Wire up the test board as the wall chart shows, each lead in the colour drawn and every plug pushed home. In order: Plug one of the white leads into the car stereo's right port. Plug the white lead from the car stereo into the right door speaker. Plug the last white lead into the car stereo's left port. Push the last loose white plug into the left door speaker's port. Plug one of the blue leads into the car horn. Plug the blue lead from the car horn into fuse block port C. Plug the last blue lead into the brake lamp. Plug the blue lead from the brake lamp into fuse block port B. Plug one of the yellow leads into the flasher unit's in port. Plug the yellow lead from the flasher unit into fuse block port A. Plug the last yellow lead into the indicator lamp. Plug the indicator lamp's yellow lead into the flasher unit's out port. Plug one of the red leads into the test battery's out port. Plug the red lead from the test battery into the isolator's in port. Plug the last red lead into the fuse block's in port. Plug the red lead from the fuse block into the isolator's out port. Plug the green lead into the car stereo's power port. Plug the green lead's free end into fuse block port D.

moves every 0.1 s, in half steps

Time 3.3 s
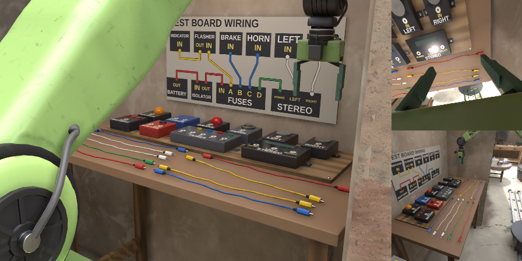C515 R582552520500600500582500443104e527430436

hold
B500501505
B500503516
B500507532
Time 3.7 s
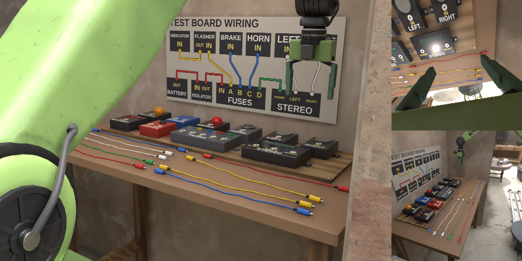C515 R574552525500600500584500445104e524430438

B500510547
B501512558
B502513565
B502514567
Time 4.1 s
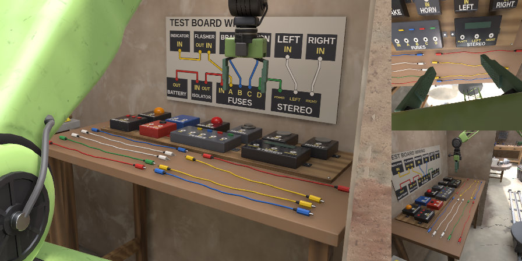C515 R529552548500600500592500462104e498430453

B502514566
B503513561
B504510552
B503507539
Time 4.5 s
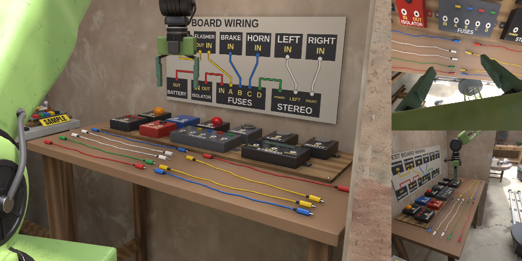C515 R482552563500600500598500478104e466430465

B501504524
B500502509
hold
hold
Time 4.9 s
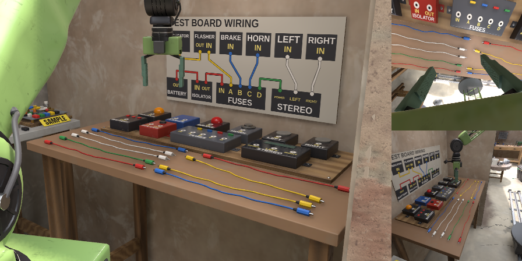C515 R475552565500600500598500481104e459430466

hold
hold
R500510500498496499460
R498520499493492498460
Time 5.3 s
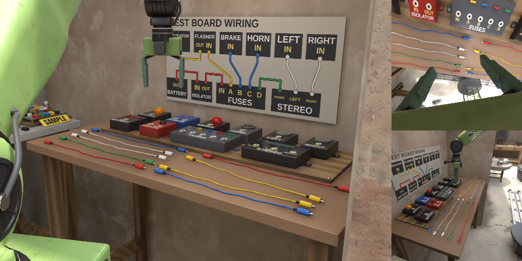C515 R475553565501600499599499483097e459431467

R495532497484484494460
R496540495476472490460
R495550495472464489460
R496554495468462488464
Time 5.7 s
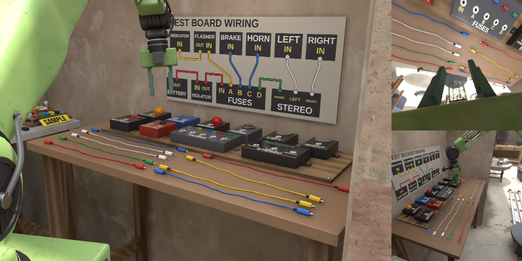C515 R474562563510598481599491507041e456440475

R496554495465460485500
R497554497465458485500
R497554497465458487500
R497552497465460485500
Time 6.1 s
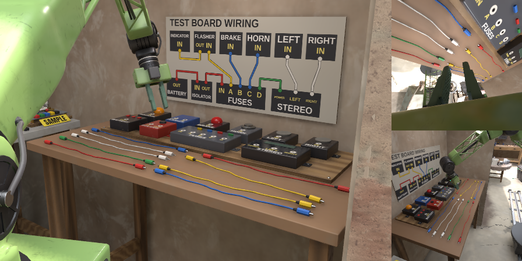C515 R473574563528588462591488540027e449457486

R498552499465460485500
R498552499465458485500
R500552500467458484500
R499550502467460486500
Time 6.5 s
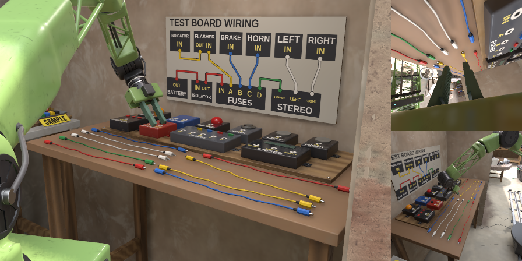C515 R473586563551572453572494569027e441474495

R502552499472468489500
R507554496481476491500
R509542493490486494500
R507526494
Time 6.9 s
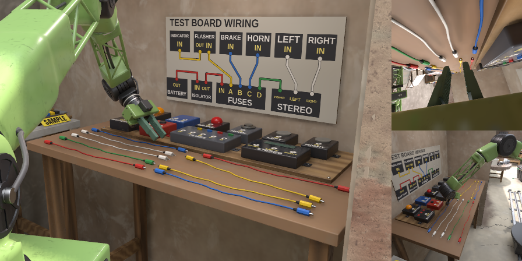C515 R474596562562563453561500579027e436485499

R503514497
R502508499500500500500
hold
hold
R500500500
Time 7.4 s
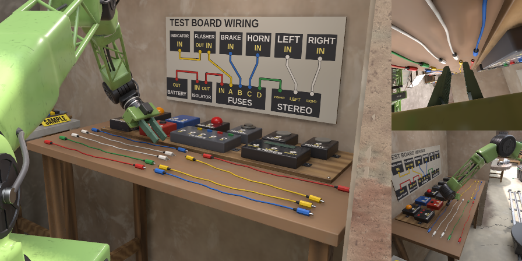C515 R475597562562563453561500579027e436487499

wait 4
R502500499
hold
hold
hold
R507508494
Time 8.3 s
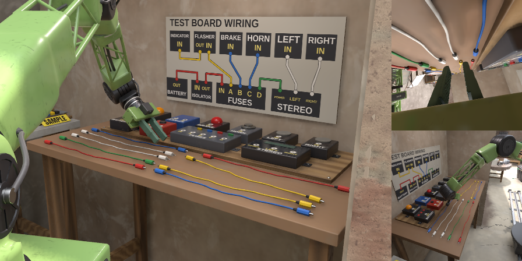C515 R475597562562563453561500579027e437487499

R513518488
R524528483501500502500
R529536477
R526530480501498502500
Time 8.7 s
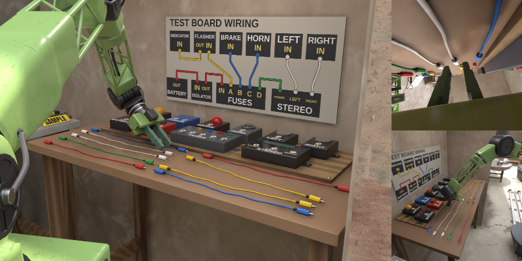C515 R480603558561564453561500579027e440487500

R515520487
R508510492
R505508496500500500473
R504506499
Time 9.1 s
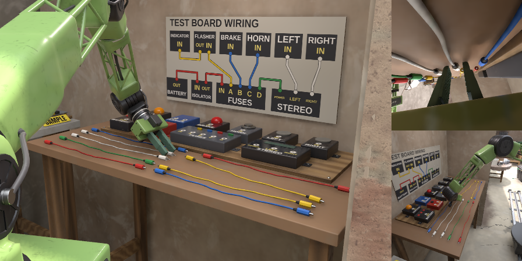C515 R482606556561564454560500580024e442487500

R503502497
hold
R502502499
hold
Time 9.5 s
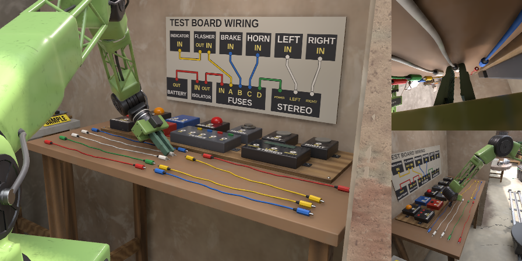C515 R483607555561564454560500580013e442487500

R500500500
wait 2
R500488500
R501472498
R506448492505504496500
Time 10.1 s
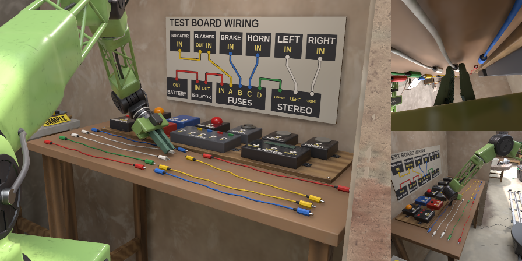C515 R483604555561564454560500580013e442485499

R517434485512508492500
R534438466523516487500
R551452446536524481500
R562464439542528478500
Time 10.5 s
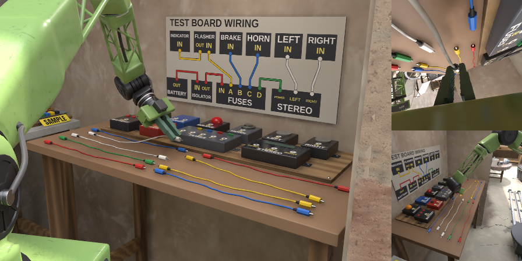C515 R490591548563566459568480571013e446468492

R563472435543530477500
R563478435545532477500
R565476434546532479500
R565476434546532481500
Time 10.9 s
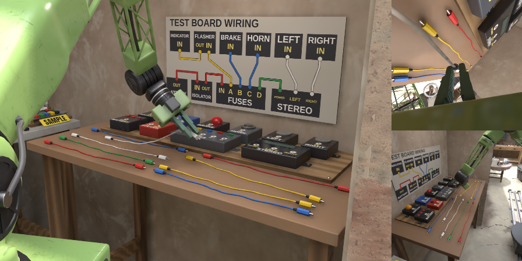C515 R504586533566568467575447540013e455452483

R565476434547532483500
R565476434546532485500
R566476432546532485500
R566476432548532485500
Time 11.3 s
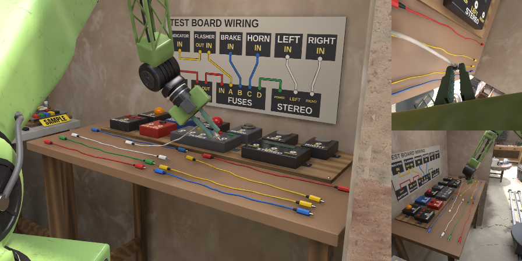C515 R519580518567570476572431499013e465439472

R566476432548534486500
R566476433547534491500
R569480443548534493500
R572488474548534493500
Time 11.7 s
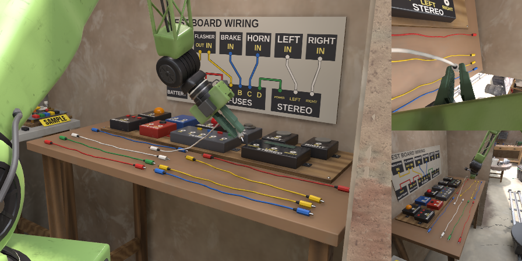C515 R534575504568572484560433456013e475428461

R573500509548534495500
R575510543547534497500
R578514561547534497500
R578518571548536499500
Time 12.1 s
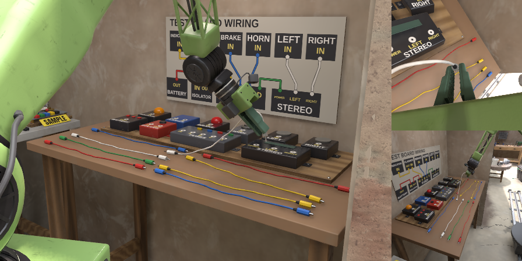C515 R551577511567574493542454421013e487431460

R579518573548536501500
R579516573548534501500
R576520570546532502500
R559526556537526504500
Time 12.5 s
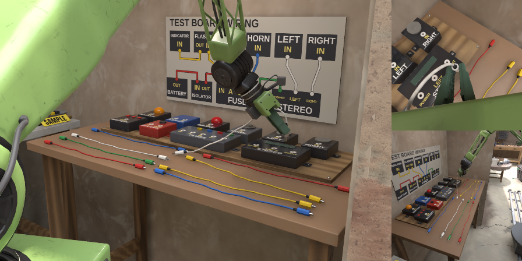C515 R568581527565576501517487402013e497441463

R541532541526518503500
R522534525515510500500
R510530512506504500500
R503518503
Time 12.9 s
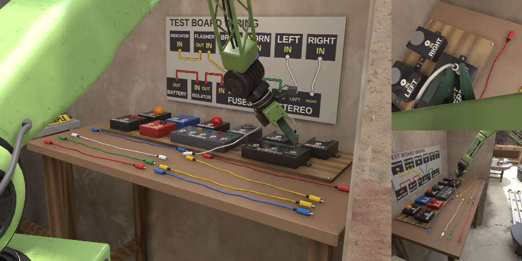C515 R574588533564577505508500400013e502448466

R500508500
hold
R500500500
hold
hold
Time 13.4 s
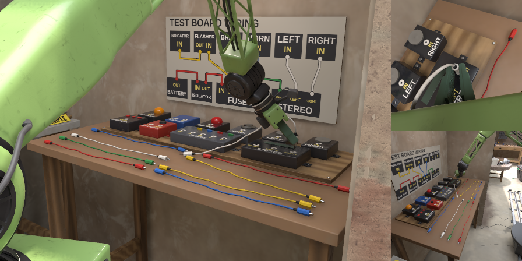C515 R574589533564577505508500400013e503449466

hold
R498506501
R498512501
R500514500
R500512500
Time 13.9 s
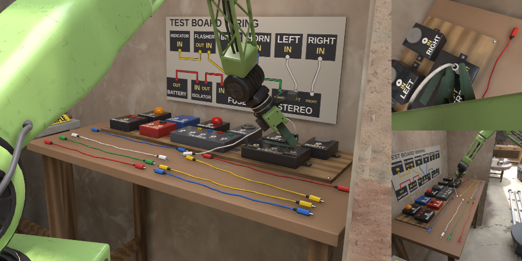C515 R574591533564577505508500400013e503450467

R500518500
R501526502
R502530501500500500500
R502526501
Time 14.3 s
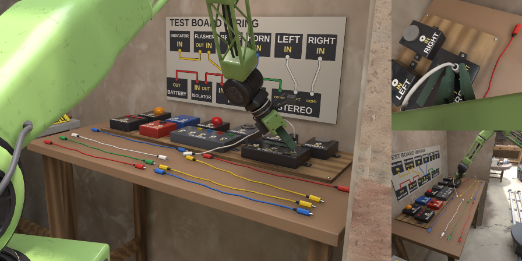C515 R574593533565576505508500400013e503452469

R502526501
hold
hold
R502506501
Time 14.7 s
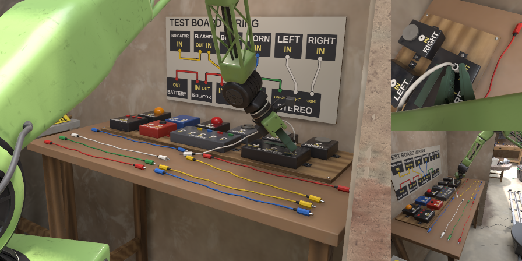C515 R574594533565576505508500400012e503453469

R502498499
R502496499
hold
hold
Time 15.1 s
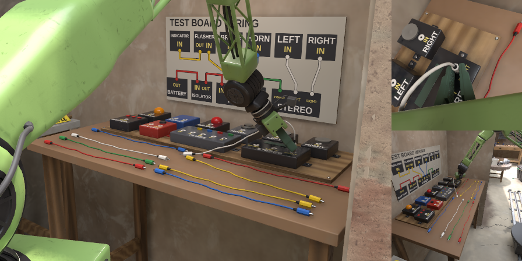C515 R574594533564577505508500400013e503452468

R501494502500500500513
hold
R500498500
hold
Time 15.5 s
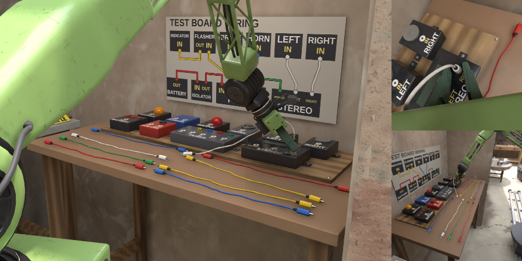C515 R574594533564577505508500400026e503452468

hold
hold
R494492500
R485480498
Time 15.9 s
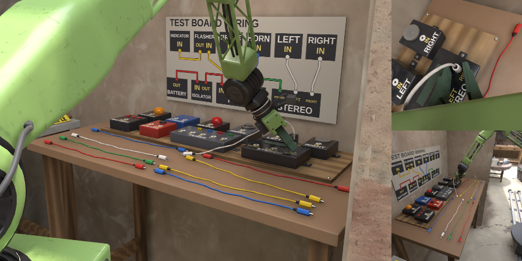C515 R573593533564577505508500400026e503451468

R469462494500502500500
R454454492497506503500
R435462485493512510500
R423480476486518518500
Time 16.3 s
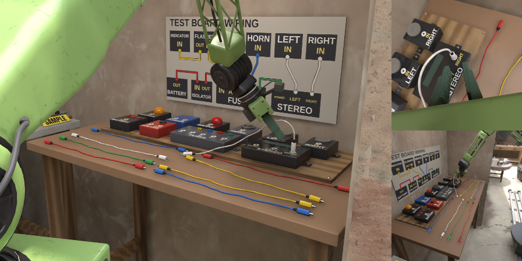C515 R561584530560580498502496400026e496444466

R417490471484522523500
R413494471483524530500
R410496469484524533500
R406496470488522539500
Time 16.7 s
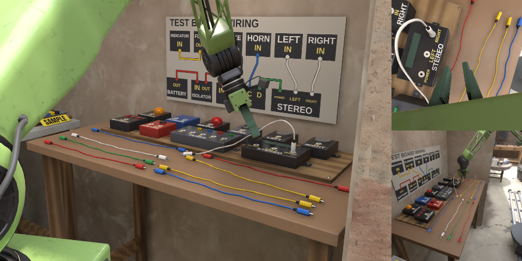C515 R542583523539590480487484402026e490440465

R403496473490520544500
R407500489495516549500
R416506511500514552500
R427514537504514553500
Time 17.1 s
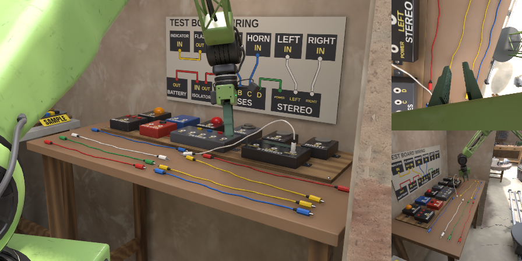C515 R523583523503597475483476404026e490438464

R439520563509512556500
R448524579516510556500
R452522582522508554500
R454520581527508553500
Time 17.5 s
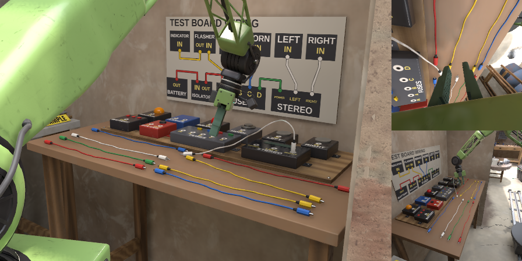C515 R511587539463592488486482403026e498449469

R456518581533508551500
R460522572533508543500
R463532560528506532500
R472534539519504522500
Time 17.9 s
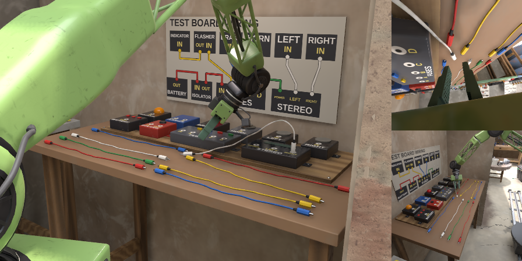C515 R502593554439579508485498401026e504461473

R483528519510504512500
R491518507504502505500
R496510501
R498508501
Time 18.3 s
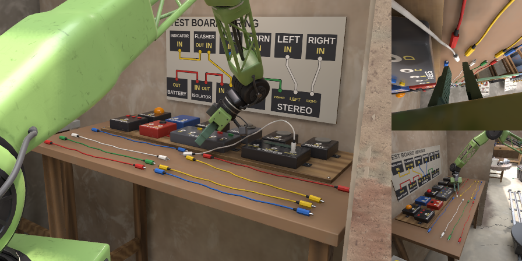C515 R500596555436576510484500401026e505466476

hold
hold
hold
R500500500500500500494
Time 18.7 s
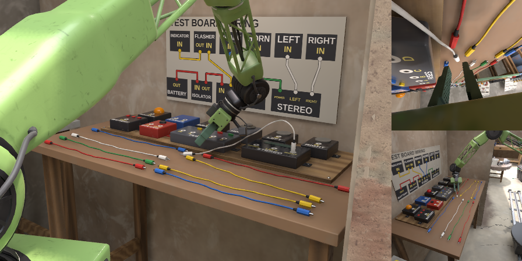C515 R500597555436576511483500401026e505466476

R492508502500498500500
R482518503499498498500
R471532506499498498500
R466540505
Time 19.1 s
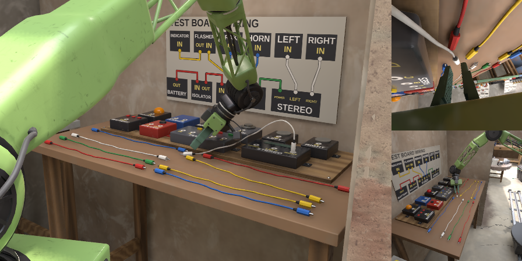C515 R495602556437577509485500401020e503468478

R472538504
R482526501
R490514501
R494510502500500500480
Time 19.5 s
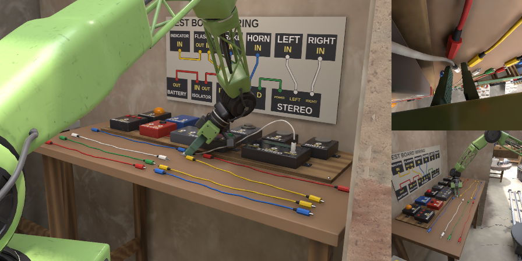C515 R492607557437577509485500401020e501472480

R496504501
hold
R499502502
hold
hold
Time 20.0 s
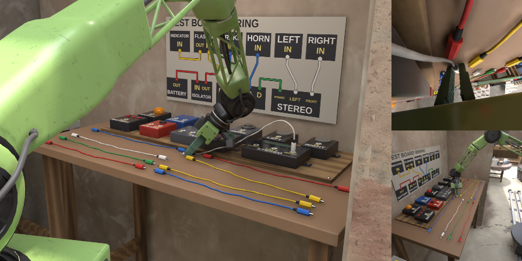C515 R491607557437577509485500401012e501472481

hold
R500488500
R500470500
R499444498
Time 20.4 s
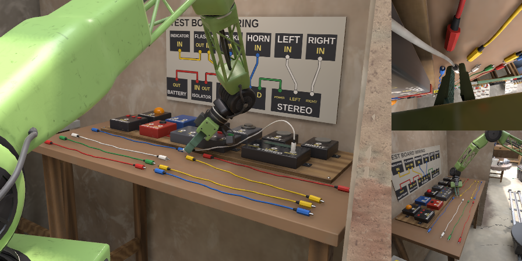C515 R491603557437577510485500401012e500470480

R502426499
R510416499498498494500
R526424497494496487500
R565452494486494473500
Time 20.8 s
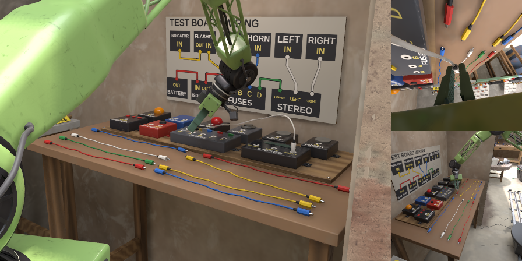C515 R496586556443582506487498401012e498458474

R603482490479492456500
R622498491477490446500
R626502491480490443500
R631506492486490442500
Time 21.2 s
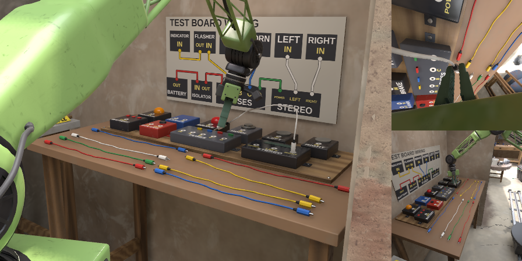C515 R522585554478597490490487401012e499457474

R631504492489488441500
R629500495496486441500
R630498499500486442500
R630496499503484445500
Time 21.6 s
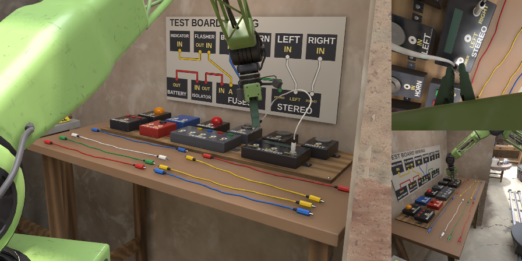C515 R551585553520597487495488401012e499458474

R627496502506480448500
R621494503509480452500
R615492503511480457500
R609494503510478462500
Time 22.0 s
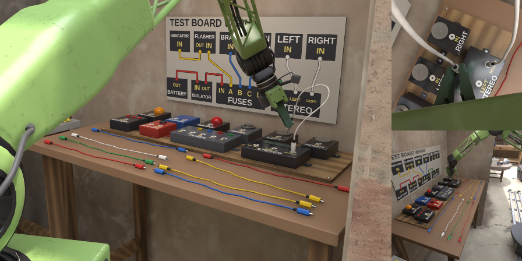C515 R578583554552585499507495400012e504459472

R603494504511476466500
R593500505511476472500
R580512504510478476500
R557524503508484483500
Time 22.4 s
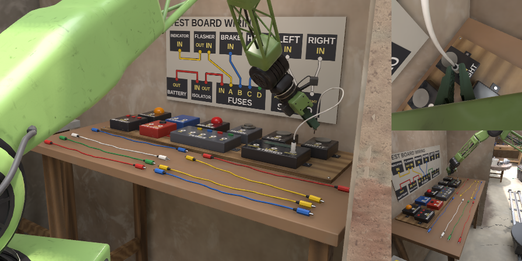C515 R597584555567573514522499402012e511461470

R532530501506490490500
R513526501
R502516499
R500508500
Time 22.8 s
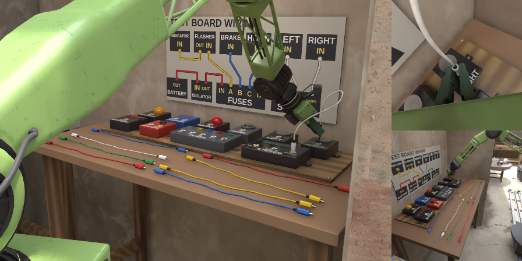C515 R599588555568571518525500403012e514465470

hold
hold
hold
R499506498
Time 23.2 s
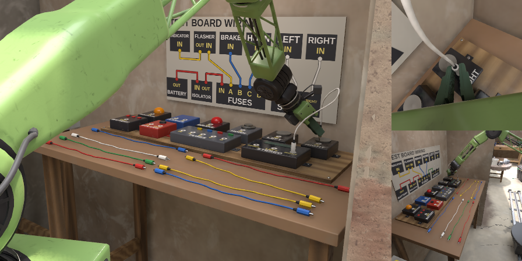C515 R599589555568571518525500403012e514465470

R499512498
R499514498
R500514500
R500518500
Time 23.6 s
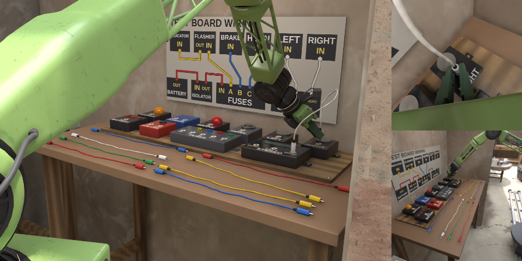C515 R599591555568571518525500403012e515466471

R502526499
R502528499
R502526499
R502526499
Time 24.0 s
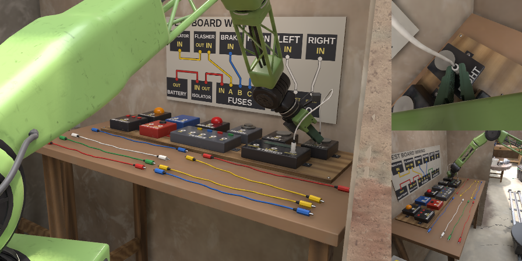C515 R599594555569570518525500403012e515469472

hold
hold
hold
hold
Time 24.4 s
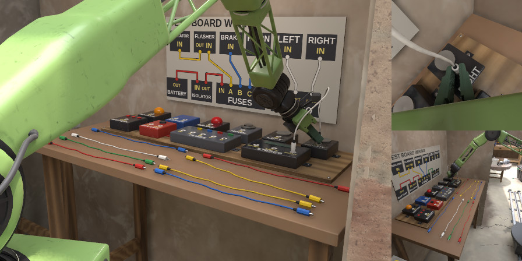C515 R599594555569570518525500403012e515469472

hold
hold
R502506499
R502498499
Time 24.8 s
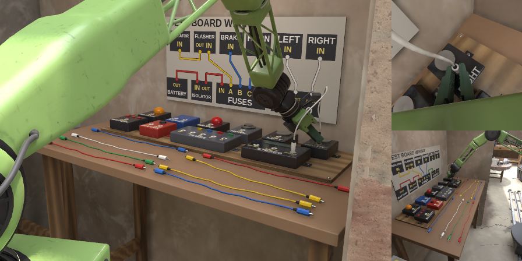C515 R599594555569570518525500403012e515468472

R502494499
hold
hold
R502494499499500498514
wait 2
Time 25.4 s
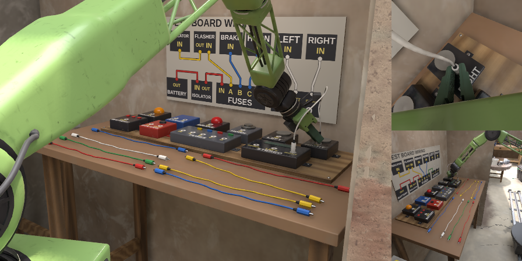C515 R599594555568571517525500403012e515468472

hold
hold
hold
hold
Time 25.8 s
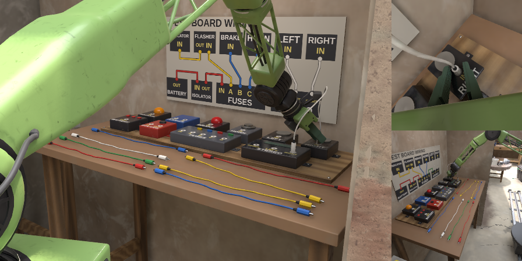C515 R600593555568571517525500403026e515468472

hold
hold
hold
R493490498
R484476496
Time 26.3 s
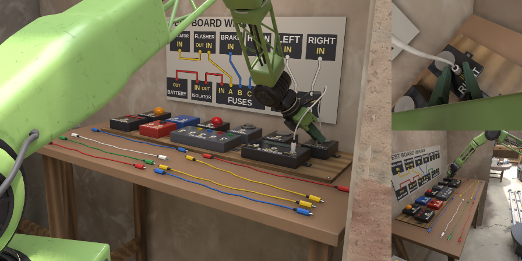C515 R599593555569571517525500403026e515467471

R471456494
R458444491498498501500
R443442491490492503500
R429454493482486503500
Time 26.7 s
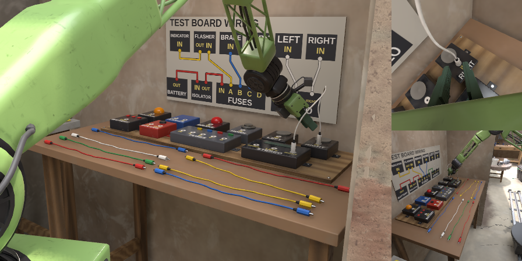C515 R590581553568572518528497404026e508456468

R414480497471476506500
R400500499458468508500
R400512499455464509500
R399516503455462511500
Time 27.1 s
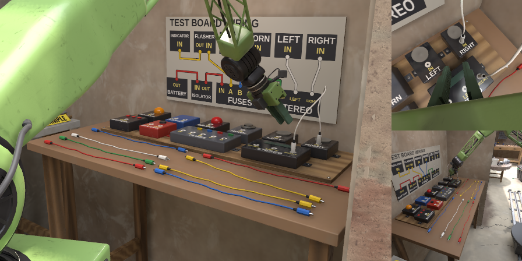C515 R569580553561579511549474417026e497449469

R401516501453462511500
R401516501453464509500
R401516501455464509500
R402514499455462509500
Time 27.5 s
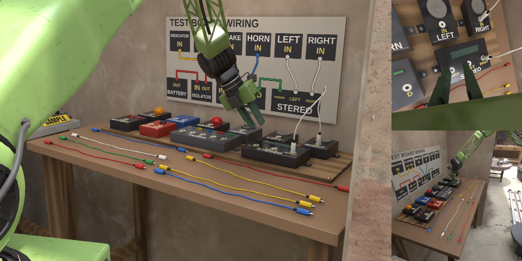C515 R547583553554584499571454447026e486450474

R402514499455462509500
R402514499453464511500
R404514498453464509500
R404514500455464509500
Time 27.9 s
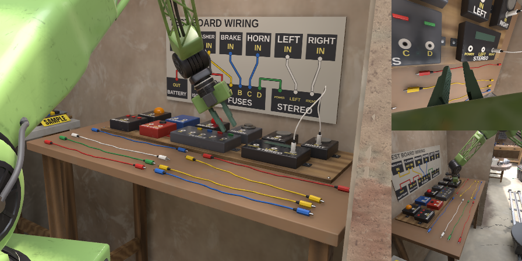C515 R526585552550585485584448488026e473453480

R404512500455464509500
R406510499455464509500
R406510499455464509500
R406512499455462509500
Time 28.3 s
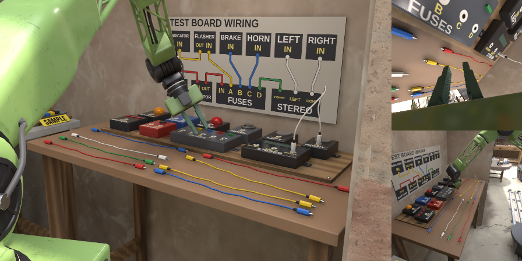C515 R504588552551580470585456529026e460459486

R406508499455462509500
R406508499455464509500
R407510503455464509500
R411510502457464508500
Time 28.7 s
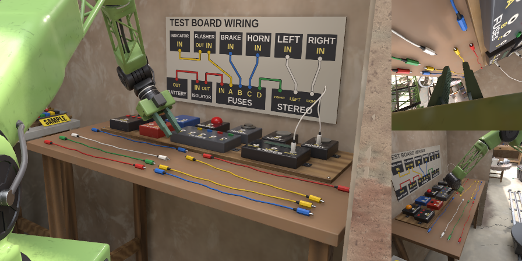C515 R483590552556572459573479564026e444468492

R423518499460468507500
R441526496468474505500
R469530494480484504500
R492524494492494502500
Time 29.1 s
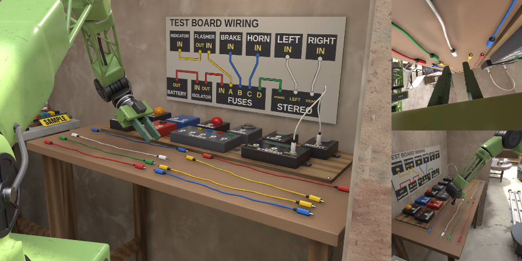C515 R470595552562564455559499580026e434476495

R503516495
R502510499
hold
hold
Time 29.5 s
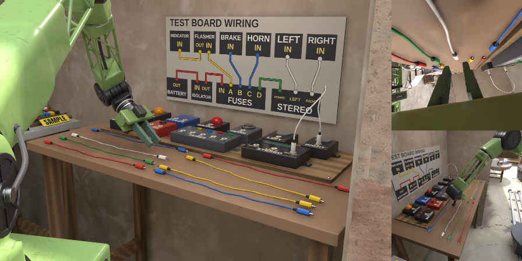C515 R471597551562564455559500581026e434477496

R500500500
hold
R500502500
R505508495
R514516490
R522528483500498500500
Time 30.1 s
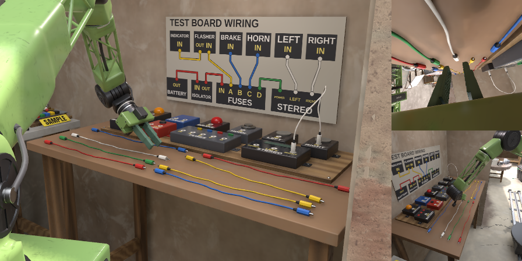C515 R472599550562564455559500581026e435478496

R528536480501498502500
R524532483
R519520486
R510512491
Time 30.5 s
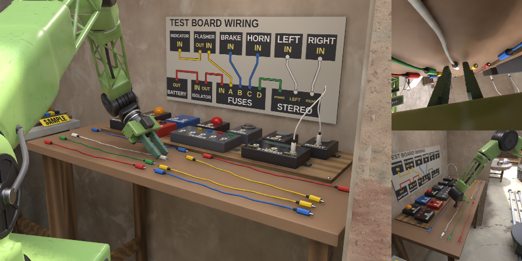C515 R477606546562565455558500581026e438479497

R505506496500500500474
R502504499
R502502499
R502502499
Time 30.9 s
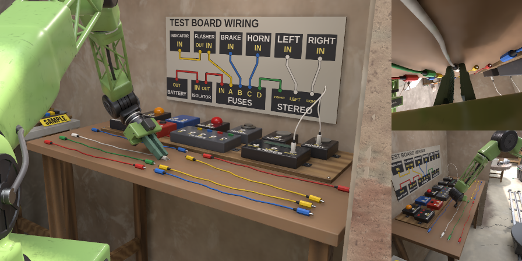C515 R478607546562564455558500581013e439480497

hold
hold
R500488500
R501472498
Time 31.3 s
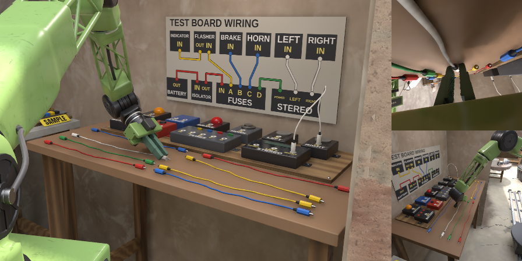C515 R478606546562564455558500581013e439479497

R509448493505504496500
R522432490514508492500
R543440477529516486500
R562458468542522480500
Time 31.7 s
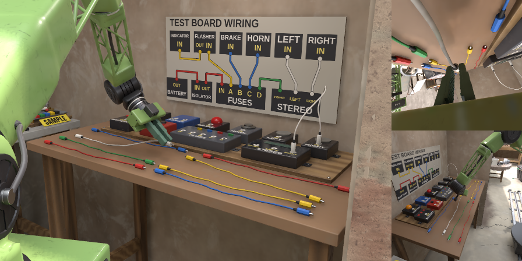C515 R483593543563566459563486576013e442466491

R571474465546526479500
R571480463548528480500
R573484463551528482500
R573484463551528482500
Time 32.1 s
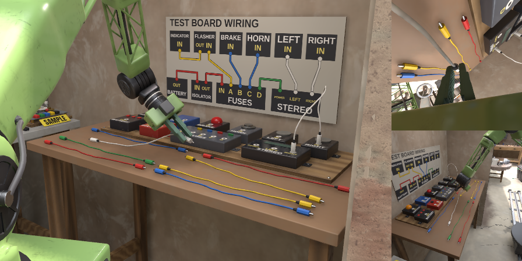C515 R500589535567569471572451550013e451453484

R575482462550528484500
R575482462551528488500
R574482460553528489500
R574482460554530491500
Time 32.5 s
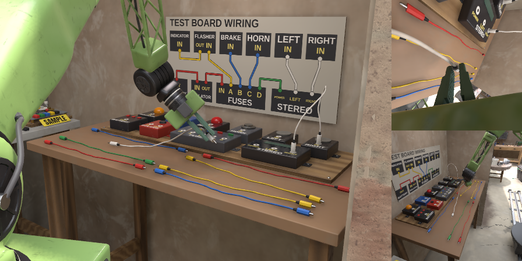C515 R516585526569570484572432510013e462443475

R575482462552530494500
R578482459551530496500
R576482460552530500500
R576484468552532502500
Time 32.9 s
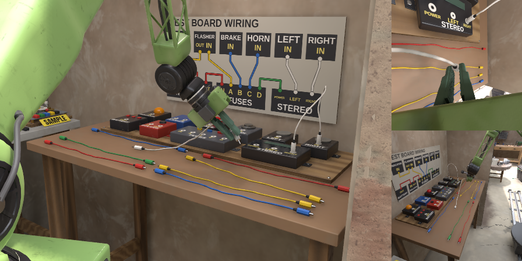C515 R533581517569572496567434466013e474434466

R570488491553532504500
R566496519552532506500
R560502550550532509500
R556506572549532511500
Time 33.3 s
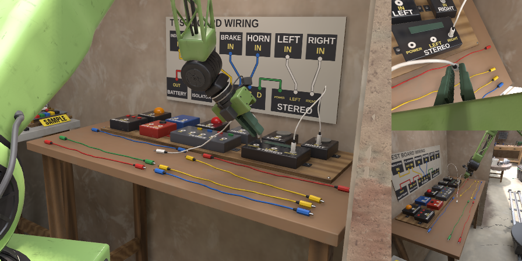C515 R548580521566575508556458428013e486433461

R552510583547534514500
R552512581546532514500
R543520571539526514500
R532528553530520510500
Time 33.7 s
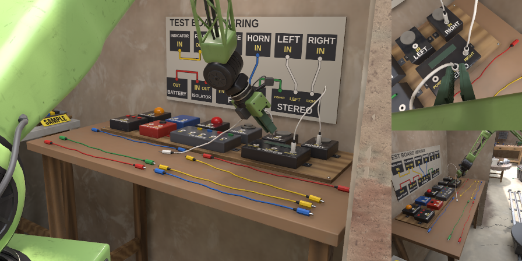C515 R559583537561577518539491408013e494440464

R519530532518512505500
R506528515509504502500
R500518506
R501510502
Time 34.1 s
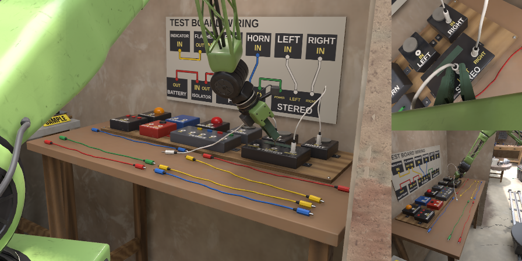C515 R562588542560577521534500406013e496446467

R500504500
hold
hold
R500506500
R500512500
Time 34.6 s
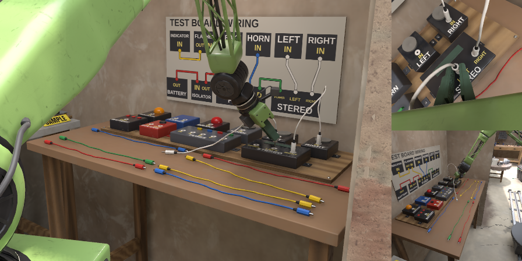C515 R562589542560577521534500406013e497446467

R500516500
R498516499
R498520499
R502526499
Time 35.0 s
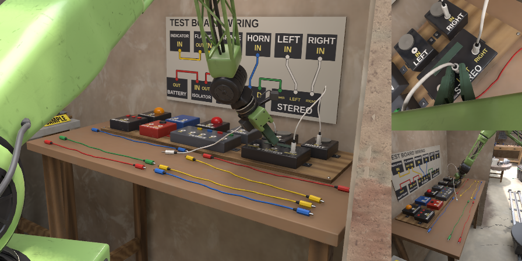C515 R561592542560577522534500406013e497448469

R502526499
R502528499
hold
hold
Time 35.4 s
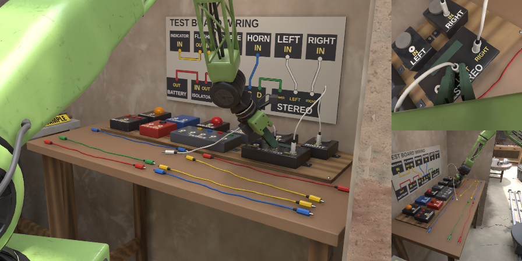C515 R561594542561576522534500406012e497450470

R502508499
R502498499
R502496499
hold
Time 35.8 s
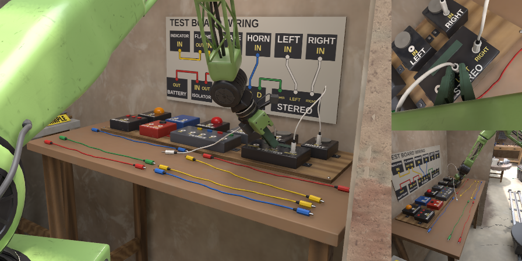C515 R561594542560577521534500406013e497450469

hold
R500496500500500500513
hold
hold
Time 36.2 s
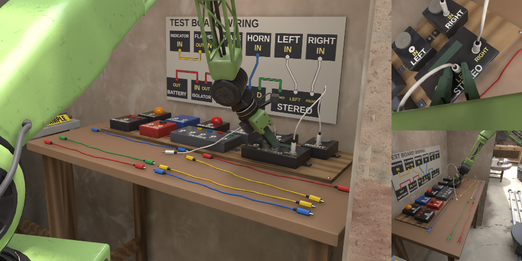C515 R561594542560577521534500406025e497449469

hold
hold
hold
R493490498
R484478494500502500500
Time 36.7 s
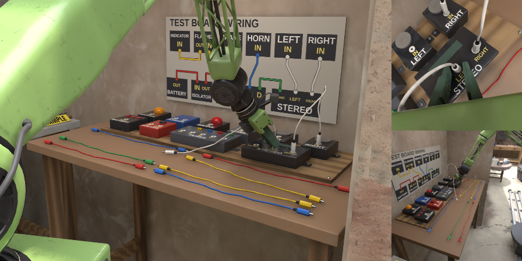C515 R561593542560577521534500406026e497448469

R468460488498504501500
R454452484497506503500
R442452477493514506500
R434462471490522507500
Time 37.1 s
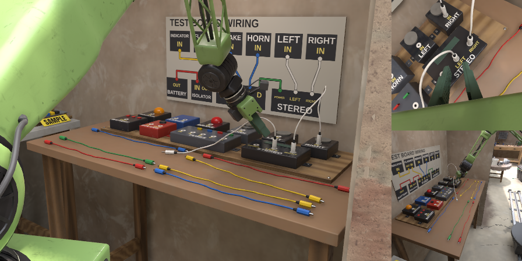C515 R551583538559579516528498404026e489439465

R427468471486526510500
R425472469483528515500
R423474470483528519500
R417474469484526523500
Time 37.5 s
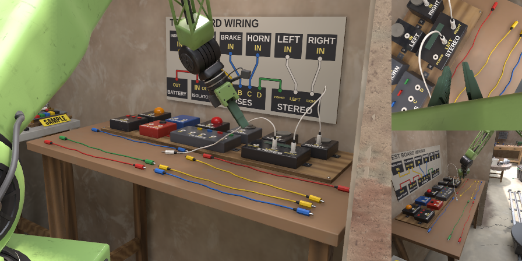C515 R535577531552585496509490401026e479433464

R412472469485526529500
R408472468484526533500
R402472469486524539500
R403478480490522544500
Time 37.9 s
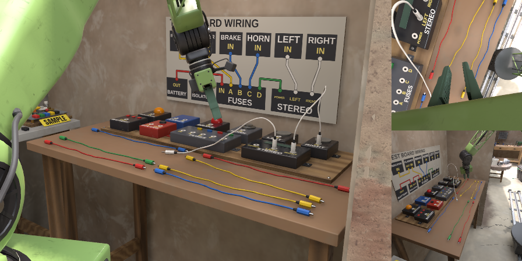C515 R514570524528594479495480402026e474428461

R417496507494522552500
R433522535497520555500
R449544562504516557500
R460554578512514559500
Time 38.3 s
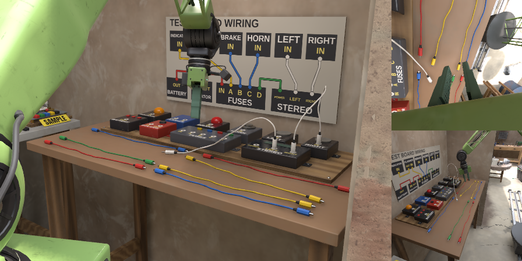C515 R499573531488596476490475404026e480435465

R468556584518514557500
R469554583524514556500
R471550583530512554500
R474548578531512550500
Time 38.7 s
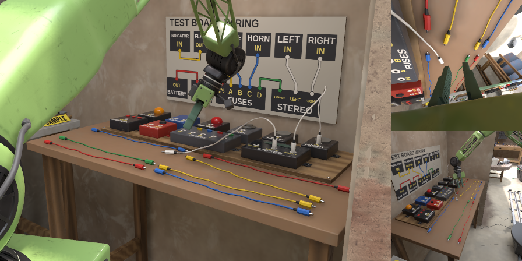C515 R491585549448585494490487401026e493453473

R475550565528510540500
R477550550523508531500
R483542530513506517500
R491530511506502507500
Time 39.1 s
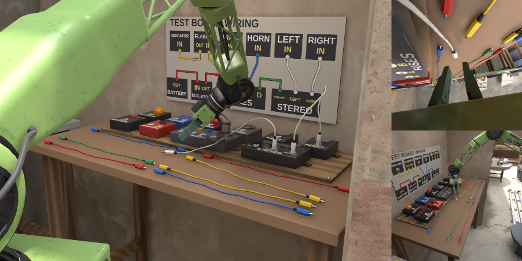C515 R486595560431572509486499401026e499467479

R494514502
R499510502
hold
R500500500
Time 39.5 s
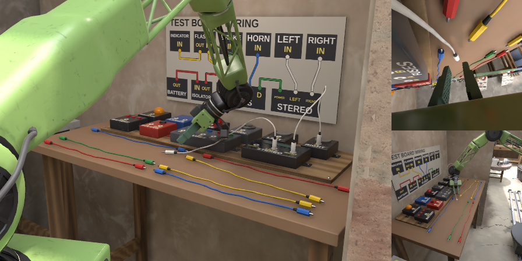C515 R485597560430571510486500401026e499469480

hold
hold
R492508500
R484520502
R472532504
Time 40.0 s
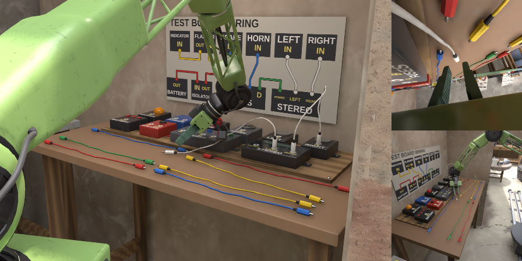C515 R484599560430571510486500401026e498470481

R466538503
R470534504
R478524504
R488514501
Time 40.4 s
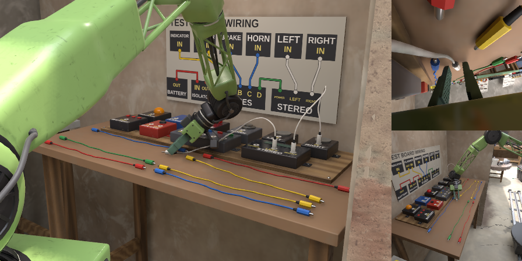C515 R477606561430571510486500401026e495474484

R494508500500500500474
R498504501
hold
R498502501
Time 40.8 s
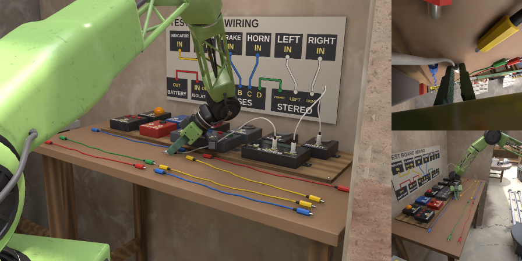C515 R477607561430571510486500401013e494474485

hold
R498502501
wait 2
R500490500
R502474499499500498500
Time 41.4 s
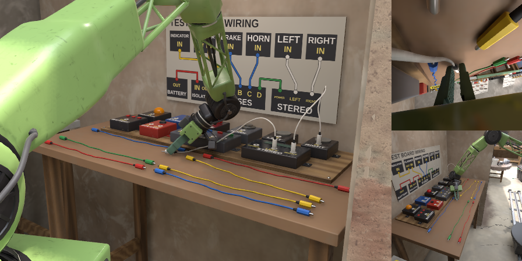C515 R476606561430571510486500401013e494474484

R510450497498500494500
R523434493499498488500
R551436483499498475500
R580446475498498463500
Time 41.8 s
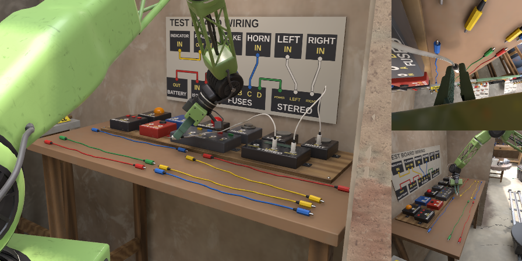C515 R485592559441580509487502401013e493462479

R598458470495496454500
R608466472494496448500
R614472478495496445500
R618476485496496443500
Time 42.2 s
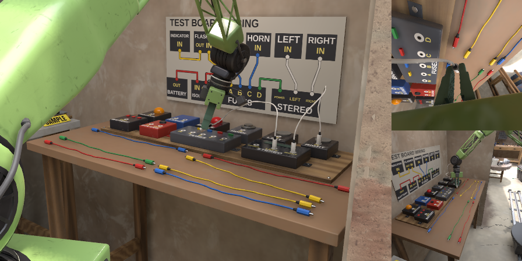C515 R509585553474597505490503401013e493448471

R614482499494496443500
R609486511495496445500
R608494523496496447500
R605498535496496447500
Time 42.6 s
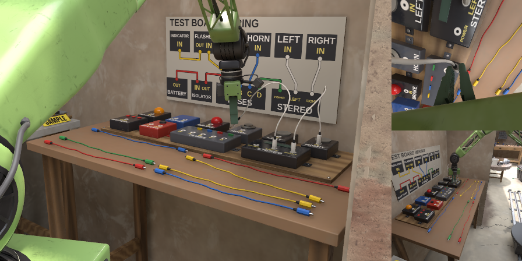C515 R533582556513599501494502400013e492447470

R606500543496498447500
R605502547497498447500
R605500549497496447500
R606500551497496447500
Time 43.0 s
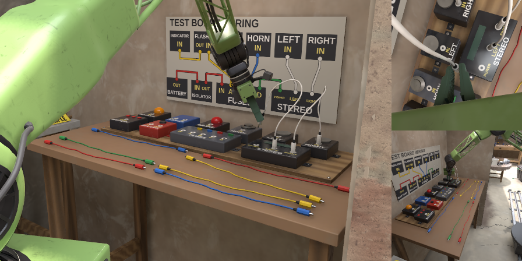C515 R556582566549587499497501400013e492458477

R596506546497496451500
R575518537497496461500
R549526526499498473500
R526530511500498485500
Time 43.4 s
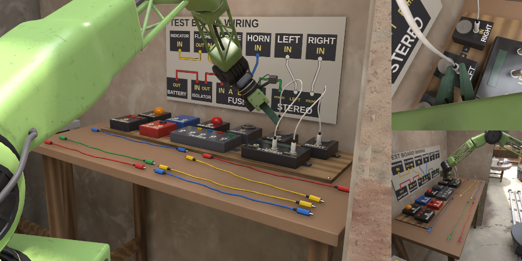C515 R571586573568573499499500400013e494473484

R509526504500500494500
R502514501
R500508500
R500504500
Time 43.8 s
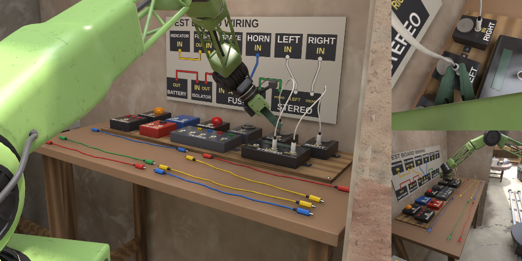C515 R572588574570572499499500400013e494477486

hold
hold
hold
R499504498
R499510498
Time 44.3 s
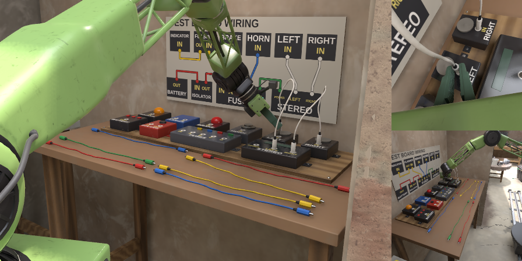C515 R572589574570572499499500400013e494477486

R500512500
R498514501
R498518501
R500524500
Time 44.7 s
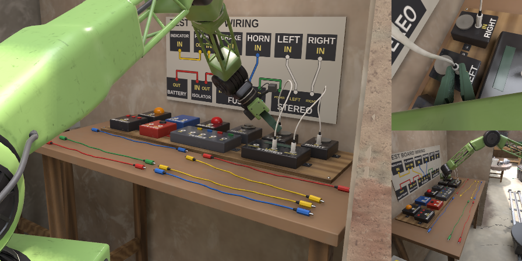C515 R571592574570572499499500400013e494479487

R500526500
R500526500
R502526499
hold
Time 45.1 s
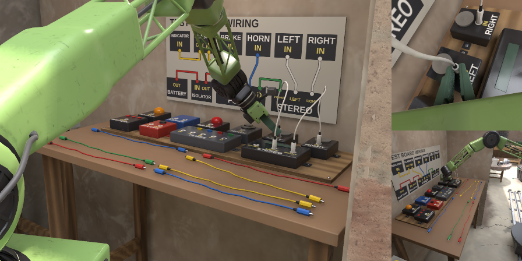C515 R571594574571571499499500400013e494481487

hold
R500518500
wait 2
R502506499
R502496499
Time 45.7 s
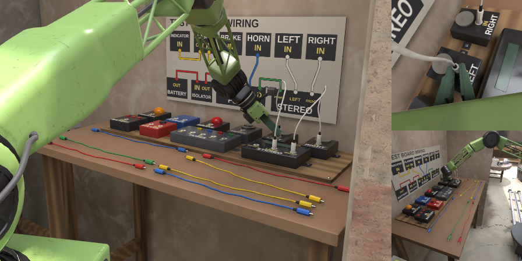C515 R571594574570571499499500400012e494480487

R500494500
R500494500
hold
hold
R500494500499500498513
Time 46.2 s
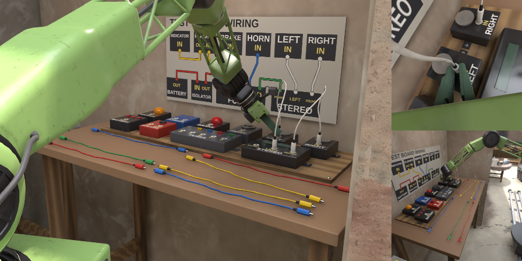C515 R571594574569572499499500400013e495480487

hold
hold
hold
hold
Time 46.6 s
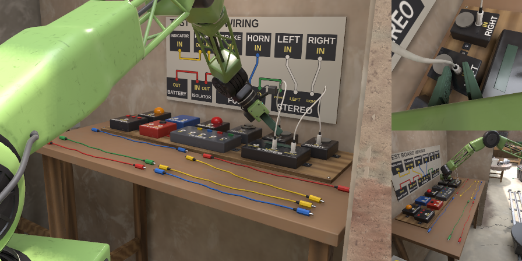C515 R571593574570572499499500400026e495480487

hold
R492492500
R479480500501500502500
R457464494498500507500
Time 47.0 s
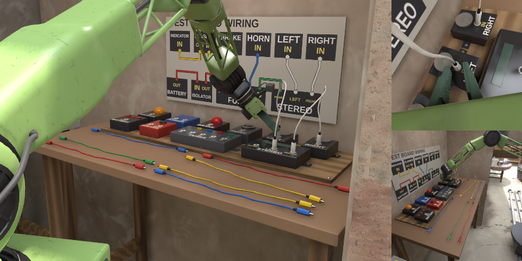C515 R568590573569572499499500400026e493478486

R438458486494504514500
R425470476487508529500
R418486467482510540500
R412496460481512549500
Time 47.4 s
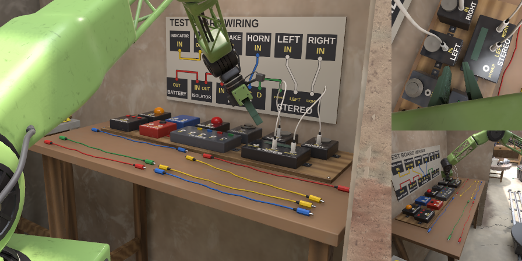C515 R551584567550586488495489401026e488468484

R405498458482514553500
R401498457485514556500
R396498456488514560500
R392494458493516562500
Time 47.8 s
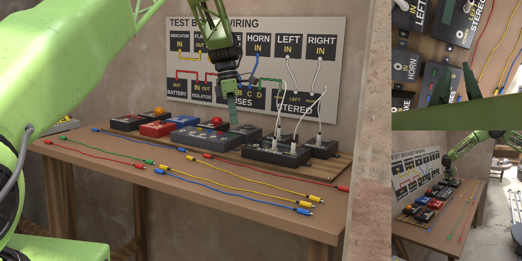C515 R529584558510596475492476403026e489463481

R391492458499518563500
R395496453505520561500
R405502442508522558500
R416508432514526556500
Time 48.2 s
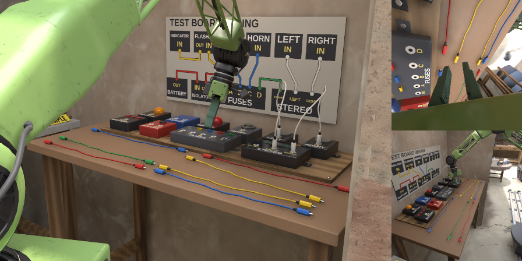C515 R506583547465592482489476403026e493455475

R428512423519530553500
R440514421523534543500
R446516426523534537500
R451514431523532529500
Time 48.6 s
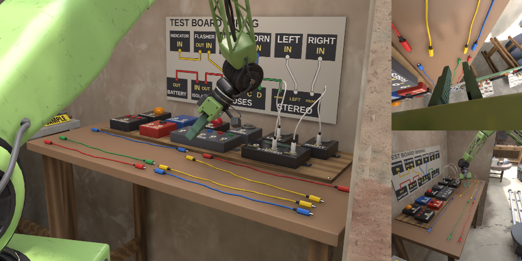C515 R493587530438578509471487405026e501445465

R460516439522532521500
R465514441521532515500
R466520445518532512500
R467528451517530508500
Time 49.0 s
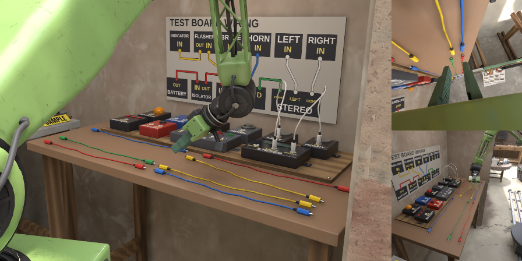C515 R484591518436568536449497414026e505440459

R470530461514526506500
R480530481507516504500
R489526497
R494518502
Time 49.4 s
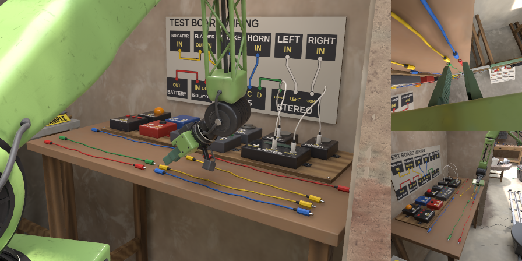C515 R480597514438564545441500419026e506444461

R496508501
hold
R500500500
hold
hold
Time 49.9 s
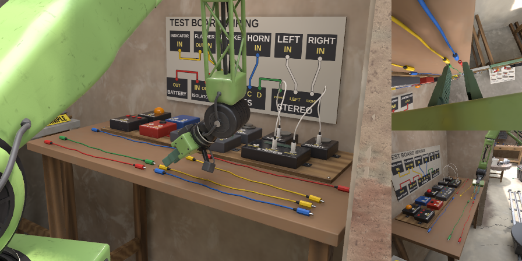C515 R480597514438564545441500419026e506445461

R493508506500500500494
R487518512
R476530519
R471534521
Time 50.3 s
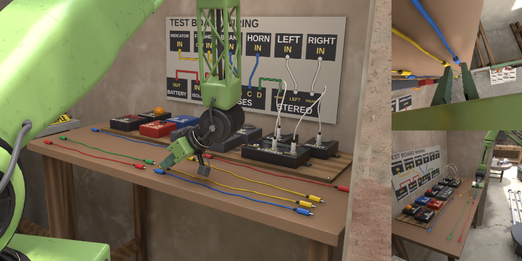C515 R477602517438564545441500419020e505448465

R472532518
R481522514
R490512507
R495506504500500500480
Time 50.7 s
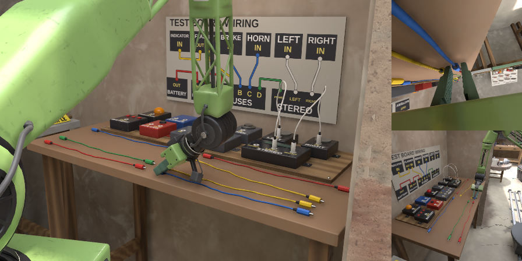C515 R473606520438564545441500419020e502453469

R497504503
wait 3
R498502501
hold
hold
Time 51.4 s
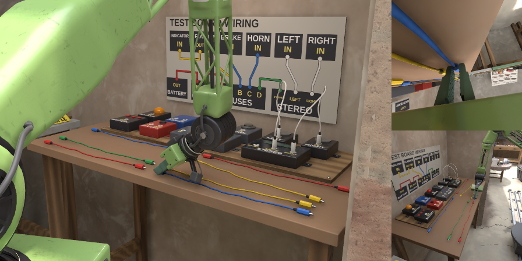C515 R473607520438564545441500419012e502453470

R498490501
R501474502
R506450500499496498500
R517436501497492497500
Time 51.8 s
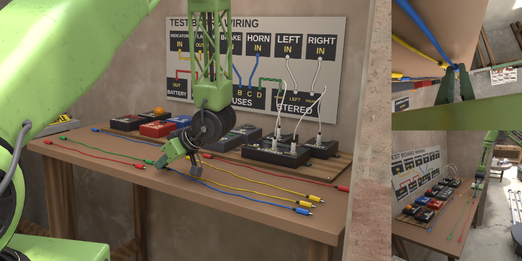C515 R473601520438565544442500418012e500448467

R535440505494482493500
R554454506491474490500
R568466506488470487500
R574472506487468483500
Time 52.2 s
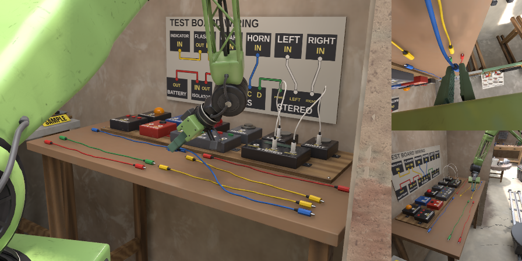C515 R484590521436572529457498409012e502440460

R577478507488468479500
R584478510489466474500
R592476509489466470500
R593480521490464465500
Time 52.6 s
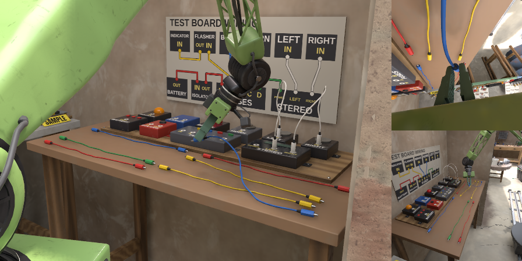C515 R503584523447584507481496402012e504438458

R590484539491464459500
R576494564493466454500
R557504586497468453500
R545510602503470451500
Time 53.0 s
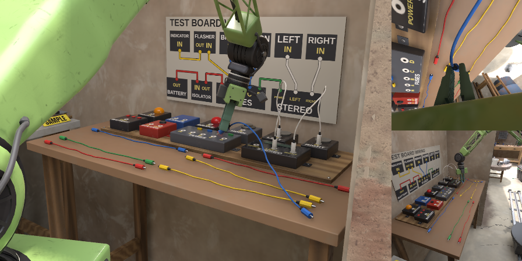C515 R520582536476597492505493400012e499443464

R544510606507472450500
R544506606513472449500
R543506608515472450500
R541504609517474451500
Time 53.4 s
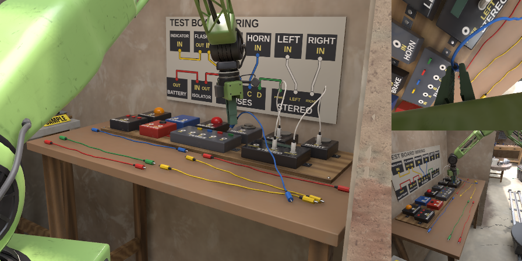C515 R530583559514599498524494403012e489452474

R541504607519474451500
R537502602522476454500
R531500595522478461500
R526504586521478465500
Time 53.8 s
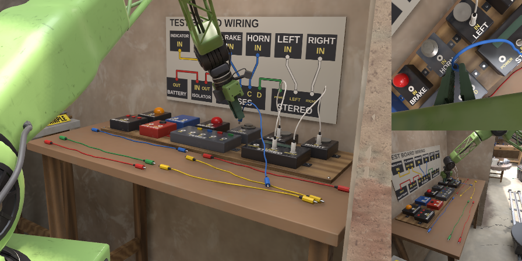C515 R539583582544588517539498408012e483460481

R523516573519480470500
R516528556514484477500
R507530533509492487500
R499528513505496495500
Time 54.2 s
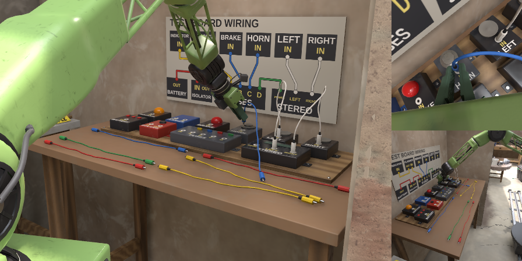C515 R544587594556577531549500413012e482469486

R497518503
R498510501
R499506498
R499504498
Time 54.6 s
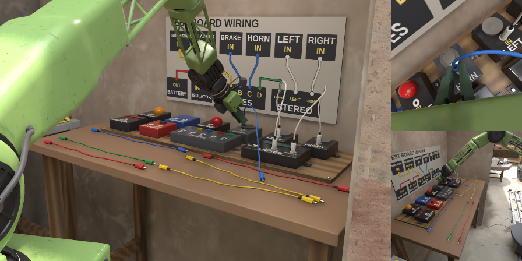C515 R543590595556576532550500413012e482470487

hold
hold
R500506500
R499512498
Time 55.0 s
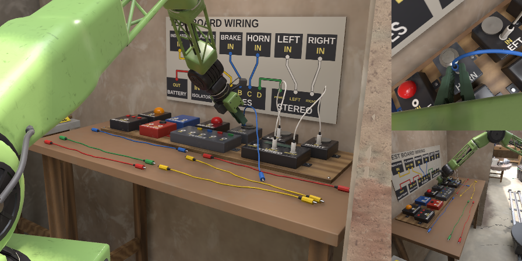C515 R543590594556576532550500413012e482471487

R499516498
R500514500
R500518500
R500522500
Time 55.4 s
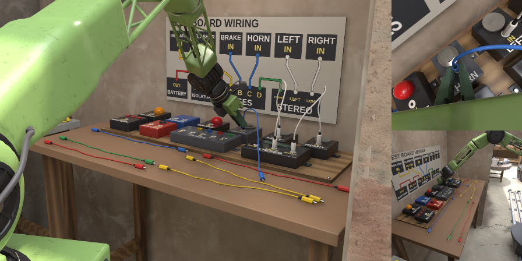C515 R543593594556576532549500413012e482472488

R500524500
R502528499
hold
hold
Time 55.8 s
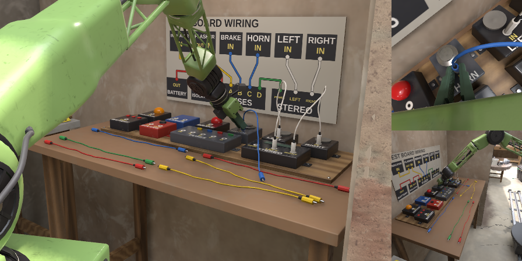C515 R543594594557575533550500413012e482473488

R500508500
R502498499
R502496499
hold
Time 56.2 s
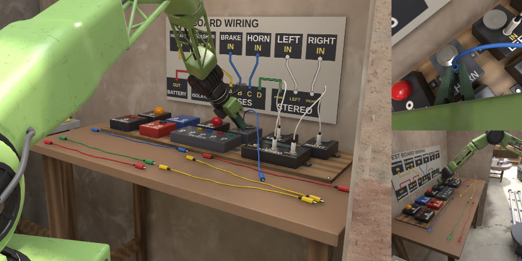C515 R543594594556577532550500413012e483473488

hold
R500496500500500500514
hold
hold
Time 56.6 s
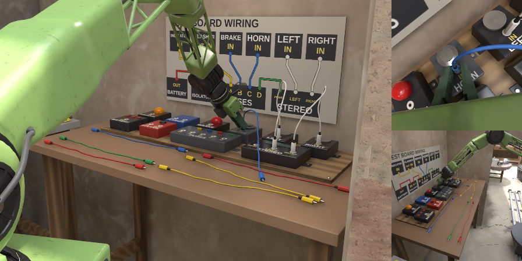C515 R543594594556577532550500413024e483473488

hold
hold
hold
R495490495
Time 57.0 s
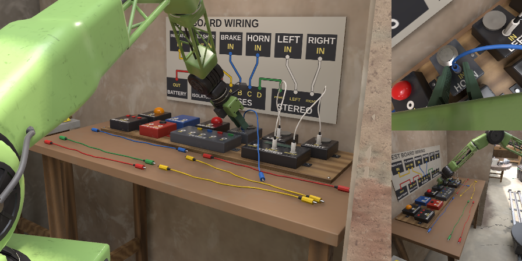C515 R543594594556577532550500413026e483473488

R487478489
R475460478496500499500
R469454463489498499500
R473462433472492497500
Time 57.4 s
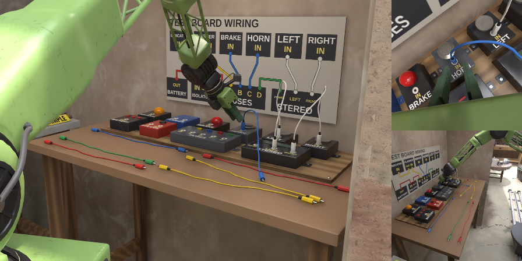C515 R537585588556578528551494414026e479464484

R480478406455488496500
R485490394446486499500
R486492392443484504500
R486496392444482509500
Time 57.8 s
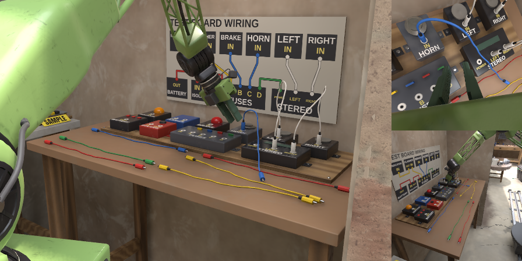C515 R534582565554584503561463430026e477454479

R485496396446480515500
R486494398448480521500
R490496399449480525500
R506506409452478530500
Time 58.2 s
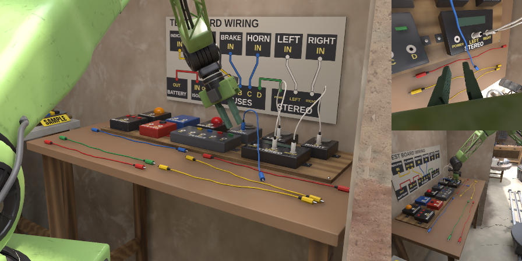C515 R532581542542588478577453458026e479448475

R522516417456478535500
R537524423461476540500
R540524428467476545500
R541522432471476546500
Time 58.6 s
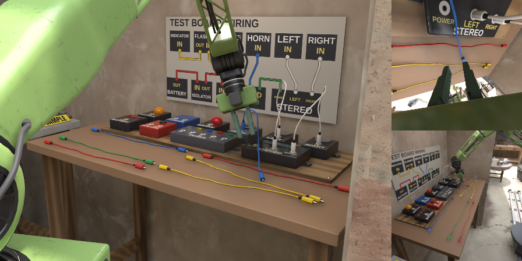C515 R539585526520589460595472485026e492451473

R540524435476476546500
R533530439480480541500
R527536449486484531500
R516534467491492519500
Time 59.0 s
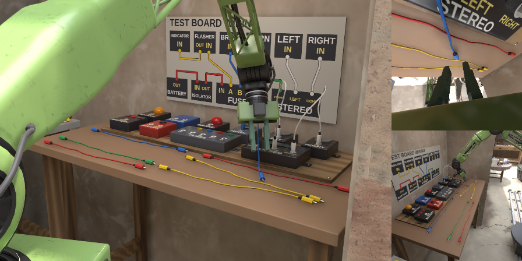C515 R546593514503587450600498502026e505457471

R505526480496498507500
R502514491
R499506496500500500500
R500504500
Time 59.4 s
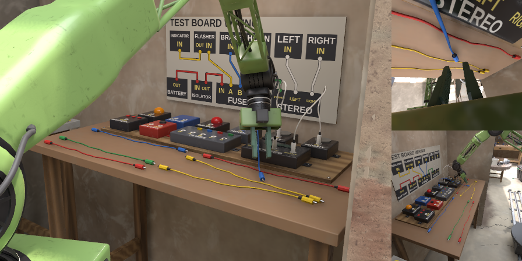C515 R546595512501586449600500502026e508460471

hold
hold
R500510494500498500500
R499522488
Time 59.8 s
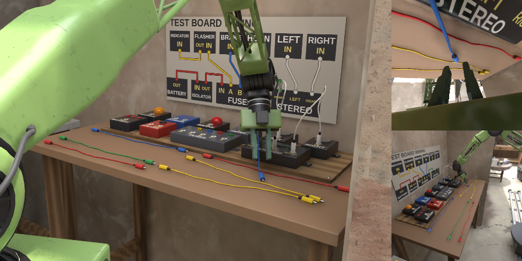C515 R546597511502586449600500503026e508460471

R499538482502498499500
R497546476502496501500
R498540480
R501528487
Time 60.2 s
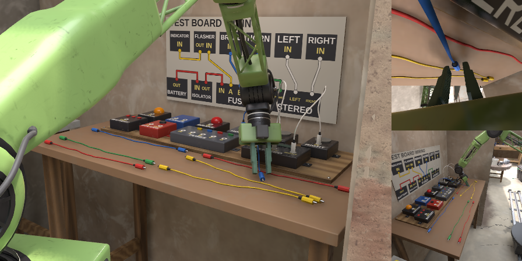C515 R546606507502587450600500504026e509463472

R500516492502500499500
R499508496502500499474
R499504498
hold
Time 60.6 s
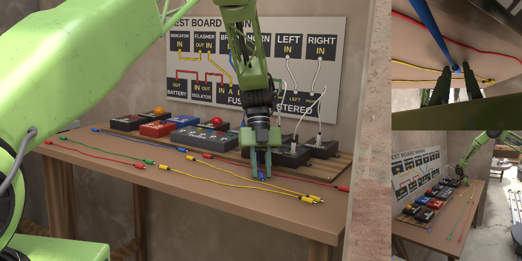C515 R546608506502587451600500505026e510463472

R501502498
hold
hold
hold
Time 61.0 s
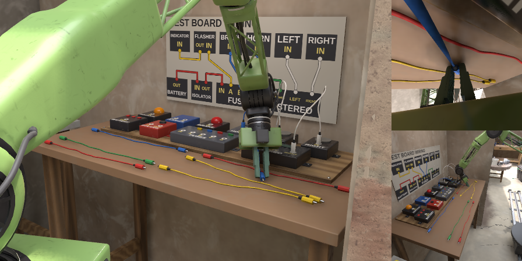C515 R546608506502587451600500504013e510464472

hold
hold
R500486500
R498470501499500498500
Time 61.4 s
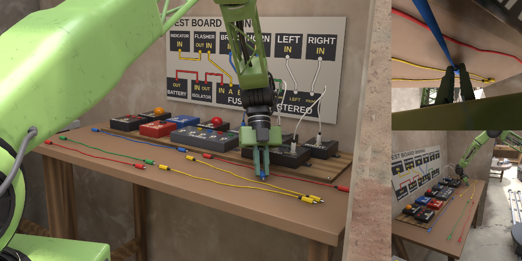C515 R546606506502587451600500504013e510463472

R497448505500502494500
R496436516503506487500
R489446534504514472500
R481464551508522456500
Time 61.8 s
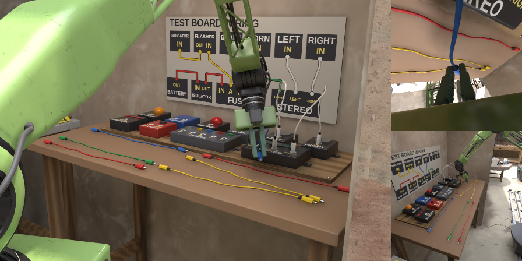C515 R544594511513587453599483496013e504455470

R478482560513524451500
R478486562517524450500
R479488564522524452500
R477490565526522453500
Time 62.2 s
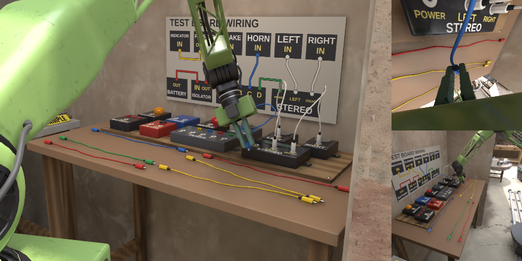C515 R539591525536584460583451473013e490454475

R475488565533522455500
R473490568538522458500
R474490570541520461500
R474488570544518465500
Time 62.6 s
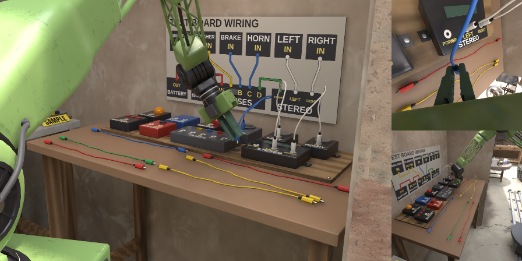C515 R533589540557579476559441445013e478454479

R472488570548516470500
R471488573551516475500
R469488573552514479500
R469488573553512483500
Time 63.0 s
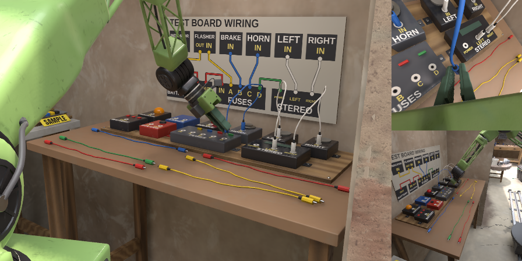C515 R526586556569572498541458419013e469454482

R469488573555510489500
R468488571555508495500
R472498562549506499500
R477512550540506501500
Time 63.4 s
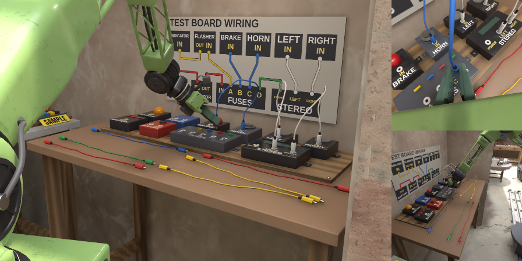C515 R520584571572566520534491406013e462455483

R486524533525504501500
R494528514512500499500
R499520502
R500510500
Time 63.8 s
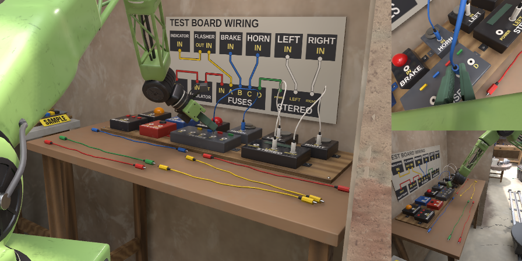C515 R518589574573564525533499406013e461459486

R502504499
hold
hold
hold
R500504500
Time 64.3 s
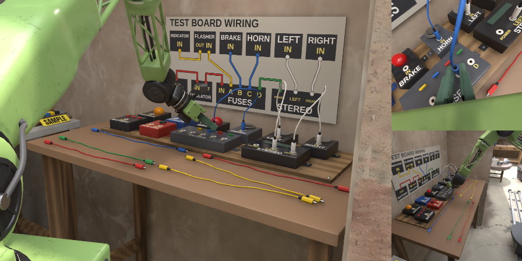C515 R519590574572564525533499406013e461460486

R500510500
R500512500
R500514500
R500516500
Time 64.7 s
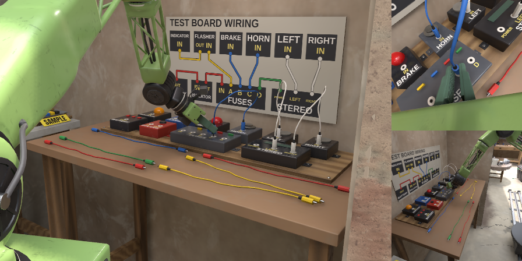C515 R518592574573564525533499406013e461461487

R500522500
R500524500
R502526499
R502520499
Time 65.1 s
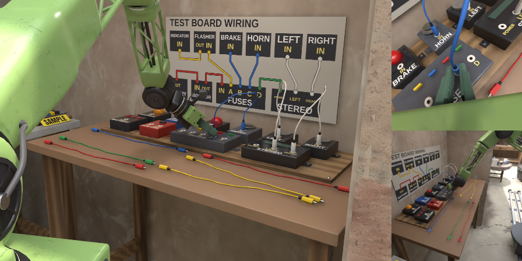C515 R518594574573563525533499406013e461463488

hold
hold
R502506499
R502496499
R500494500
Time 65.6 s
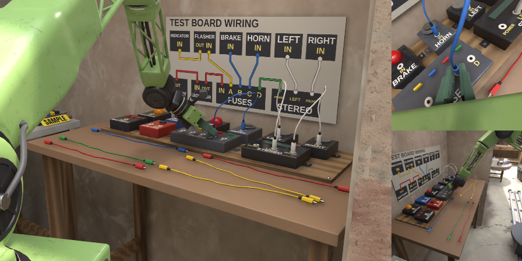C515 R518594574573564525533499406013e462462487

hold
R500494500
hold
R500494500502500499513
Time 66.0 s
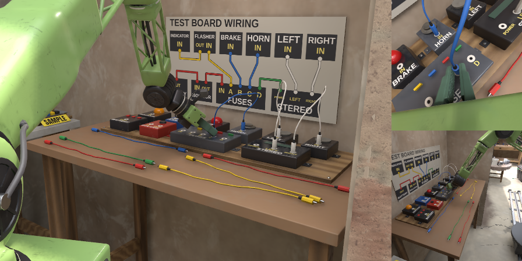C515 R519594574572565525533499406013e462462487

hold
hold
hold
hold
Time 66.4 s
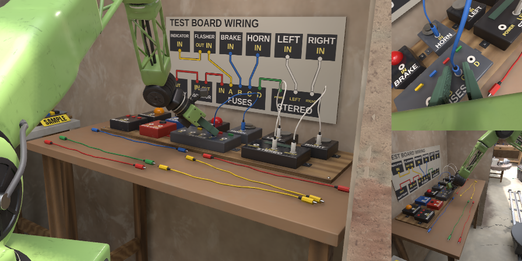C515 R519593574572564525533500406026e462462487

hold
hold
R491492496
R481482493498500501500
R463468488490496501500
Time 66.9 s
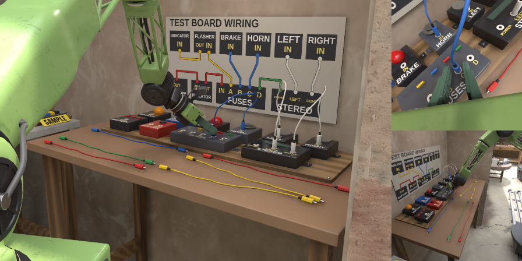C515 R516591573572565525533499406026e460460486

R453464486478490502500
R456478490467482501500
R467500495459478503500
R477512498456474506500
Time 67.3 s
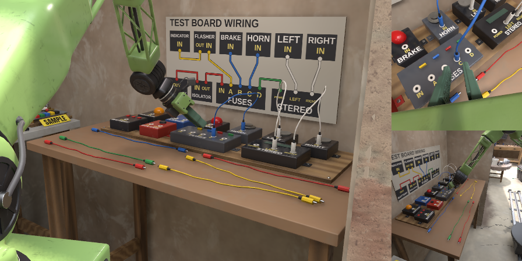C515 R507587571569570518545478413026e455455484

R478512496456472506500
R479514498457470508500
R479516500458468512500
R479514498460466513492
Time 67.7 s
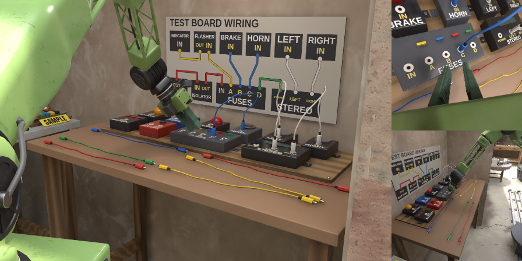C515 R502590571561579508565457437026e455457485

R477514498461464515500
R475514501463462517500
R477514500466460518500
R475512501468458519500
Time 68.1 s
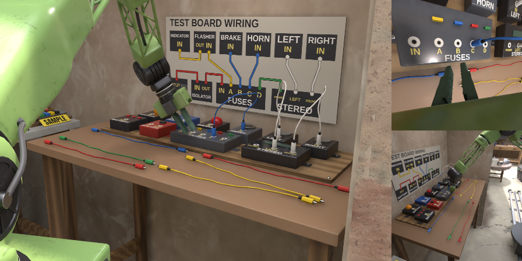C515 R497593570549587501584453472018e456459486

R473514501471456521500
R473514501474454524500
R473514501476452525500
R473514501480450524500
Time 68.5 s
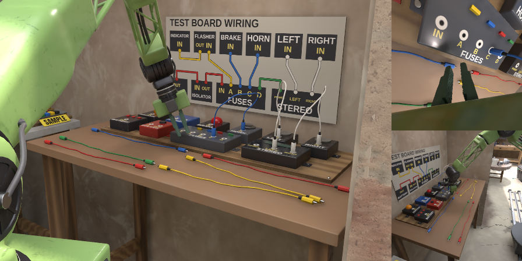C515 R491596571534594496593466513018e458460487

R472514504484448525500
R474514503486448525500
R474514503491446526500
R474512503494446524500
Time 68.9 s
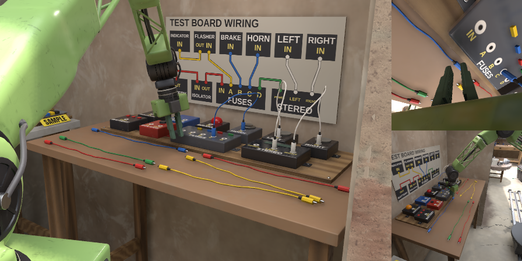C515 R485599571518598497584487552018e461461487

R476512505498450523500
R476518505500454521500
R483530505500464516500
R491538505501476512500
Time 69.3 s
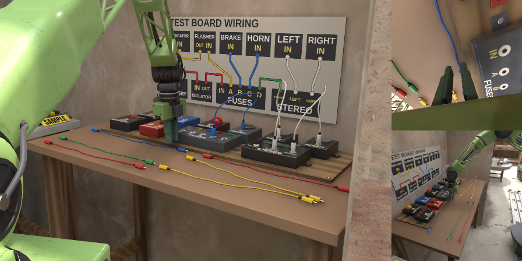C515 R480603572503600499563498578018e464463488

R497536503502488506500
R501528502501496502500
R501518502
R500510500
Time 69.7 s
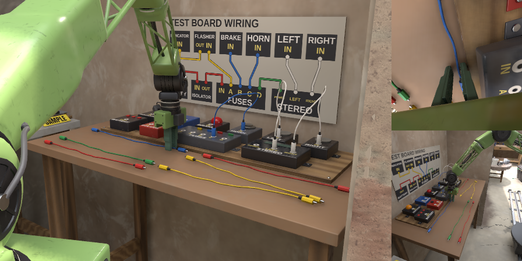C515 R480610573500600500558500581018e465468490

R493500491
R489500484
R487500475
R485500469
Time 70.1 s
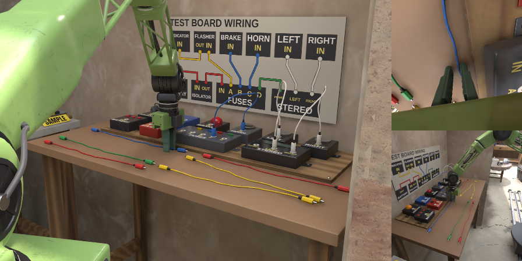C515 R478610570501600500559500581018e464465489

R487500475
R491500484
R497500490
R498498494500500500509
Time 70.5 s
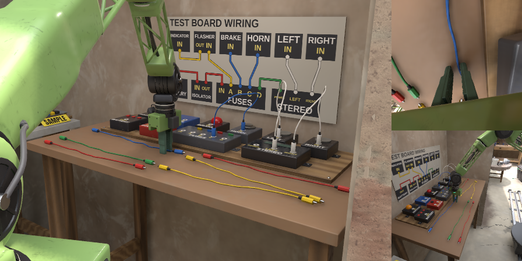C515 R476610566501600500559500581018e463462487

R498486501
R501476504497498497500
R506474500489492482500
R512480499482488466500
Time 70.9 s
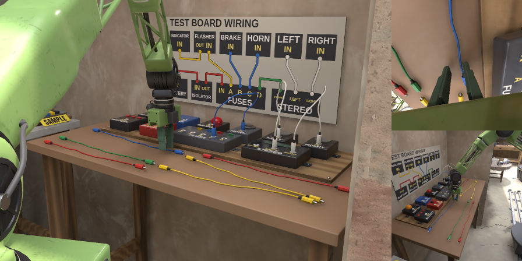C515 R477606565506600497556499583026e461461487

R516484498477484455500
R520484496475482449500
R520482498475482447500
R518478499475482447500
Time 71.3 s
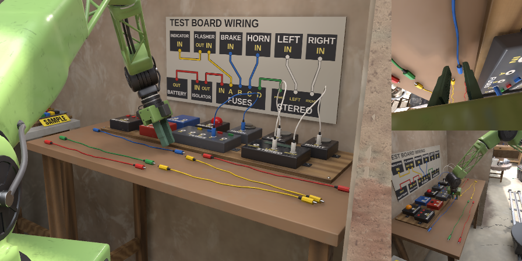C515 R480602565541589483544497590026e448467491

R519480501475484449500
R515482502477486455500
R511486501484490467500
R506490500490494480500
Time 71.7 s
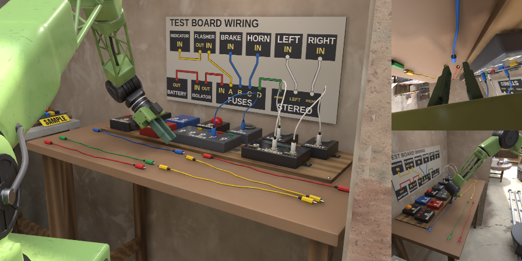C515 R483598565569569476534499594026e439476495

R504494499495496489500
R500500500496498495500
hold
R500500500499500498500
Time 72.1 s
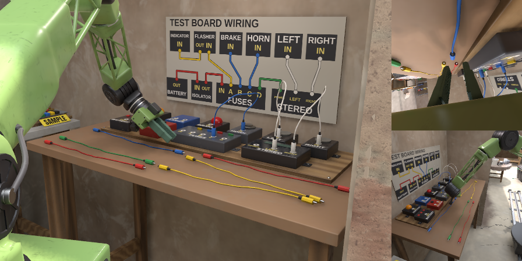C515 R484597565572565475532500595026e438478496

hold
hold
R501502498500506500500
R503504497500512500500
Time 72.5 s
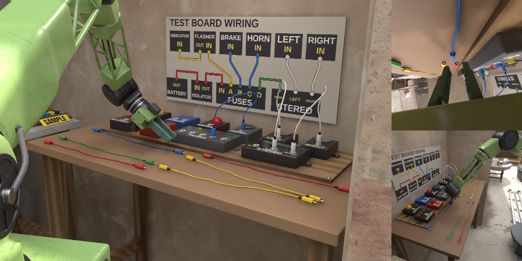C515 R484597565572564474534500594026e438478496

R503510495500524500500
R504516493500532500500
R515530487500524500500
R526534482500514500500
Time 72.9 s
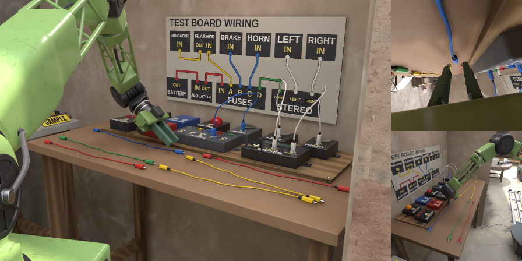C515 R486601563566564461551500586026e442486499

R524528483
R518522489
R509512493
R505506496500500500473
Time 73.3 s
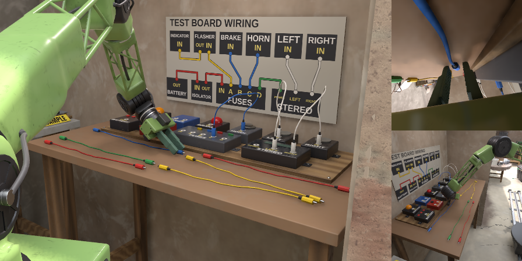C515 R490606560565564459553500585026e445488500

R503504497
hold
R502500499
hold
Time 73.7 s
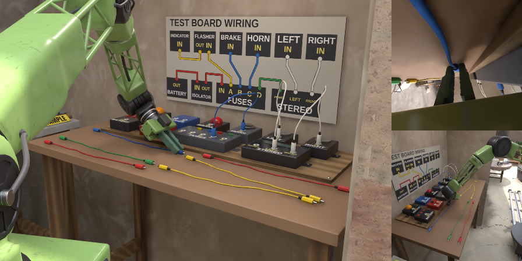C515 R490607560565564459553500585012e445489500

hold
R500500500
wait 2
R500488500
R499472498
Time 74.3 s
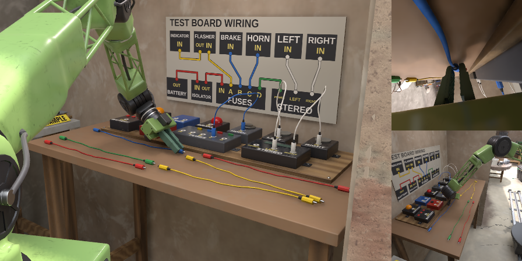C515 R490605560565564459553500585012e445488500

R499450488504504499500
R499436475509508495500
R499438446521516492500
R498452419532522489500
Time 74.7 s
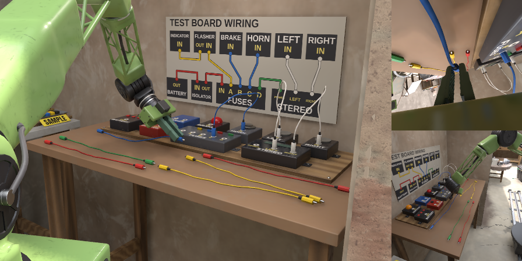C515 R490592551565566462560487579012e445473494

R498464405538526487500
R497474401540530487500
R496480397542532486500
R497480399542532488500
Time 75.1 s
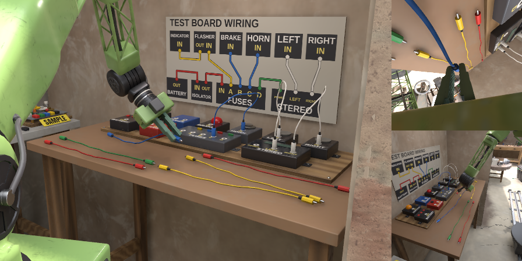C515 R490587529565570469572458555012e445451483

R498478413542532488500
R505480436544534488500
R512488484545536489500
R518494534545536491500
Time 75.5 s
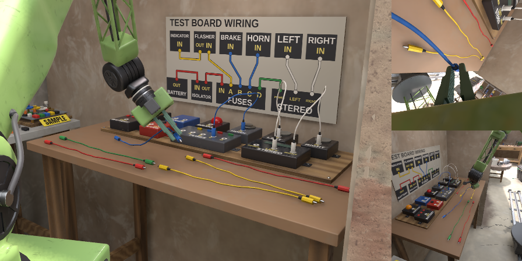C515 R491583520564573477577438517012e446438474

R524500576543534492500
R526500601542532492500
R528500608542532492500
R530502608543532492500
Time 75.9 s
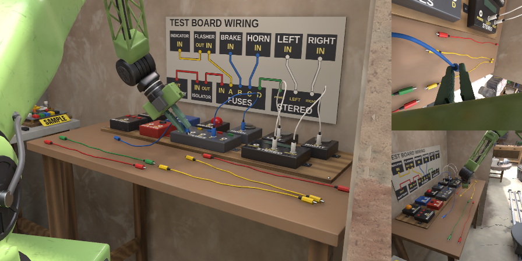C515 R497583542563576484572435476012e450444478

R530502608544532494500
R529502610542530494500
R529502610542530494500
R529502610543532496500
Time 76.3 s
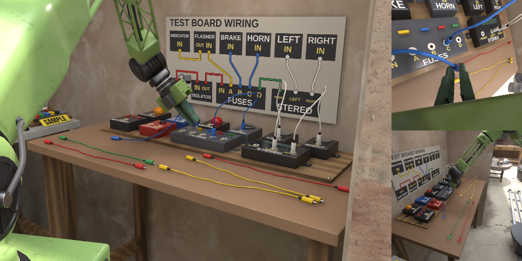C515 R504583566563577492559446440012e454455484

R529500610543532498500
R528500608543532498500
R528500608541532499500
R531502610541530499500
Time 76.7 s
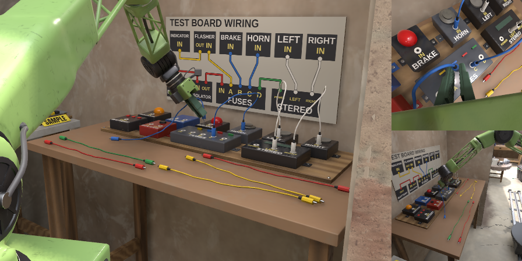C515 R510583589563578500539469413012e457470492

R529502610542530501500
R527502604542530501500
R522512585534526501500
R516526564525518499500
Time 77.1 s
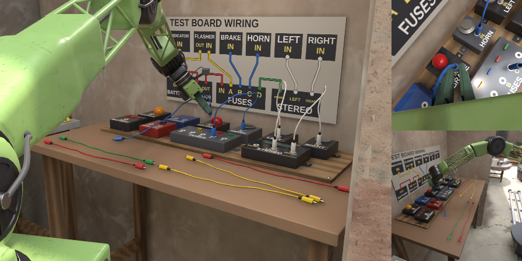C515 R515585610563578508519494402012e461489499

R511530538516508498500
R504528515506502500500
R501516504502500499500
R501510502
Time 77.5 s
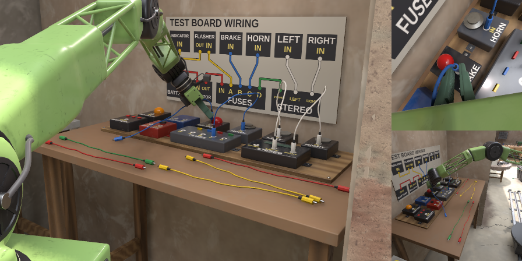C515 R516590613563577510516499401012e461497501

R498504501500500500500
hold
R500500500
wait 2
R500506500
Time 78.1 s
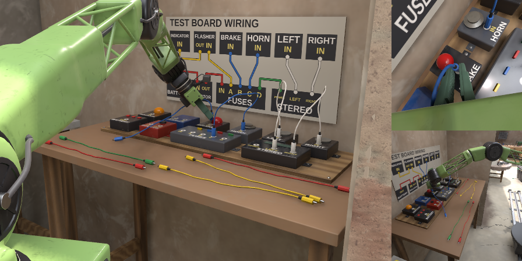C515 R516590613563577510516499401012e461498501

R500510500
R500512500
R500512500
R500516500
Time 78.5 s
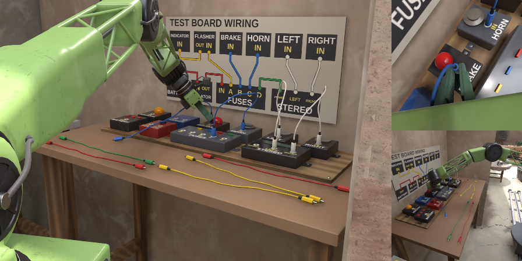C515 R516592613563577510516499401012e461499502

R500522500
R500524500
R500526500
hold
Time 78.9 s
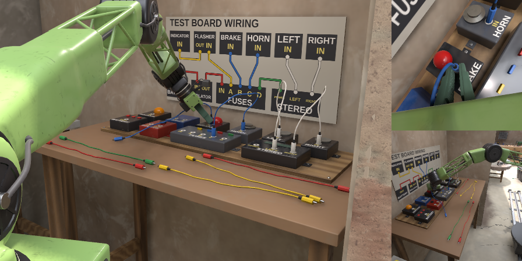C515 R516594613564576510516500401012e461501502

R502518499
hold
hold
R502506499
R502496499
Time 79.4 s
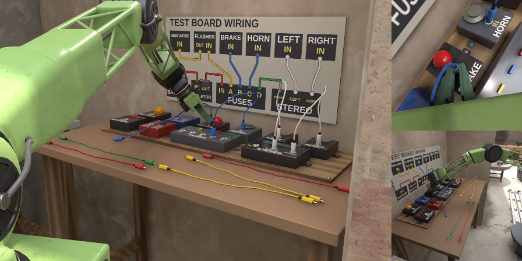C515 R516594613564576510516499401012e461500502

R502494499
hold
hold
R500494500499500498514
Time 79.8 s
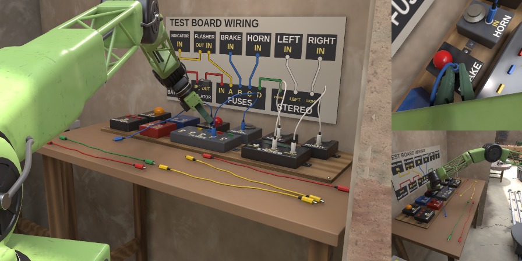C515 R516594613563577510516499401012e461500502

hold
hold
R500502500
hold
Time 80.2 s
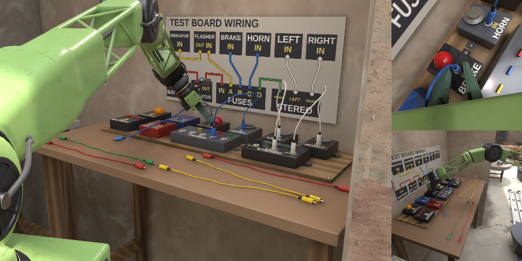C515 R516594613563577510516499401026e461500502

hold
R492490500
R481478497501500502500
R458466491500500508500
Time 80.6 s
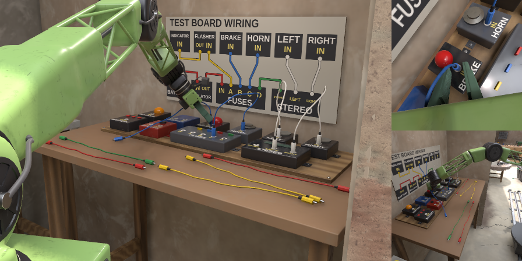C515 R514591613563577510516499401026e460498501

R438462486499502519500
R414476483498504536500
R400496478495506549500
R395508475493506558500
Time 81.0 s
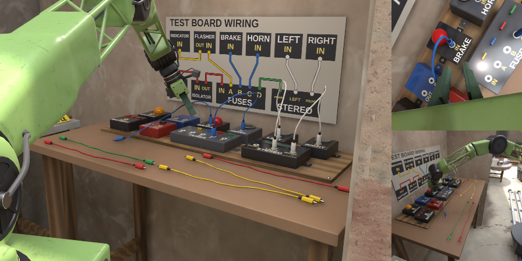C515 R497586609543590507514501401026e457486498

R393512476495506562500
R395512475495506562500
R393512476495506562500
R392510477495506564500
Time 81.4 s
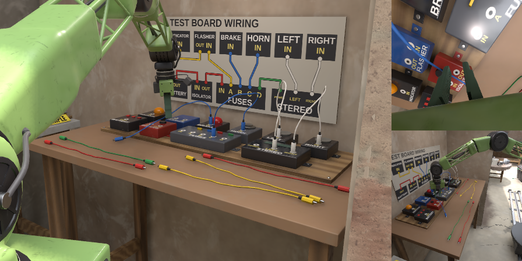C515 R473589604500600503508503400026e459482496

R393506476495506564500
R393504476495506562500
R396504477495506562500
R407512480495506555500
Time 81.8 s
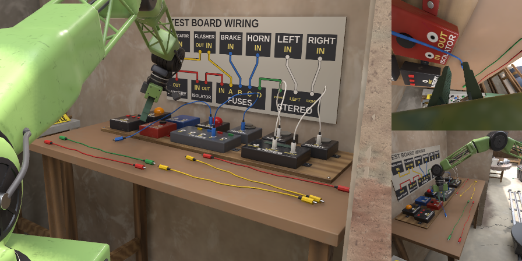C515 R449590599457590500503502400026e462482496

R423522484496506545500
R448524492497504528500
R474522497499500513500
R491518498
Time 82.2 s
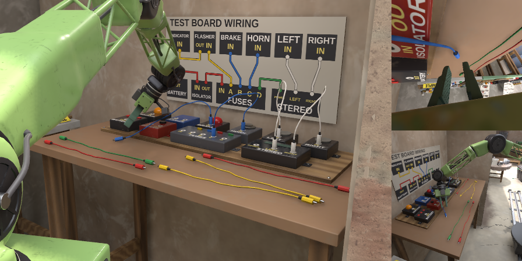C515 R437594597439579500500500400026e462486498

R496512499
hold
hold
hold
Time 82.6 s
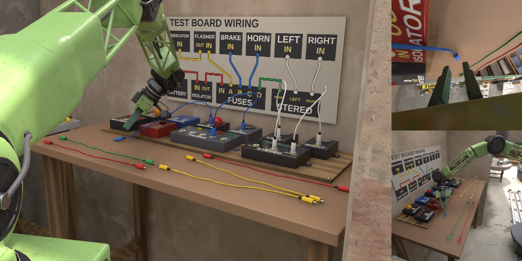C515 R437596597438578500500500400026e462488498

R494510500
R485522498500496500500
R474536497499494502500
R470542498499494502500
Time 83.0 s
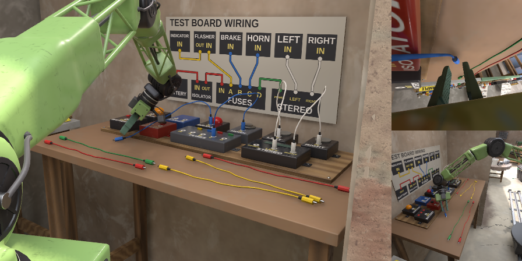C515 R433601596437578498503499400026e460491499

R475538499500494500500
R481526499
R489512499
R494508500500500500474
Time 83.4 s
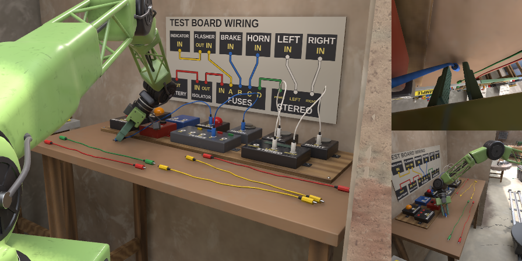C515 R429606596437578496505500400026e458495501

R496506501
hold
R500502500
hold
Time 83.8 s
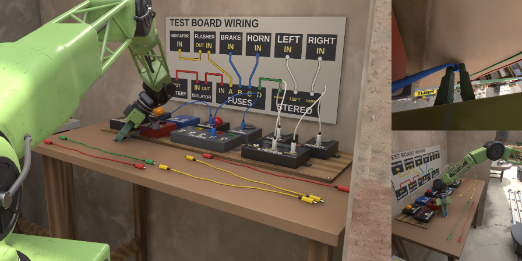C515 R429607596437578496505500400013e457496501

hold
R500488500
R502472499
R509446495500500494500
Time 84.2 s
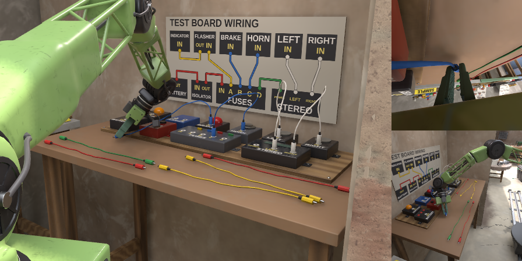C515 R429603596438578496505500400012e457494501

R521432492498500484500
R543442484494498464500
R568468475492496448500
R579480471493496440500
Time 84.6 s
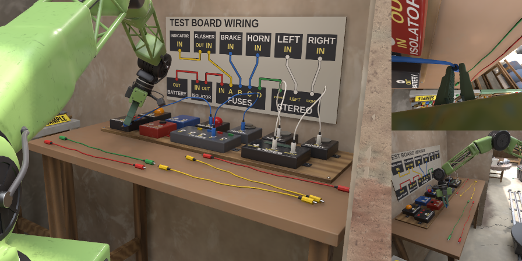C515 R441592592463592492506494400012e455480496

R586482472497494437500
R586484472501490437500
R589482471505486438500
R590478473510482441500
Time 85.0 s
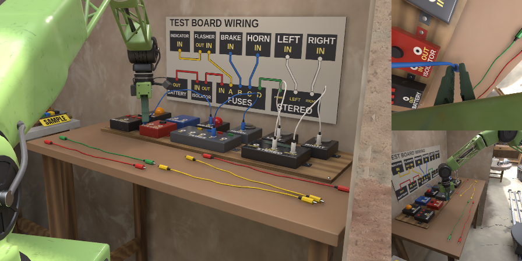C515 R460588585508600494511493401012e449467491

R587476476511480445500
R581478479513478451500
R576478483515474458500
R572478484515470465500
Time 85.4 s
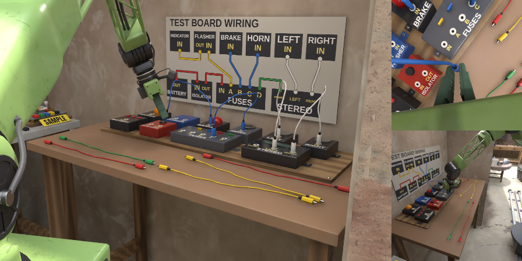C515 R478583581540591509527498404012e447455485

R570486489515470471500
R568494497514468475500
R565500501511466480500
R563502501508466485500
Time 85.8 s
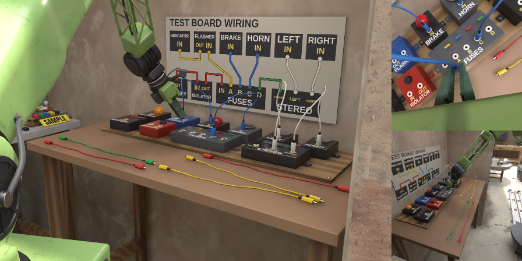C515 R493582580550582529550500413012e452449481

R561504502509466487500
R557506503507466490500
R552514502504466493500
R548524501503468495500
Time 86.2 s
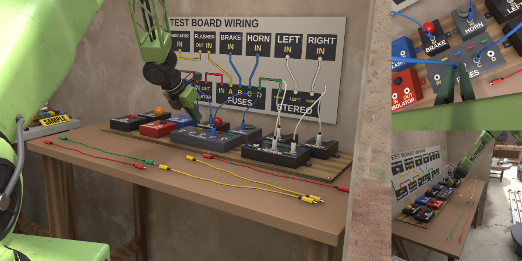C515 R505584581546577545570499429012e462447479

R534532501501478498500
R516532500502488499500
R504522501
R502510499
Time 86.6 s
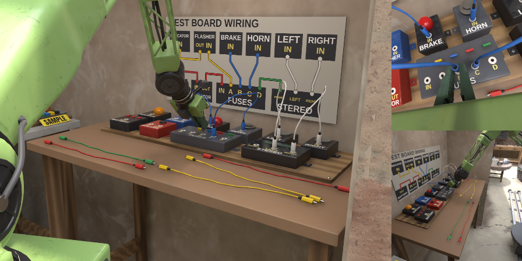C515 R508590581543576549576499435012e467451480

R500504500
hold
hold
hold
R498504501
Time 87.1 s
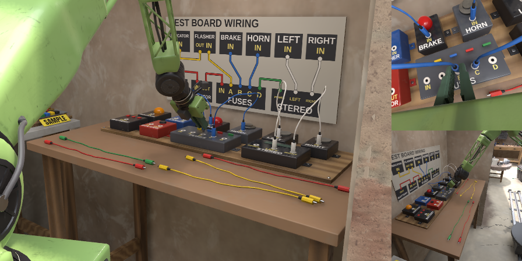C515 R508590581543576549576499435012e467451480

R498512499
R498514499
R500514500
R500516500
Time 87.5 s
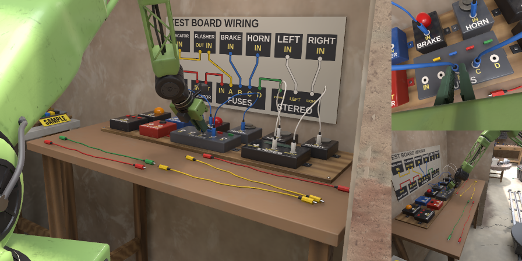C515 R508593581543576549576499435012e467453481

R500520500
R500522500
R500526500
hold
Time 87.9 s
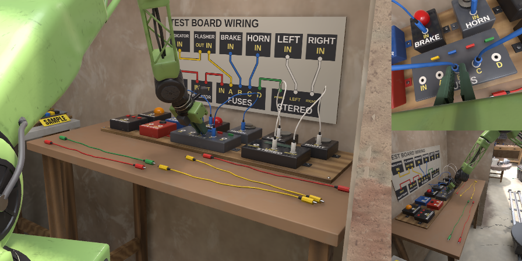C515 R508595581543575550576499435013e467454482

hold
hold
R500506500
R500496500
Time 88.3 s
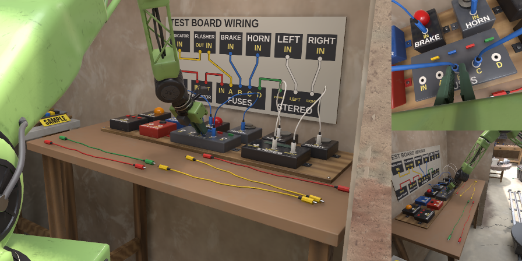C515 R508595581543576549576499435012e467454482

R500494500
hold
hold
R500494500500500500513
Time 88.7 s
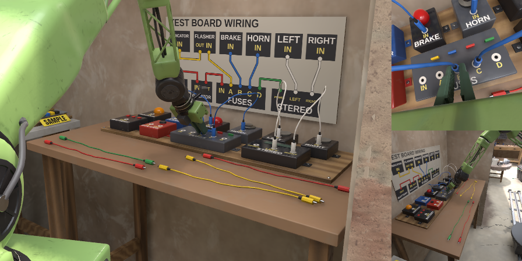C515 R508595581542576549576499435013e467454482

hold
hold
hold
hold
hold
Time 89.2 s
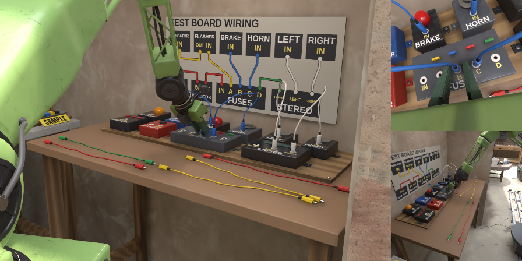C515 R508594581543576549576499435026e467454481

R494490493
R489478484500502500500
R483462469497510503500
R482458457493520506500
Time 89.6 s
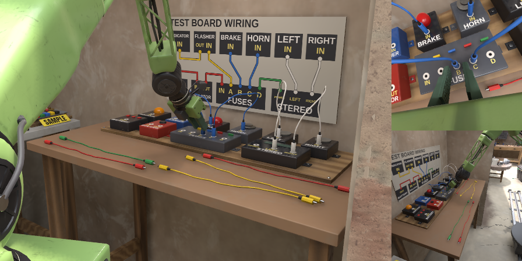C515 R506589577543577547574499432026e465449479

R489470460490524507500
R499494467488528508500
R505508474488528510500
R503504474488528510500
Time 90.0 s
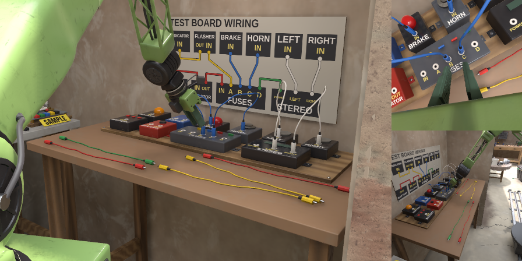C515 R505586570546583532559498419026e463445477

R504504472487532512500
R502510470486534516500
R503510468485534519500
R501508466484536523500
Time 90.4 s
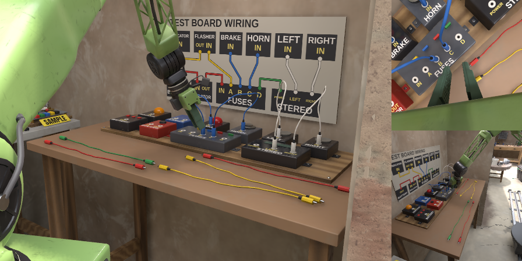C515 R505587563542590512538494408026e464446477

R498512465483540528500
R497512461482540532500
R495510460484542538500
R494510462489542543500
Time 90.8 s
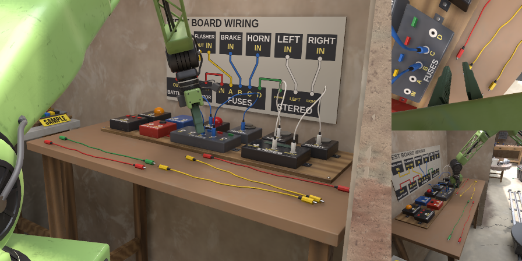C515 R505589555519598490510488401026e472450478

R493508467494542545500
R491506469497540547500
R492506471503540547500
R493506475509540547500
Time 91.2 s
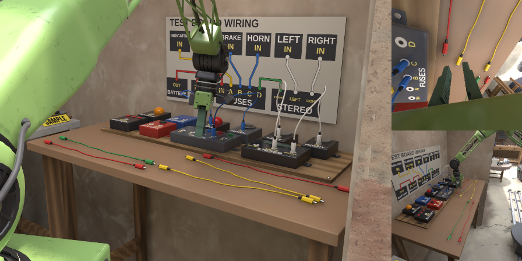C515 R502591548481598488484485402026e486451475

R495504476513540546500
R496502480518538543500
R498500484523536537500
R500500485524536533500
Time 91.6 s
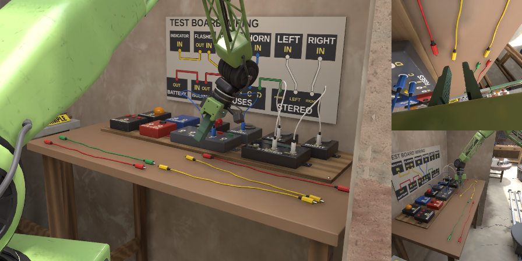C515 R501591544452587511461490409026e500449468

R503500487524534526500
R505500488525532522500
R504504491524532520500
R503514495524532520500
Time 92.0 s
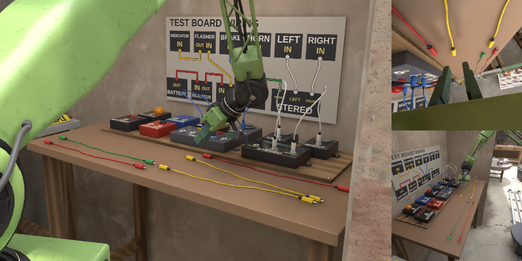C515 R502591542443572539440497420026e508448463

R500520500519526515500
R497524503510514507500
R493522504
R497516503
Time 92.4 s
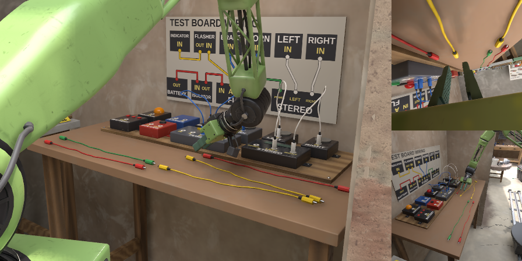C515 R501596542444564553431499428026e511452464

hold
hold
R498500501
hold
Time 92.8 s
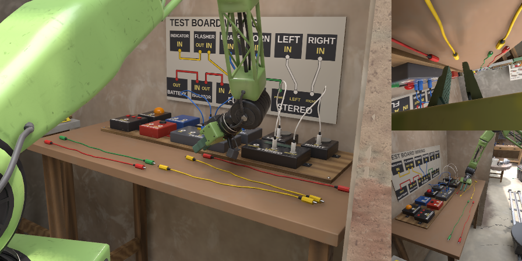C515 R501597542444564552431499428026e511453465

hold
R493508506502502499500
R487518512
R477530521
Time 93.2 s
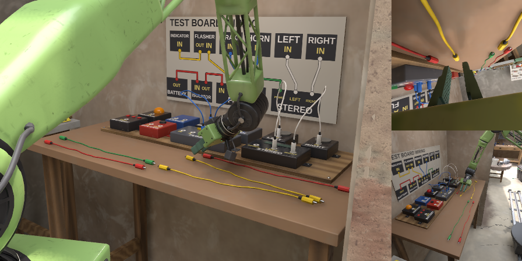C515 R499599544445564553431500428026e510454466

R472534527
R477532523
R485524515
R490512509
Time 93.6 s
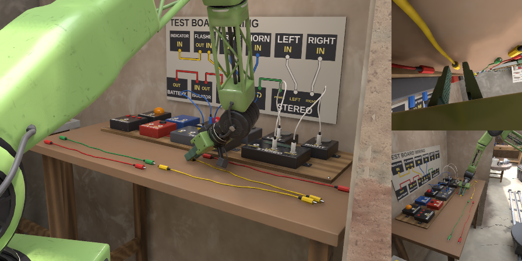C515 R495606548445564553431500428026e507460471

R493506506500502500474
R499504502
R500502500
R498502501
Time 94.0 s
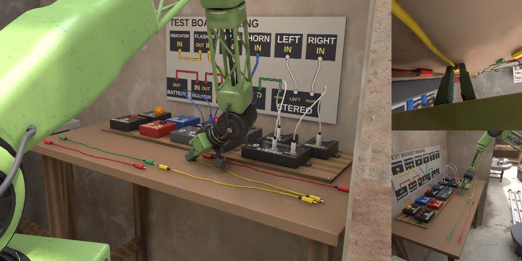C515 R494606549445564554430500429013e507461472

R498502501
hold
hold
R500490500
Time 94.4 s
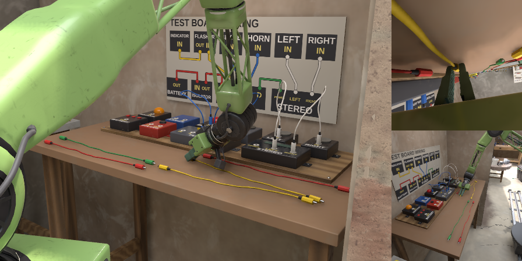C515 R493606549445564554430500429012e507461472

R498474501
R491452505499498496500
R481438514500496492500
R459446530498492486500
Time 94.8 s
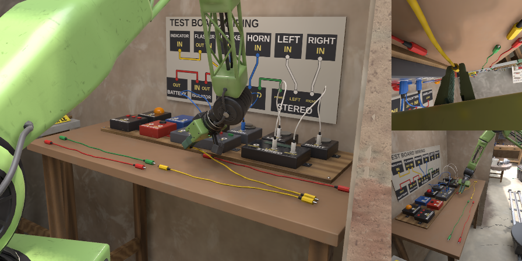C515 R490596552447566553432503427012e502453469

R436464545495488481500
R422482555493486477500
R421488558495486474500
R421492558494488473500
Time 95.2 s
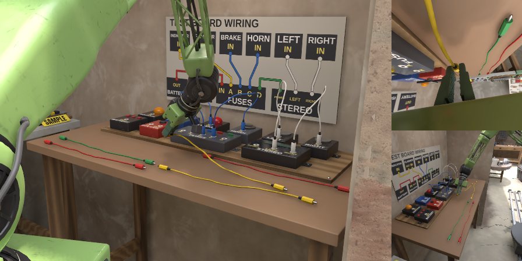C515 R473592564454577544441511420012e485448473

R420494556494488473500
R420494556495486474500
R423494557495486474500
R425494557495486474500
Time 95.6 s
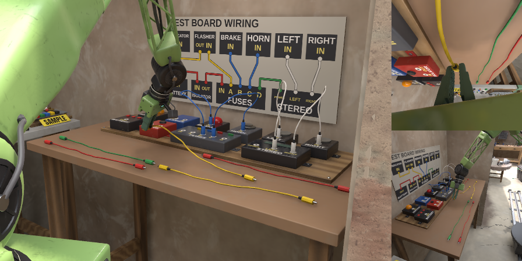C515 R456590576467587536453518414012e466448478

R425492557497488474500
R425492557497488474500
R424490555495486474500
R426492554495486474500
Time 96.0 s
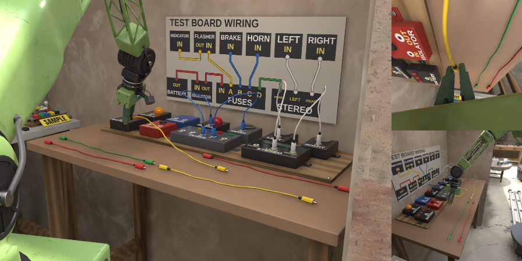C515 R439588589481594530466522409012e448452483

R425494557495486474500
R426492560494486473500
R433490565493484469500
R466492572494480462500
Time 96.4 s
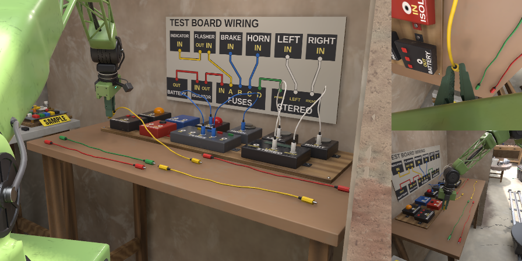C515 R424586602499597523483523404012e432462489

R510492578491476455500
R556492567492478457500
R591496549494482464500
R610496536496484470500
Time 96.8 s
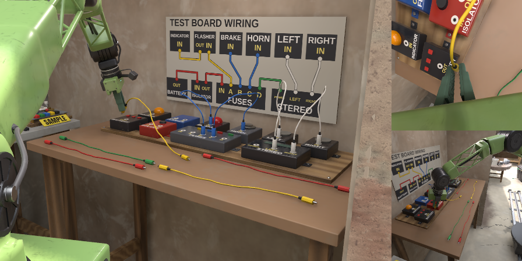C515 R438585616524595519504519402012e428479496

R611500531494484473500
R608502530494486473500
R612498529496486472500
R612498529494486473500
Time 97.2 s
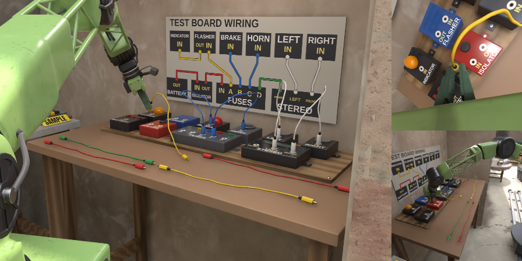C515 R461584623541589519519513403012e435489500

R610498529494486473500
R610502529494486473500
R608498528495486474500
R590510524496488478500
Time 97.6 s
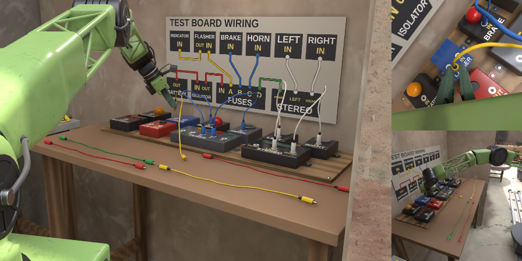C515 R485584629555581520530504405012e444502504

R565524517498490484500
R538530510497494490500
R519528503
R506520500499498498500
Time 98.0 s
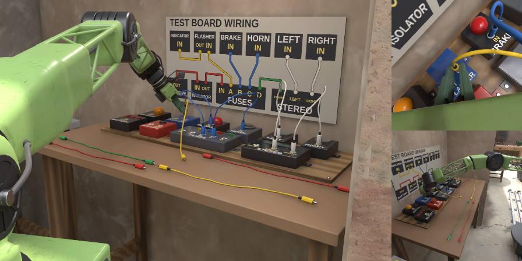C515 R492590631559578521533500406012e448512506

R502508499
R500504500
hold
hold
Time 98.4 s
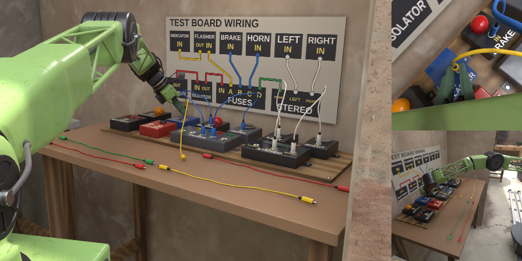C515 R492590631559577522534500406012e448512506

hold
hold
R502506499
R502510499
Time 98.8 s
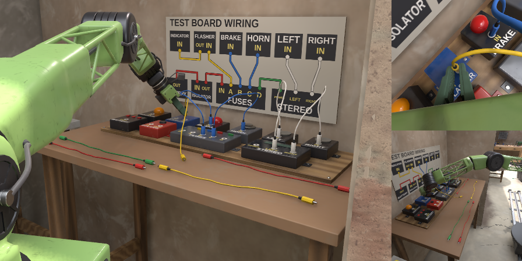C515 R492591631559577522534500406012e448512506

R502512499
R500512500
R500516500
R500522500
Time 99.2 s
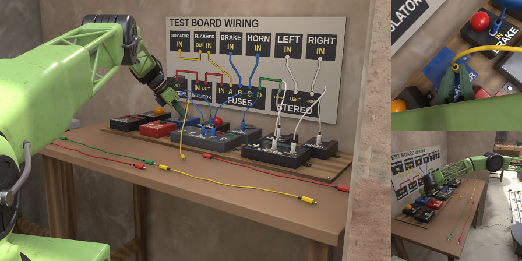C515 R492593631560577522534500406012e448514506

R500524500
R502526499
R502524499
hold
hold
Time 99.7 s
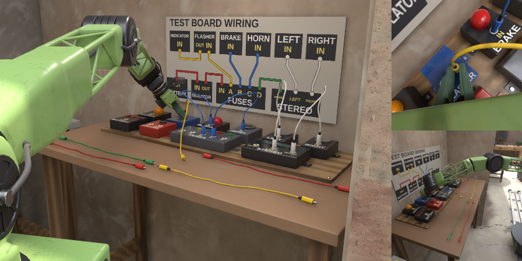C515 R492594631560577522534501406012e448515506

R502508499
R502498499
R502496499
hold
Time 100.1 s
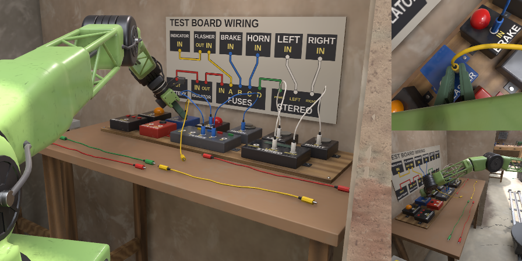C515 R492594631559578522534500406012e448514506

hold
R500496500500500500514
hold
hold
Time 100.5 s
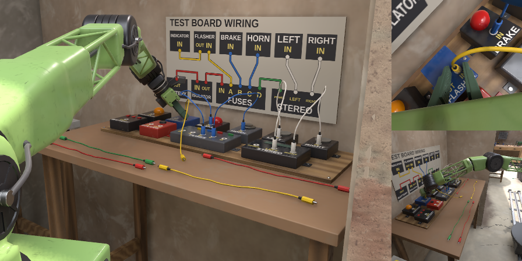C515 R492594631559578522534500406026e448514506

hold
hold
hold
R493490498
R485480492
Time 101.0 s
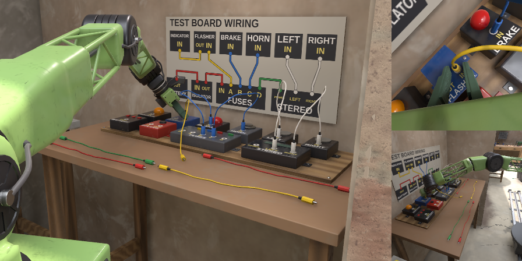C515 R492593631559578522534500406026e448513506

R473464478495496504500
R466456466488490508500
R466460445477480513500
R470478430464472519500
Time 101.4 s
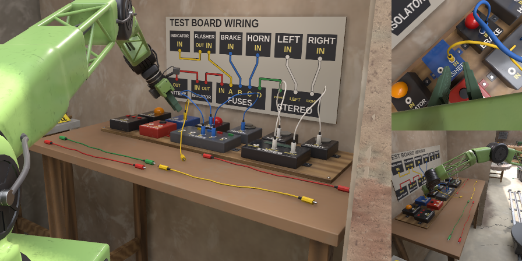C515 R485585623553582519542493410026e446495502

R478492421458468522500
R482498420459468524500
R484496419457468525500
R482496420457468525500
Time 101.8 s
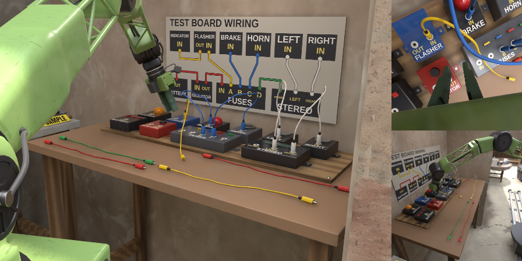C515 R480583605536593503565477428026e450481497

R481498418457468525500
R485496417457468525500
R492498419457468525500
R497502422457468525500
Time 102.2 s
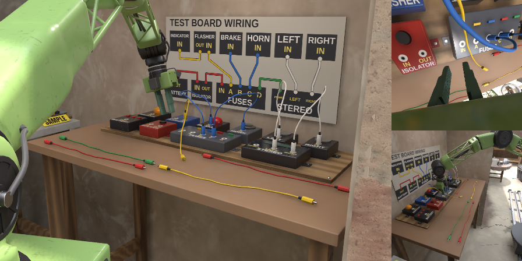C515 R477582587522596480585471455026e453476495

R504508424457468525500
R511512428457466525500
R522516431457466523500
R529520434457468523500
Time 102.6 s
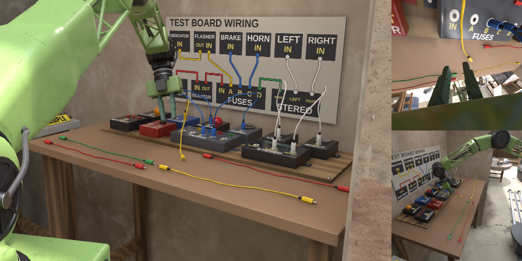C515 R479584571514588456597478487026e458480496

R536524436457468523500
R539528439458468522500
R535536447464472519500
R528542453473480514500
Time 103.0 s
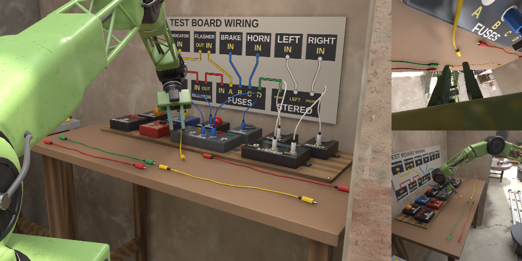C515 R487590558514574434599495514026e463490499

R518536468484488509500
R508524483
R502516493
hold
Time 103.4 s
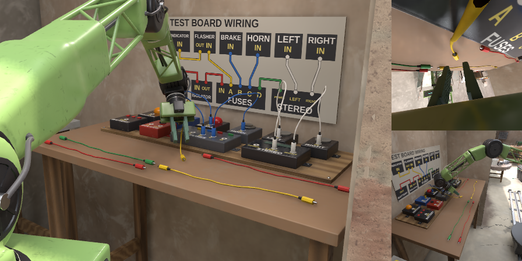C515 R490597554514570430598500520026e465494500

R500502500
hold
hold
hold
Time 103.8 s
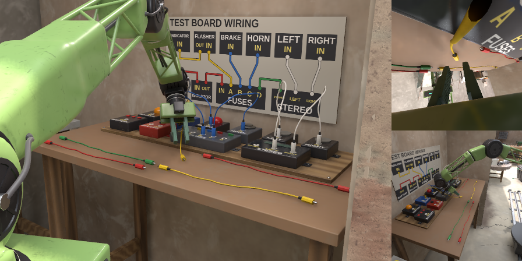C515 R490597553514570430598500520026e465494500

R502508491
R503518482
R505530474500498500500
R505538467
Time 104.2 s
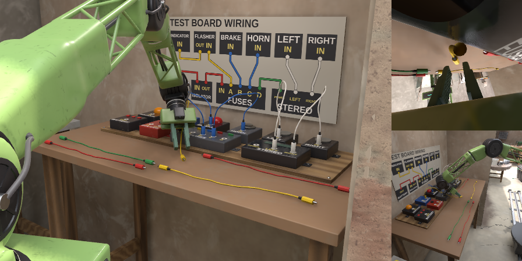C515 R490602549515570430598500521026e465493499

R504532472502498499500
R503522481
R501512487
R502508493501500502474
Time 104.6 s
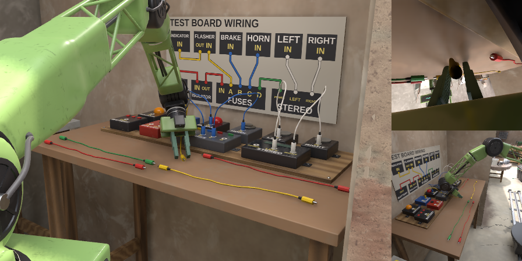C515 R491606545515570431598499521026e466491499

R501504498
R501502498500500500500
hold
hold
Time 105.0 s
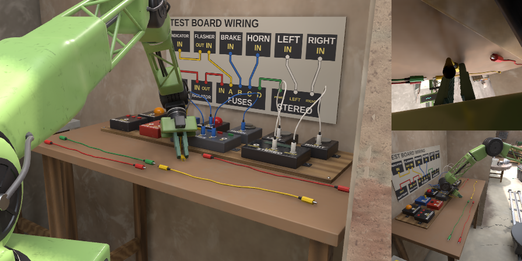C515 R491607544515571431598500521013e466491498

R500502500
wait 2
R500490500
R500476500
R503450503503502495500
R504436507508504485500
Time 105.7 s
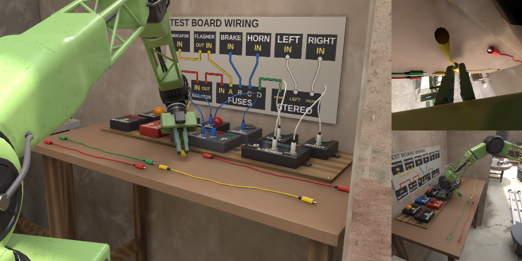C515 R492601545516571431598498521013e466487497

R506444515517506470500
R509464524524510458500
R511482530526512453500
R513490530531512454500
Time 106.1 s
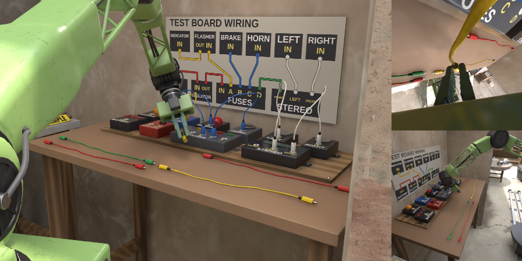C515 R493592549532574441594468511013e460477494

R513492532536510457500
R511492532538510458500
R512490534541510461500
R512490534544508463500
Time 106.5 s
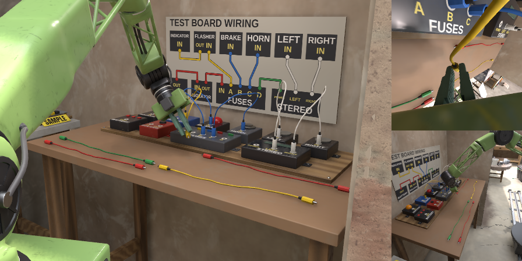C515 R496590557552575459579440489013e454471493

R510490537547508468500
R509490539551506473500
R509488539554506477500
R507488540555504482500
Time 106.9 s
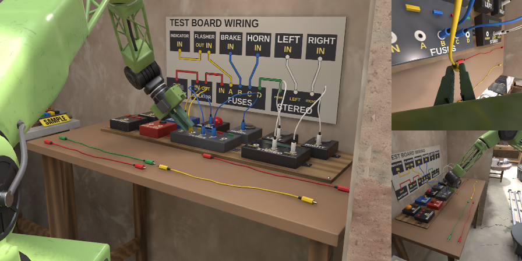C515 R499588565566573484563434460013e450464490

R506490542555504489500
R506488544557502494500
R504488545557500503500
R502488545557500511500
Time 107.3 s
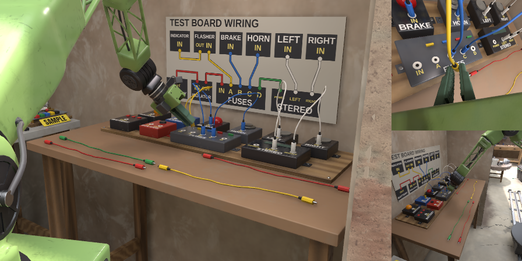C515 R500586575570571513559454434013e450458486

R500488546555500518500
R500492546550500523500
R501504539542500524500
R500516529531498520500
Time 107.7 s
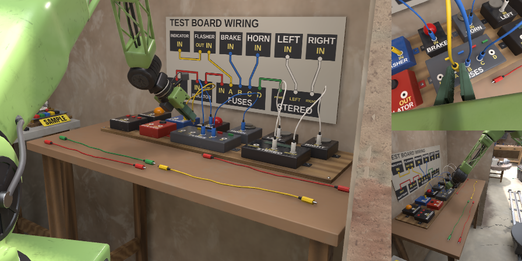C515 R500584584559571539563490423013e454453483

R499526517516498514500
R502526506508500506500
R501516502
R500508500
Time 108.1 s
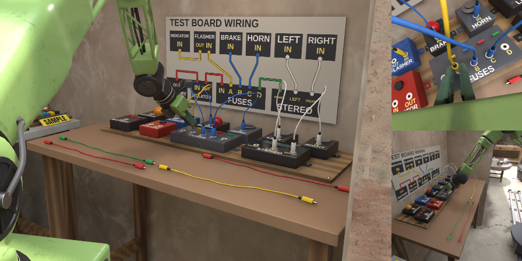C515 R499589586554571545563501423013e456455484

hold
R500502500
hold
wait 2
R502506501
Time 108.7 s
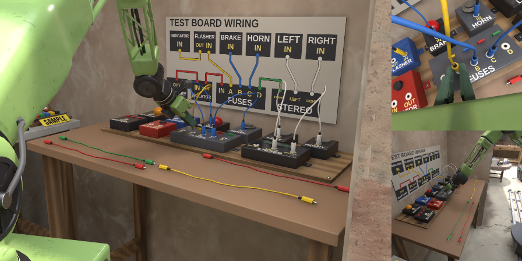C515 R499589586554571545563501423013e456456485

R502512501
R501516502
R500514500
R500516500
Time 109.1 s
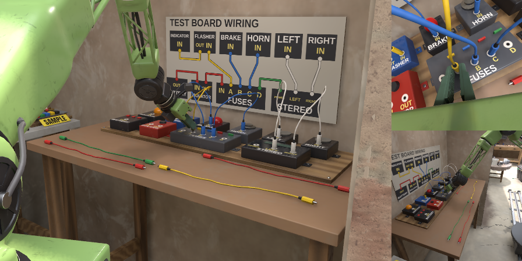C515 R500592587555571545563501422013e456458486

R500520500
R500522500
R500524500
R500520500
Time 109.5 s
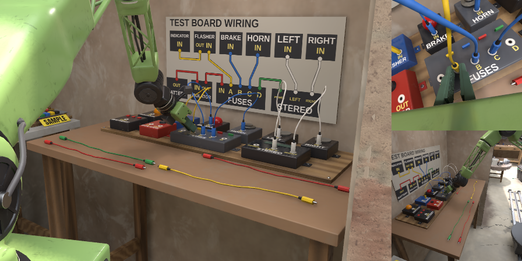C515 R500594587555570546563501422013e456459487

hold
hold
R500506500
R500498500
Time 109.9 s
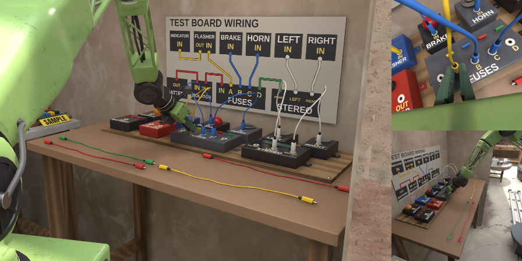C515 R500594587555570546563501422013e456459487

R500496500
hold
hold
R500496500500500500513
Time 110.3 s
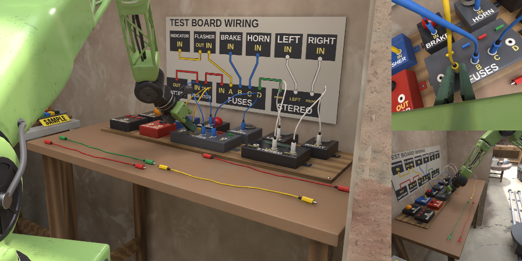C515 R500594587554571545563501422013e456459486

hold
hold
hold
hold
R500500500
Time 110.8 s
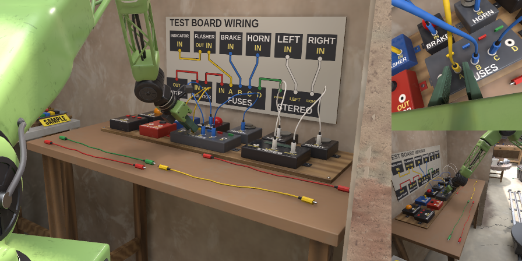C515 R500593587554571545563501423026e456459486

hold
hold
R495490495
R485478485
R476464465495508504500
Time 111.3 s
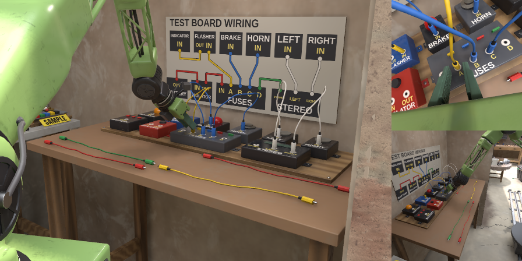C515 R497590584555571544563500422026e455456485

R471462450488516508500
R480476452484520511500
R493496454480524512500
R498506457479526512500
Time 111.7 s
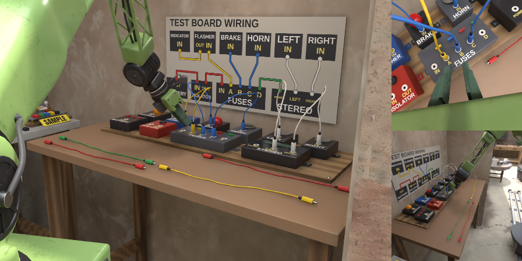C515 R494586574554580526549495413026e452449481

R495506454478528517500
R496508449477530521500
R496512449475530524500
R493512444475532528500
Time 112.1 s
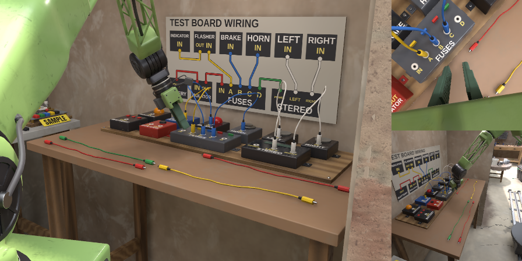C515 R493588562544590501531485406026e455449481

R491510440474534532500
R491510438475534538500
R487510439479536543500
R485508440482536547500
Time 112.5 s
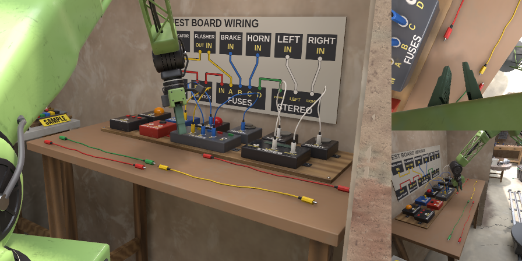C515 R490590549513596477511476404026e464450480

R484506442487536549500
R483506447494536552500
R483506449502536551500
R486504450508538550500
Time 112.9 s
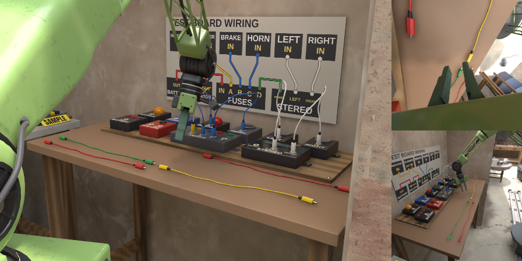C515 R487591537471593477495475403026e479449476

R487500454511538547500
R491500461516538543500
R492500465521538538500
R495500466523538531500
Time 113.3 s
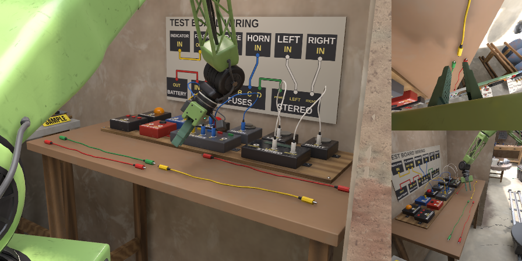C515 R484591529442581502474484405026e493445468

R496500470525536524500
R499500473527534522500
R499506475524534518500
R498516480523534514500
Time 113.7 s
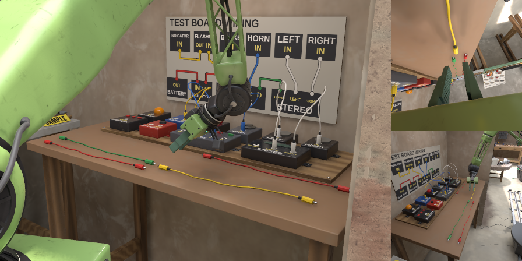C515 R484592523436569533451496413026e502442462

R496522487519526509500
R495526495510514506500
R494522502
R497512503
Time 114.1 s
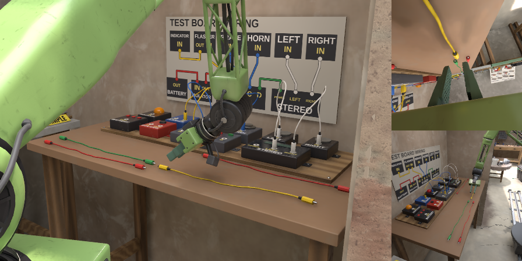C515 R483597522437564543443499418026e506446463

R498504501502500499500
hold
hold
hold
R493508504
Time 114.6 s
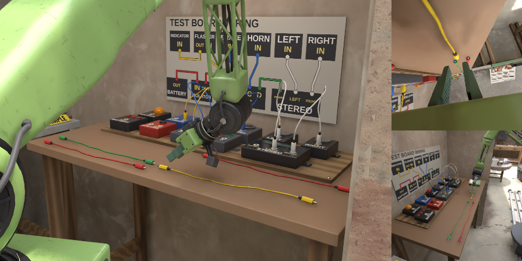C515 R482597522437564544443500418026e506446463

R486518510
R478530517498500501500
R471536521
R474532518500502500500
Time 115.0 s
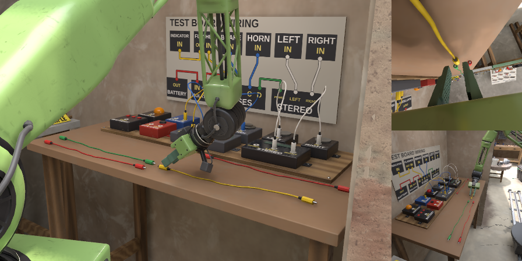C515 R478603526437564543443499418026e503452468

R482522511
R490512507
R493508504500500500474
hold
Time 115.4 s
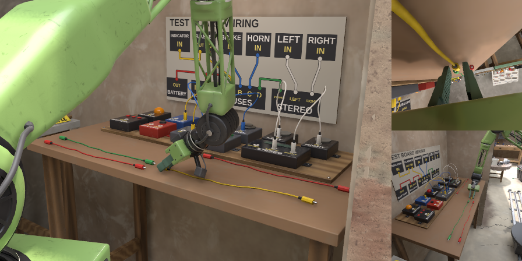C515 R475606528437564544442500418025e501455471

R498502501
hold
hold
hold
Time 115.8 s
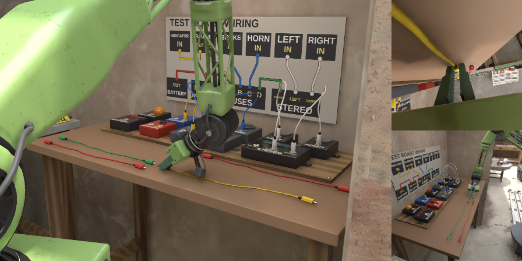C515 R475606528437564544442500418012e501455471

R498488501
R497472503
R492450508501498496500
R481438520502494491500
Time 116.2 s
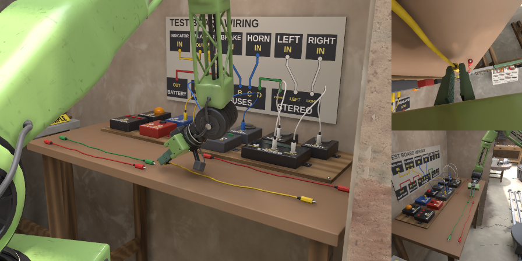C515 R474600529438565544443500418012e499449469

R460446542502488485500
R441464562504484478500
R431480573505482474500
R429488574504480472500
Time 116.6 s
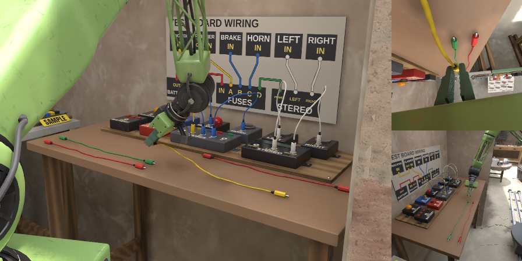C515 R462592541443573539454511412012e482441469

R430492578504480472500
R430492578506482471500
R430490576506482471500
R430490576504480472500
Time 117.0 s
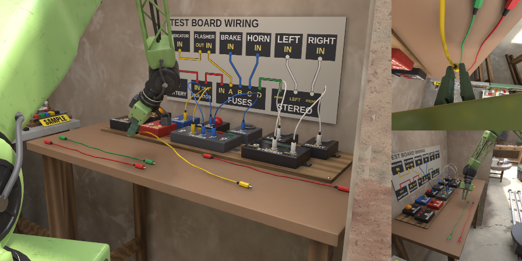C515 R447590558455583534471522407012e464441474

R430490578504480472500
R430490578507482473500
R430490578507482473500
R430490578506480471500
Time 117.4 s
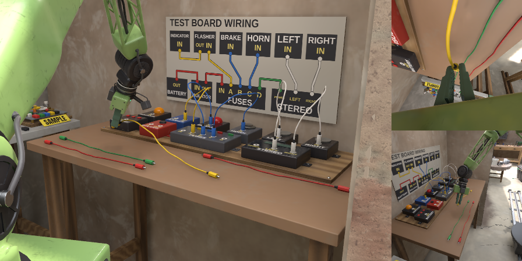C515 R431588575468590531491530405012e447445479

R430488578506480471500
R430488578504480472500
R431490580504480472500
R434490581506480471500
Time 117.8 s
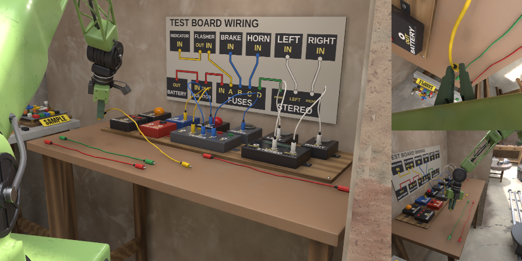C515 R416585593483594530513532406012e431453484

R443490585508480469500
R457490591507478467500
R488492599508474462500
R524496601508472460500
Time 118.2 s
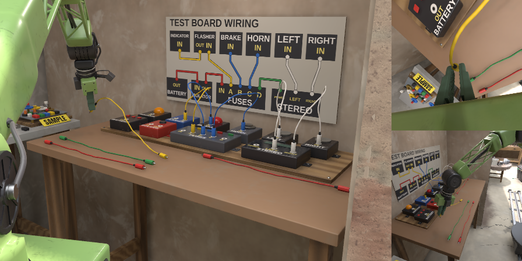C515 R407582613502594533538530412012e418468491

R558500594509474464500
R583504581507476467500
R595502571506478469500
R598504568506480471500
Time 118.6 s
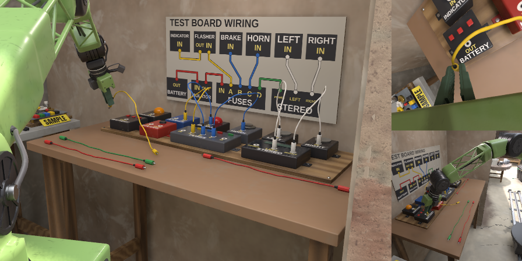C515 R422582632518590539560522423012e421486499

R599506565506480471500
R599506565506480471500
R599506565506480471500
R597506564504482472500
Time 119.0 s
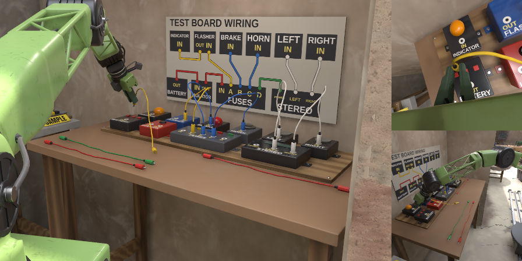C515 R443582647530583547574510434012e430505504

R582514554504484476500
R561528541503488482500
R538530523503494489500
R517532510503496495500
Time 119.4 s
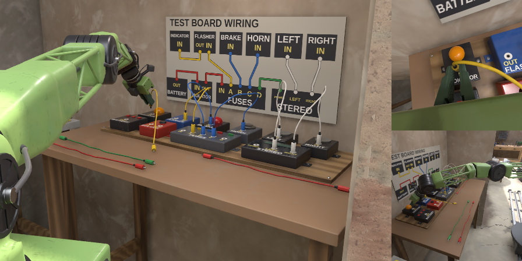C515 R456587656537577552581501441012e435527508

R507520502
R504512501500500500500
hold
hold
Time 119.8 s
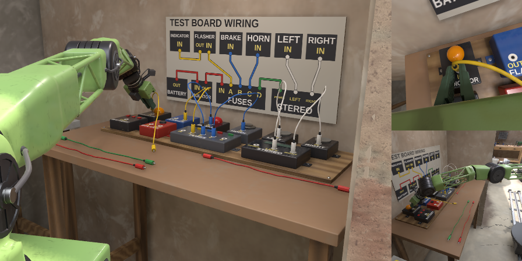C515 R457590656537577552581501442012e435530508

hold
hold
hold
hold
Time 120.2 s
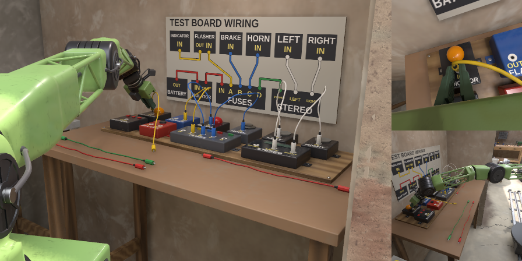C515 R457590656537577552581501442012e435530508

R500506500
R500512500
R500514500
R500512500
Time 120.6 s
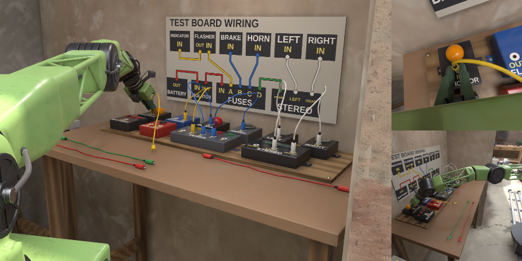C515 R457592656537577552581501442012e435531508

R500516500
R500522500
R500524500
R500526500
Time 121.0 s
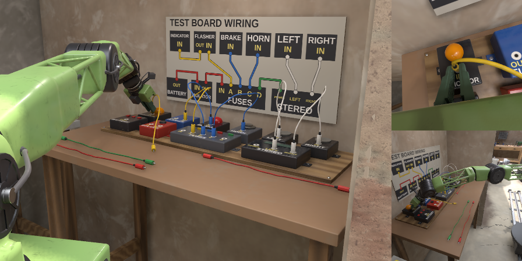C515 R457593656537576553581501441012e435531508

R500526500
hold
hold
R500506500
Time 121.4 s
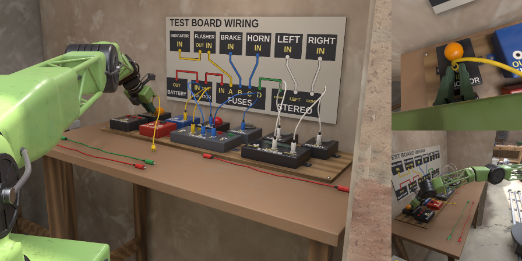C515 R457594656537576553581501441012e435532508

R500498500
R500496500
hold
hold
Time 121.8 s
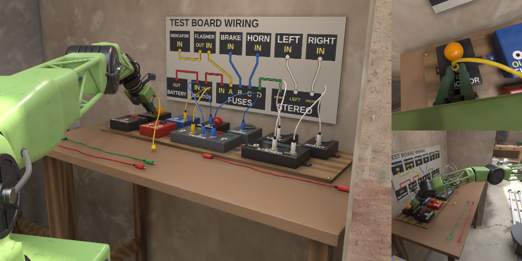C515 R457594656537577552581501442012e435532508

R500496500500500500514
hold
hold
hold
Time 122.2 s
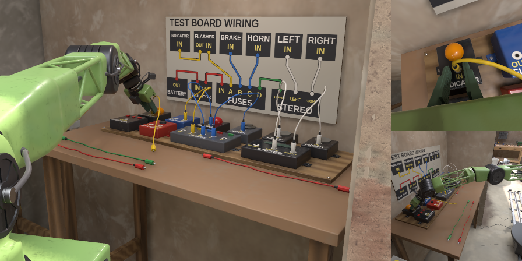C515 R457594656537577552581501442026e435532508

hold
hold
R494490493
R489478484
R481456470
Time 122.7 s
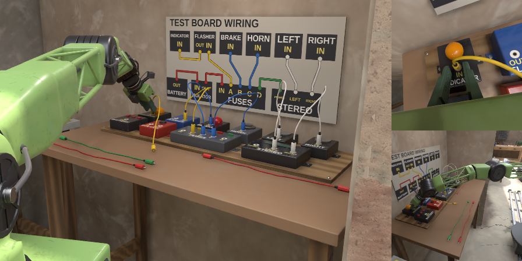C515 R456591655537577552581501442026e435524507

R477452457494500500500
R487460431478498496500
R504484410459494493500
R517504400446492494500
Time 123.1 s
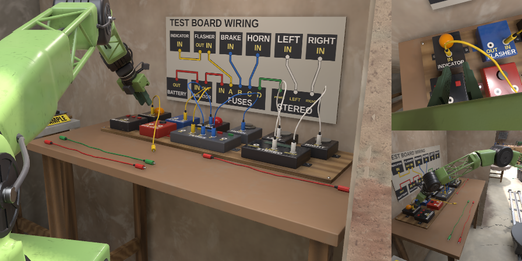C515 R454584640539583541582489444026e433500503

R521512397441490498500
R521516397440486502500
R521514397440484507500
R519514399439482513500
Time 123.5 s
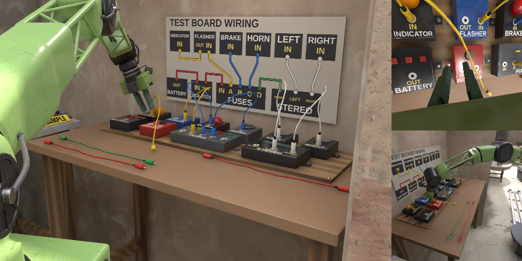C515 R458586617536593506587469463026e437496502

R518512401442482516500
R518510403446480522500
R515508404447480525500
R516508408448480529500
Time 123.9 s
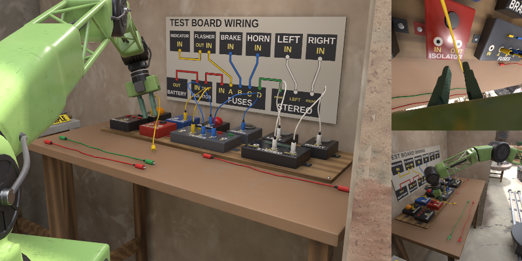C515 R462588596523593473596473489026e443497502

R512510411452478534500
R512514418457480533500
R510522426466486528500
R507528450478492519500
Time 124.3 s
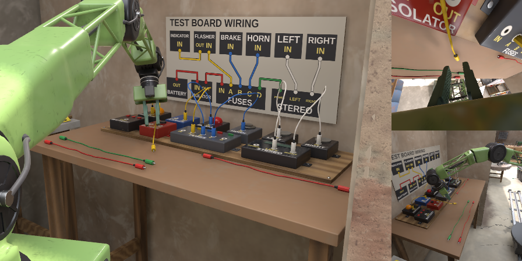C515 R464591578509585448600495509026e451499503

R504524472490496509500
R501520489
R501510496
R501504498498500501500
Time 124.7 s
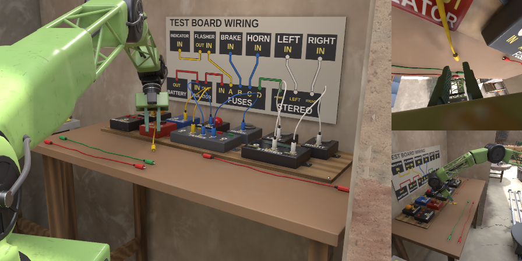C515 R465595574506583444599499510026e452500503

hold
hold
hold
R500510494
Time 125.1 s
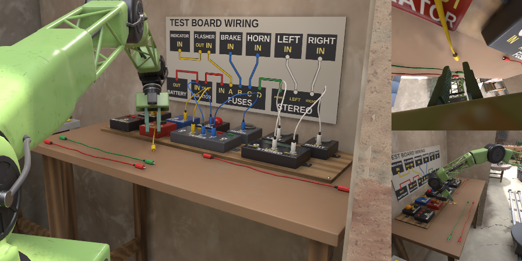C515 R465595574506582444599500511026e452500503

R501524487
R502536479502498499500
R503544474502496501500
R504536476
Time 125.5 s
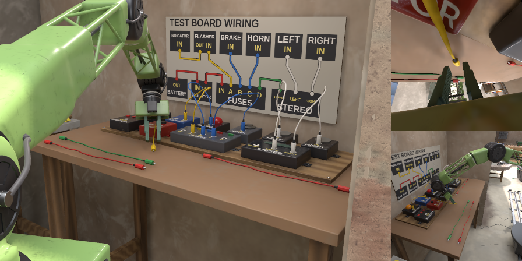C515 R465603570507583445599500512026e452498502

R504526484
R502514491
R499508496500500500474
R499506498
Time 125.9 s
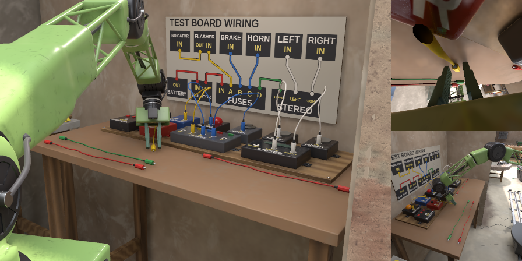C515 R466607567507583445599500512026e453498502

R499504498
hold
R499502498
hold
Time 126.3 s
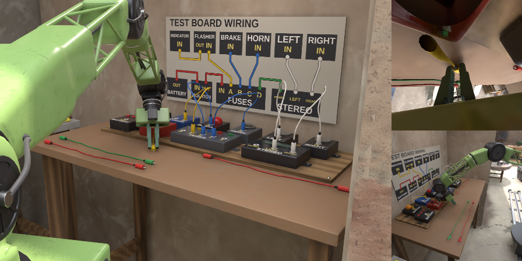C515 R466607567507583445599500512013e453498502

hold
R500488500
R501472502502500499500
R496448509506502498500
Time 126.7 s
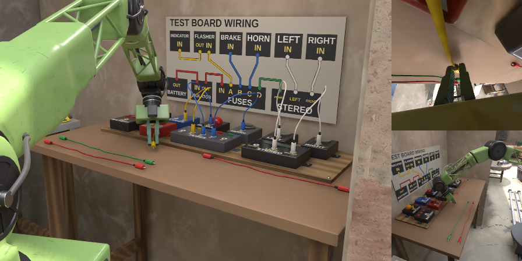C515 R466603567507584446599500512013e453495501

R489434522512506497500
R476432548527514492500
R467442574540522487500
R465454589548526485500
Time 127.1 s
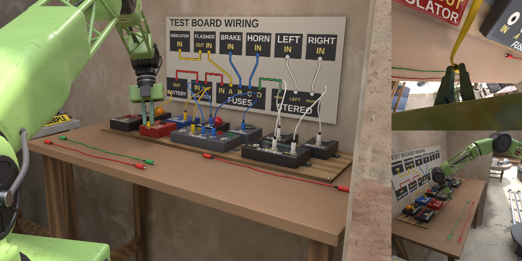C515 R460589580508593465600491498013e449483498

R469466596552526485500
R484472598554526485500
R503480599554526485500
R526488601554526485500
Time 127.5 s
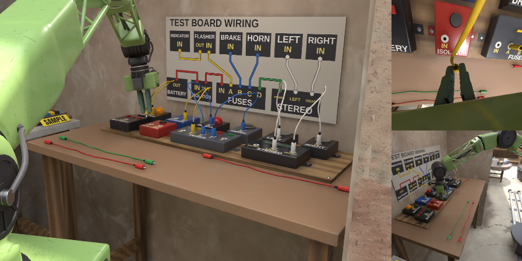C515 R459584601516599500595485473013e445476495

R543496600556526484500
R555500599556526484500
R563500597553526483500
R563502590551524483500
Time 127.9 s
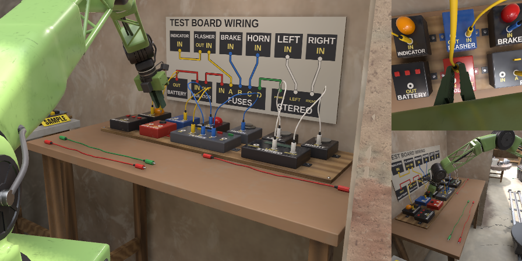C515 R471583622531589533586489449013e446478496

R559502583548522486500
R552504573542520488500
R544518560534518488500
R528528542524512491500
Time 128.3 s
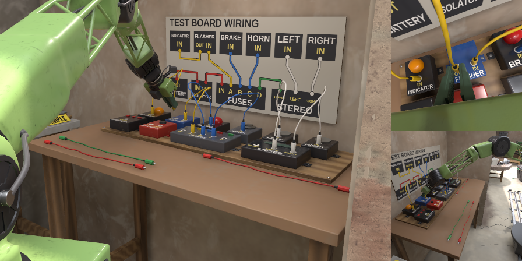C515 R481585637543575551577499436013e448488500

R514530521513506494500
R506522507
R502514501502500499500
R502506499
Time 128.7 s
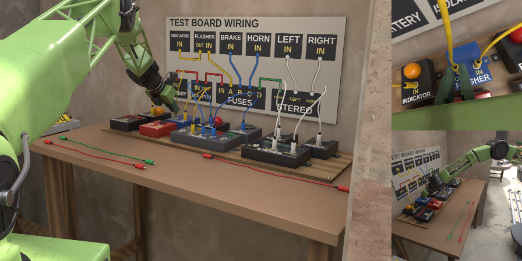C515 R482589639545572553576501435013e448494501

hold
hold
hold
R500506500
R501510502
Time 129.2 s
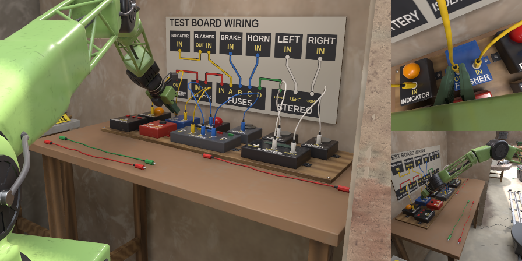C515 R483591639545572553576501435013e448494501

R501514502
R500514500
R500516500
R500522500
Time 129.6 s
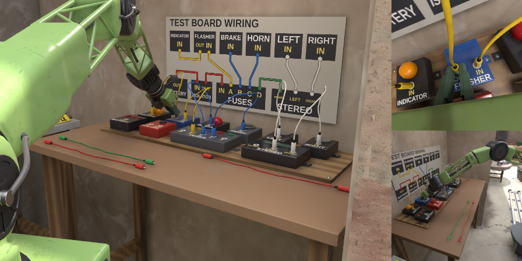C515 R483593639546571553576500435013e448496502

R500524500
R500526500
R500526500
hold
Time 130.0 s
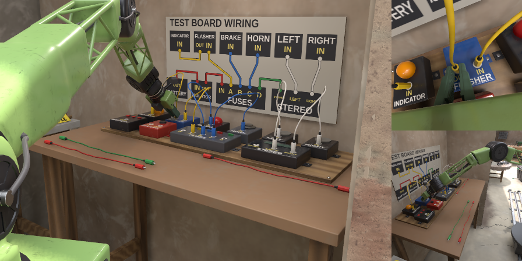C515 R483594639546571554576500435013e448497502

hold
R500506500
R500498500
R500494500
hold
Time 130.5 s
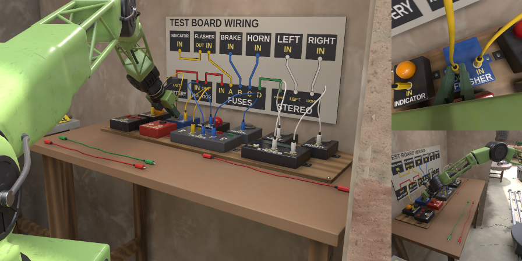C515 R483594639545572553576500435013e448496502

R500494500502500499500
hold
hold
R500494500500500500513
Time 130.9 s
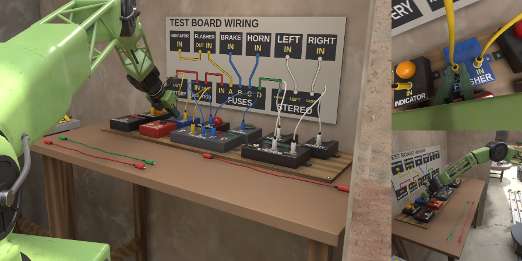C515 R483594639545572553576501435013e448496502

hold
hold
hold
hold
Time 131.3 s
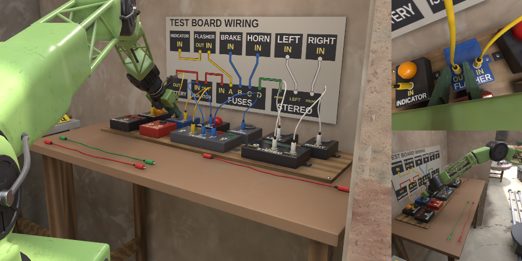C515 R483593639545572553576501435026e448496502

hold
hold
R494492493
R489482484
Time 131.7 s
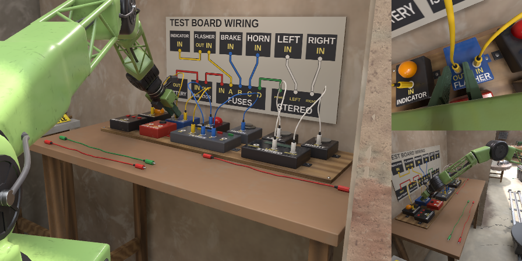C515 R482592638545572553576501435026e448495502

R483466468501504502500
R477460448500510506492
R476462424497520511500
R482474405496528516500
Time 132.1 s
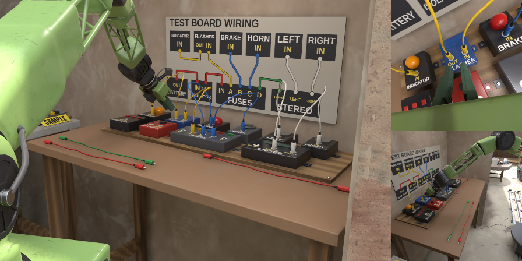C515 R477584624546575548568505427018e445479497

R487486396497534519500
R491492388496538524500
R497500387495540526500
R506504388495542526500
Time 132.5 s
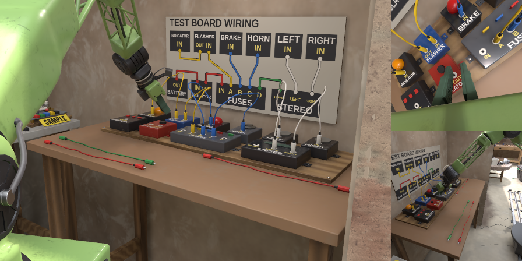C515 R476583600544583534543514411018e444461488

R517508391493544527500
R531514396493546527500
R548522403493546527500
R556526411495542526500
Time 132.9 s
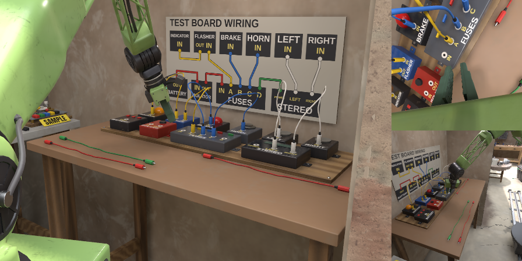C515 R484586578535592518508516402018e451451482

R565530421495540526500
R571532428494540524500
R574534431494540524500
R572530432496540524500
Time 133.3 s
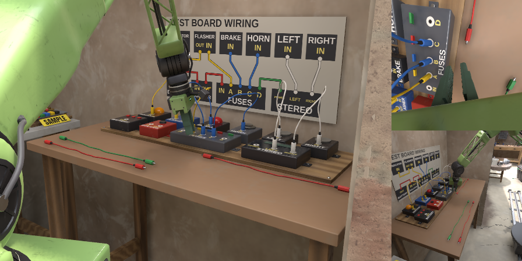C515 R499593562521598507476512404018e467449479

R570530432496538524500
R569530435496538524500
R565534442498534521500
R555536453497528518500
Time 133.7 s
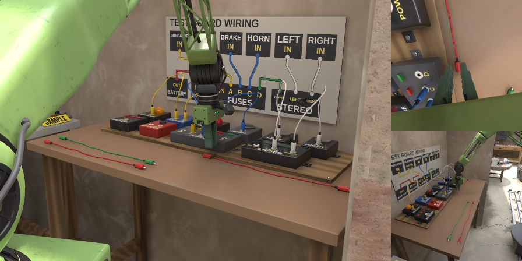C515 R514600548506600501449504414018e484450475

R537538469497520513500
R522540483498512507500
R512534492499506502500
R506526500501502502500
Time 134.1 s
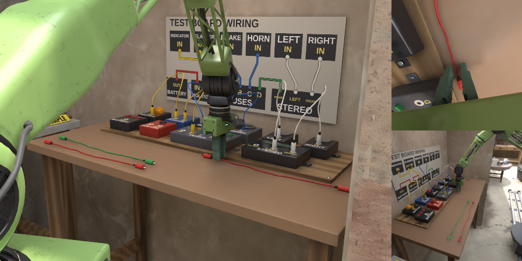C515 R518608545500600500442500418018e491456476

R504516501
R499510498
R494504493
R490500486
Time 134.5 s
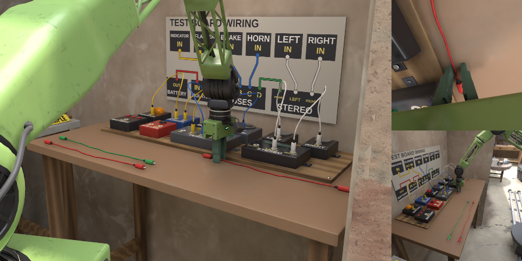C515 R518610544500600500442500418018e492457476

R481500478
R476500474
R479500479
R487500489
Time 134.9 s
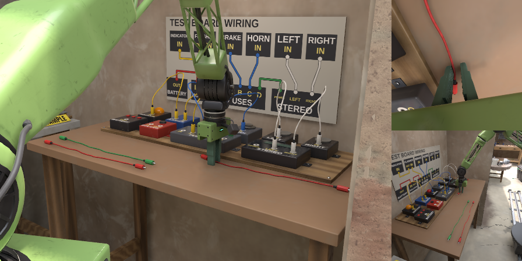C515 R514610540500600500442500418018e490454475

R490500494
R495498497500500500508
R499486498
R502476499501502502500
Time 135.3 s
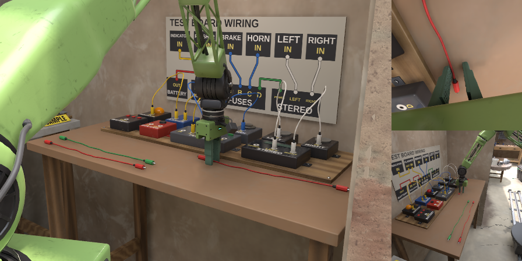C515 R513608539500600500442500419026e489452475

R499476504510504512500
R496484509518508520500
R496486509521510523500
R496488509523510523500
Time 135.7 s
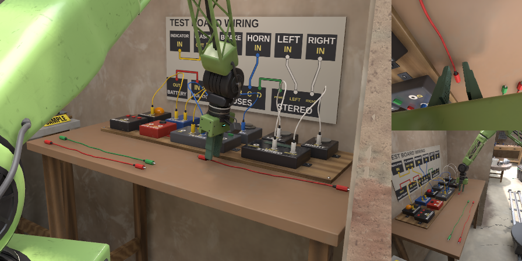C515 R512604541486598513437502422026e494449470

R496492509523510523500
R497492511521510521500
R494490510521510523500
R496490509523510523500
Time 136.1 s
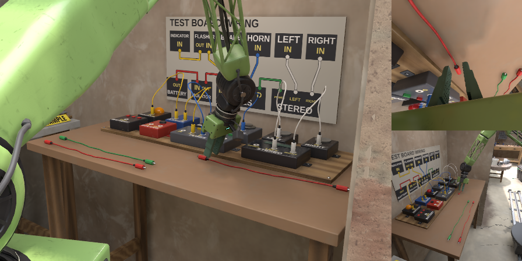C515 R511602543472591530431503428026e500448467

R498490509523510523500
R496490509524508525500
R497486511527510528500
R495482512530514531500
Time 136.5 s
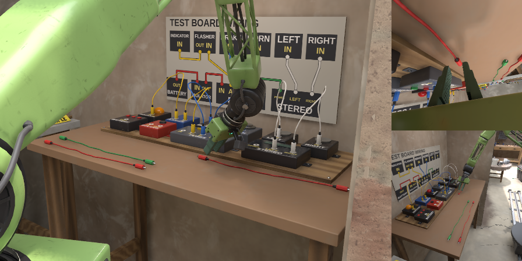C515 R510599545459577549425502434026e508450464

R497484511526512526500
R500488508518508520500
R499494504511504511500
R501498502506502507500
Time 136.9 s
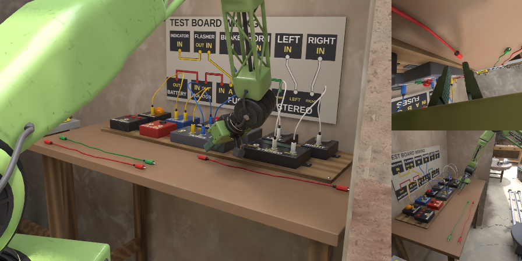C515 R510597547454565560421500439026e513453464

hold
hold
hold
R498502499500494500500
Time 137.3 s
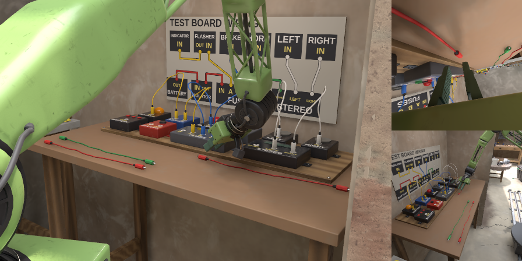C515 R510597547453565560421500438026e513453464

R496504499502488499500
R494510502502480501500
R488516501502472501500
R482528509501478502500
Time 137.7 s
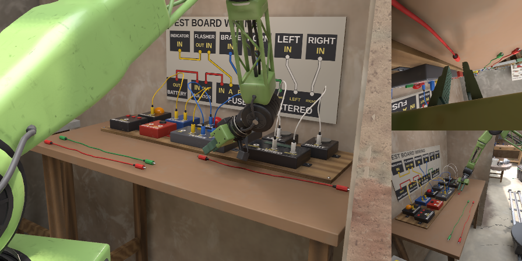C515 R508600547443563552433501426026e515458465

R476534517501490502500
R478528519
R485518513
R491510507
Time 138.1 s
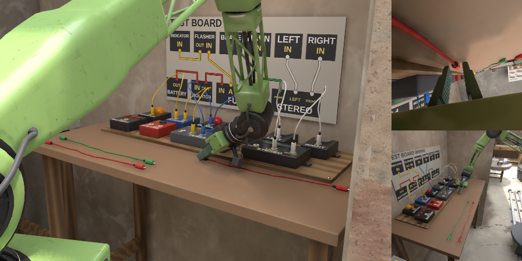C515 R504605550441563551434500425026e514464470

R495506504500500500474
R497504503
hold
hold
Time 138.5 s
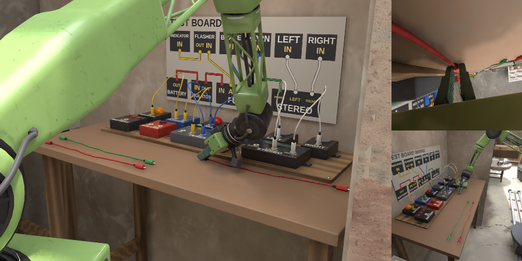C515 R503606551441563551434500425013e514465471

hold
R498502501
hold
hold
R500488500
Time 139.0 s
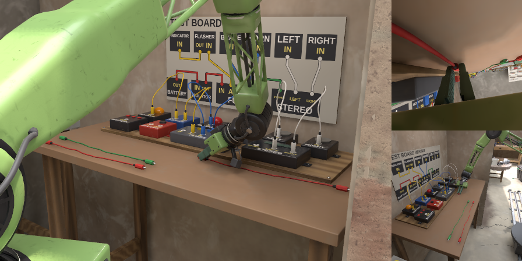C515 R503606551441563551434500425012e514465471

R498472501499498498500
R488450501499496496500
R472438504498492494500
R442446508495480489500
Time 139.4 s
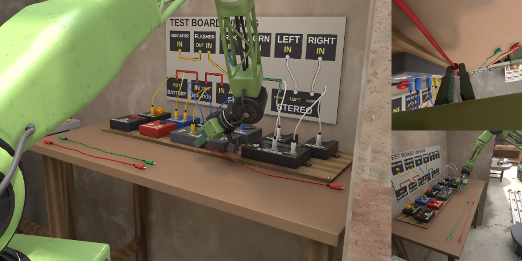C515 R498595551441566547438502421012e509456468

R416464511493470483500
R400482516494468479500
R396490513494466479500
R396494515493466477500
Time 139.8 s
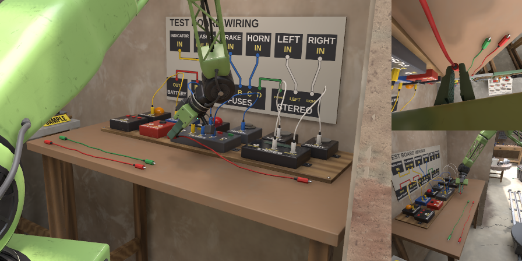C515 R476591554443577529461506408012e492449472

R399494516493468477500
R398492514495468474500
R400492516497468474500
R401492518499470473500
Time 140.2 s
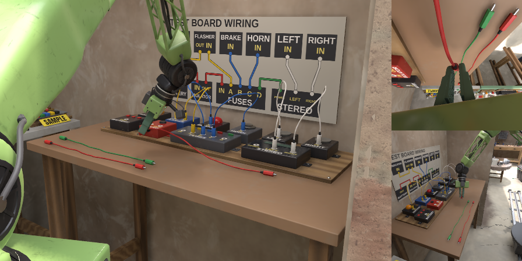C515 R454589558454588513486508401012e471446476

R403494517501470473500
R404492519500470471500
R404492519502472470500
R402490521504472470500
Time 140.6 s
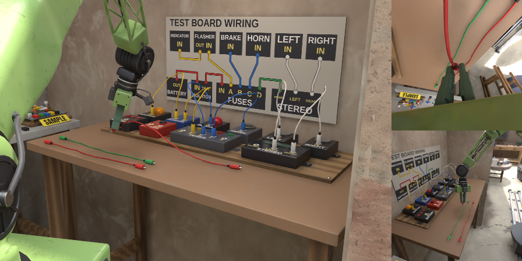C515 R432588562472596506510509401012e449444478

R404490521504472470500
R405490523506472469500
R411490529508472469500
R439492557511470466500
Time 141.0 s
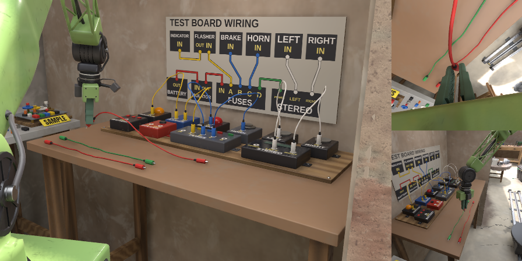C515 R412585569494600507534509406012e427445478

R474494584515468465500
R512498601517470466500
R538498606518472468500
R551500608517474470500
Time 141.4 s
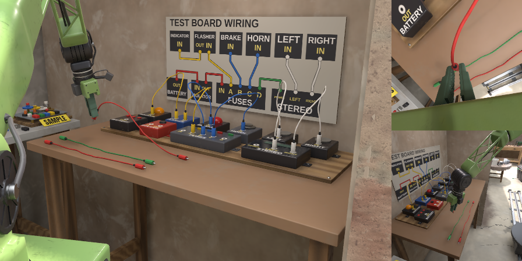C515 R416585591516597520557508418012e418455484

R553500608517476470500
R553498608519476472500
R551496608519476472500
R549496609522476473500
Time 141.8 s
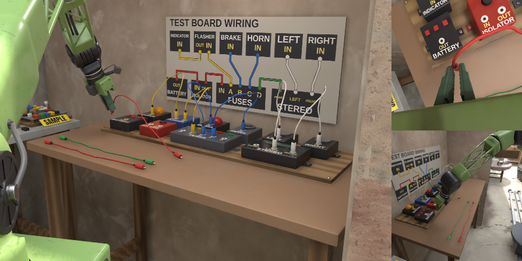C515 R426584615530588536572504430012e419469491

R546500605522476475500
R541510586517478479500
R531522564512484484500
R519528536509492489500
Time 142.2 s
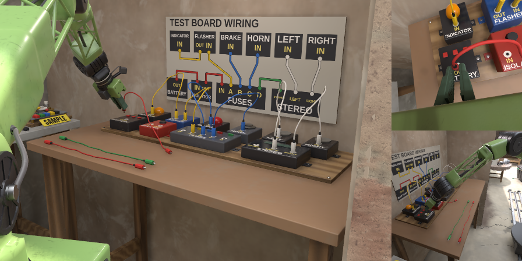C515 R433586632536579550581500441012e421483497

R511528516
R507518504502498499500
R506512500
hold
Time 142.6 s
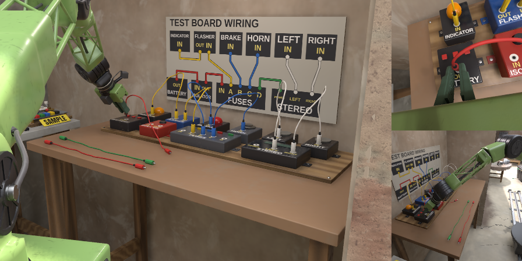C515 R434590633536578551582500443012e422486499

hold
hold
hold
R500508500
R500514500
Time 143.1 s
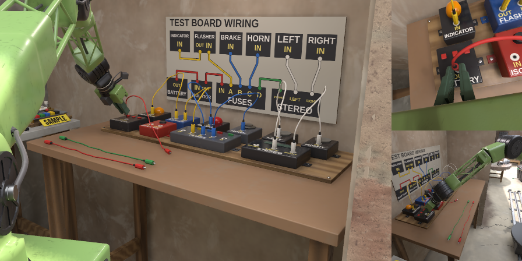C515 R434591633536578551582500442012e422487499

R500516500
R500514500
R500516500
R500520500
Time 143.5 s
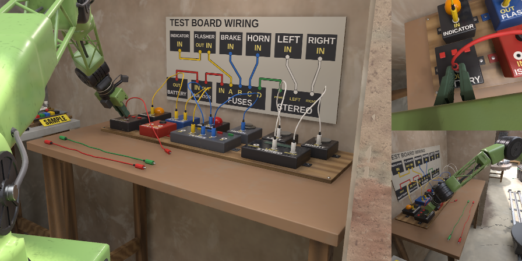C515 R434593633536577552582500442012e421489499

R500524500
R500528500
hold
hold
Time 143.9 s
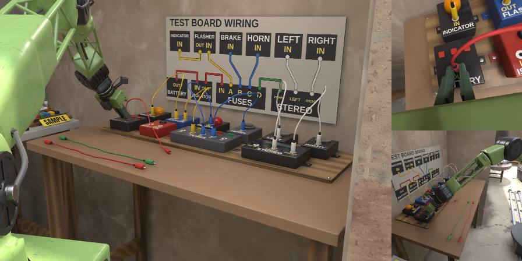C515 R434595633537577552582500442012e421490500

R502508499
R502498499
R500496500
R500496500
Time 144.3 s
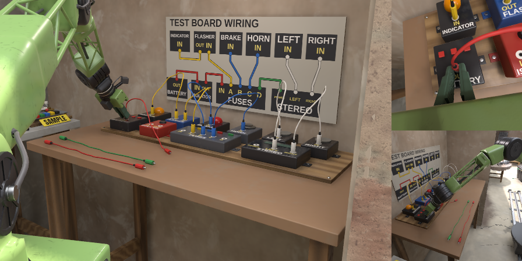C515 R434595633536578551582500442012e422489500

hold
hold
R500496500500500500514
hold
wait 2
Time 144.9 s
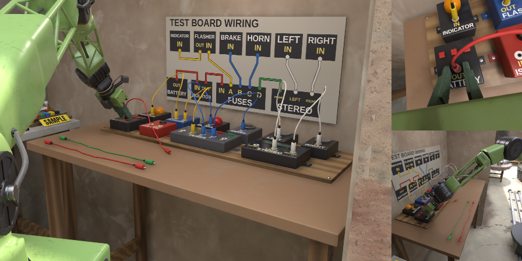C515 R434594633536578551582500442026e422489499

hold
hold
R496490493
R491476484499500498500
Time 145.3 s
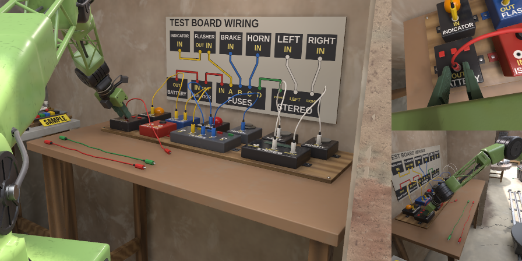C515 R434593632536578551582500442026e421488499

R491458467495500495500
R497454453485498492500
R522470440470492483500
R547496433456488475500
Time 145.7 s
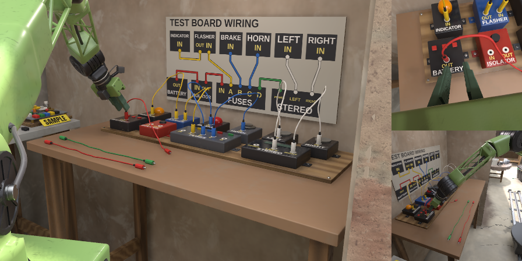C515 R436585620542581540583483448026e420477495

R558510432447486475500
R558510432445484480500
R556508432444482485500
R556512432442482492500
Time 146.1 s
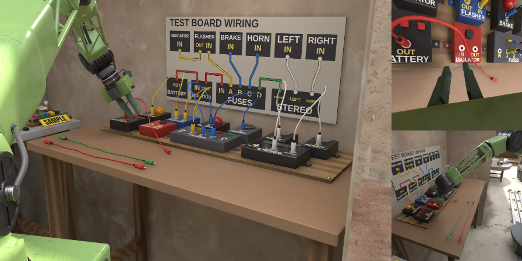C515 R449587605550586512584454472026e424478496

R552510433441482498500
R552508435442482502500
R549510436442480508500
R547510437444480514500
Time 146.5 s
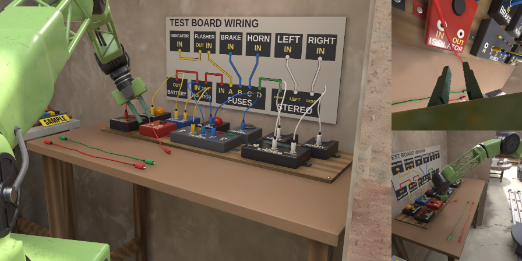C515 R459589591548586482588453507026e432483498

R547506439445480518500
R543506440446478522500
R541508441449480527500
R541508441452480530500
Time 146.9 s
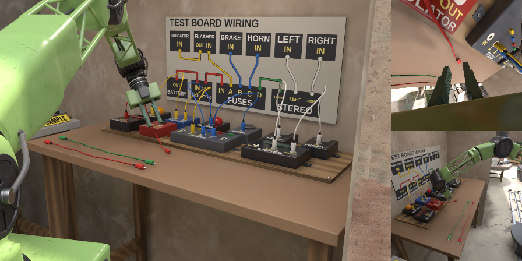C515 R469590578538582457591477535026e441489500

R539514445458482528500
R533524453465486524500
R522528467477492515500
R514524482
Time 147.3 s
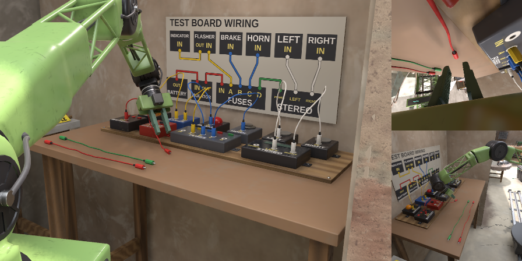C515 R475595569531576443589499546026e449495502

R504516491498500501500
R501510496
hold
hold
hold
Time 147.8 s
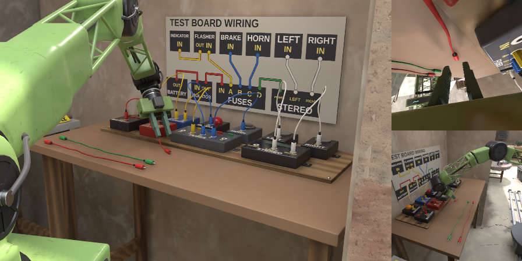C515 R476596568531576443589499546026e449496502

R503510495501500502500
R506520486
R512534478503498503500
R513542473504498505500
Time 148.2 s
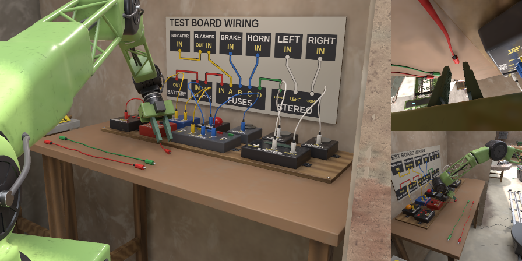C515 R477601566530577444588500547026e451495501

R512534476
R508524483502500501500
R504514491
R503508495500500500474
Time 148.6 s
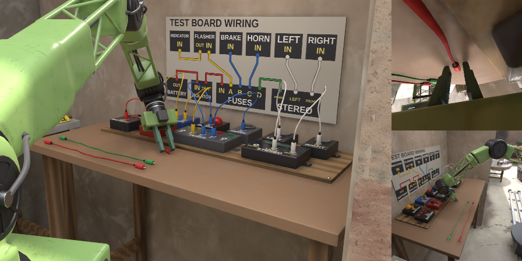C515 R479607562529578445588501547026e452493501

hold
R501502498
R501502498
hold
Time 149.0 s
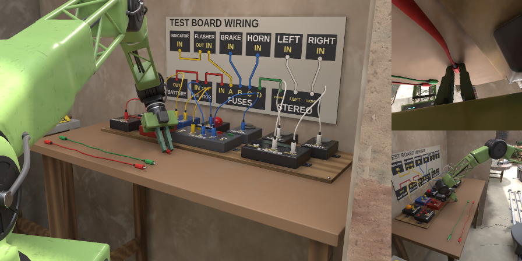C515 R479607561529578445588501547013e452493501

hold
R500490500
R500474500502500499500
R499450504505502495500
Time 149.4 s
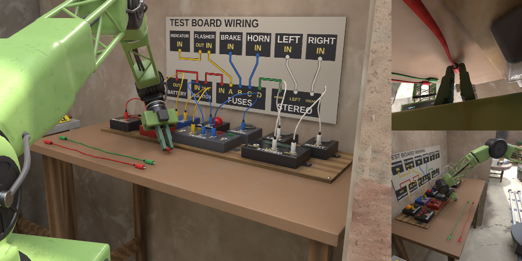C515 R479605561529578445588500547013e452491500

R499436511509504487500
R496446524520510476500
R495464535531514464500
R492480540537514461500
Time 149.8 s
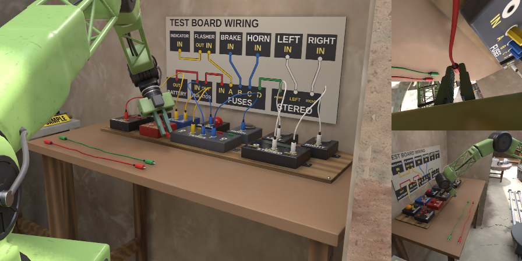C515 R479594566539580454590478539013e448482497

R491488542541514459500
R493490541544514463500
R492492544545512467500
R490488544550512471500
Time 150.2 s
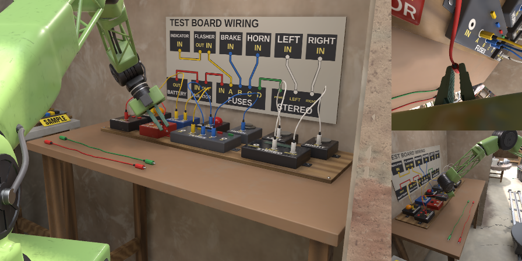C515 R477591575558577474582445516013e440477496

R488490547553510475500
R486490547552508479500
R486490552556506484500
R484488552557506490500
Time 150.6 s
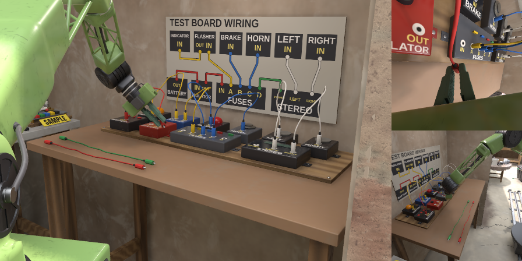C515 R474589586569572500572432485013e433473494

R481486551557504496500
R480490553559502502500
R478490554558500508500
R476488555554498516500
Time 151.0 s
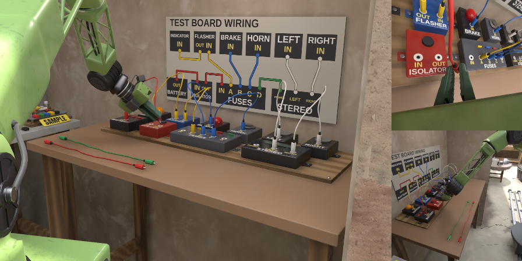C515 R470586597569567529571446455013e430468492

R476488557552498521500
R474488555549498528500
R472490556545496533500
R476502546536494533500
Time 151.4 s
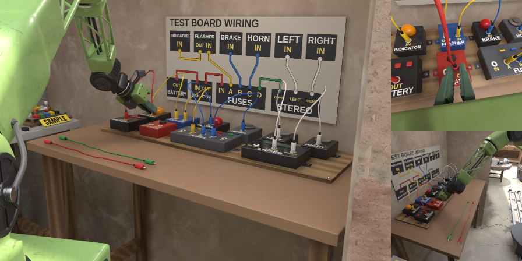C515 R464583610555564554579481442013e432465491

R479518537527494528500
R488526522515496517500
R494526510507498509500
R499520502
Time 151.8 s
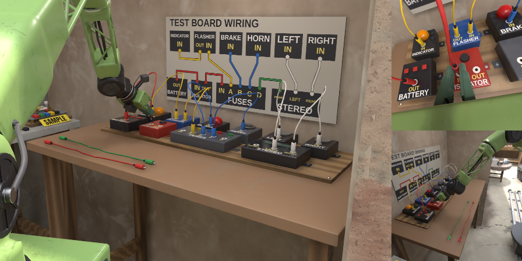C515 R461588615545563563582500442013e434468492

R501510502
hold
R500500500
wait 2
R500506500
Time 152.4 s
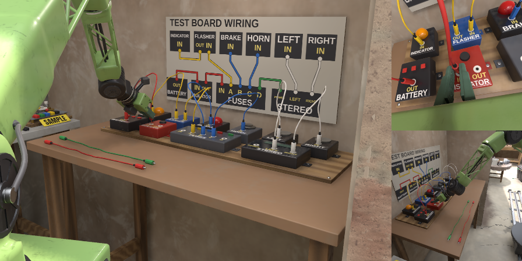C515 R461589615545563563582500443013e435468492

R499512498
R500514500
R498514501
R500516500
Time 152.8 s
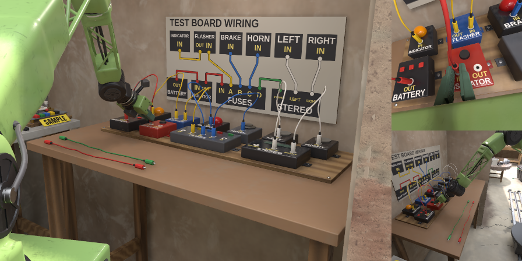C515 R461591615545563564582500442013e434470493

R500520500500500500500
R500524500
R500526500
R500524500
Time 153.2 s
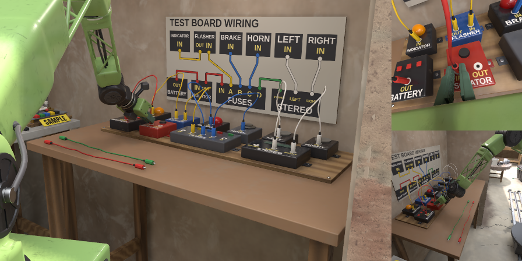C515 R461593615545562564582500442013e434472494

hold
hold
R500508500
R500498500
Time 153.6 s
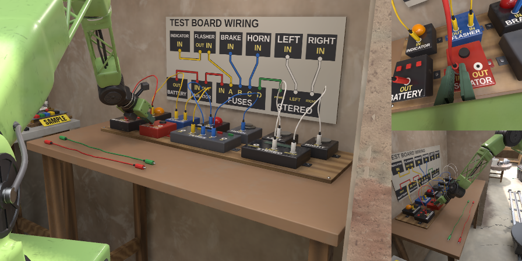C515 R461593615545562564582500442013e434472494

R500496500
hold
hold
R500496500502500499513
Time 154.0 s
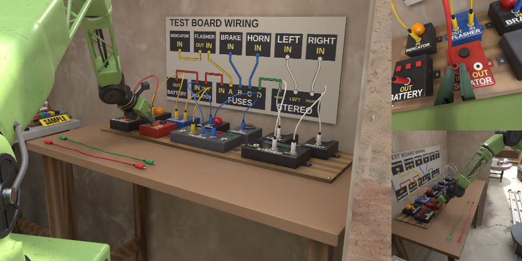C515 R461593615545563563582500442013e434471494

hold
hold
hold
hold
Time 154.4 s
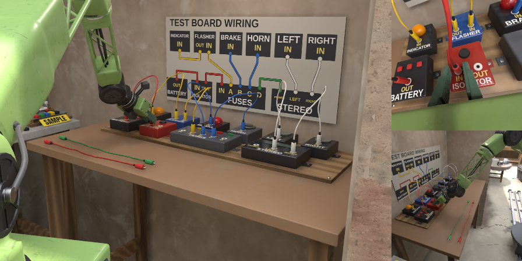C515 R461593615545563564582500442026e434471493

hold
R493492491
R489482482498500499500
R482468466495498495500
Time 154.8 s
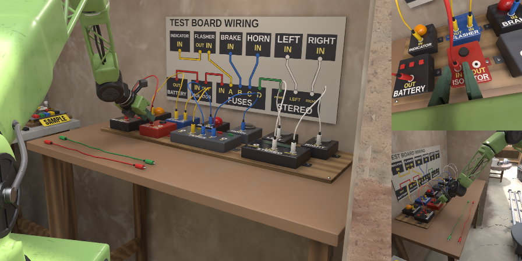C515 R459590612545563563582499443026e433469492

R478464450491498490500
R482472435479494477500
R493490429467490466500
R499504430460490461500
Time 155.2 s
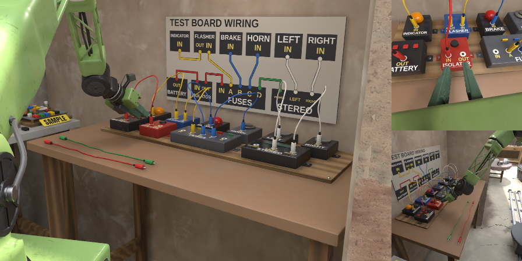C515 R456586598554564555582473450026e428459487

R501506431456490462500
R501508431453490465500
R502506433450490470500
R500508434449490473500
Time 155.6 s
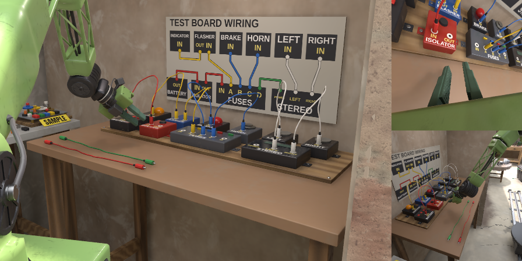C515 R456587583566565537575439473026e423457486

R501508435448490477500
R501510435445490482500
R501508435444490485500
R497506437442488487500
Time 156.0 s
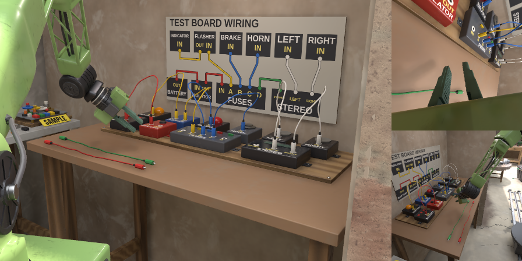C515 R456588569573567516566426508026e420457485

R497508438443488491500
R497506438443488497500
R497506438442488500500
R496506441443488504500
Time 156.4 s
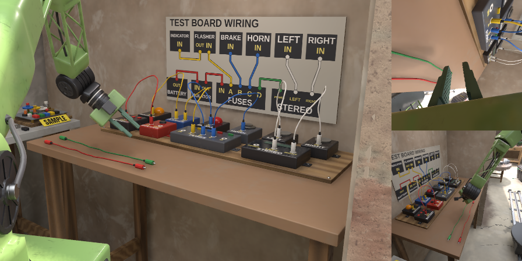C515 R455589555574568495562436545026e418457485

R494508441443490506500
R496506441443488510500
R496506443444488514500
R496504443444488516500
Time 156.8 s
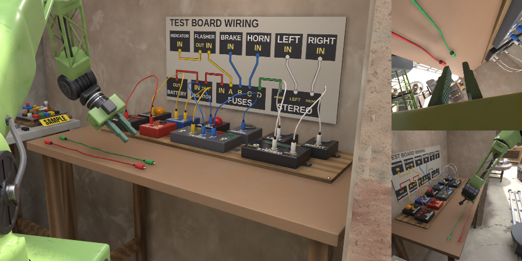C515 R454590543570567474560466573026e419459486

R495508445447490517500
R498516449455492517500
R502526456463492515500
R506528471477496508500
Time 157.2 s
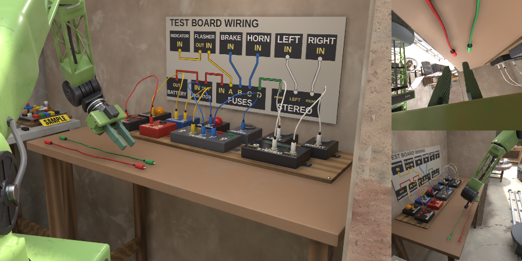C515 R454594532565563458556497583026e421462488

R507524488490500503500
R505514495
R503508497
hold
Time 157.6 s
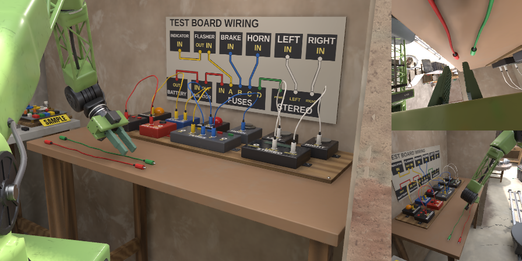C515 R455597531564563456557499582026e421465490

hold
hold
R507508496501500502500
R516518489
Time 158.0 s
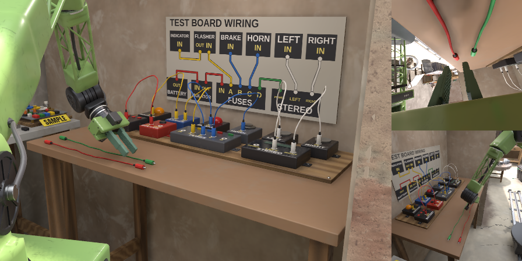C515 R456598530564563456557500582026e422465490

R526528482501498502500
R531536479
R526530482501500502500
R518522489
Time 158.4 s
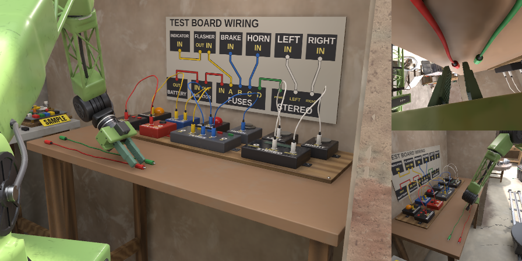C515 R462605527563564457556500583026e426467491

R510512493
R507508496500500500474
hold
R501502498
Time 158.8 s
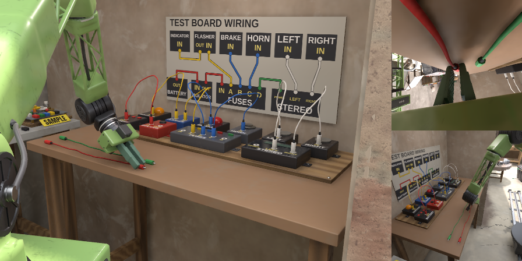C515 R463607526563564457556500583013e427468492

R502500499
R502500499
hold
hold
R500488500
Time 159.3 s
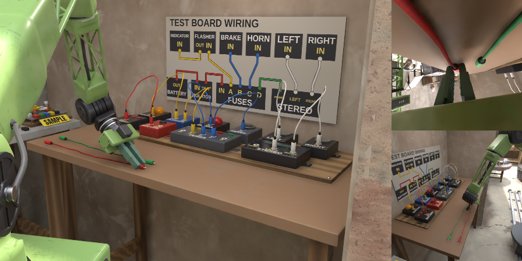C515 R463607526563564457556500583013e427468492

R502470499502500499500
R505446505508502498500
R513432511515508496500
R529438523531514491500
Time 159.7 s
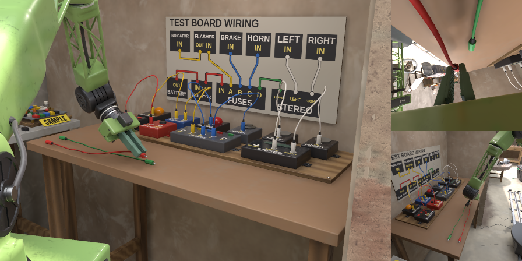C515 R465596527563566459558494581013e429459487

R545454535544520488500
R549468540552524485500
R551474542554526487500
R551476542556526491500
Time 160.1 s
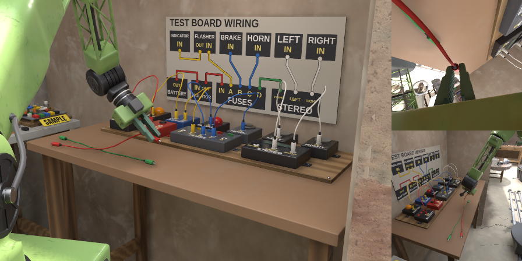C515 R475588535564572474569460561013e436450482

R551478542554526493500
R549476542555526495500
R548476545553526496500
R543480548554528499500
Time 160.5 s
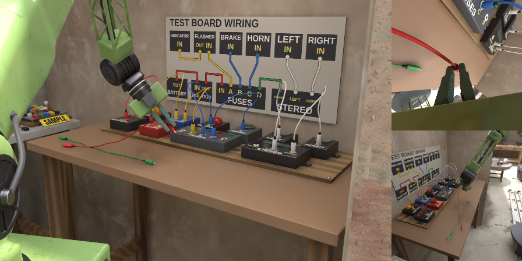C515 R487582545564576491576439524013e443444478

R532488555555528503500
R518496565554528506500
R506502573552530508500
R499506577553530510500
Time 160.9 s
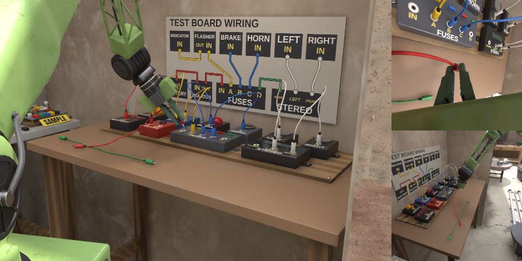C515 R491581559561579509579441480013e448444478

R499506577553528510500
R499506579552528514500
R498506580551530519500
R498506580550530521500
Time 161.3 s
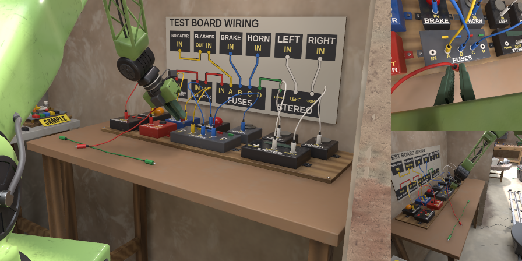C515 R491582576556579526574465443013e449448481

R498508580546528522500
R499516569539522520500
R498526552532518516500
R499530532519510509500
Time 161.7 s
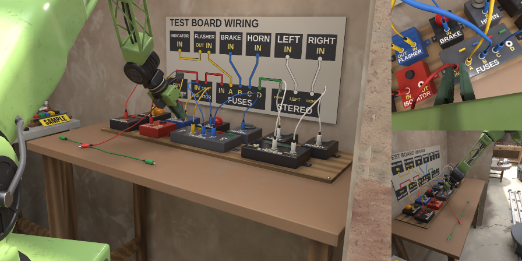C515 R491585591551577539565496424013e451455485

R500530515509504504500
R499520504
R500510500
R499502498
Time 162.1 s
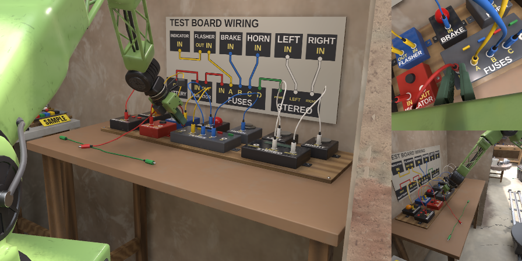C515 R491590592550576541563500423013e452459487

R500502500
hold
hold
hold
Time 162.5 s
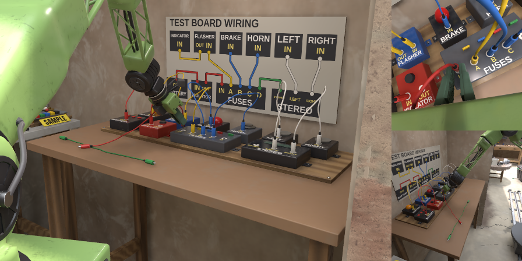C515 R491590592550576541563500423013e452459487

R500504500
R501510502
R501512502
R500514500
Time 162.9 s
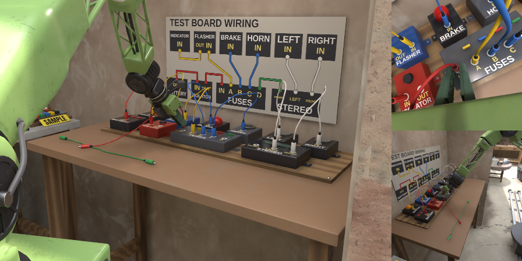C515 R491592593550576541563500423013e452460487

R499516498
R500522500
R500522500
R500524500
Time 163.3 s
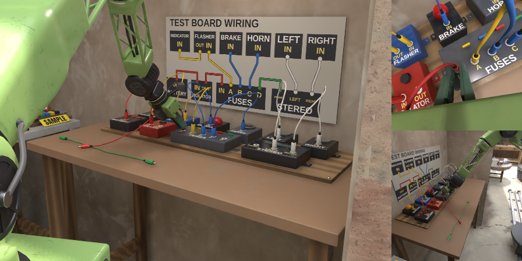C515 R491593593551575542563500423013e452461488

R500524500
hold
hold
R500506500
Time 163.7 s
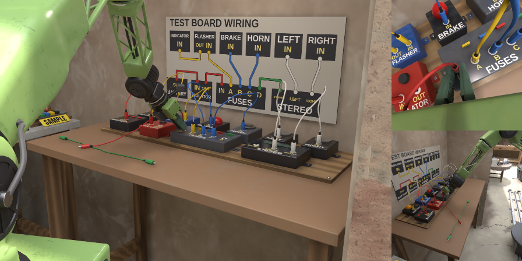C515 R491594593551575542563500423013e452462489

R500496500
R500494500
hold
hold
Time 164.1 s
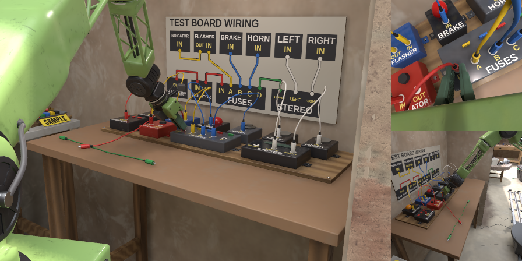C515 R491594593550576541563499423013e452462488

R500494500500500500513
hold
hold
hold
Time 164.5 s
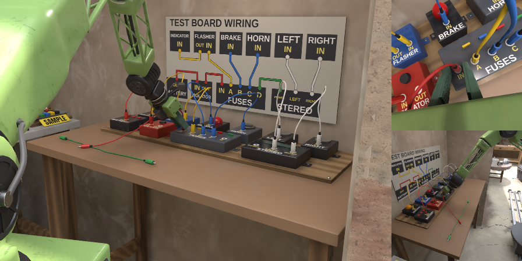C515 R491594593550576541563500423026e452461488

hold
hold
R493490496
R484476488
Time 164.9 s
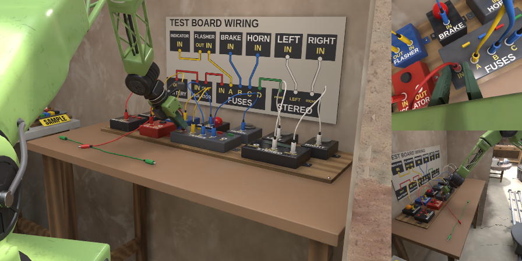C515 R490592592550576541563500423026e452460488

R474460474498504501500
R466452460495510504500
R458462447490520507500
R455478438482528511500
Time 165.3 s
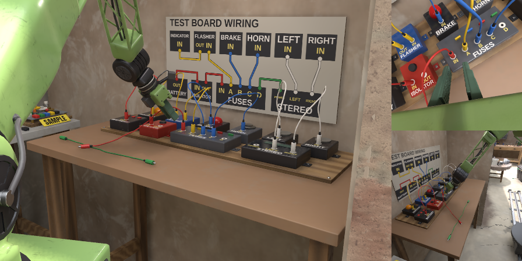C515 R482583582551580531555497416026e446451483

R454492432477532515500
R453492430476532519500
R449494429474530524500
R443502443471528529500
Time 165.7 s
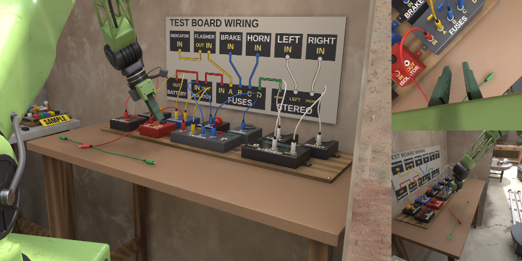C515 R471582567542591505535488407026e442446480

R433508467472526533500
R426514488473524539500
R418520504475522544500
R412522519477518552500
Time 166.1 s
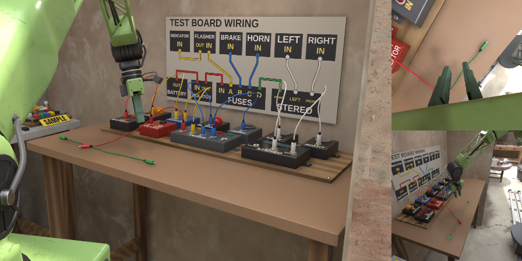C515 R454585565513598482524479405026e443452484

R407524524481514557500
R410520526486512560500
R412516527491512563500
R414514528497510563500
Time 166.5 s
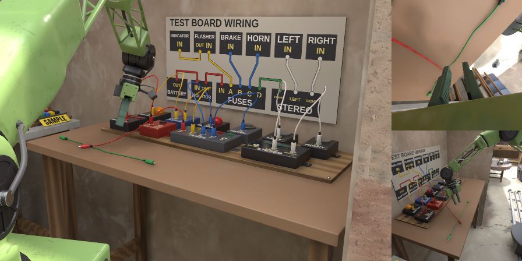C515 R435589571468591473525481405026e448466491

R417512530501508564500
R421512529505506563500
R428520526507506556500
R439524519509506545500
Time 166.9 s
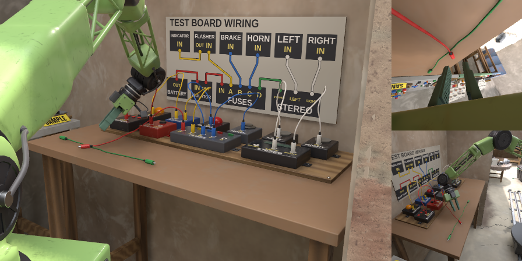C515 R418592577433571478526496404026e452479496

R460528511506504527500
R480526504502502514500
R490518501
R496510499
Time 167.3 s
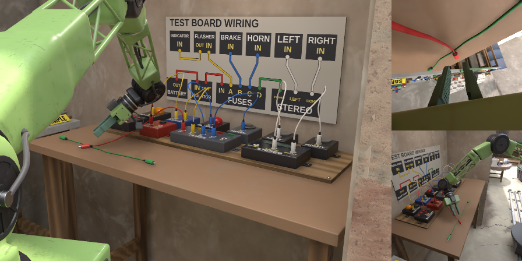C515 R413597577426564480525500403026e452485498

hold
hold
hold
R493508498
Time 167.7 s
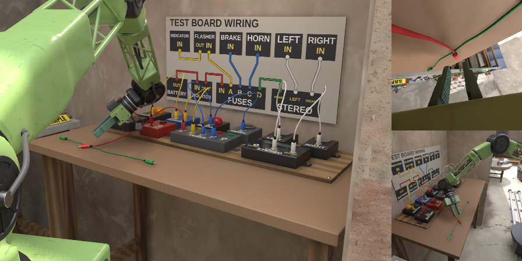C515 R413597577426564480525500403026e452486498

R482518495
R471530492
R464536491
R469532492
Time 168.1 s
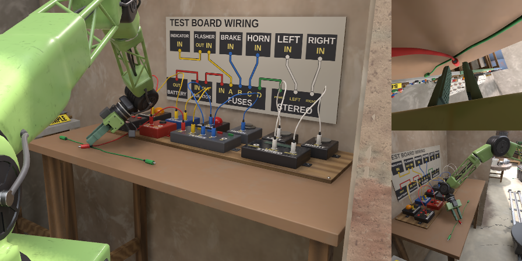C515 R407604575426564480525500403026e449488500

R477520494
R489510497
R495508497500500500474
R498504499
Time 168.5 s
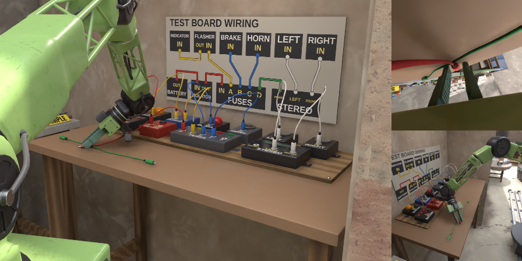C515 R404606575426564480525500403024e447489500

R498504499
hold
R498502501
hold
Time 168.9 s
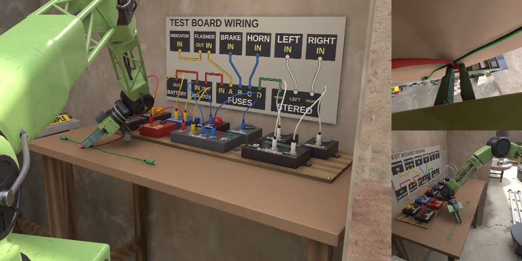C515 R404606575426564480525500403013e446490500

hold
hold
R500488500
R500472500
R506446498500500494500
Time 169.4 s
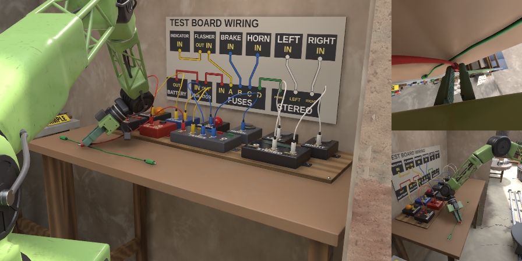C515 R404603575426564480525500403013e446487500

R516430498500498485500
R537434498501492468500
R558450498502490449500
R568460499504488441500
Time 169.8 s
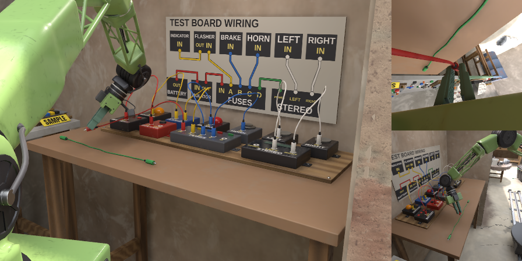C515 R412590574443580479529495404013e444472494

R573462500508486440500
R575472508512486440500
R578478518517484441500
R580488534521482442500
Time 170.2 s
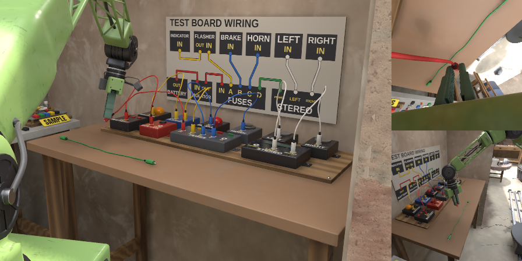C515 R428583576484597483535489407013e438461489

R580500546526480445500
R580504554531476448500
R581504558532472451500
R575502560532470460500
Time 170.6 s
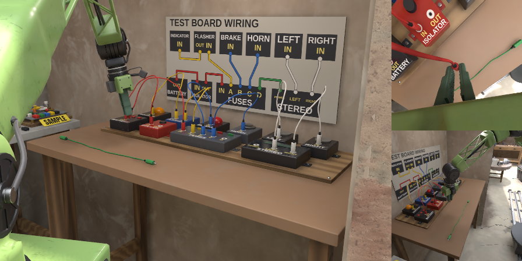C515 R446583587523597504547493412013e434459487

R569502560532468466500
R563498555531466470500
R556498553528466475500
R551502550526466480500
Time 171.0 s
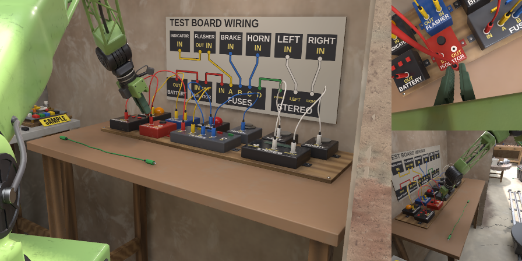C515 R460583599539586533566498425013e437458487

R548512545521468486500
R540522539518470489500
R524530525512478492500
R511530511505490496500
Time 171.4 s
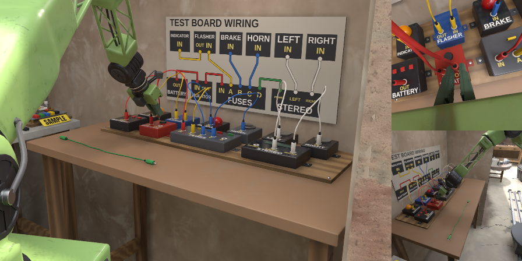C515 R469587607537577551581501441013e442461488

R503522503
R501514502
R500504500
hold
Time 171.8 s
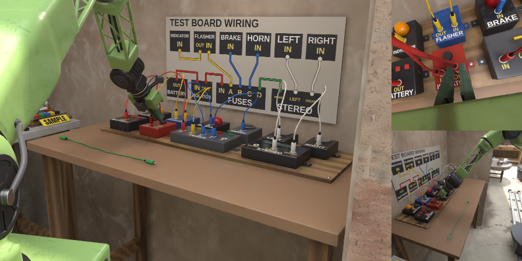C515 R469590608537577552581500442013e443463490

hold
hold
R500506500
R499512498
R500516500
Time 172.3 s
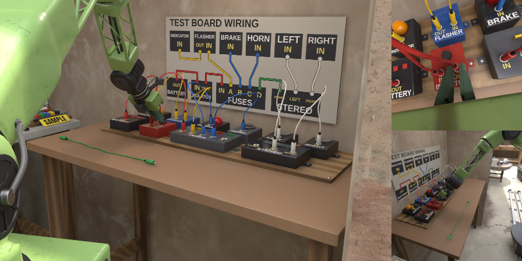C515 R469592608537577552581500442013e443464490

R500514500
R500516500
R500520500
R500524500
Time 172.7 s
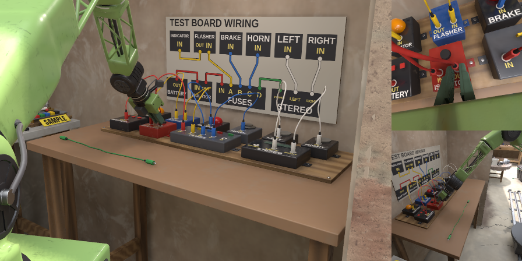C515 R469593608537576553581500442013e443466491

R500526500
hold
hold
R502506499
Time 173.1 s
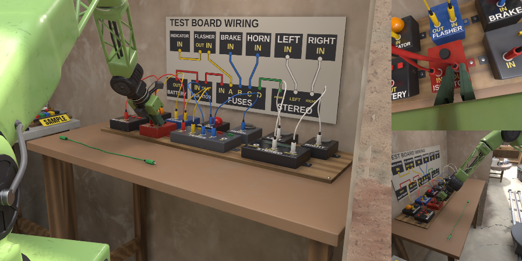C515 R469595608538576553581500442013e443467491

R502498499
R500496500
hold
hold
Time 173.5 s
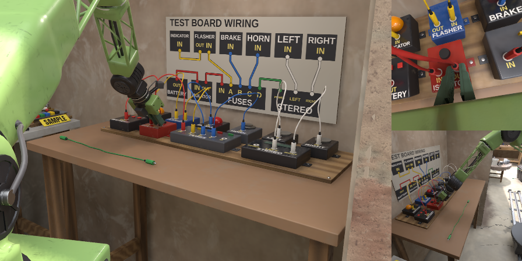C515 R469595608537577552581500442013e443466491

R500496500502500499513
hold
hold
hold
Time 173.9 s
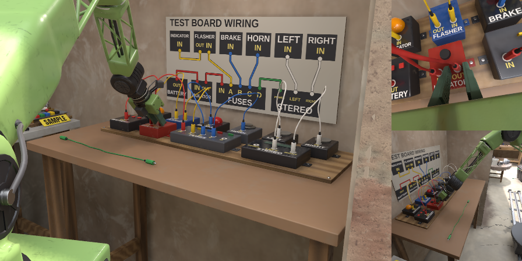C515 R469594608537577553581501442026e443466491

hold
hold
R496490493
R492478486
R483462469495496495500
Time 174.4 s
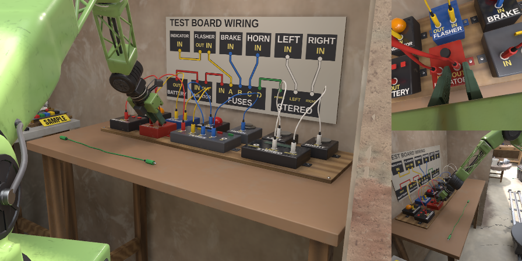C515 R468592606537577553581501442026e442463490

R479456456489494489500
R485468446477488477500
R492490442466482468500
R496506441459480466500
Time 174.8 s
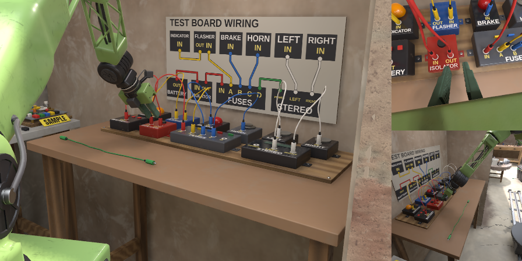C515 R465585595545578544585479451026e437455485

R496506443455480467500
R499508444452480470500
R497510445451480474500
R497508445450478479500
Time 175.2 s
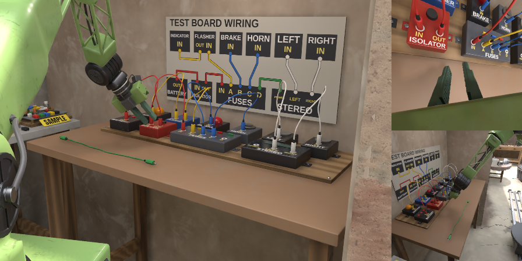C515 R464587583557578525582447478026e432455485

R497508445449478481500
R497510445446480484500
R495510445445480489500
R493510446446480492500
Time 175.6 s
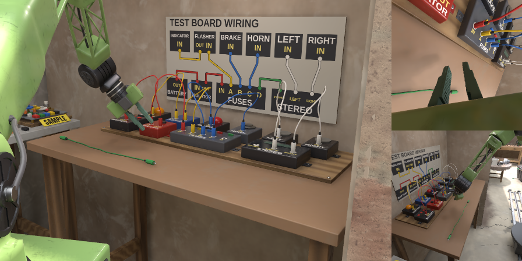C515 R463588570564577505576437515026e428457486

R493506446445480495500
R494506448444482499500
R496506449444482501500
R496506449443482506500
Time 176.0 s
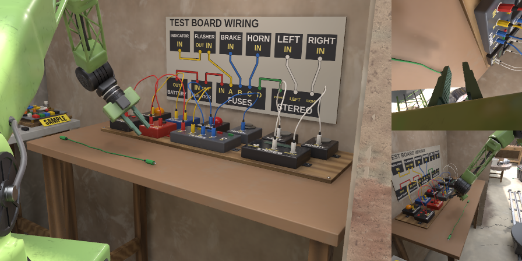C515 R462589559566574483570449551026e427461488

R492506450444482509500
R492506450445484511500
R492508450447484513500
R498516455454486513500
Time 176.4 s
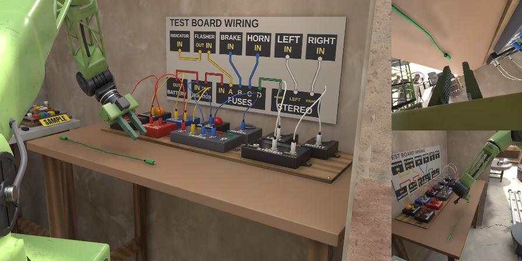C515 R460591548563568463564481575026e426466490

R503524460462490513500
R505528474477494508500
R507524488490498503500
R505516495
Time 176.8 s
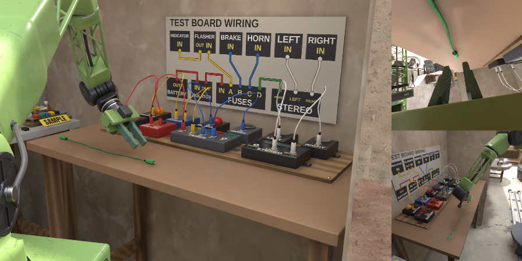C515 R461596542562564454560500580026e427471493

R503510497
hold
R500500500
hold
hold
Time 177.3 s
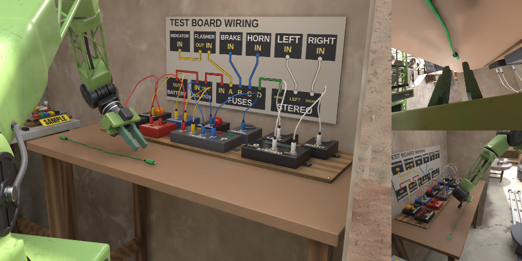C515 R462597541561564453560500580026e428471493

R507508496
R514518490
R524528483501500502500
R529534477
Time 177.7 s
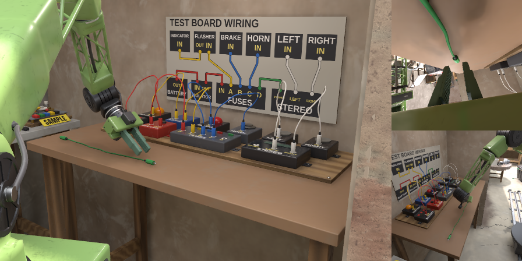C515 R465601539561564453560500580026e430472494

R526530480
R517522487
R510512493
R507506496500498500474
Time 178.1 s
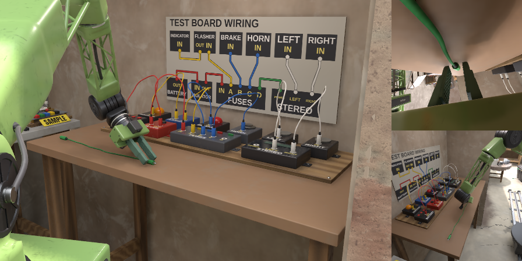C515 R469606536561564454560500580026e433474495

R503504497
hold
hold
R502502499
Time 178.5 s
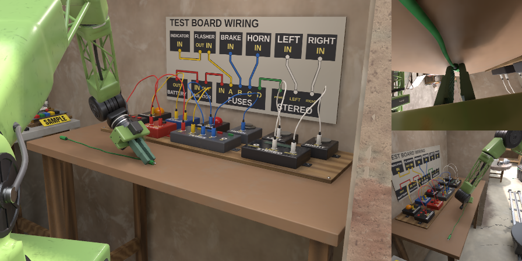C515 R469607535561564454560500580012e433474495

hold
hold
R500488500
R502474501502500499500
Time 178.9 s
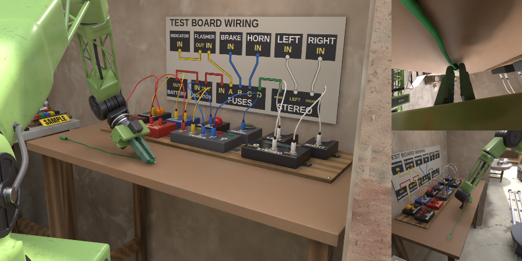C515 R470605535561564454560500580012e433473494

R507450502508502498500
R516436504513506494500
R533446507527510486500
R551466511542514480500
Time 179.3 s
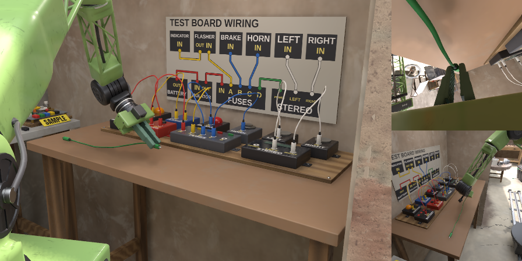C515 R475594537564566461564482575012e435463489

R560480512548518478500
R561488512550518480500
R560492514553516481500
R560492512553518483500
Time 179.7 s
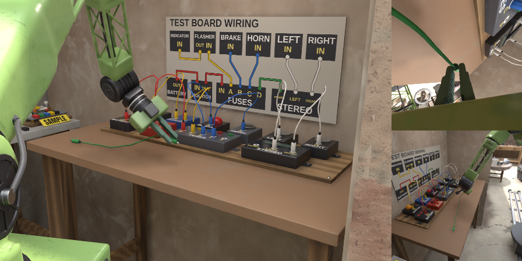C515 R489591539570568479567447552012e441455485

R562492514553518487500
R563492516554518491500
R564490513554518493500
R564492513555518497500
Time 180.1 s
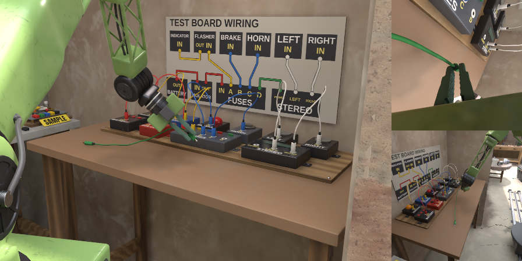C515 R503589543573568496568428515012e450450482

R564492513554518501500
R566488515555518503500
R568490514554520508500
R566492515553520512500
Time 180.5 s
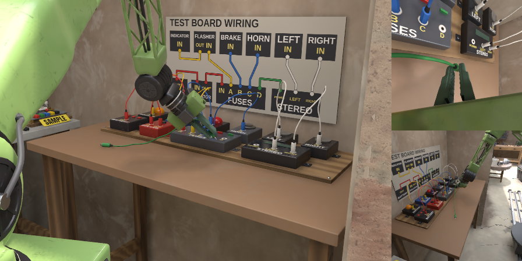C515 R518587546571569514570433475012e461445477

R568490512552520516500
R568490514552520521500
R570492513548522524500
R570492512545522527500
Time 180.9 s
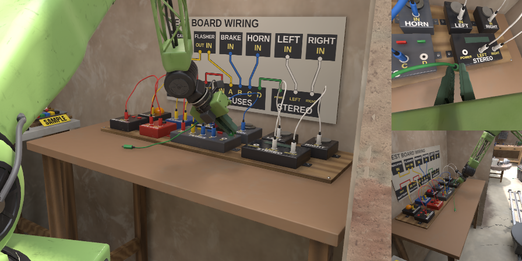C515 R533585549563572530572461443012e475442472

R570492512542524532500
R568494512538524533500
R557506511531520529500
R543518506523516523500
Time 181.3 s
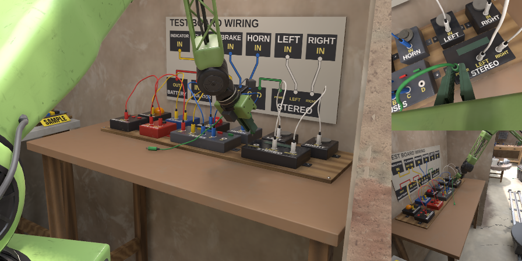C515 R546586551552576539566494425012e489441467

R526524503512508513500
R509524502505502505500
R501516502
R502508501
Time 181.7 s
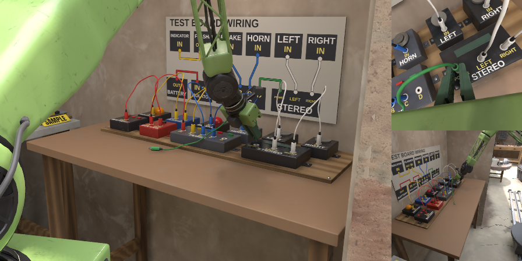C515 R549590551550576541564500423012e493444468

R502502499
hold
hold
R500506500
R500512500
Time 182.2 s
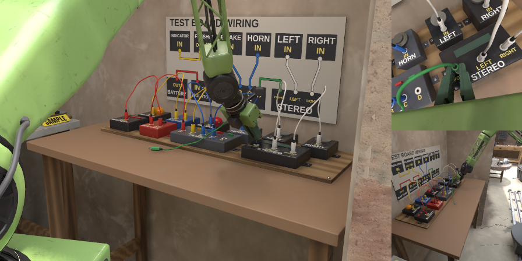C515 R549590551550576541564500423012e493445468

R500514500
R499514498
R499516498
R500522500
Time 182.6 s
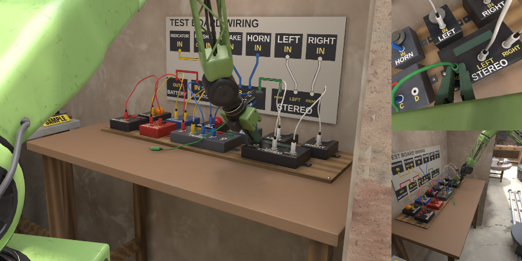C515 R549593551550576542564500423012e494447469

R500524500
R502526499
hold
hold
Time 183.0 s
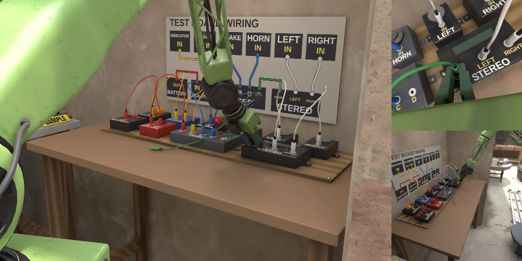C515 R549594551551575542564500423012e494448470

R499508498
R499498498
R499496498
hold
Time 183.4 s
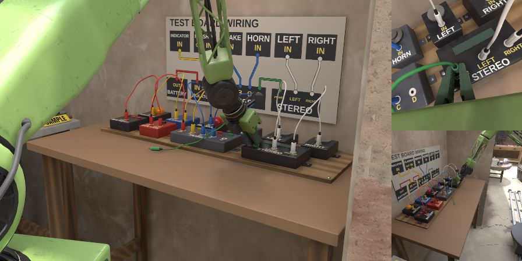C515 R549594551550576541564500423012e494448469

hold
R499496498500502500514
hold
hold
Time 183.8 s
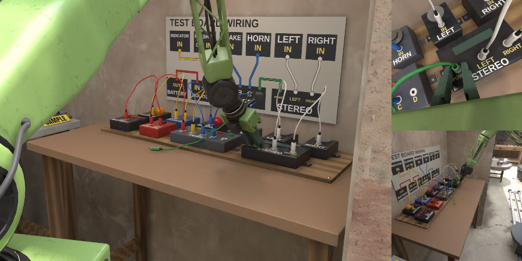C515 R549594551550576541563500423026e494447469

hold
hold
hold
R497488497
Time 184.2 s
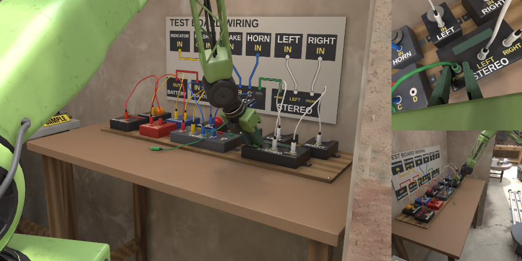C515 R549594551550576541563500423026e494447469

R490474493
R479452483
R471438479
R464438481498510501500
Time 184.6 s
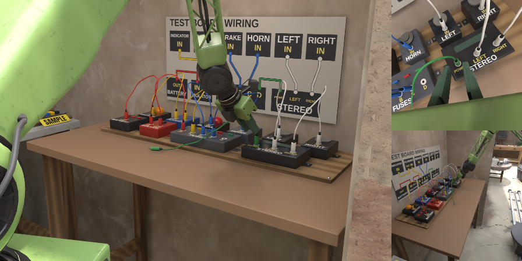C515 R544582547551576540563500422026e490438464

R456450492496518501500
R456474500494524502500
R461492503494528502500
R465508510493528504500
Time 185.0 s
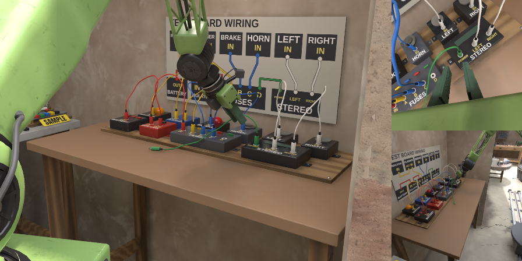C515 R535578547556578527547497412026e480434464

R463510510493526504500
R463508510491528507500
R460510511491528511500
R457512510489528513500
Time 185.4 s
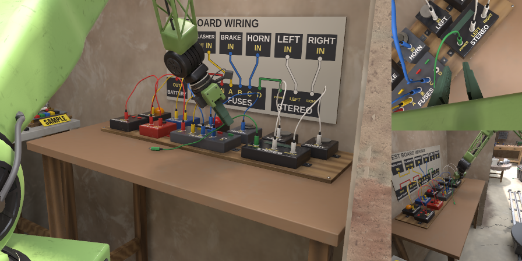C515 R526580549555583510528494404026e473438470

R455512511488530516500
R450514514487530520500
R448516515487528527500
R444518514488528532500
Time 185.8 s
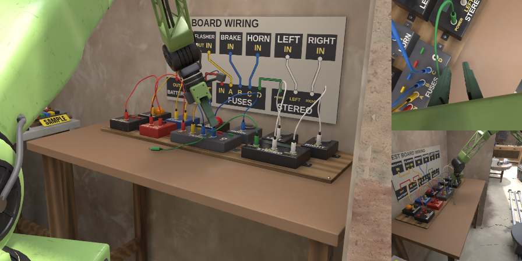C515 R515583552540591491508487401026e470445475

R438518517490526538500
R435520520492524544500
R432520523496522551500
R431516528501520556500
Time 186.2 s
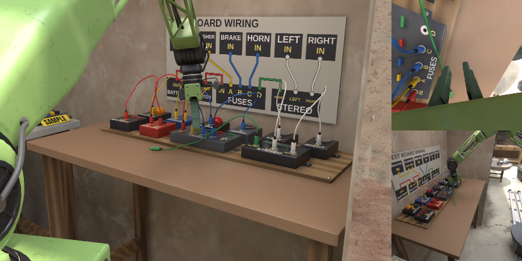C515 R499587557504598482495482402026e474453480

R431514530507518556500
R431514530512516557500
R433512529516514558500
R438510532521512559500
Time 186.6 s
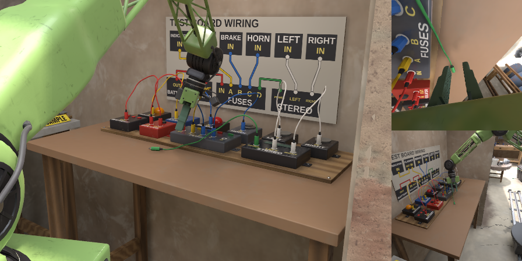C515 R484590564461592493491489401026e481459481

R442512531523510552500
R447522525523510543500
R459528518517508531500
R477526508509504516500
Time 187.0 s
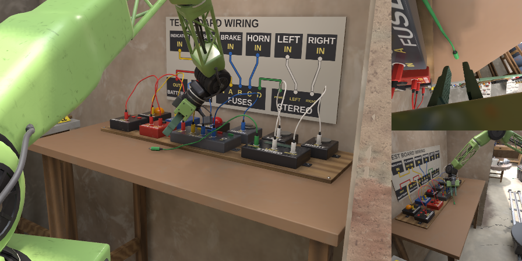C515 R474594570438578508487500401026e486466483

R490522501
R496514499
hold
R500500500
hold
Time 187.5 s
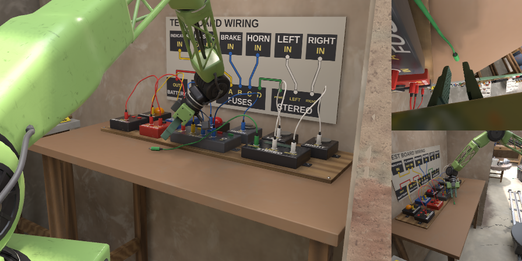C515 R473596570437577509487500401026e487468484

hold
R494510500
R486520502
R474534505
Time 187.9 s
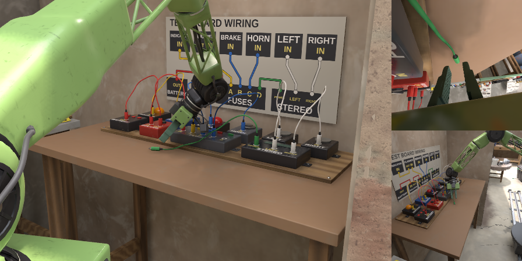C515 R470599570437577509487500401026e486469485

R470542504500502500500
R474538503
R482526503
R488512501
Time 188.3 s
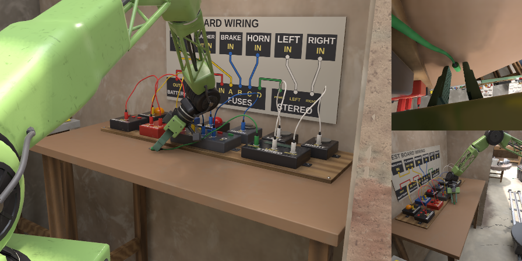C515 R465607571437577509486500401026e483474488

R494508502500500500474
R498504501
R498504501
hold
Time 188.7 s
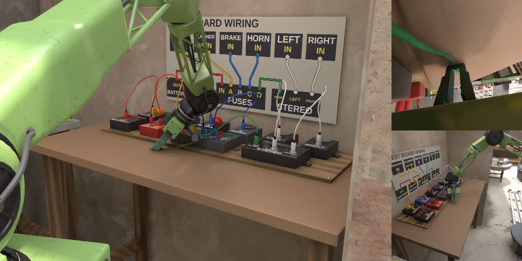C515 R465607571437577509486500401013e483475489

hold
hold
R498490501
R500474500499500498500
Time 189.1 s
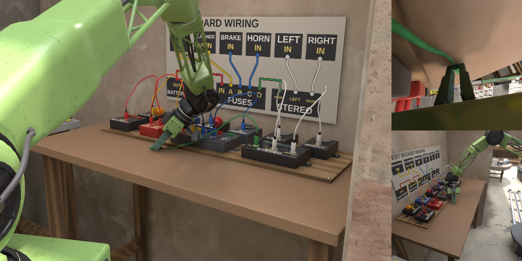C515 R464606571437577509486500401013e482474489

R505452496496498495500
R512436492493496490500
R531446485485492475500
R549462476477488461500
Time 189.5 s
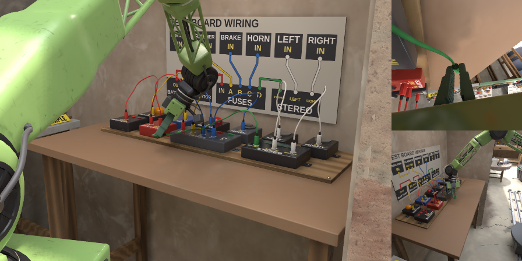C515 R469594568448585500490494401013e480465485

R561480472474486453500
R567486473475486449500
R569488472480486445500
R570486474484484442500
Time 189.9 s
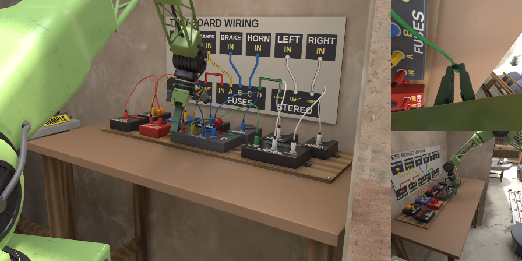C515 R484591562484597481495480402013e474460484

R572484476490482443500
R573484479496480443500
R571480480501480444500
R572478482506478446500
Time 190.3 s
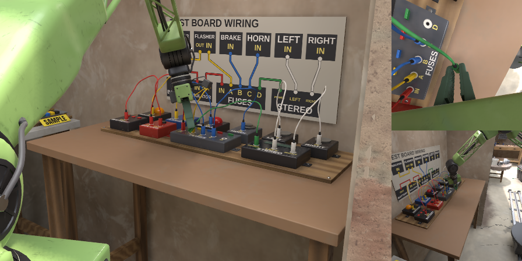C515 R500587557527594481500480402013e467455482

R567480485509476452500
R561478487511476457500
R556480493512474463500
R552484500514474469500
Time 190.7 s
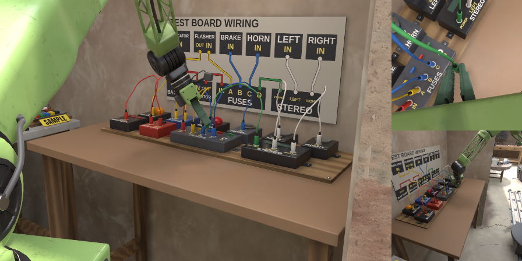C515 R513582555556583497514487402013e464448478

R547486503515474473500
R542494515516472477500
R534500532518470482500
R529506544517468485500
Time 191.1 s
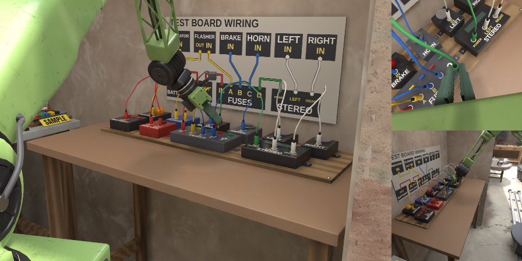C515 R522581561566572519533495406013e465445476

R525514543515470485500
R522528540513474488500
R516534529510480491500
R508534514507488496500
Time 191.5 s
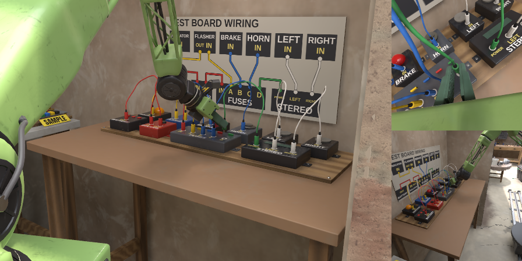C515 R526586568567565537548500412013e469450479

R503522503
R500514500
R500508500
hold
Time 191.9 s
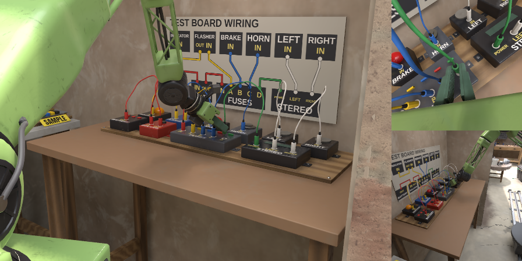C515 R526589568567564538549500413013e470453480

hold
hold
R500506500
R500512500
R500514500
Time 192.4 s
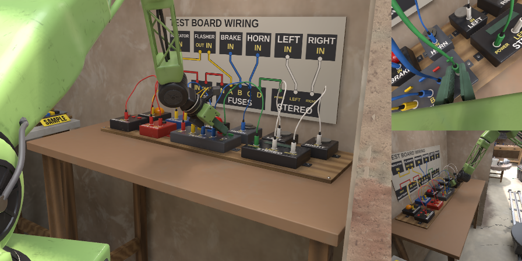C515 R526591568567564538549500413013e470454481

R500512500
R500516500
R500520500
R500524500
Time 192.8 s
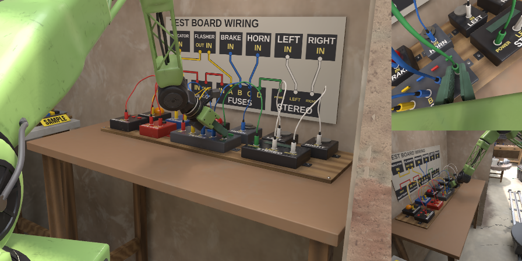C515 R526592568567563538549501413013e470455482

R500526500
hold
R500518500
hold
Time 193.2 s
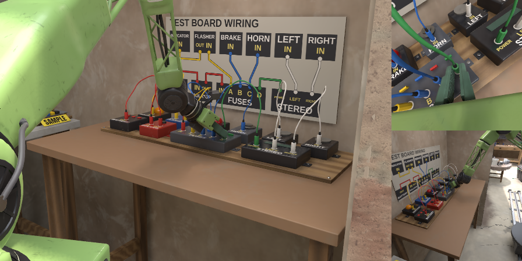C515 R526593568568563538549501413013e470457483

hold
hold
hold
hold
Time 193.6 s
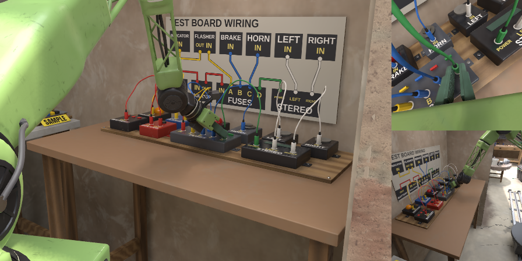C515 R526593568568563538549501413013e470457483

hold
R500508500
R500498500
R500496500
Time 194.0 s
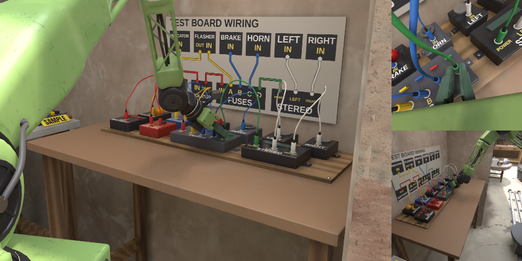C515 R526593568567564538549500413013e470456482

hold
hold
R500496500499500498513
hold
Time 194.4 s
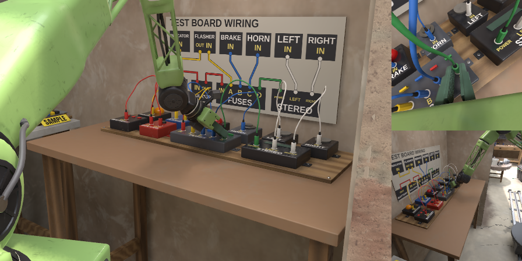C515 R526593568567564537549500413016e470456482

hold
hold
hold
hold
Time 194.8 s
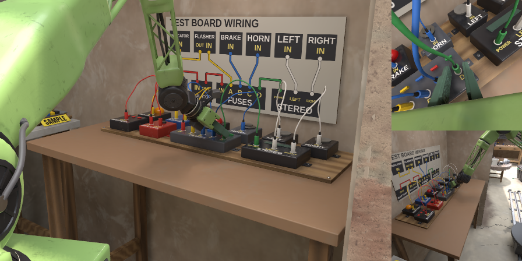C515 R526593568567564538549500413026e470456482

R493492496
R480482489
R464468477
R453458467500500500540
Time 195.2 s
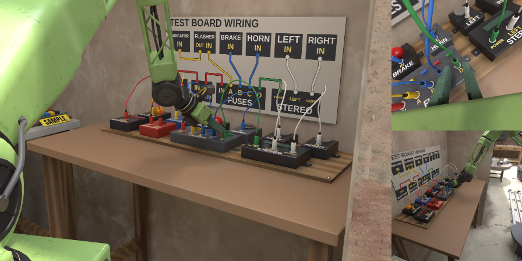C515 R520588564567564538549500413026e467451480

R446452455500500500540
R443452443500500500540
R443456431500500500540
R443460425500500500540
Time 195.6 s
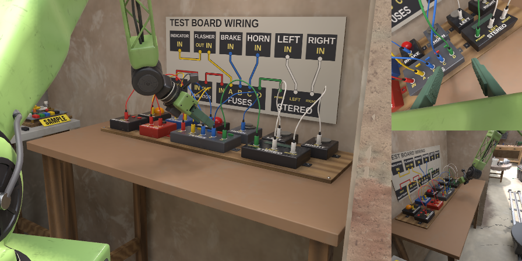C515 R508577551567564539550500413071e458438472

R450464427498502501540
R457468437
R469478457
R482488474500500500500
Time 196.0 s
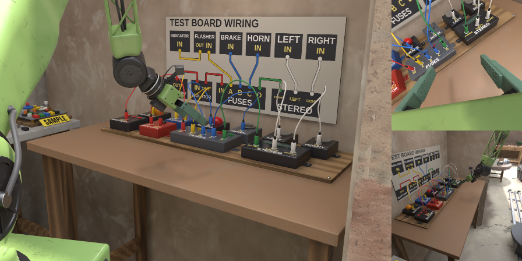C515 R499571539567564538549500413104e452427465

R492496488
R496496493
R497498497
hold
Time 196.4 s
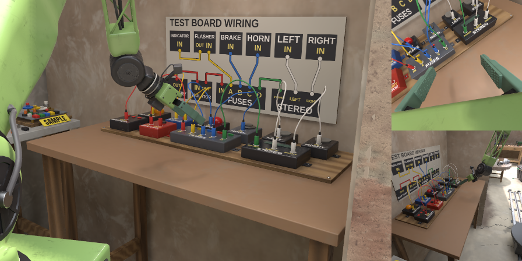C515 R498570538567564538549500413104e451426463

R500502500
hold
hold
hold
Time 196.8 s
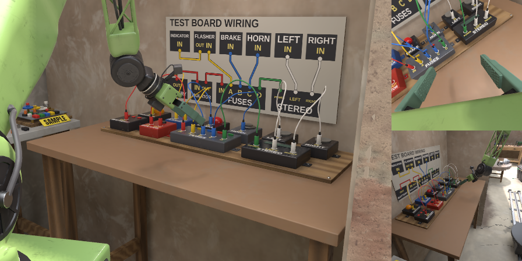C515 R498571538567564538549500413104e451426464

hold
hold
hold
hold
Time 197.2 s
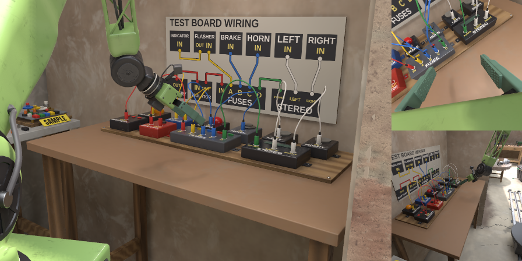C515 R498571538567564538549500413104e451426464

done
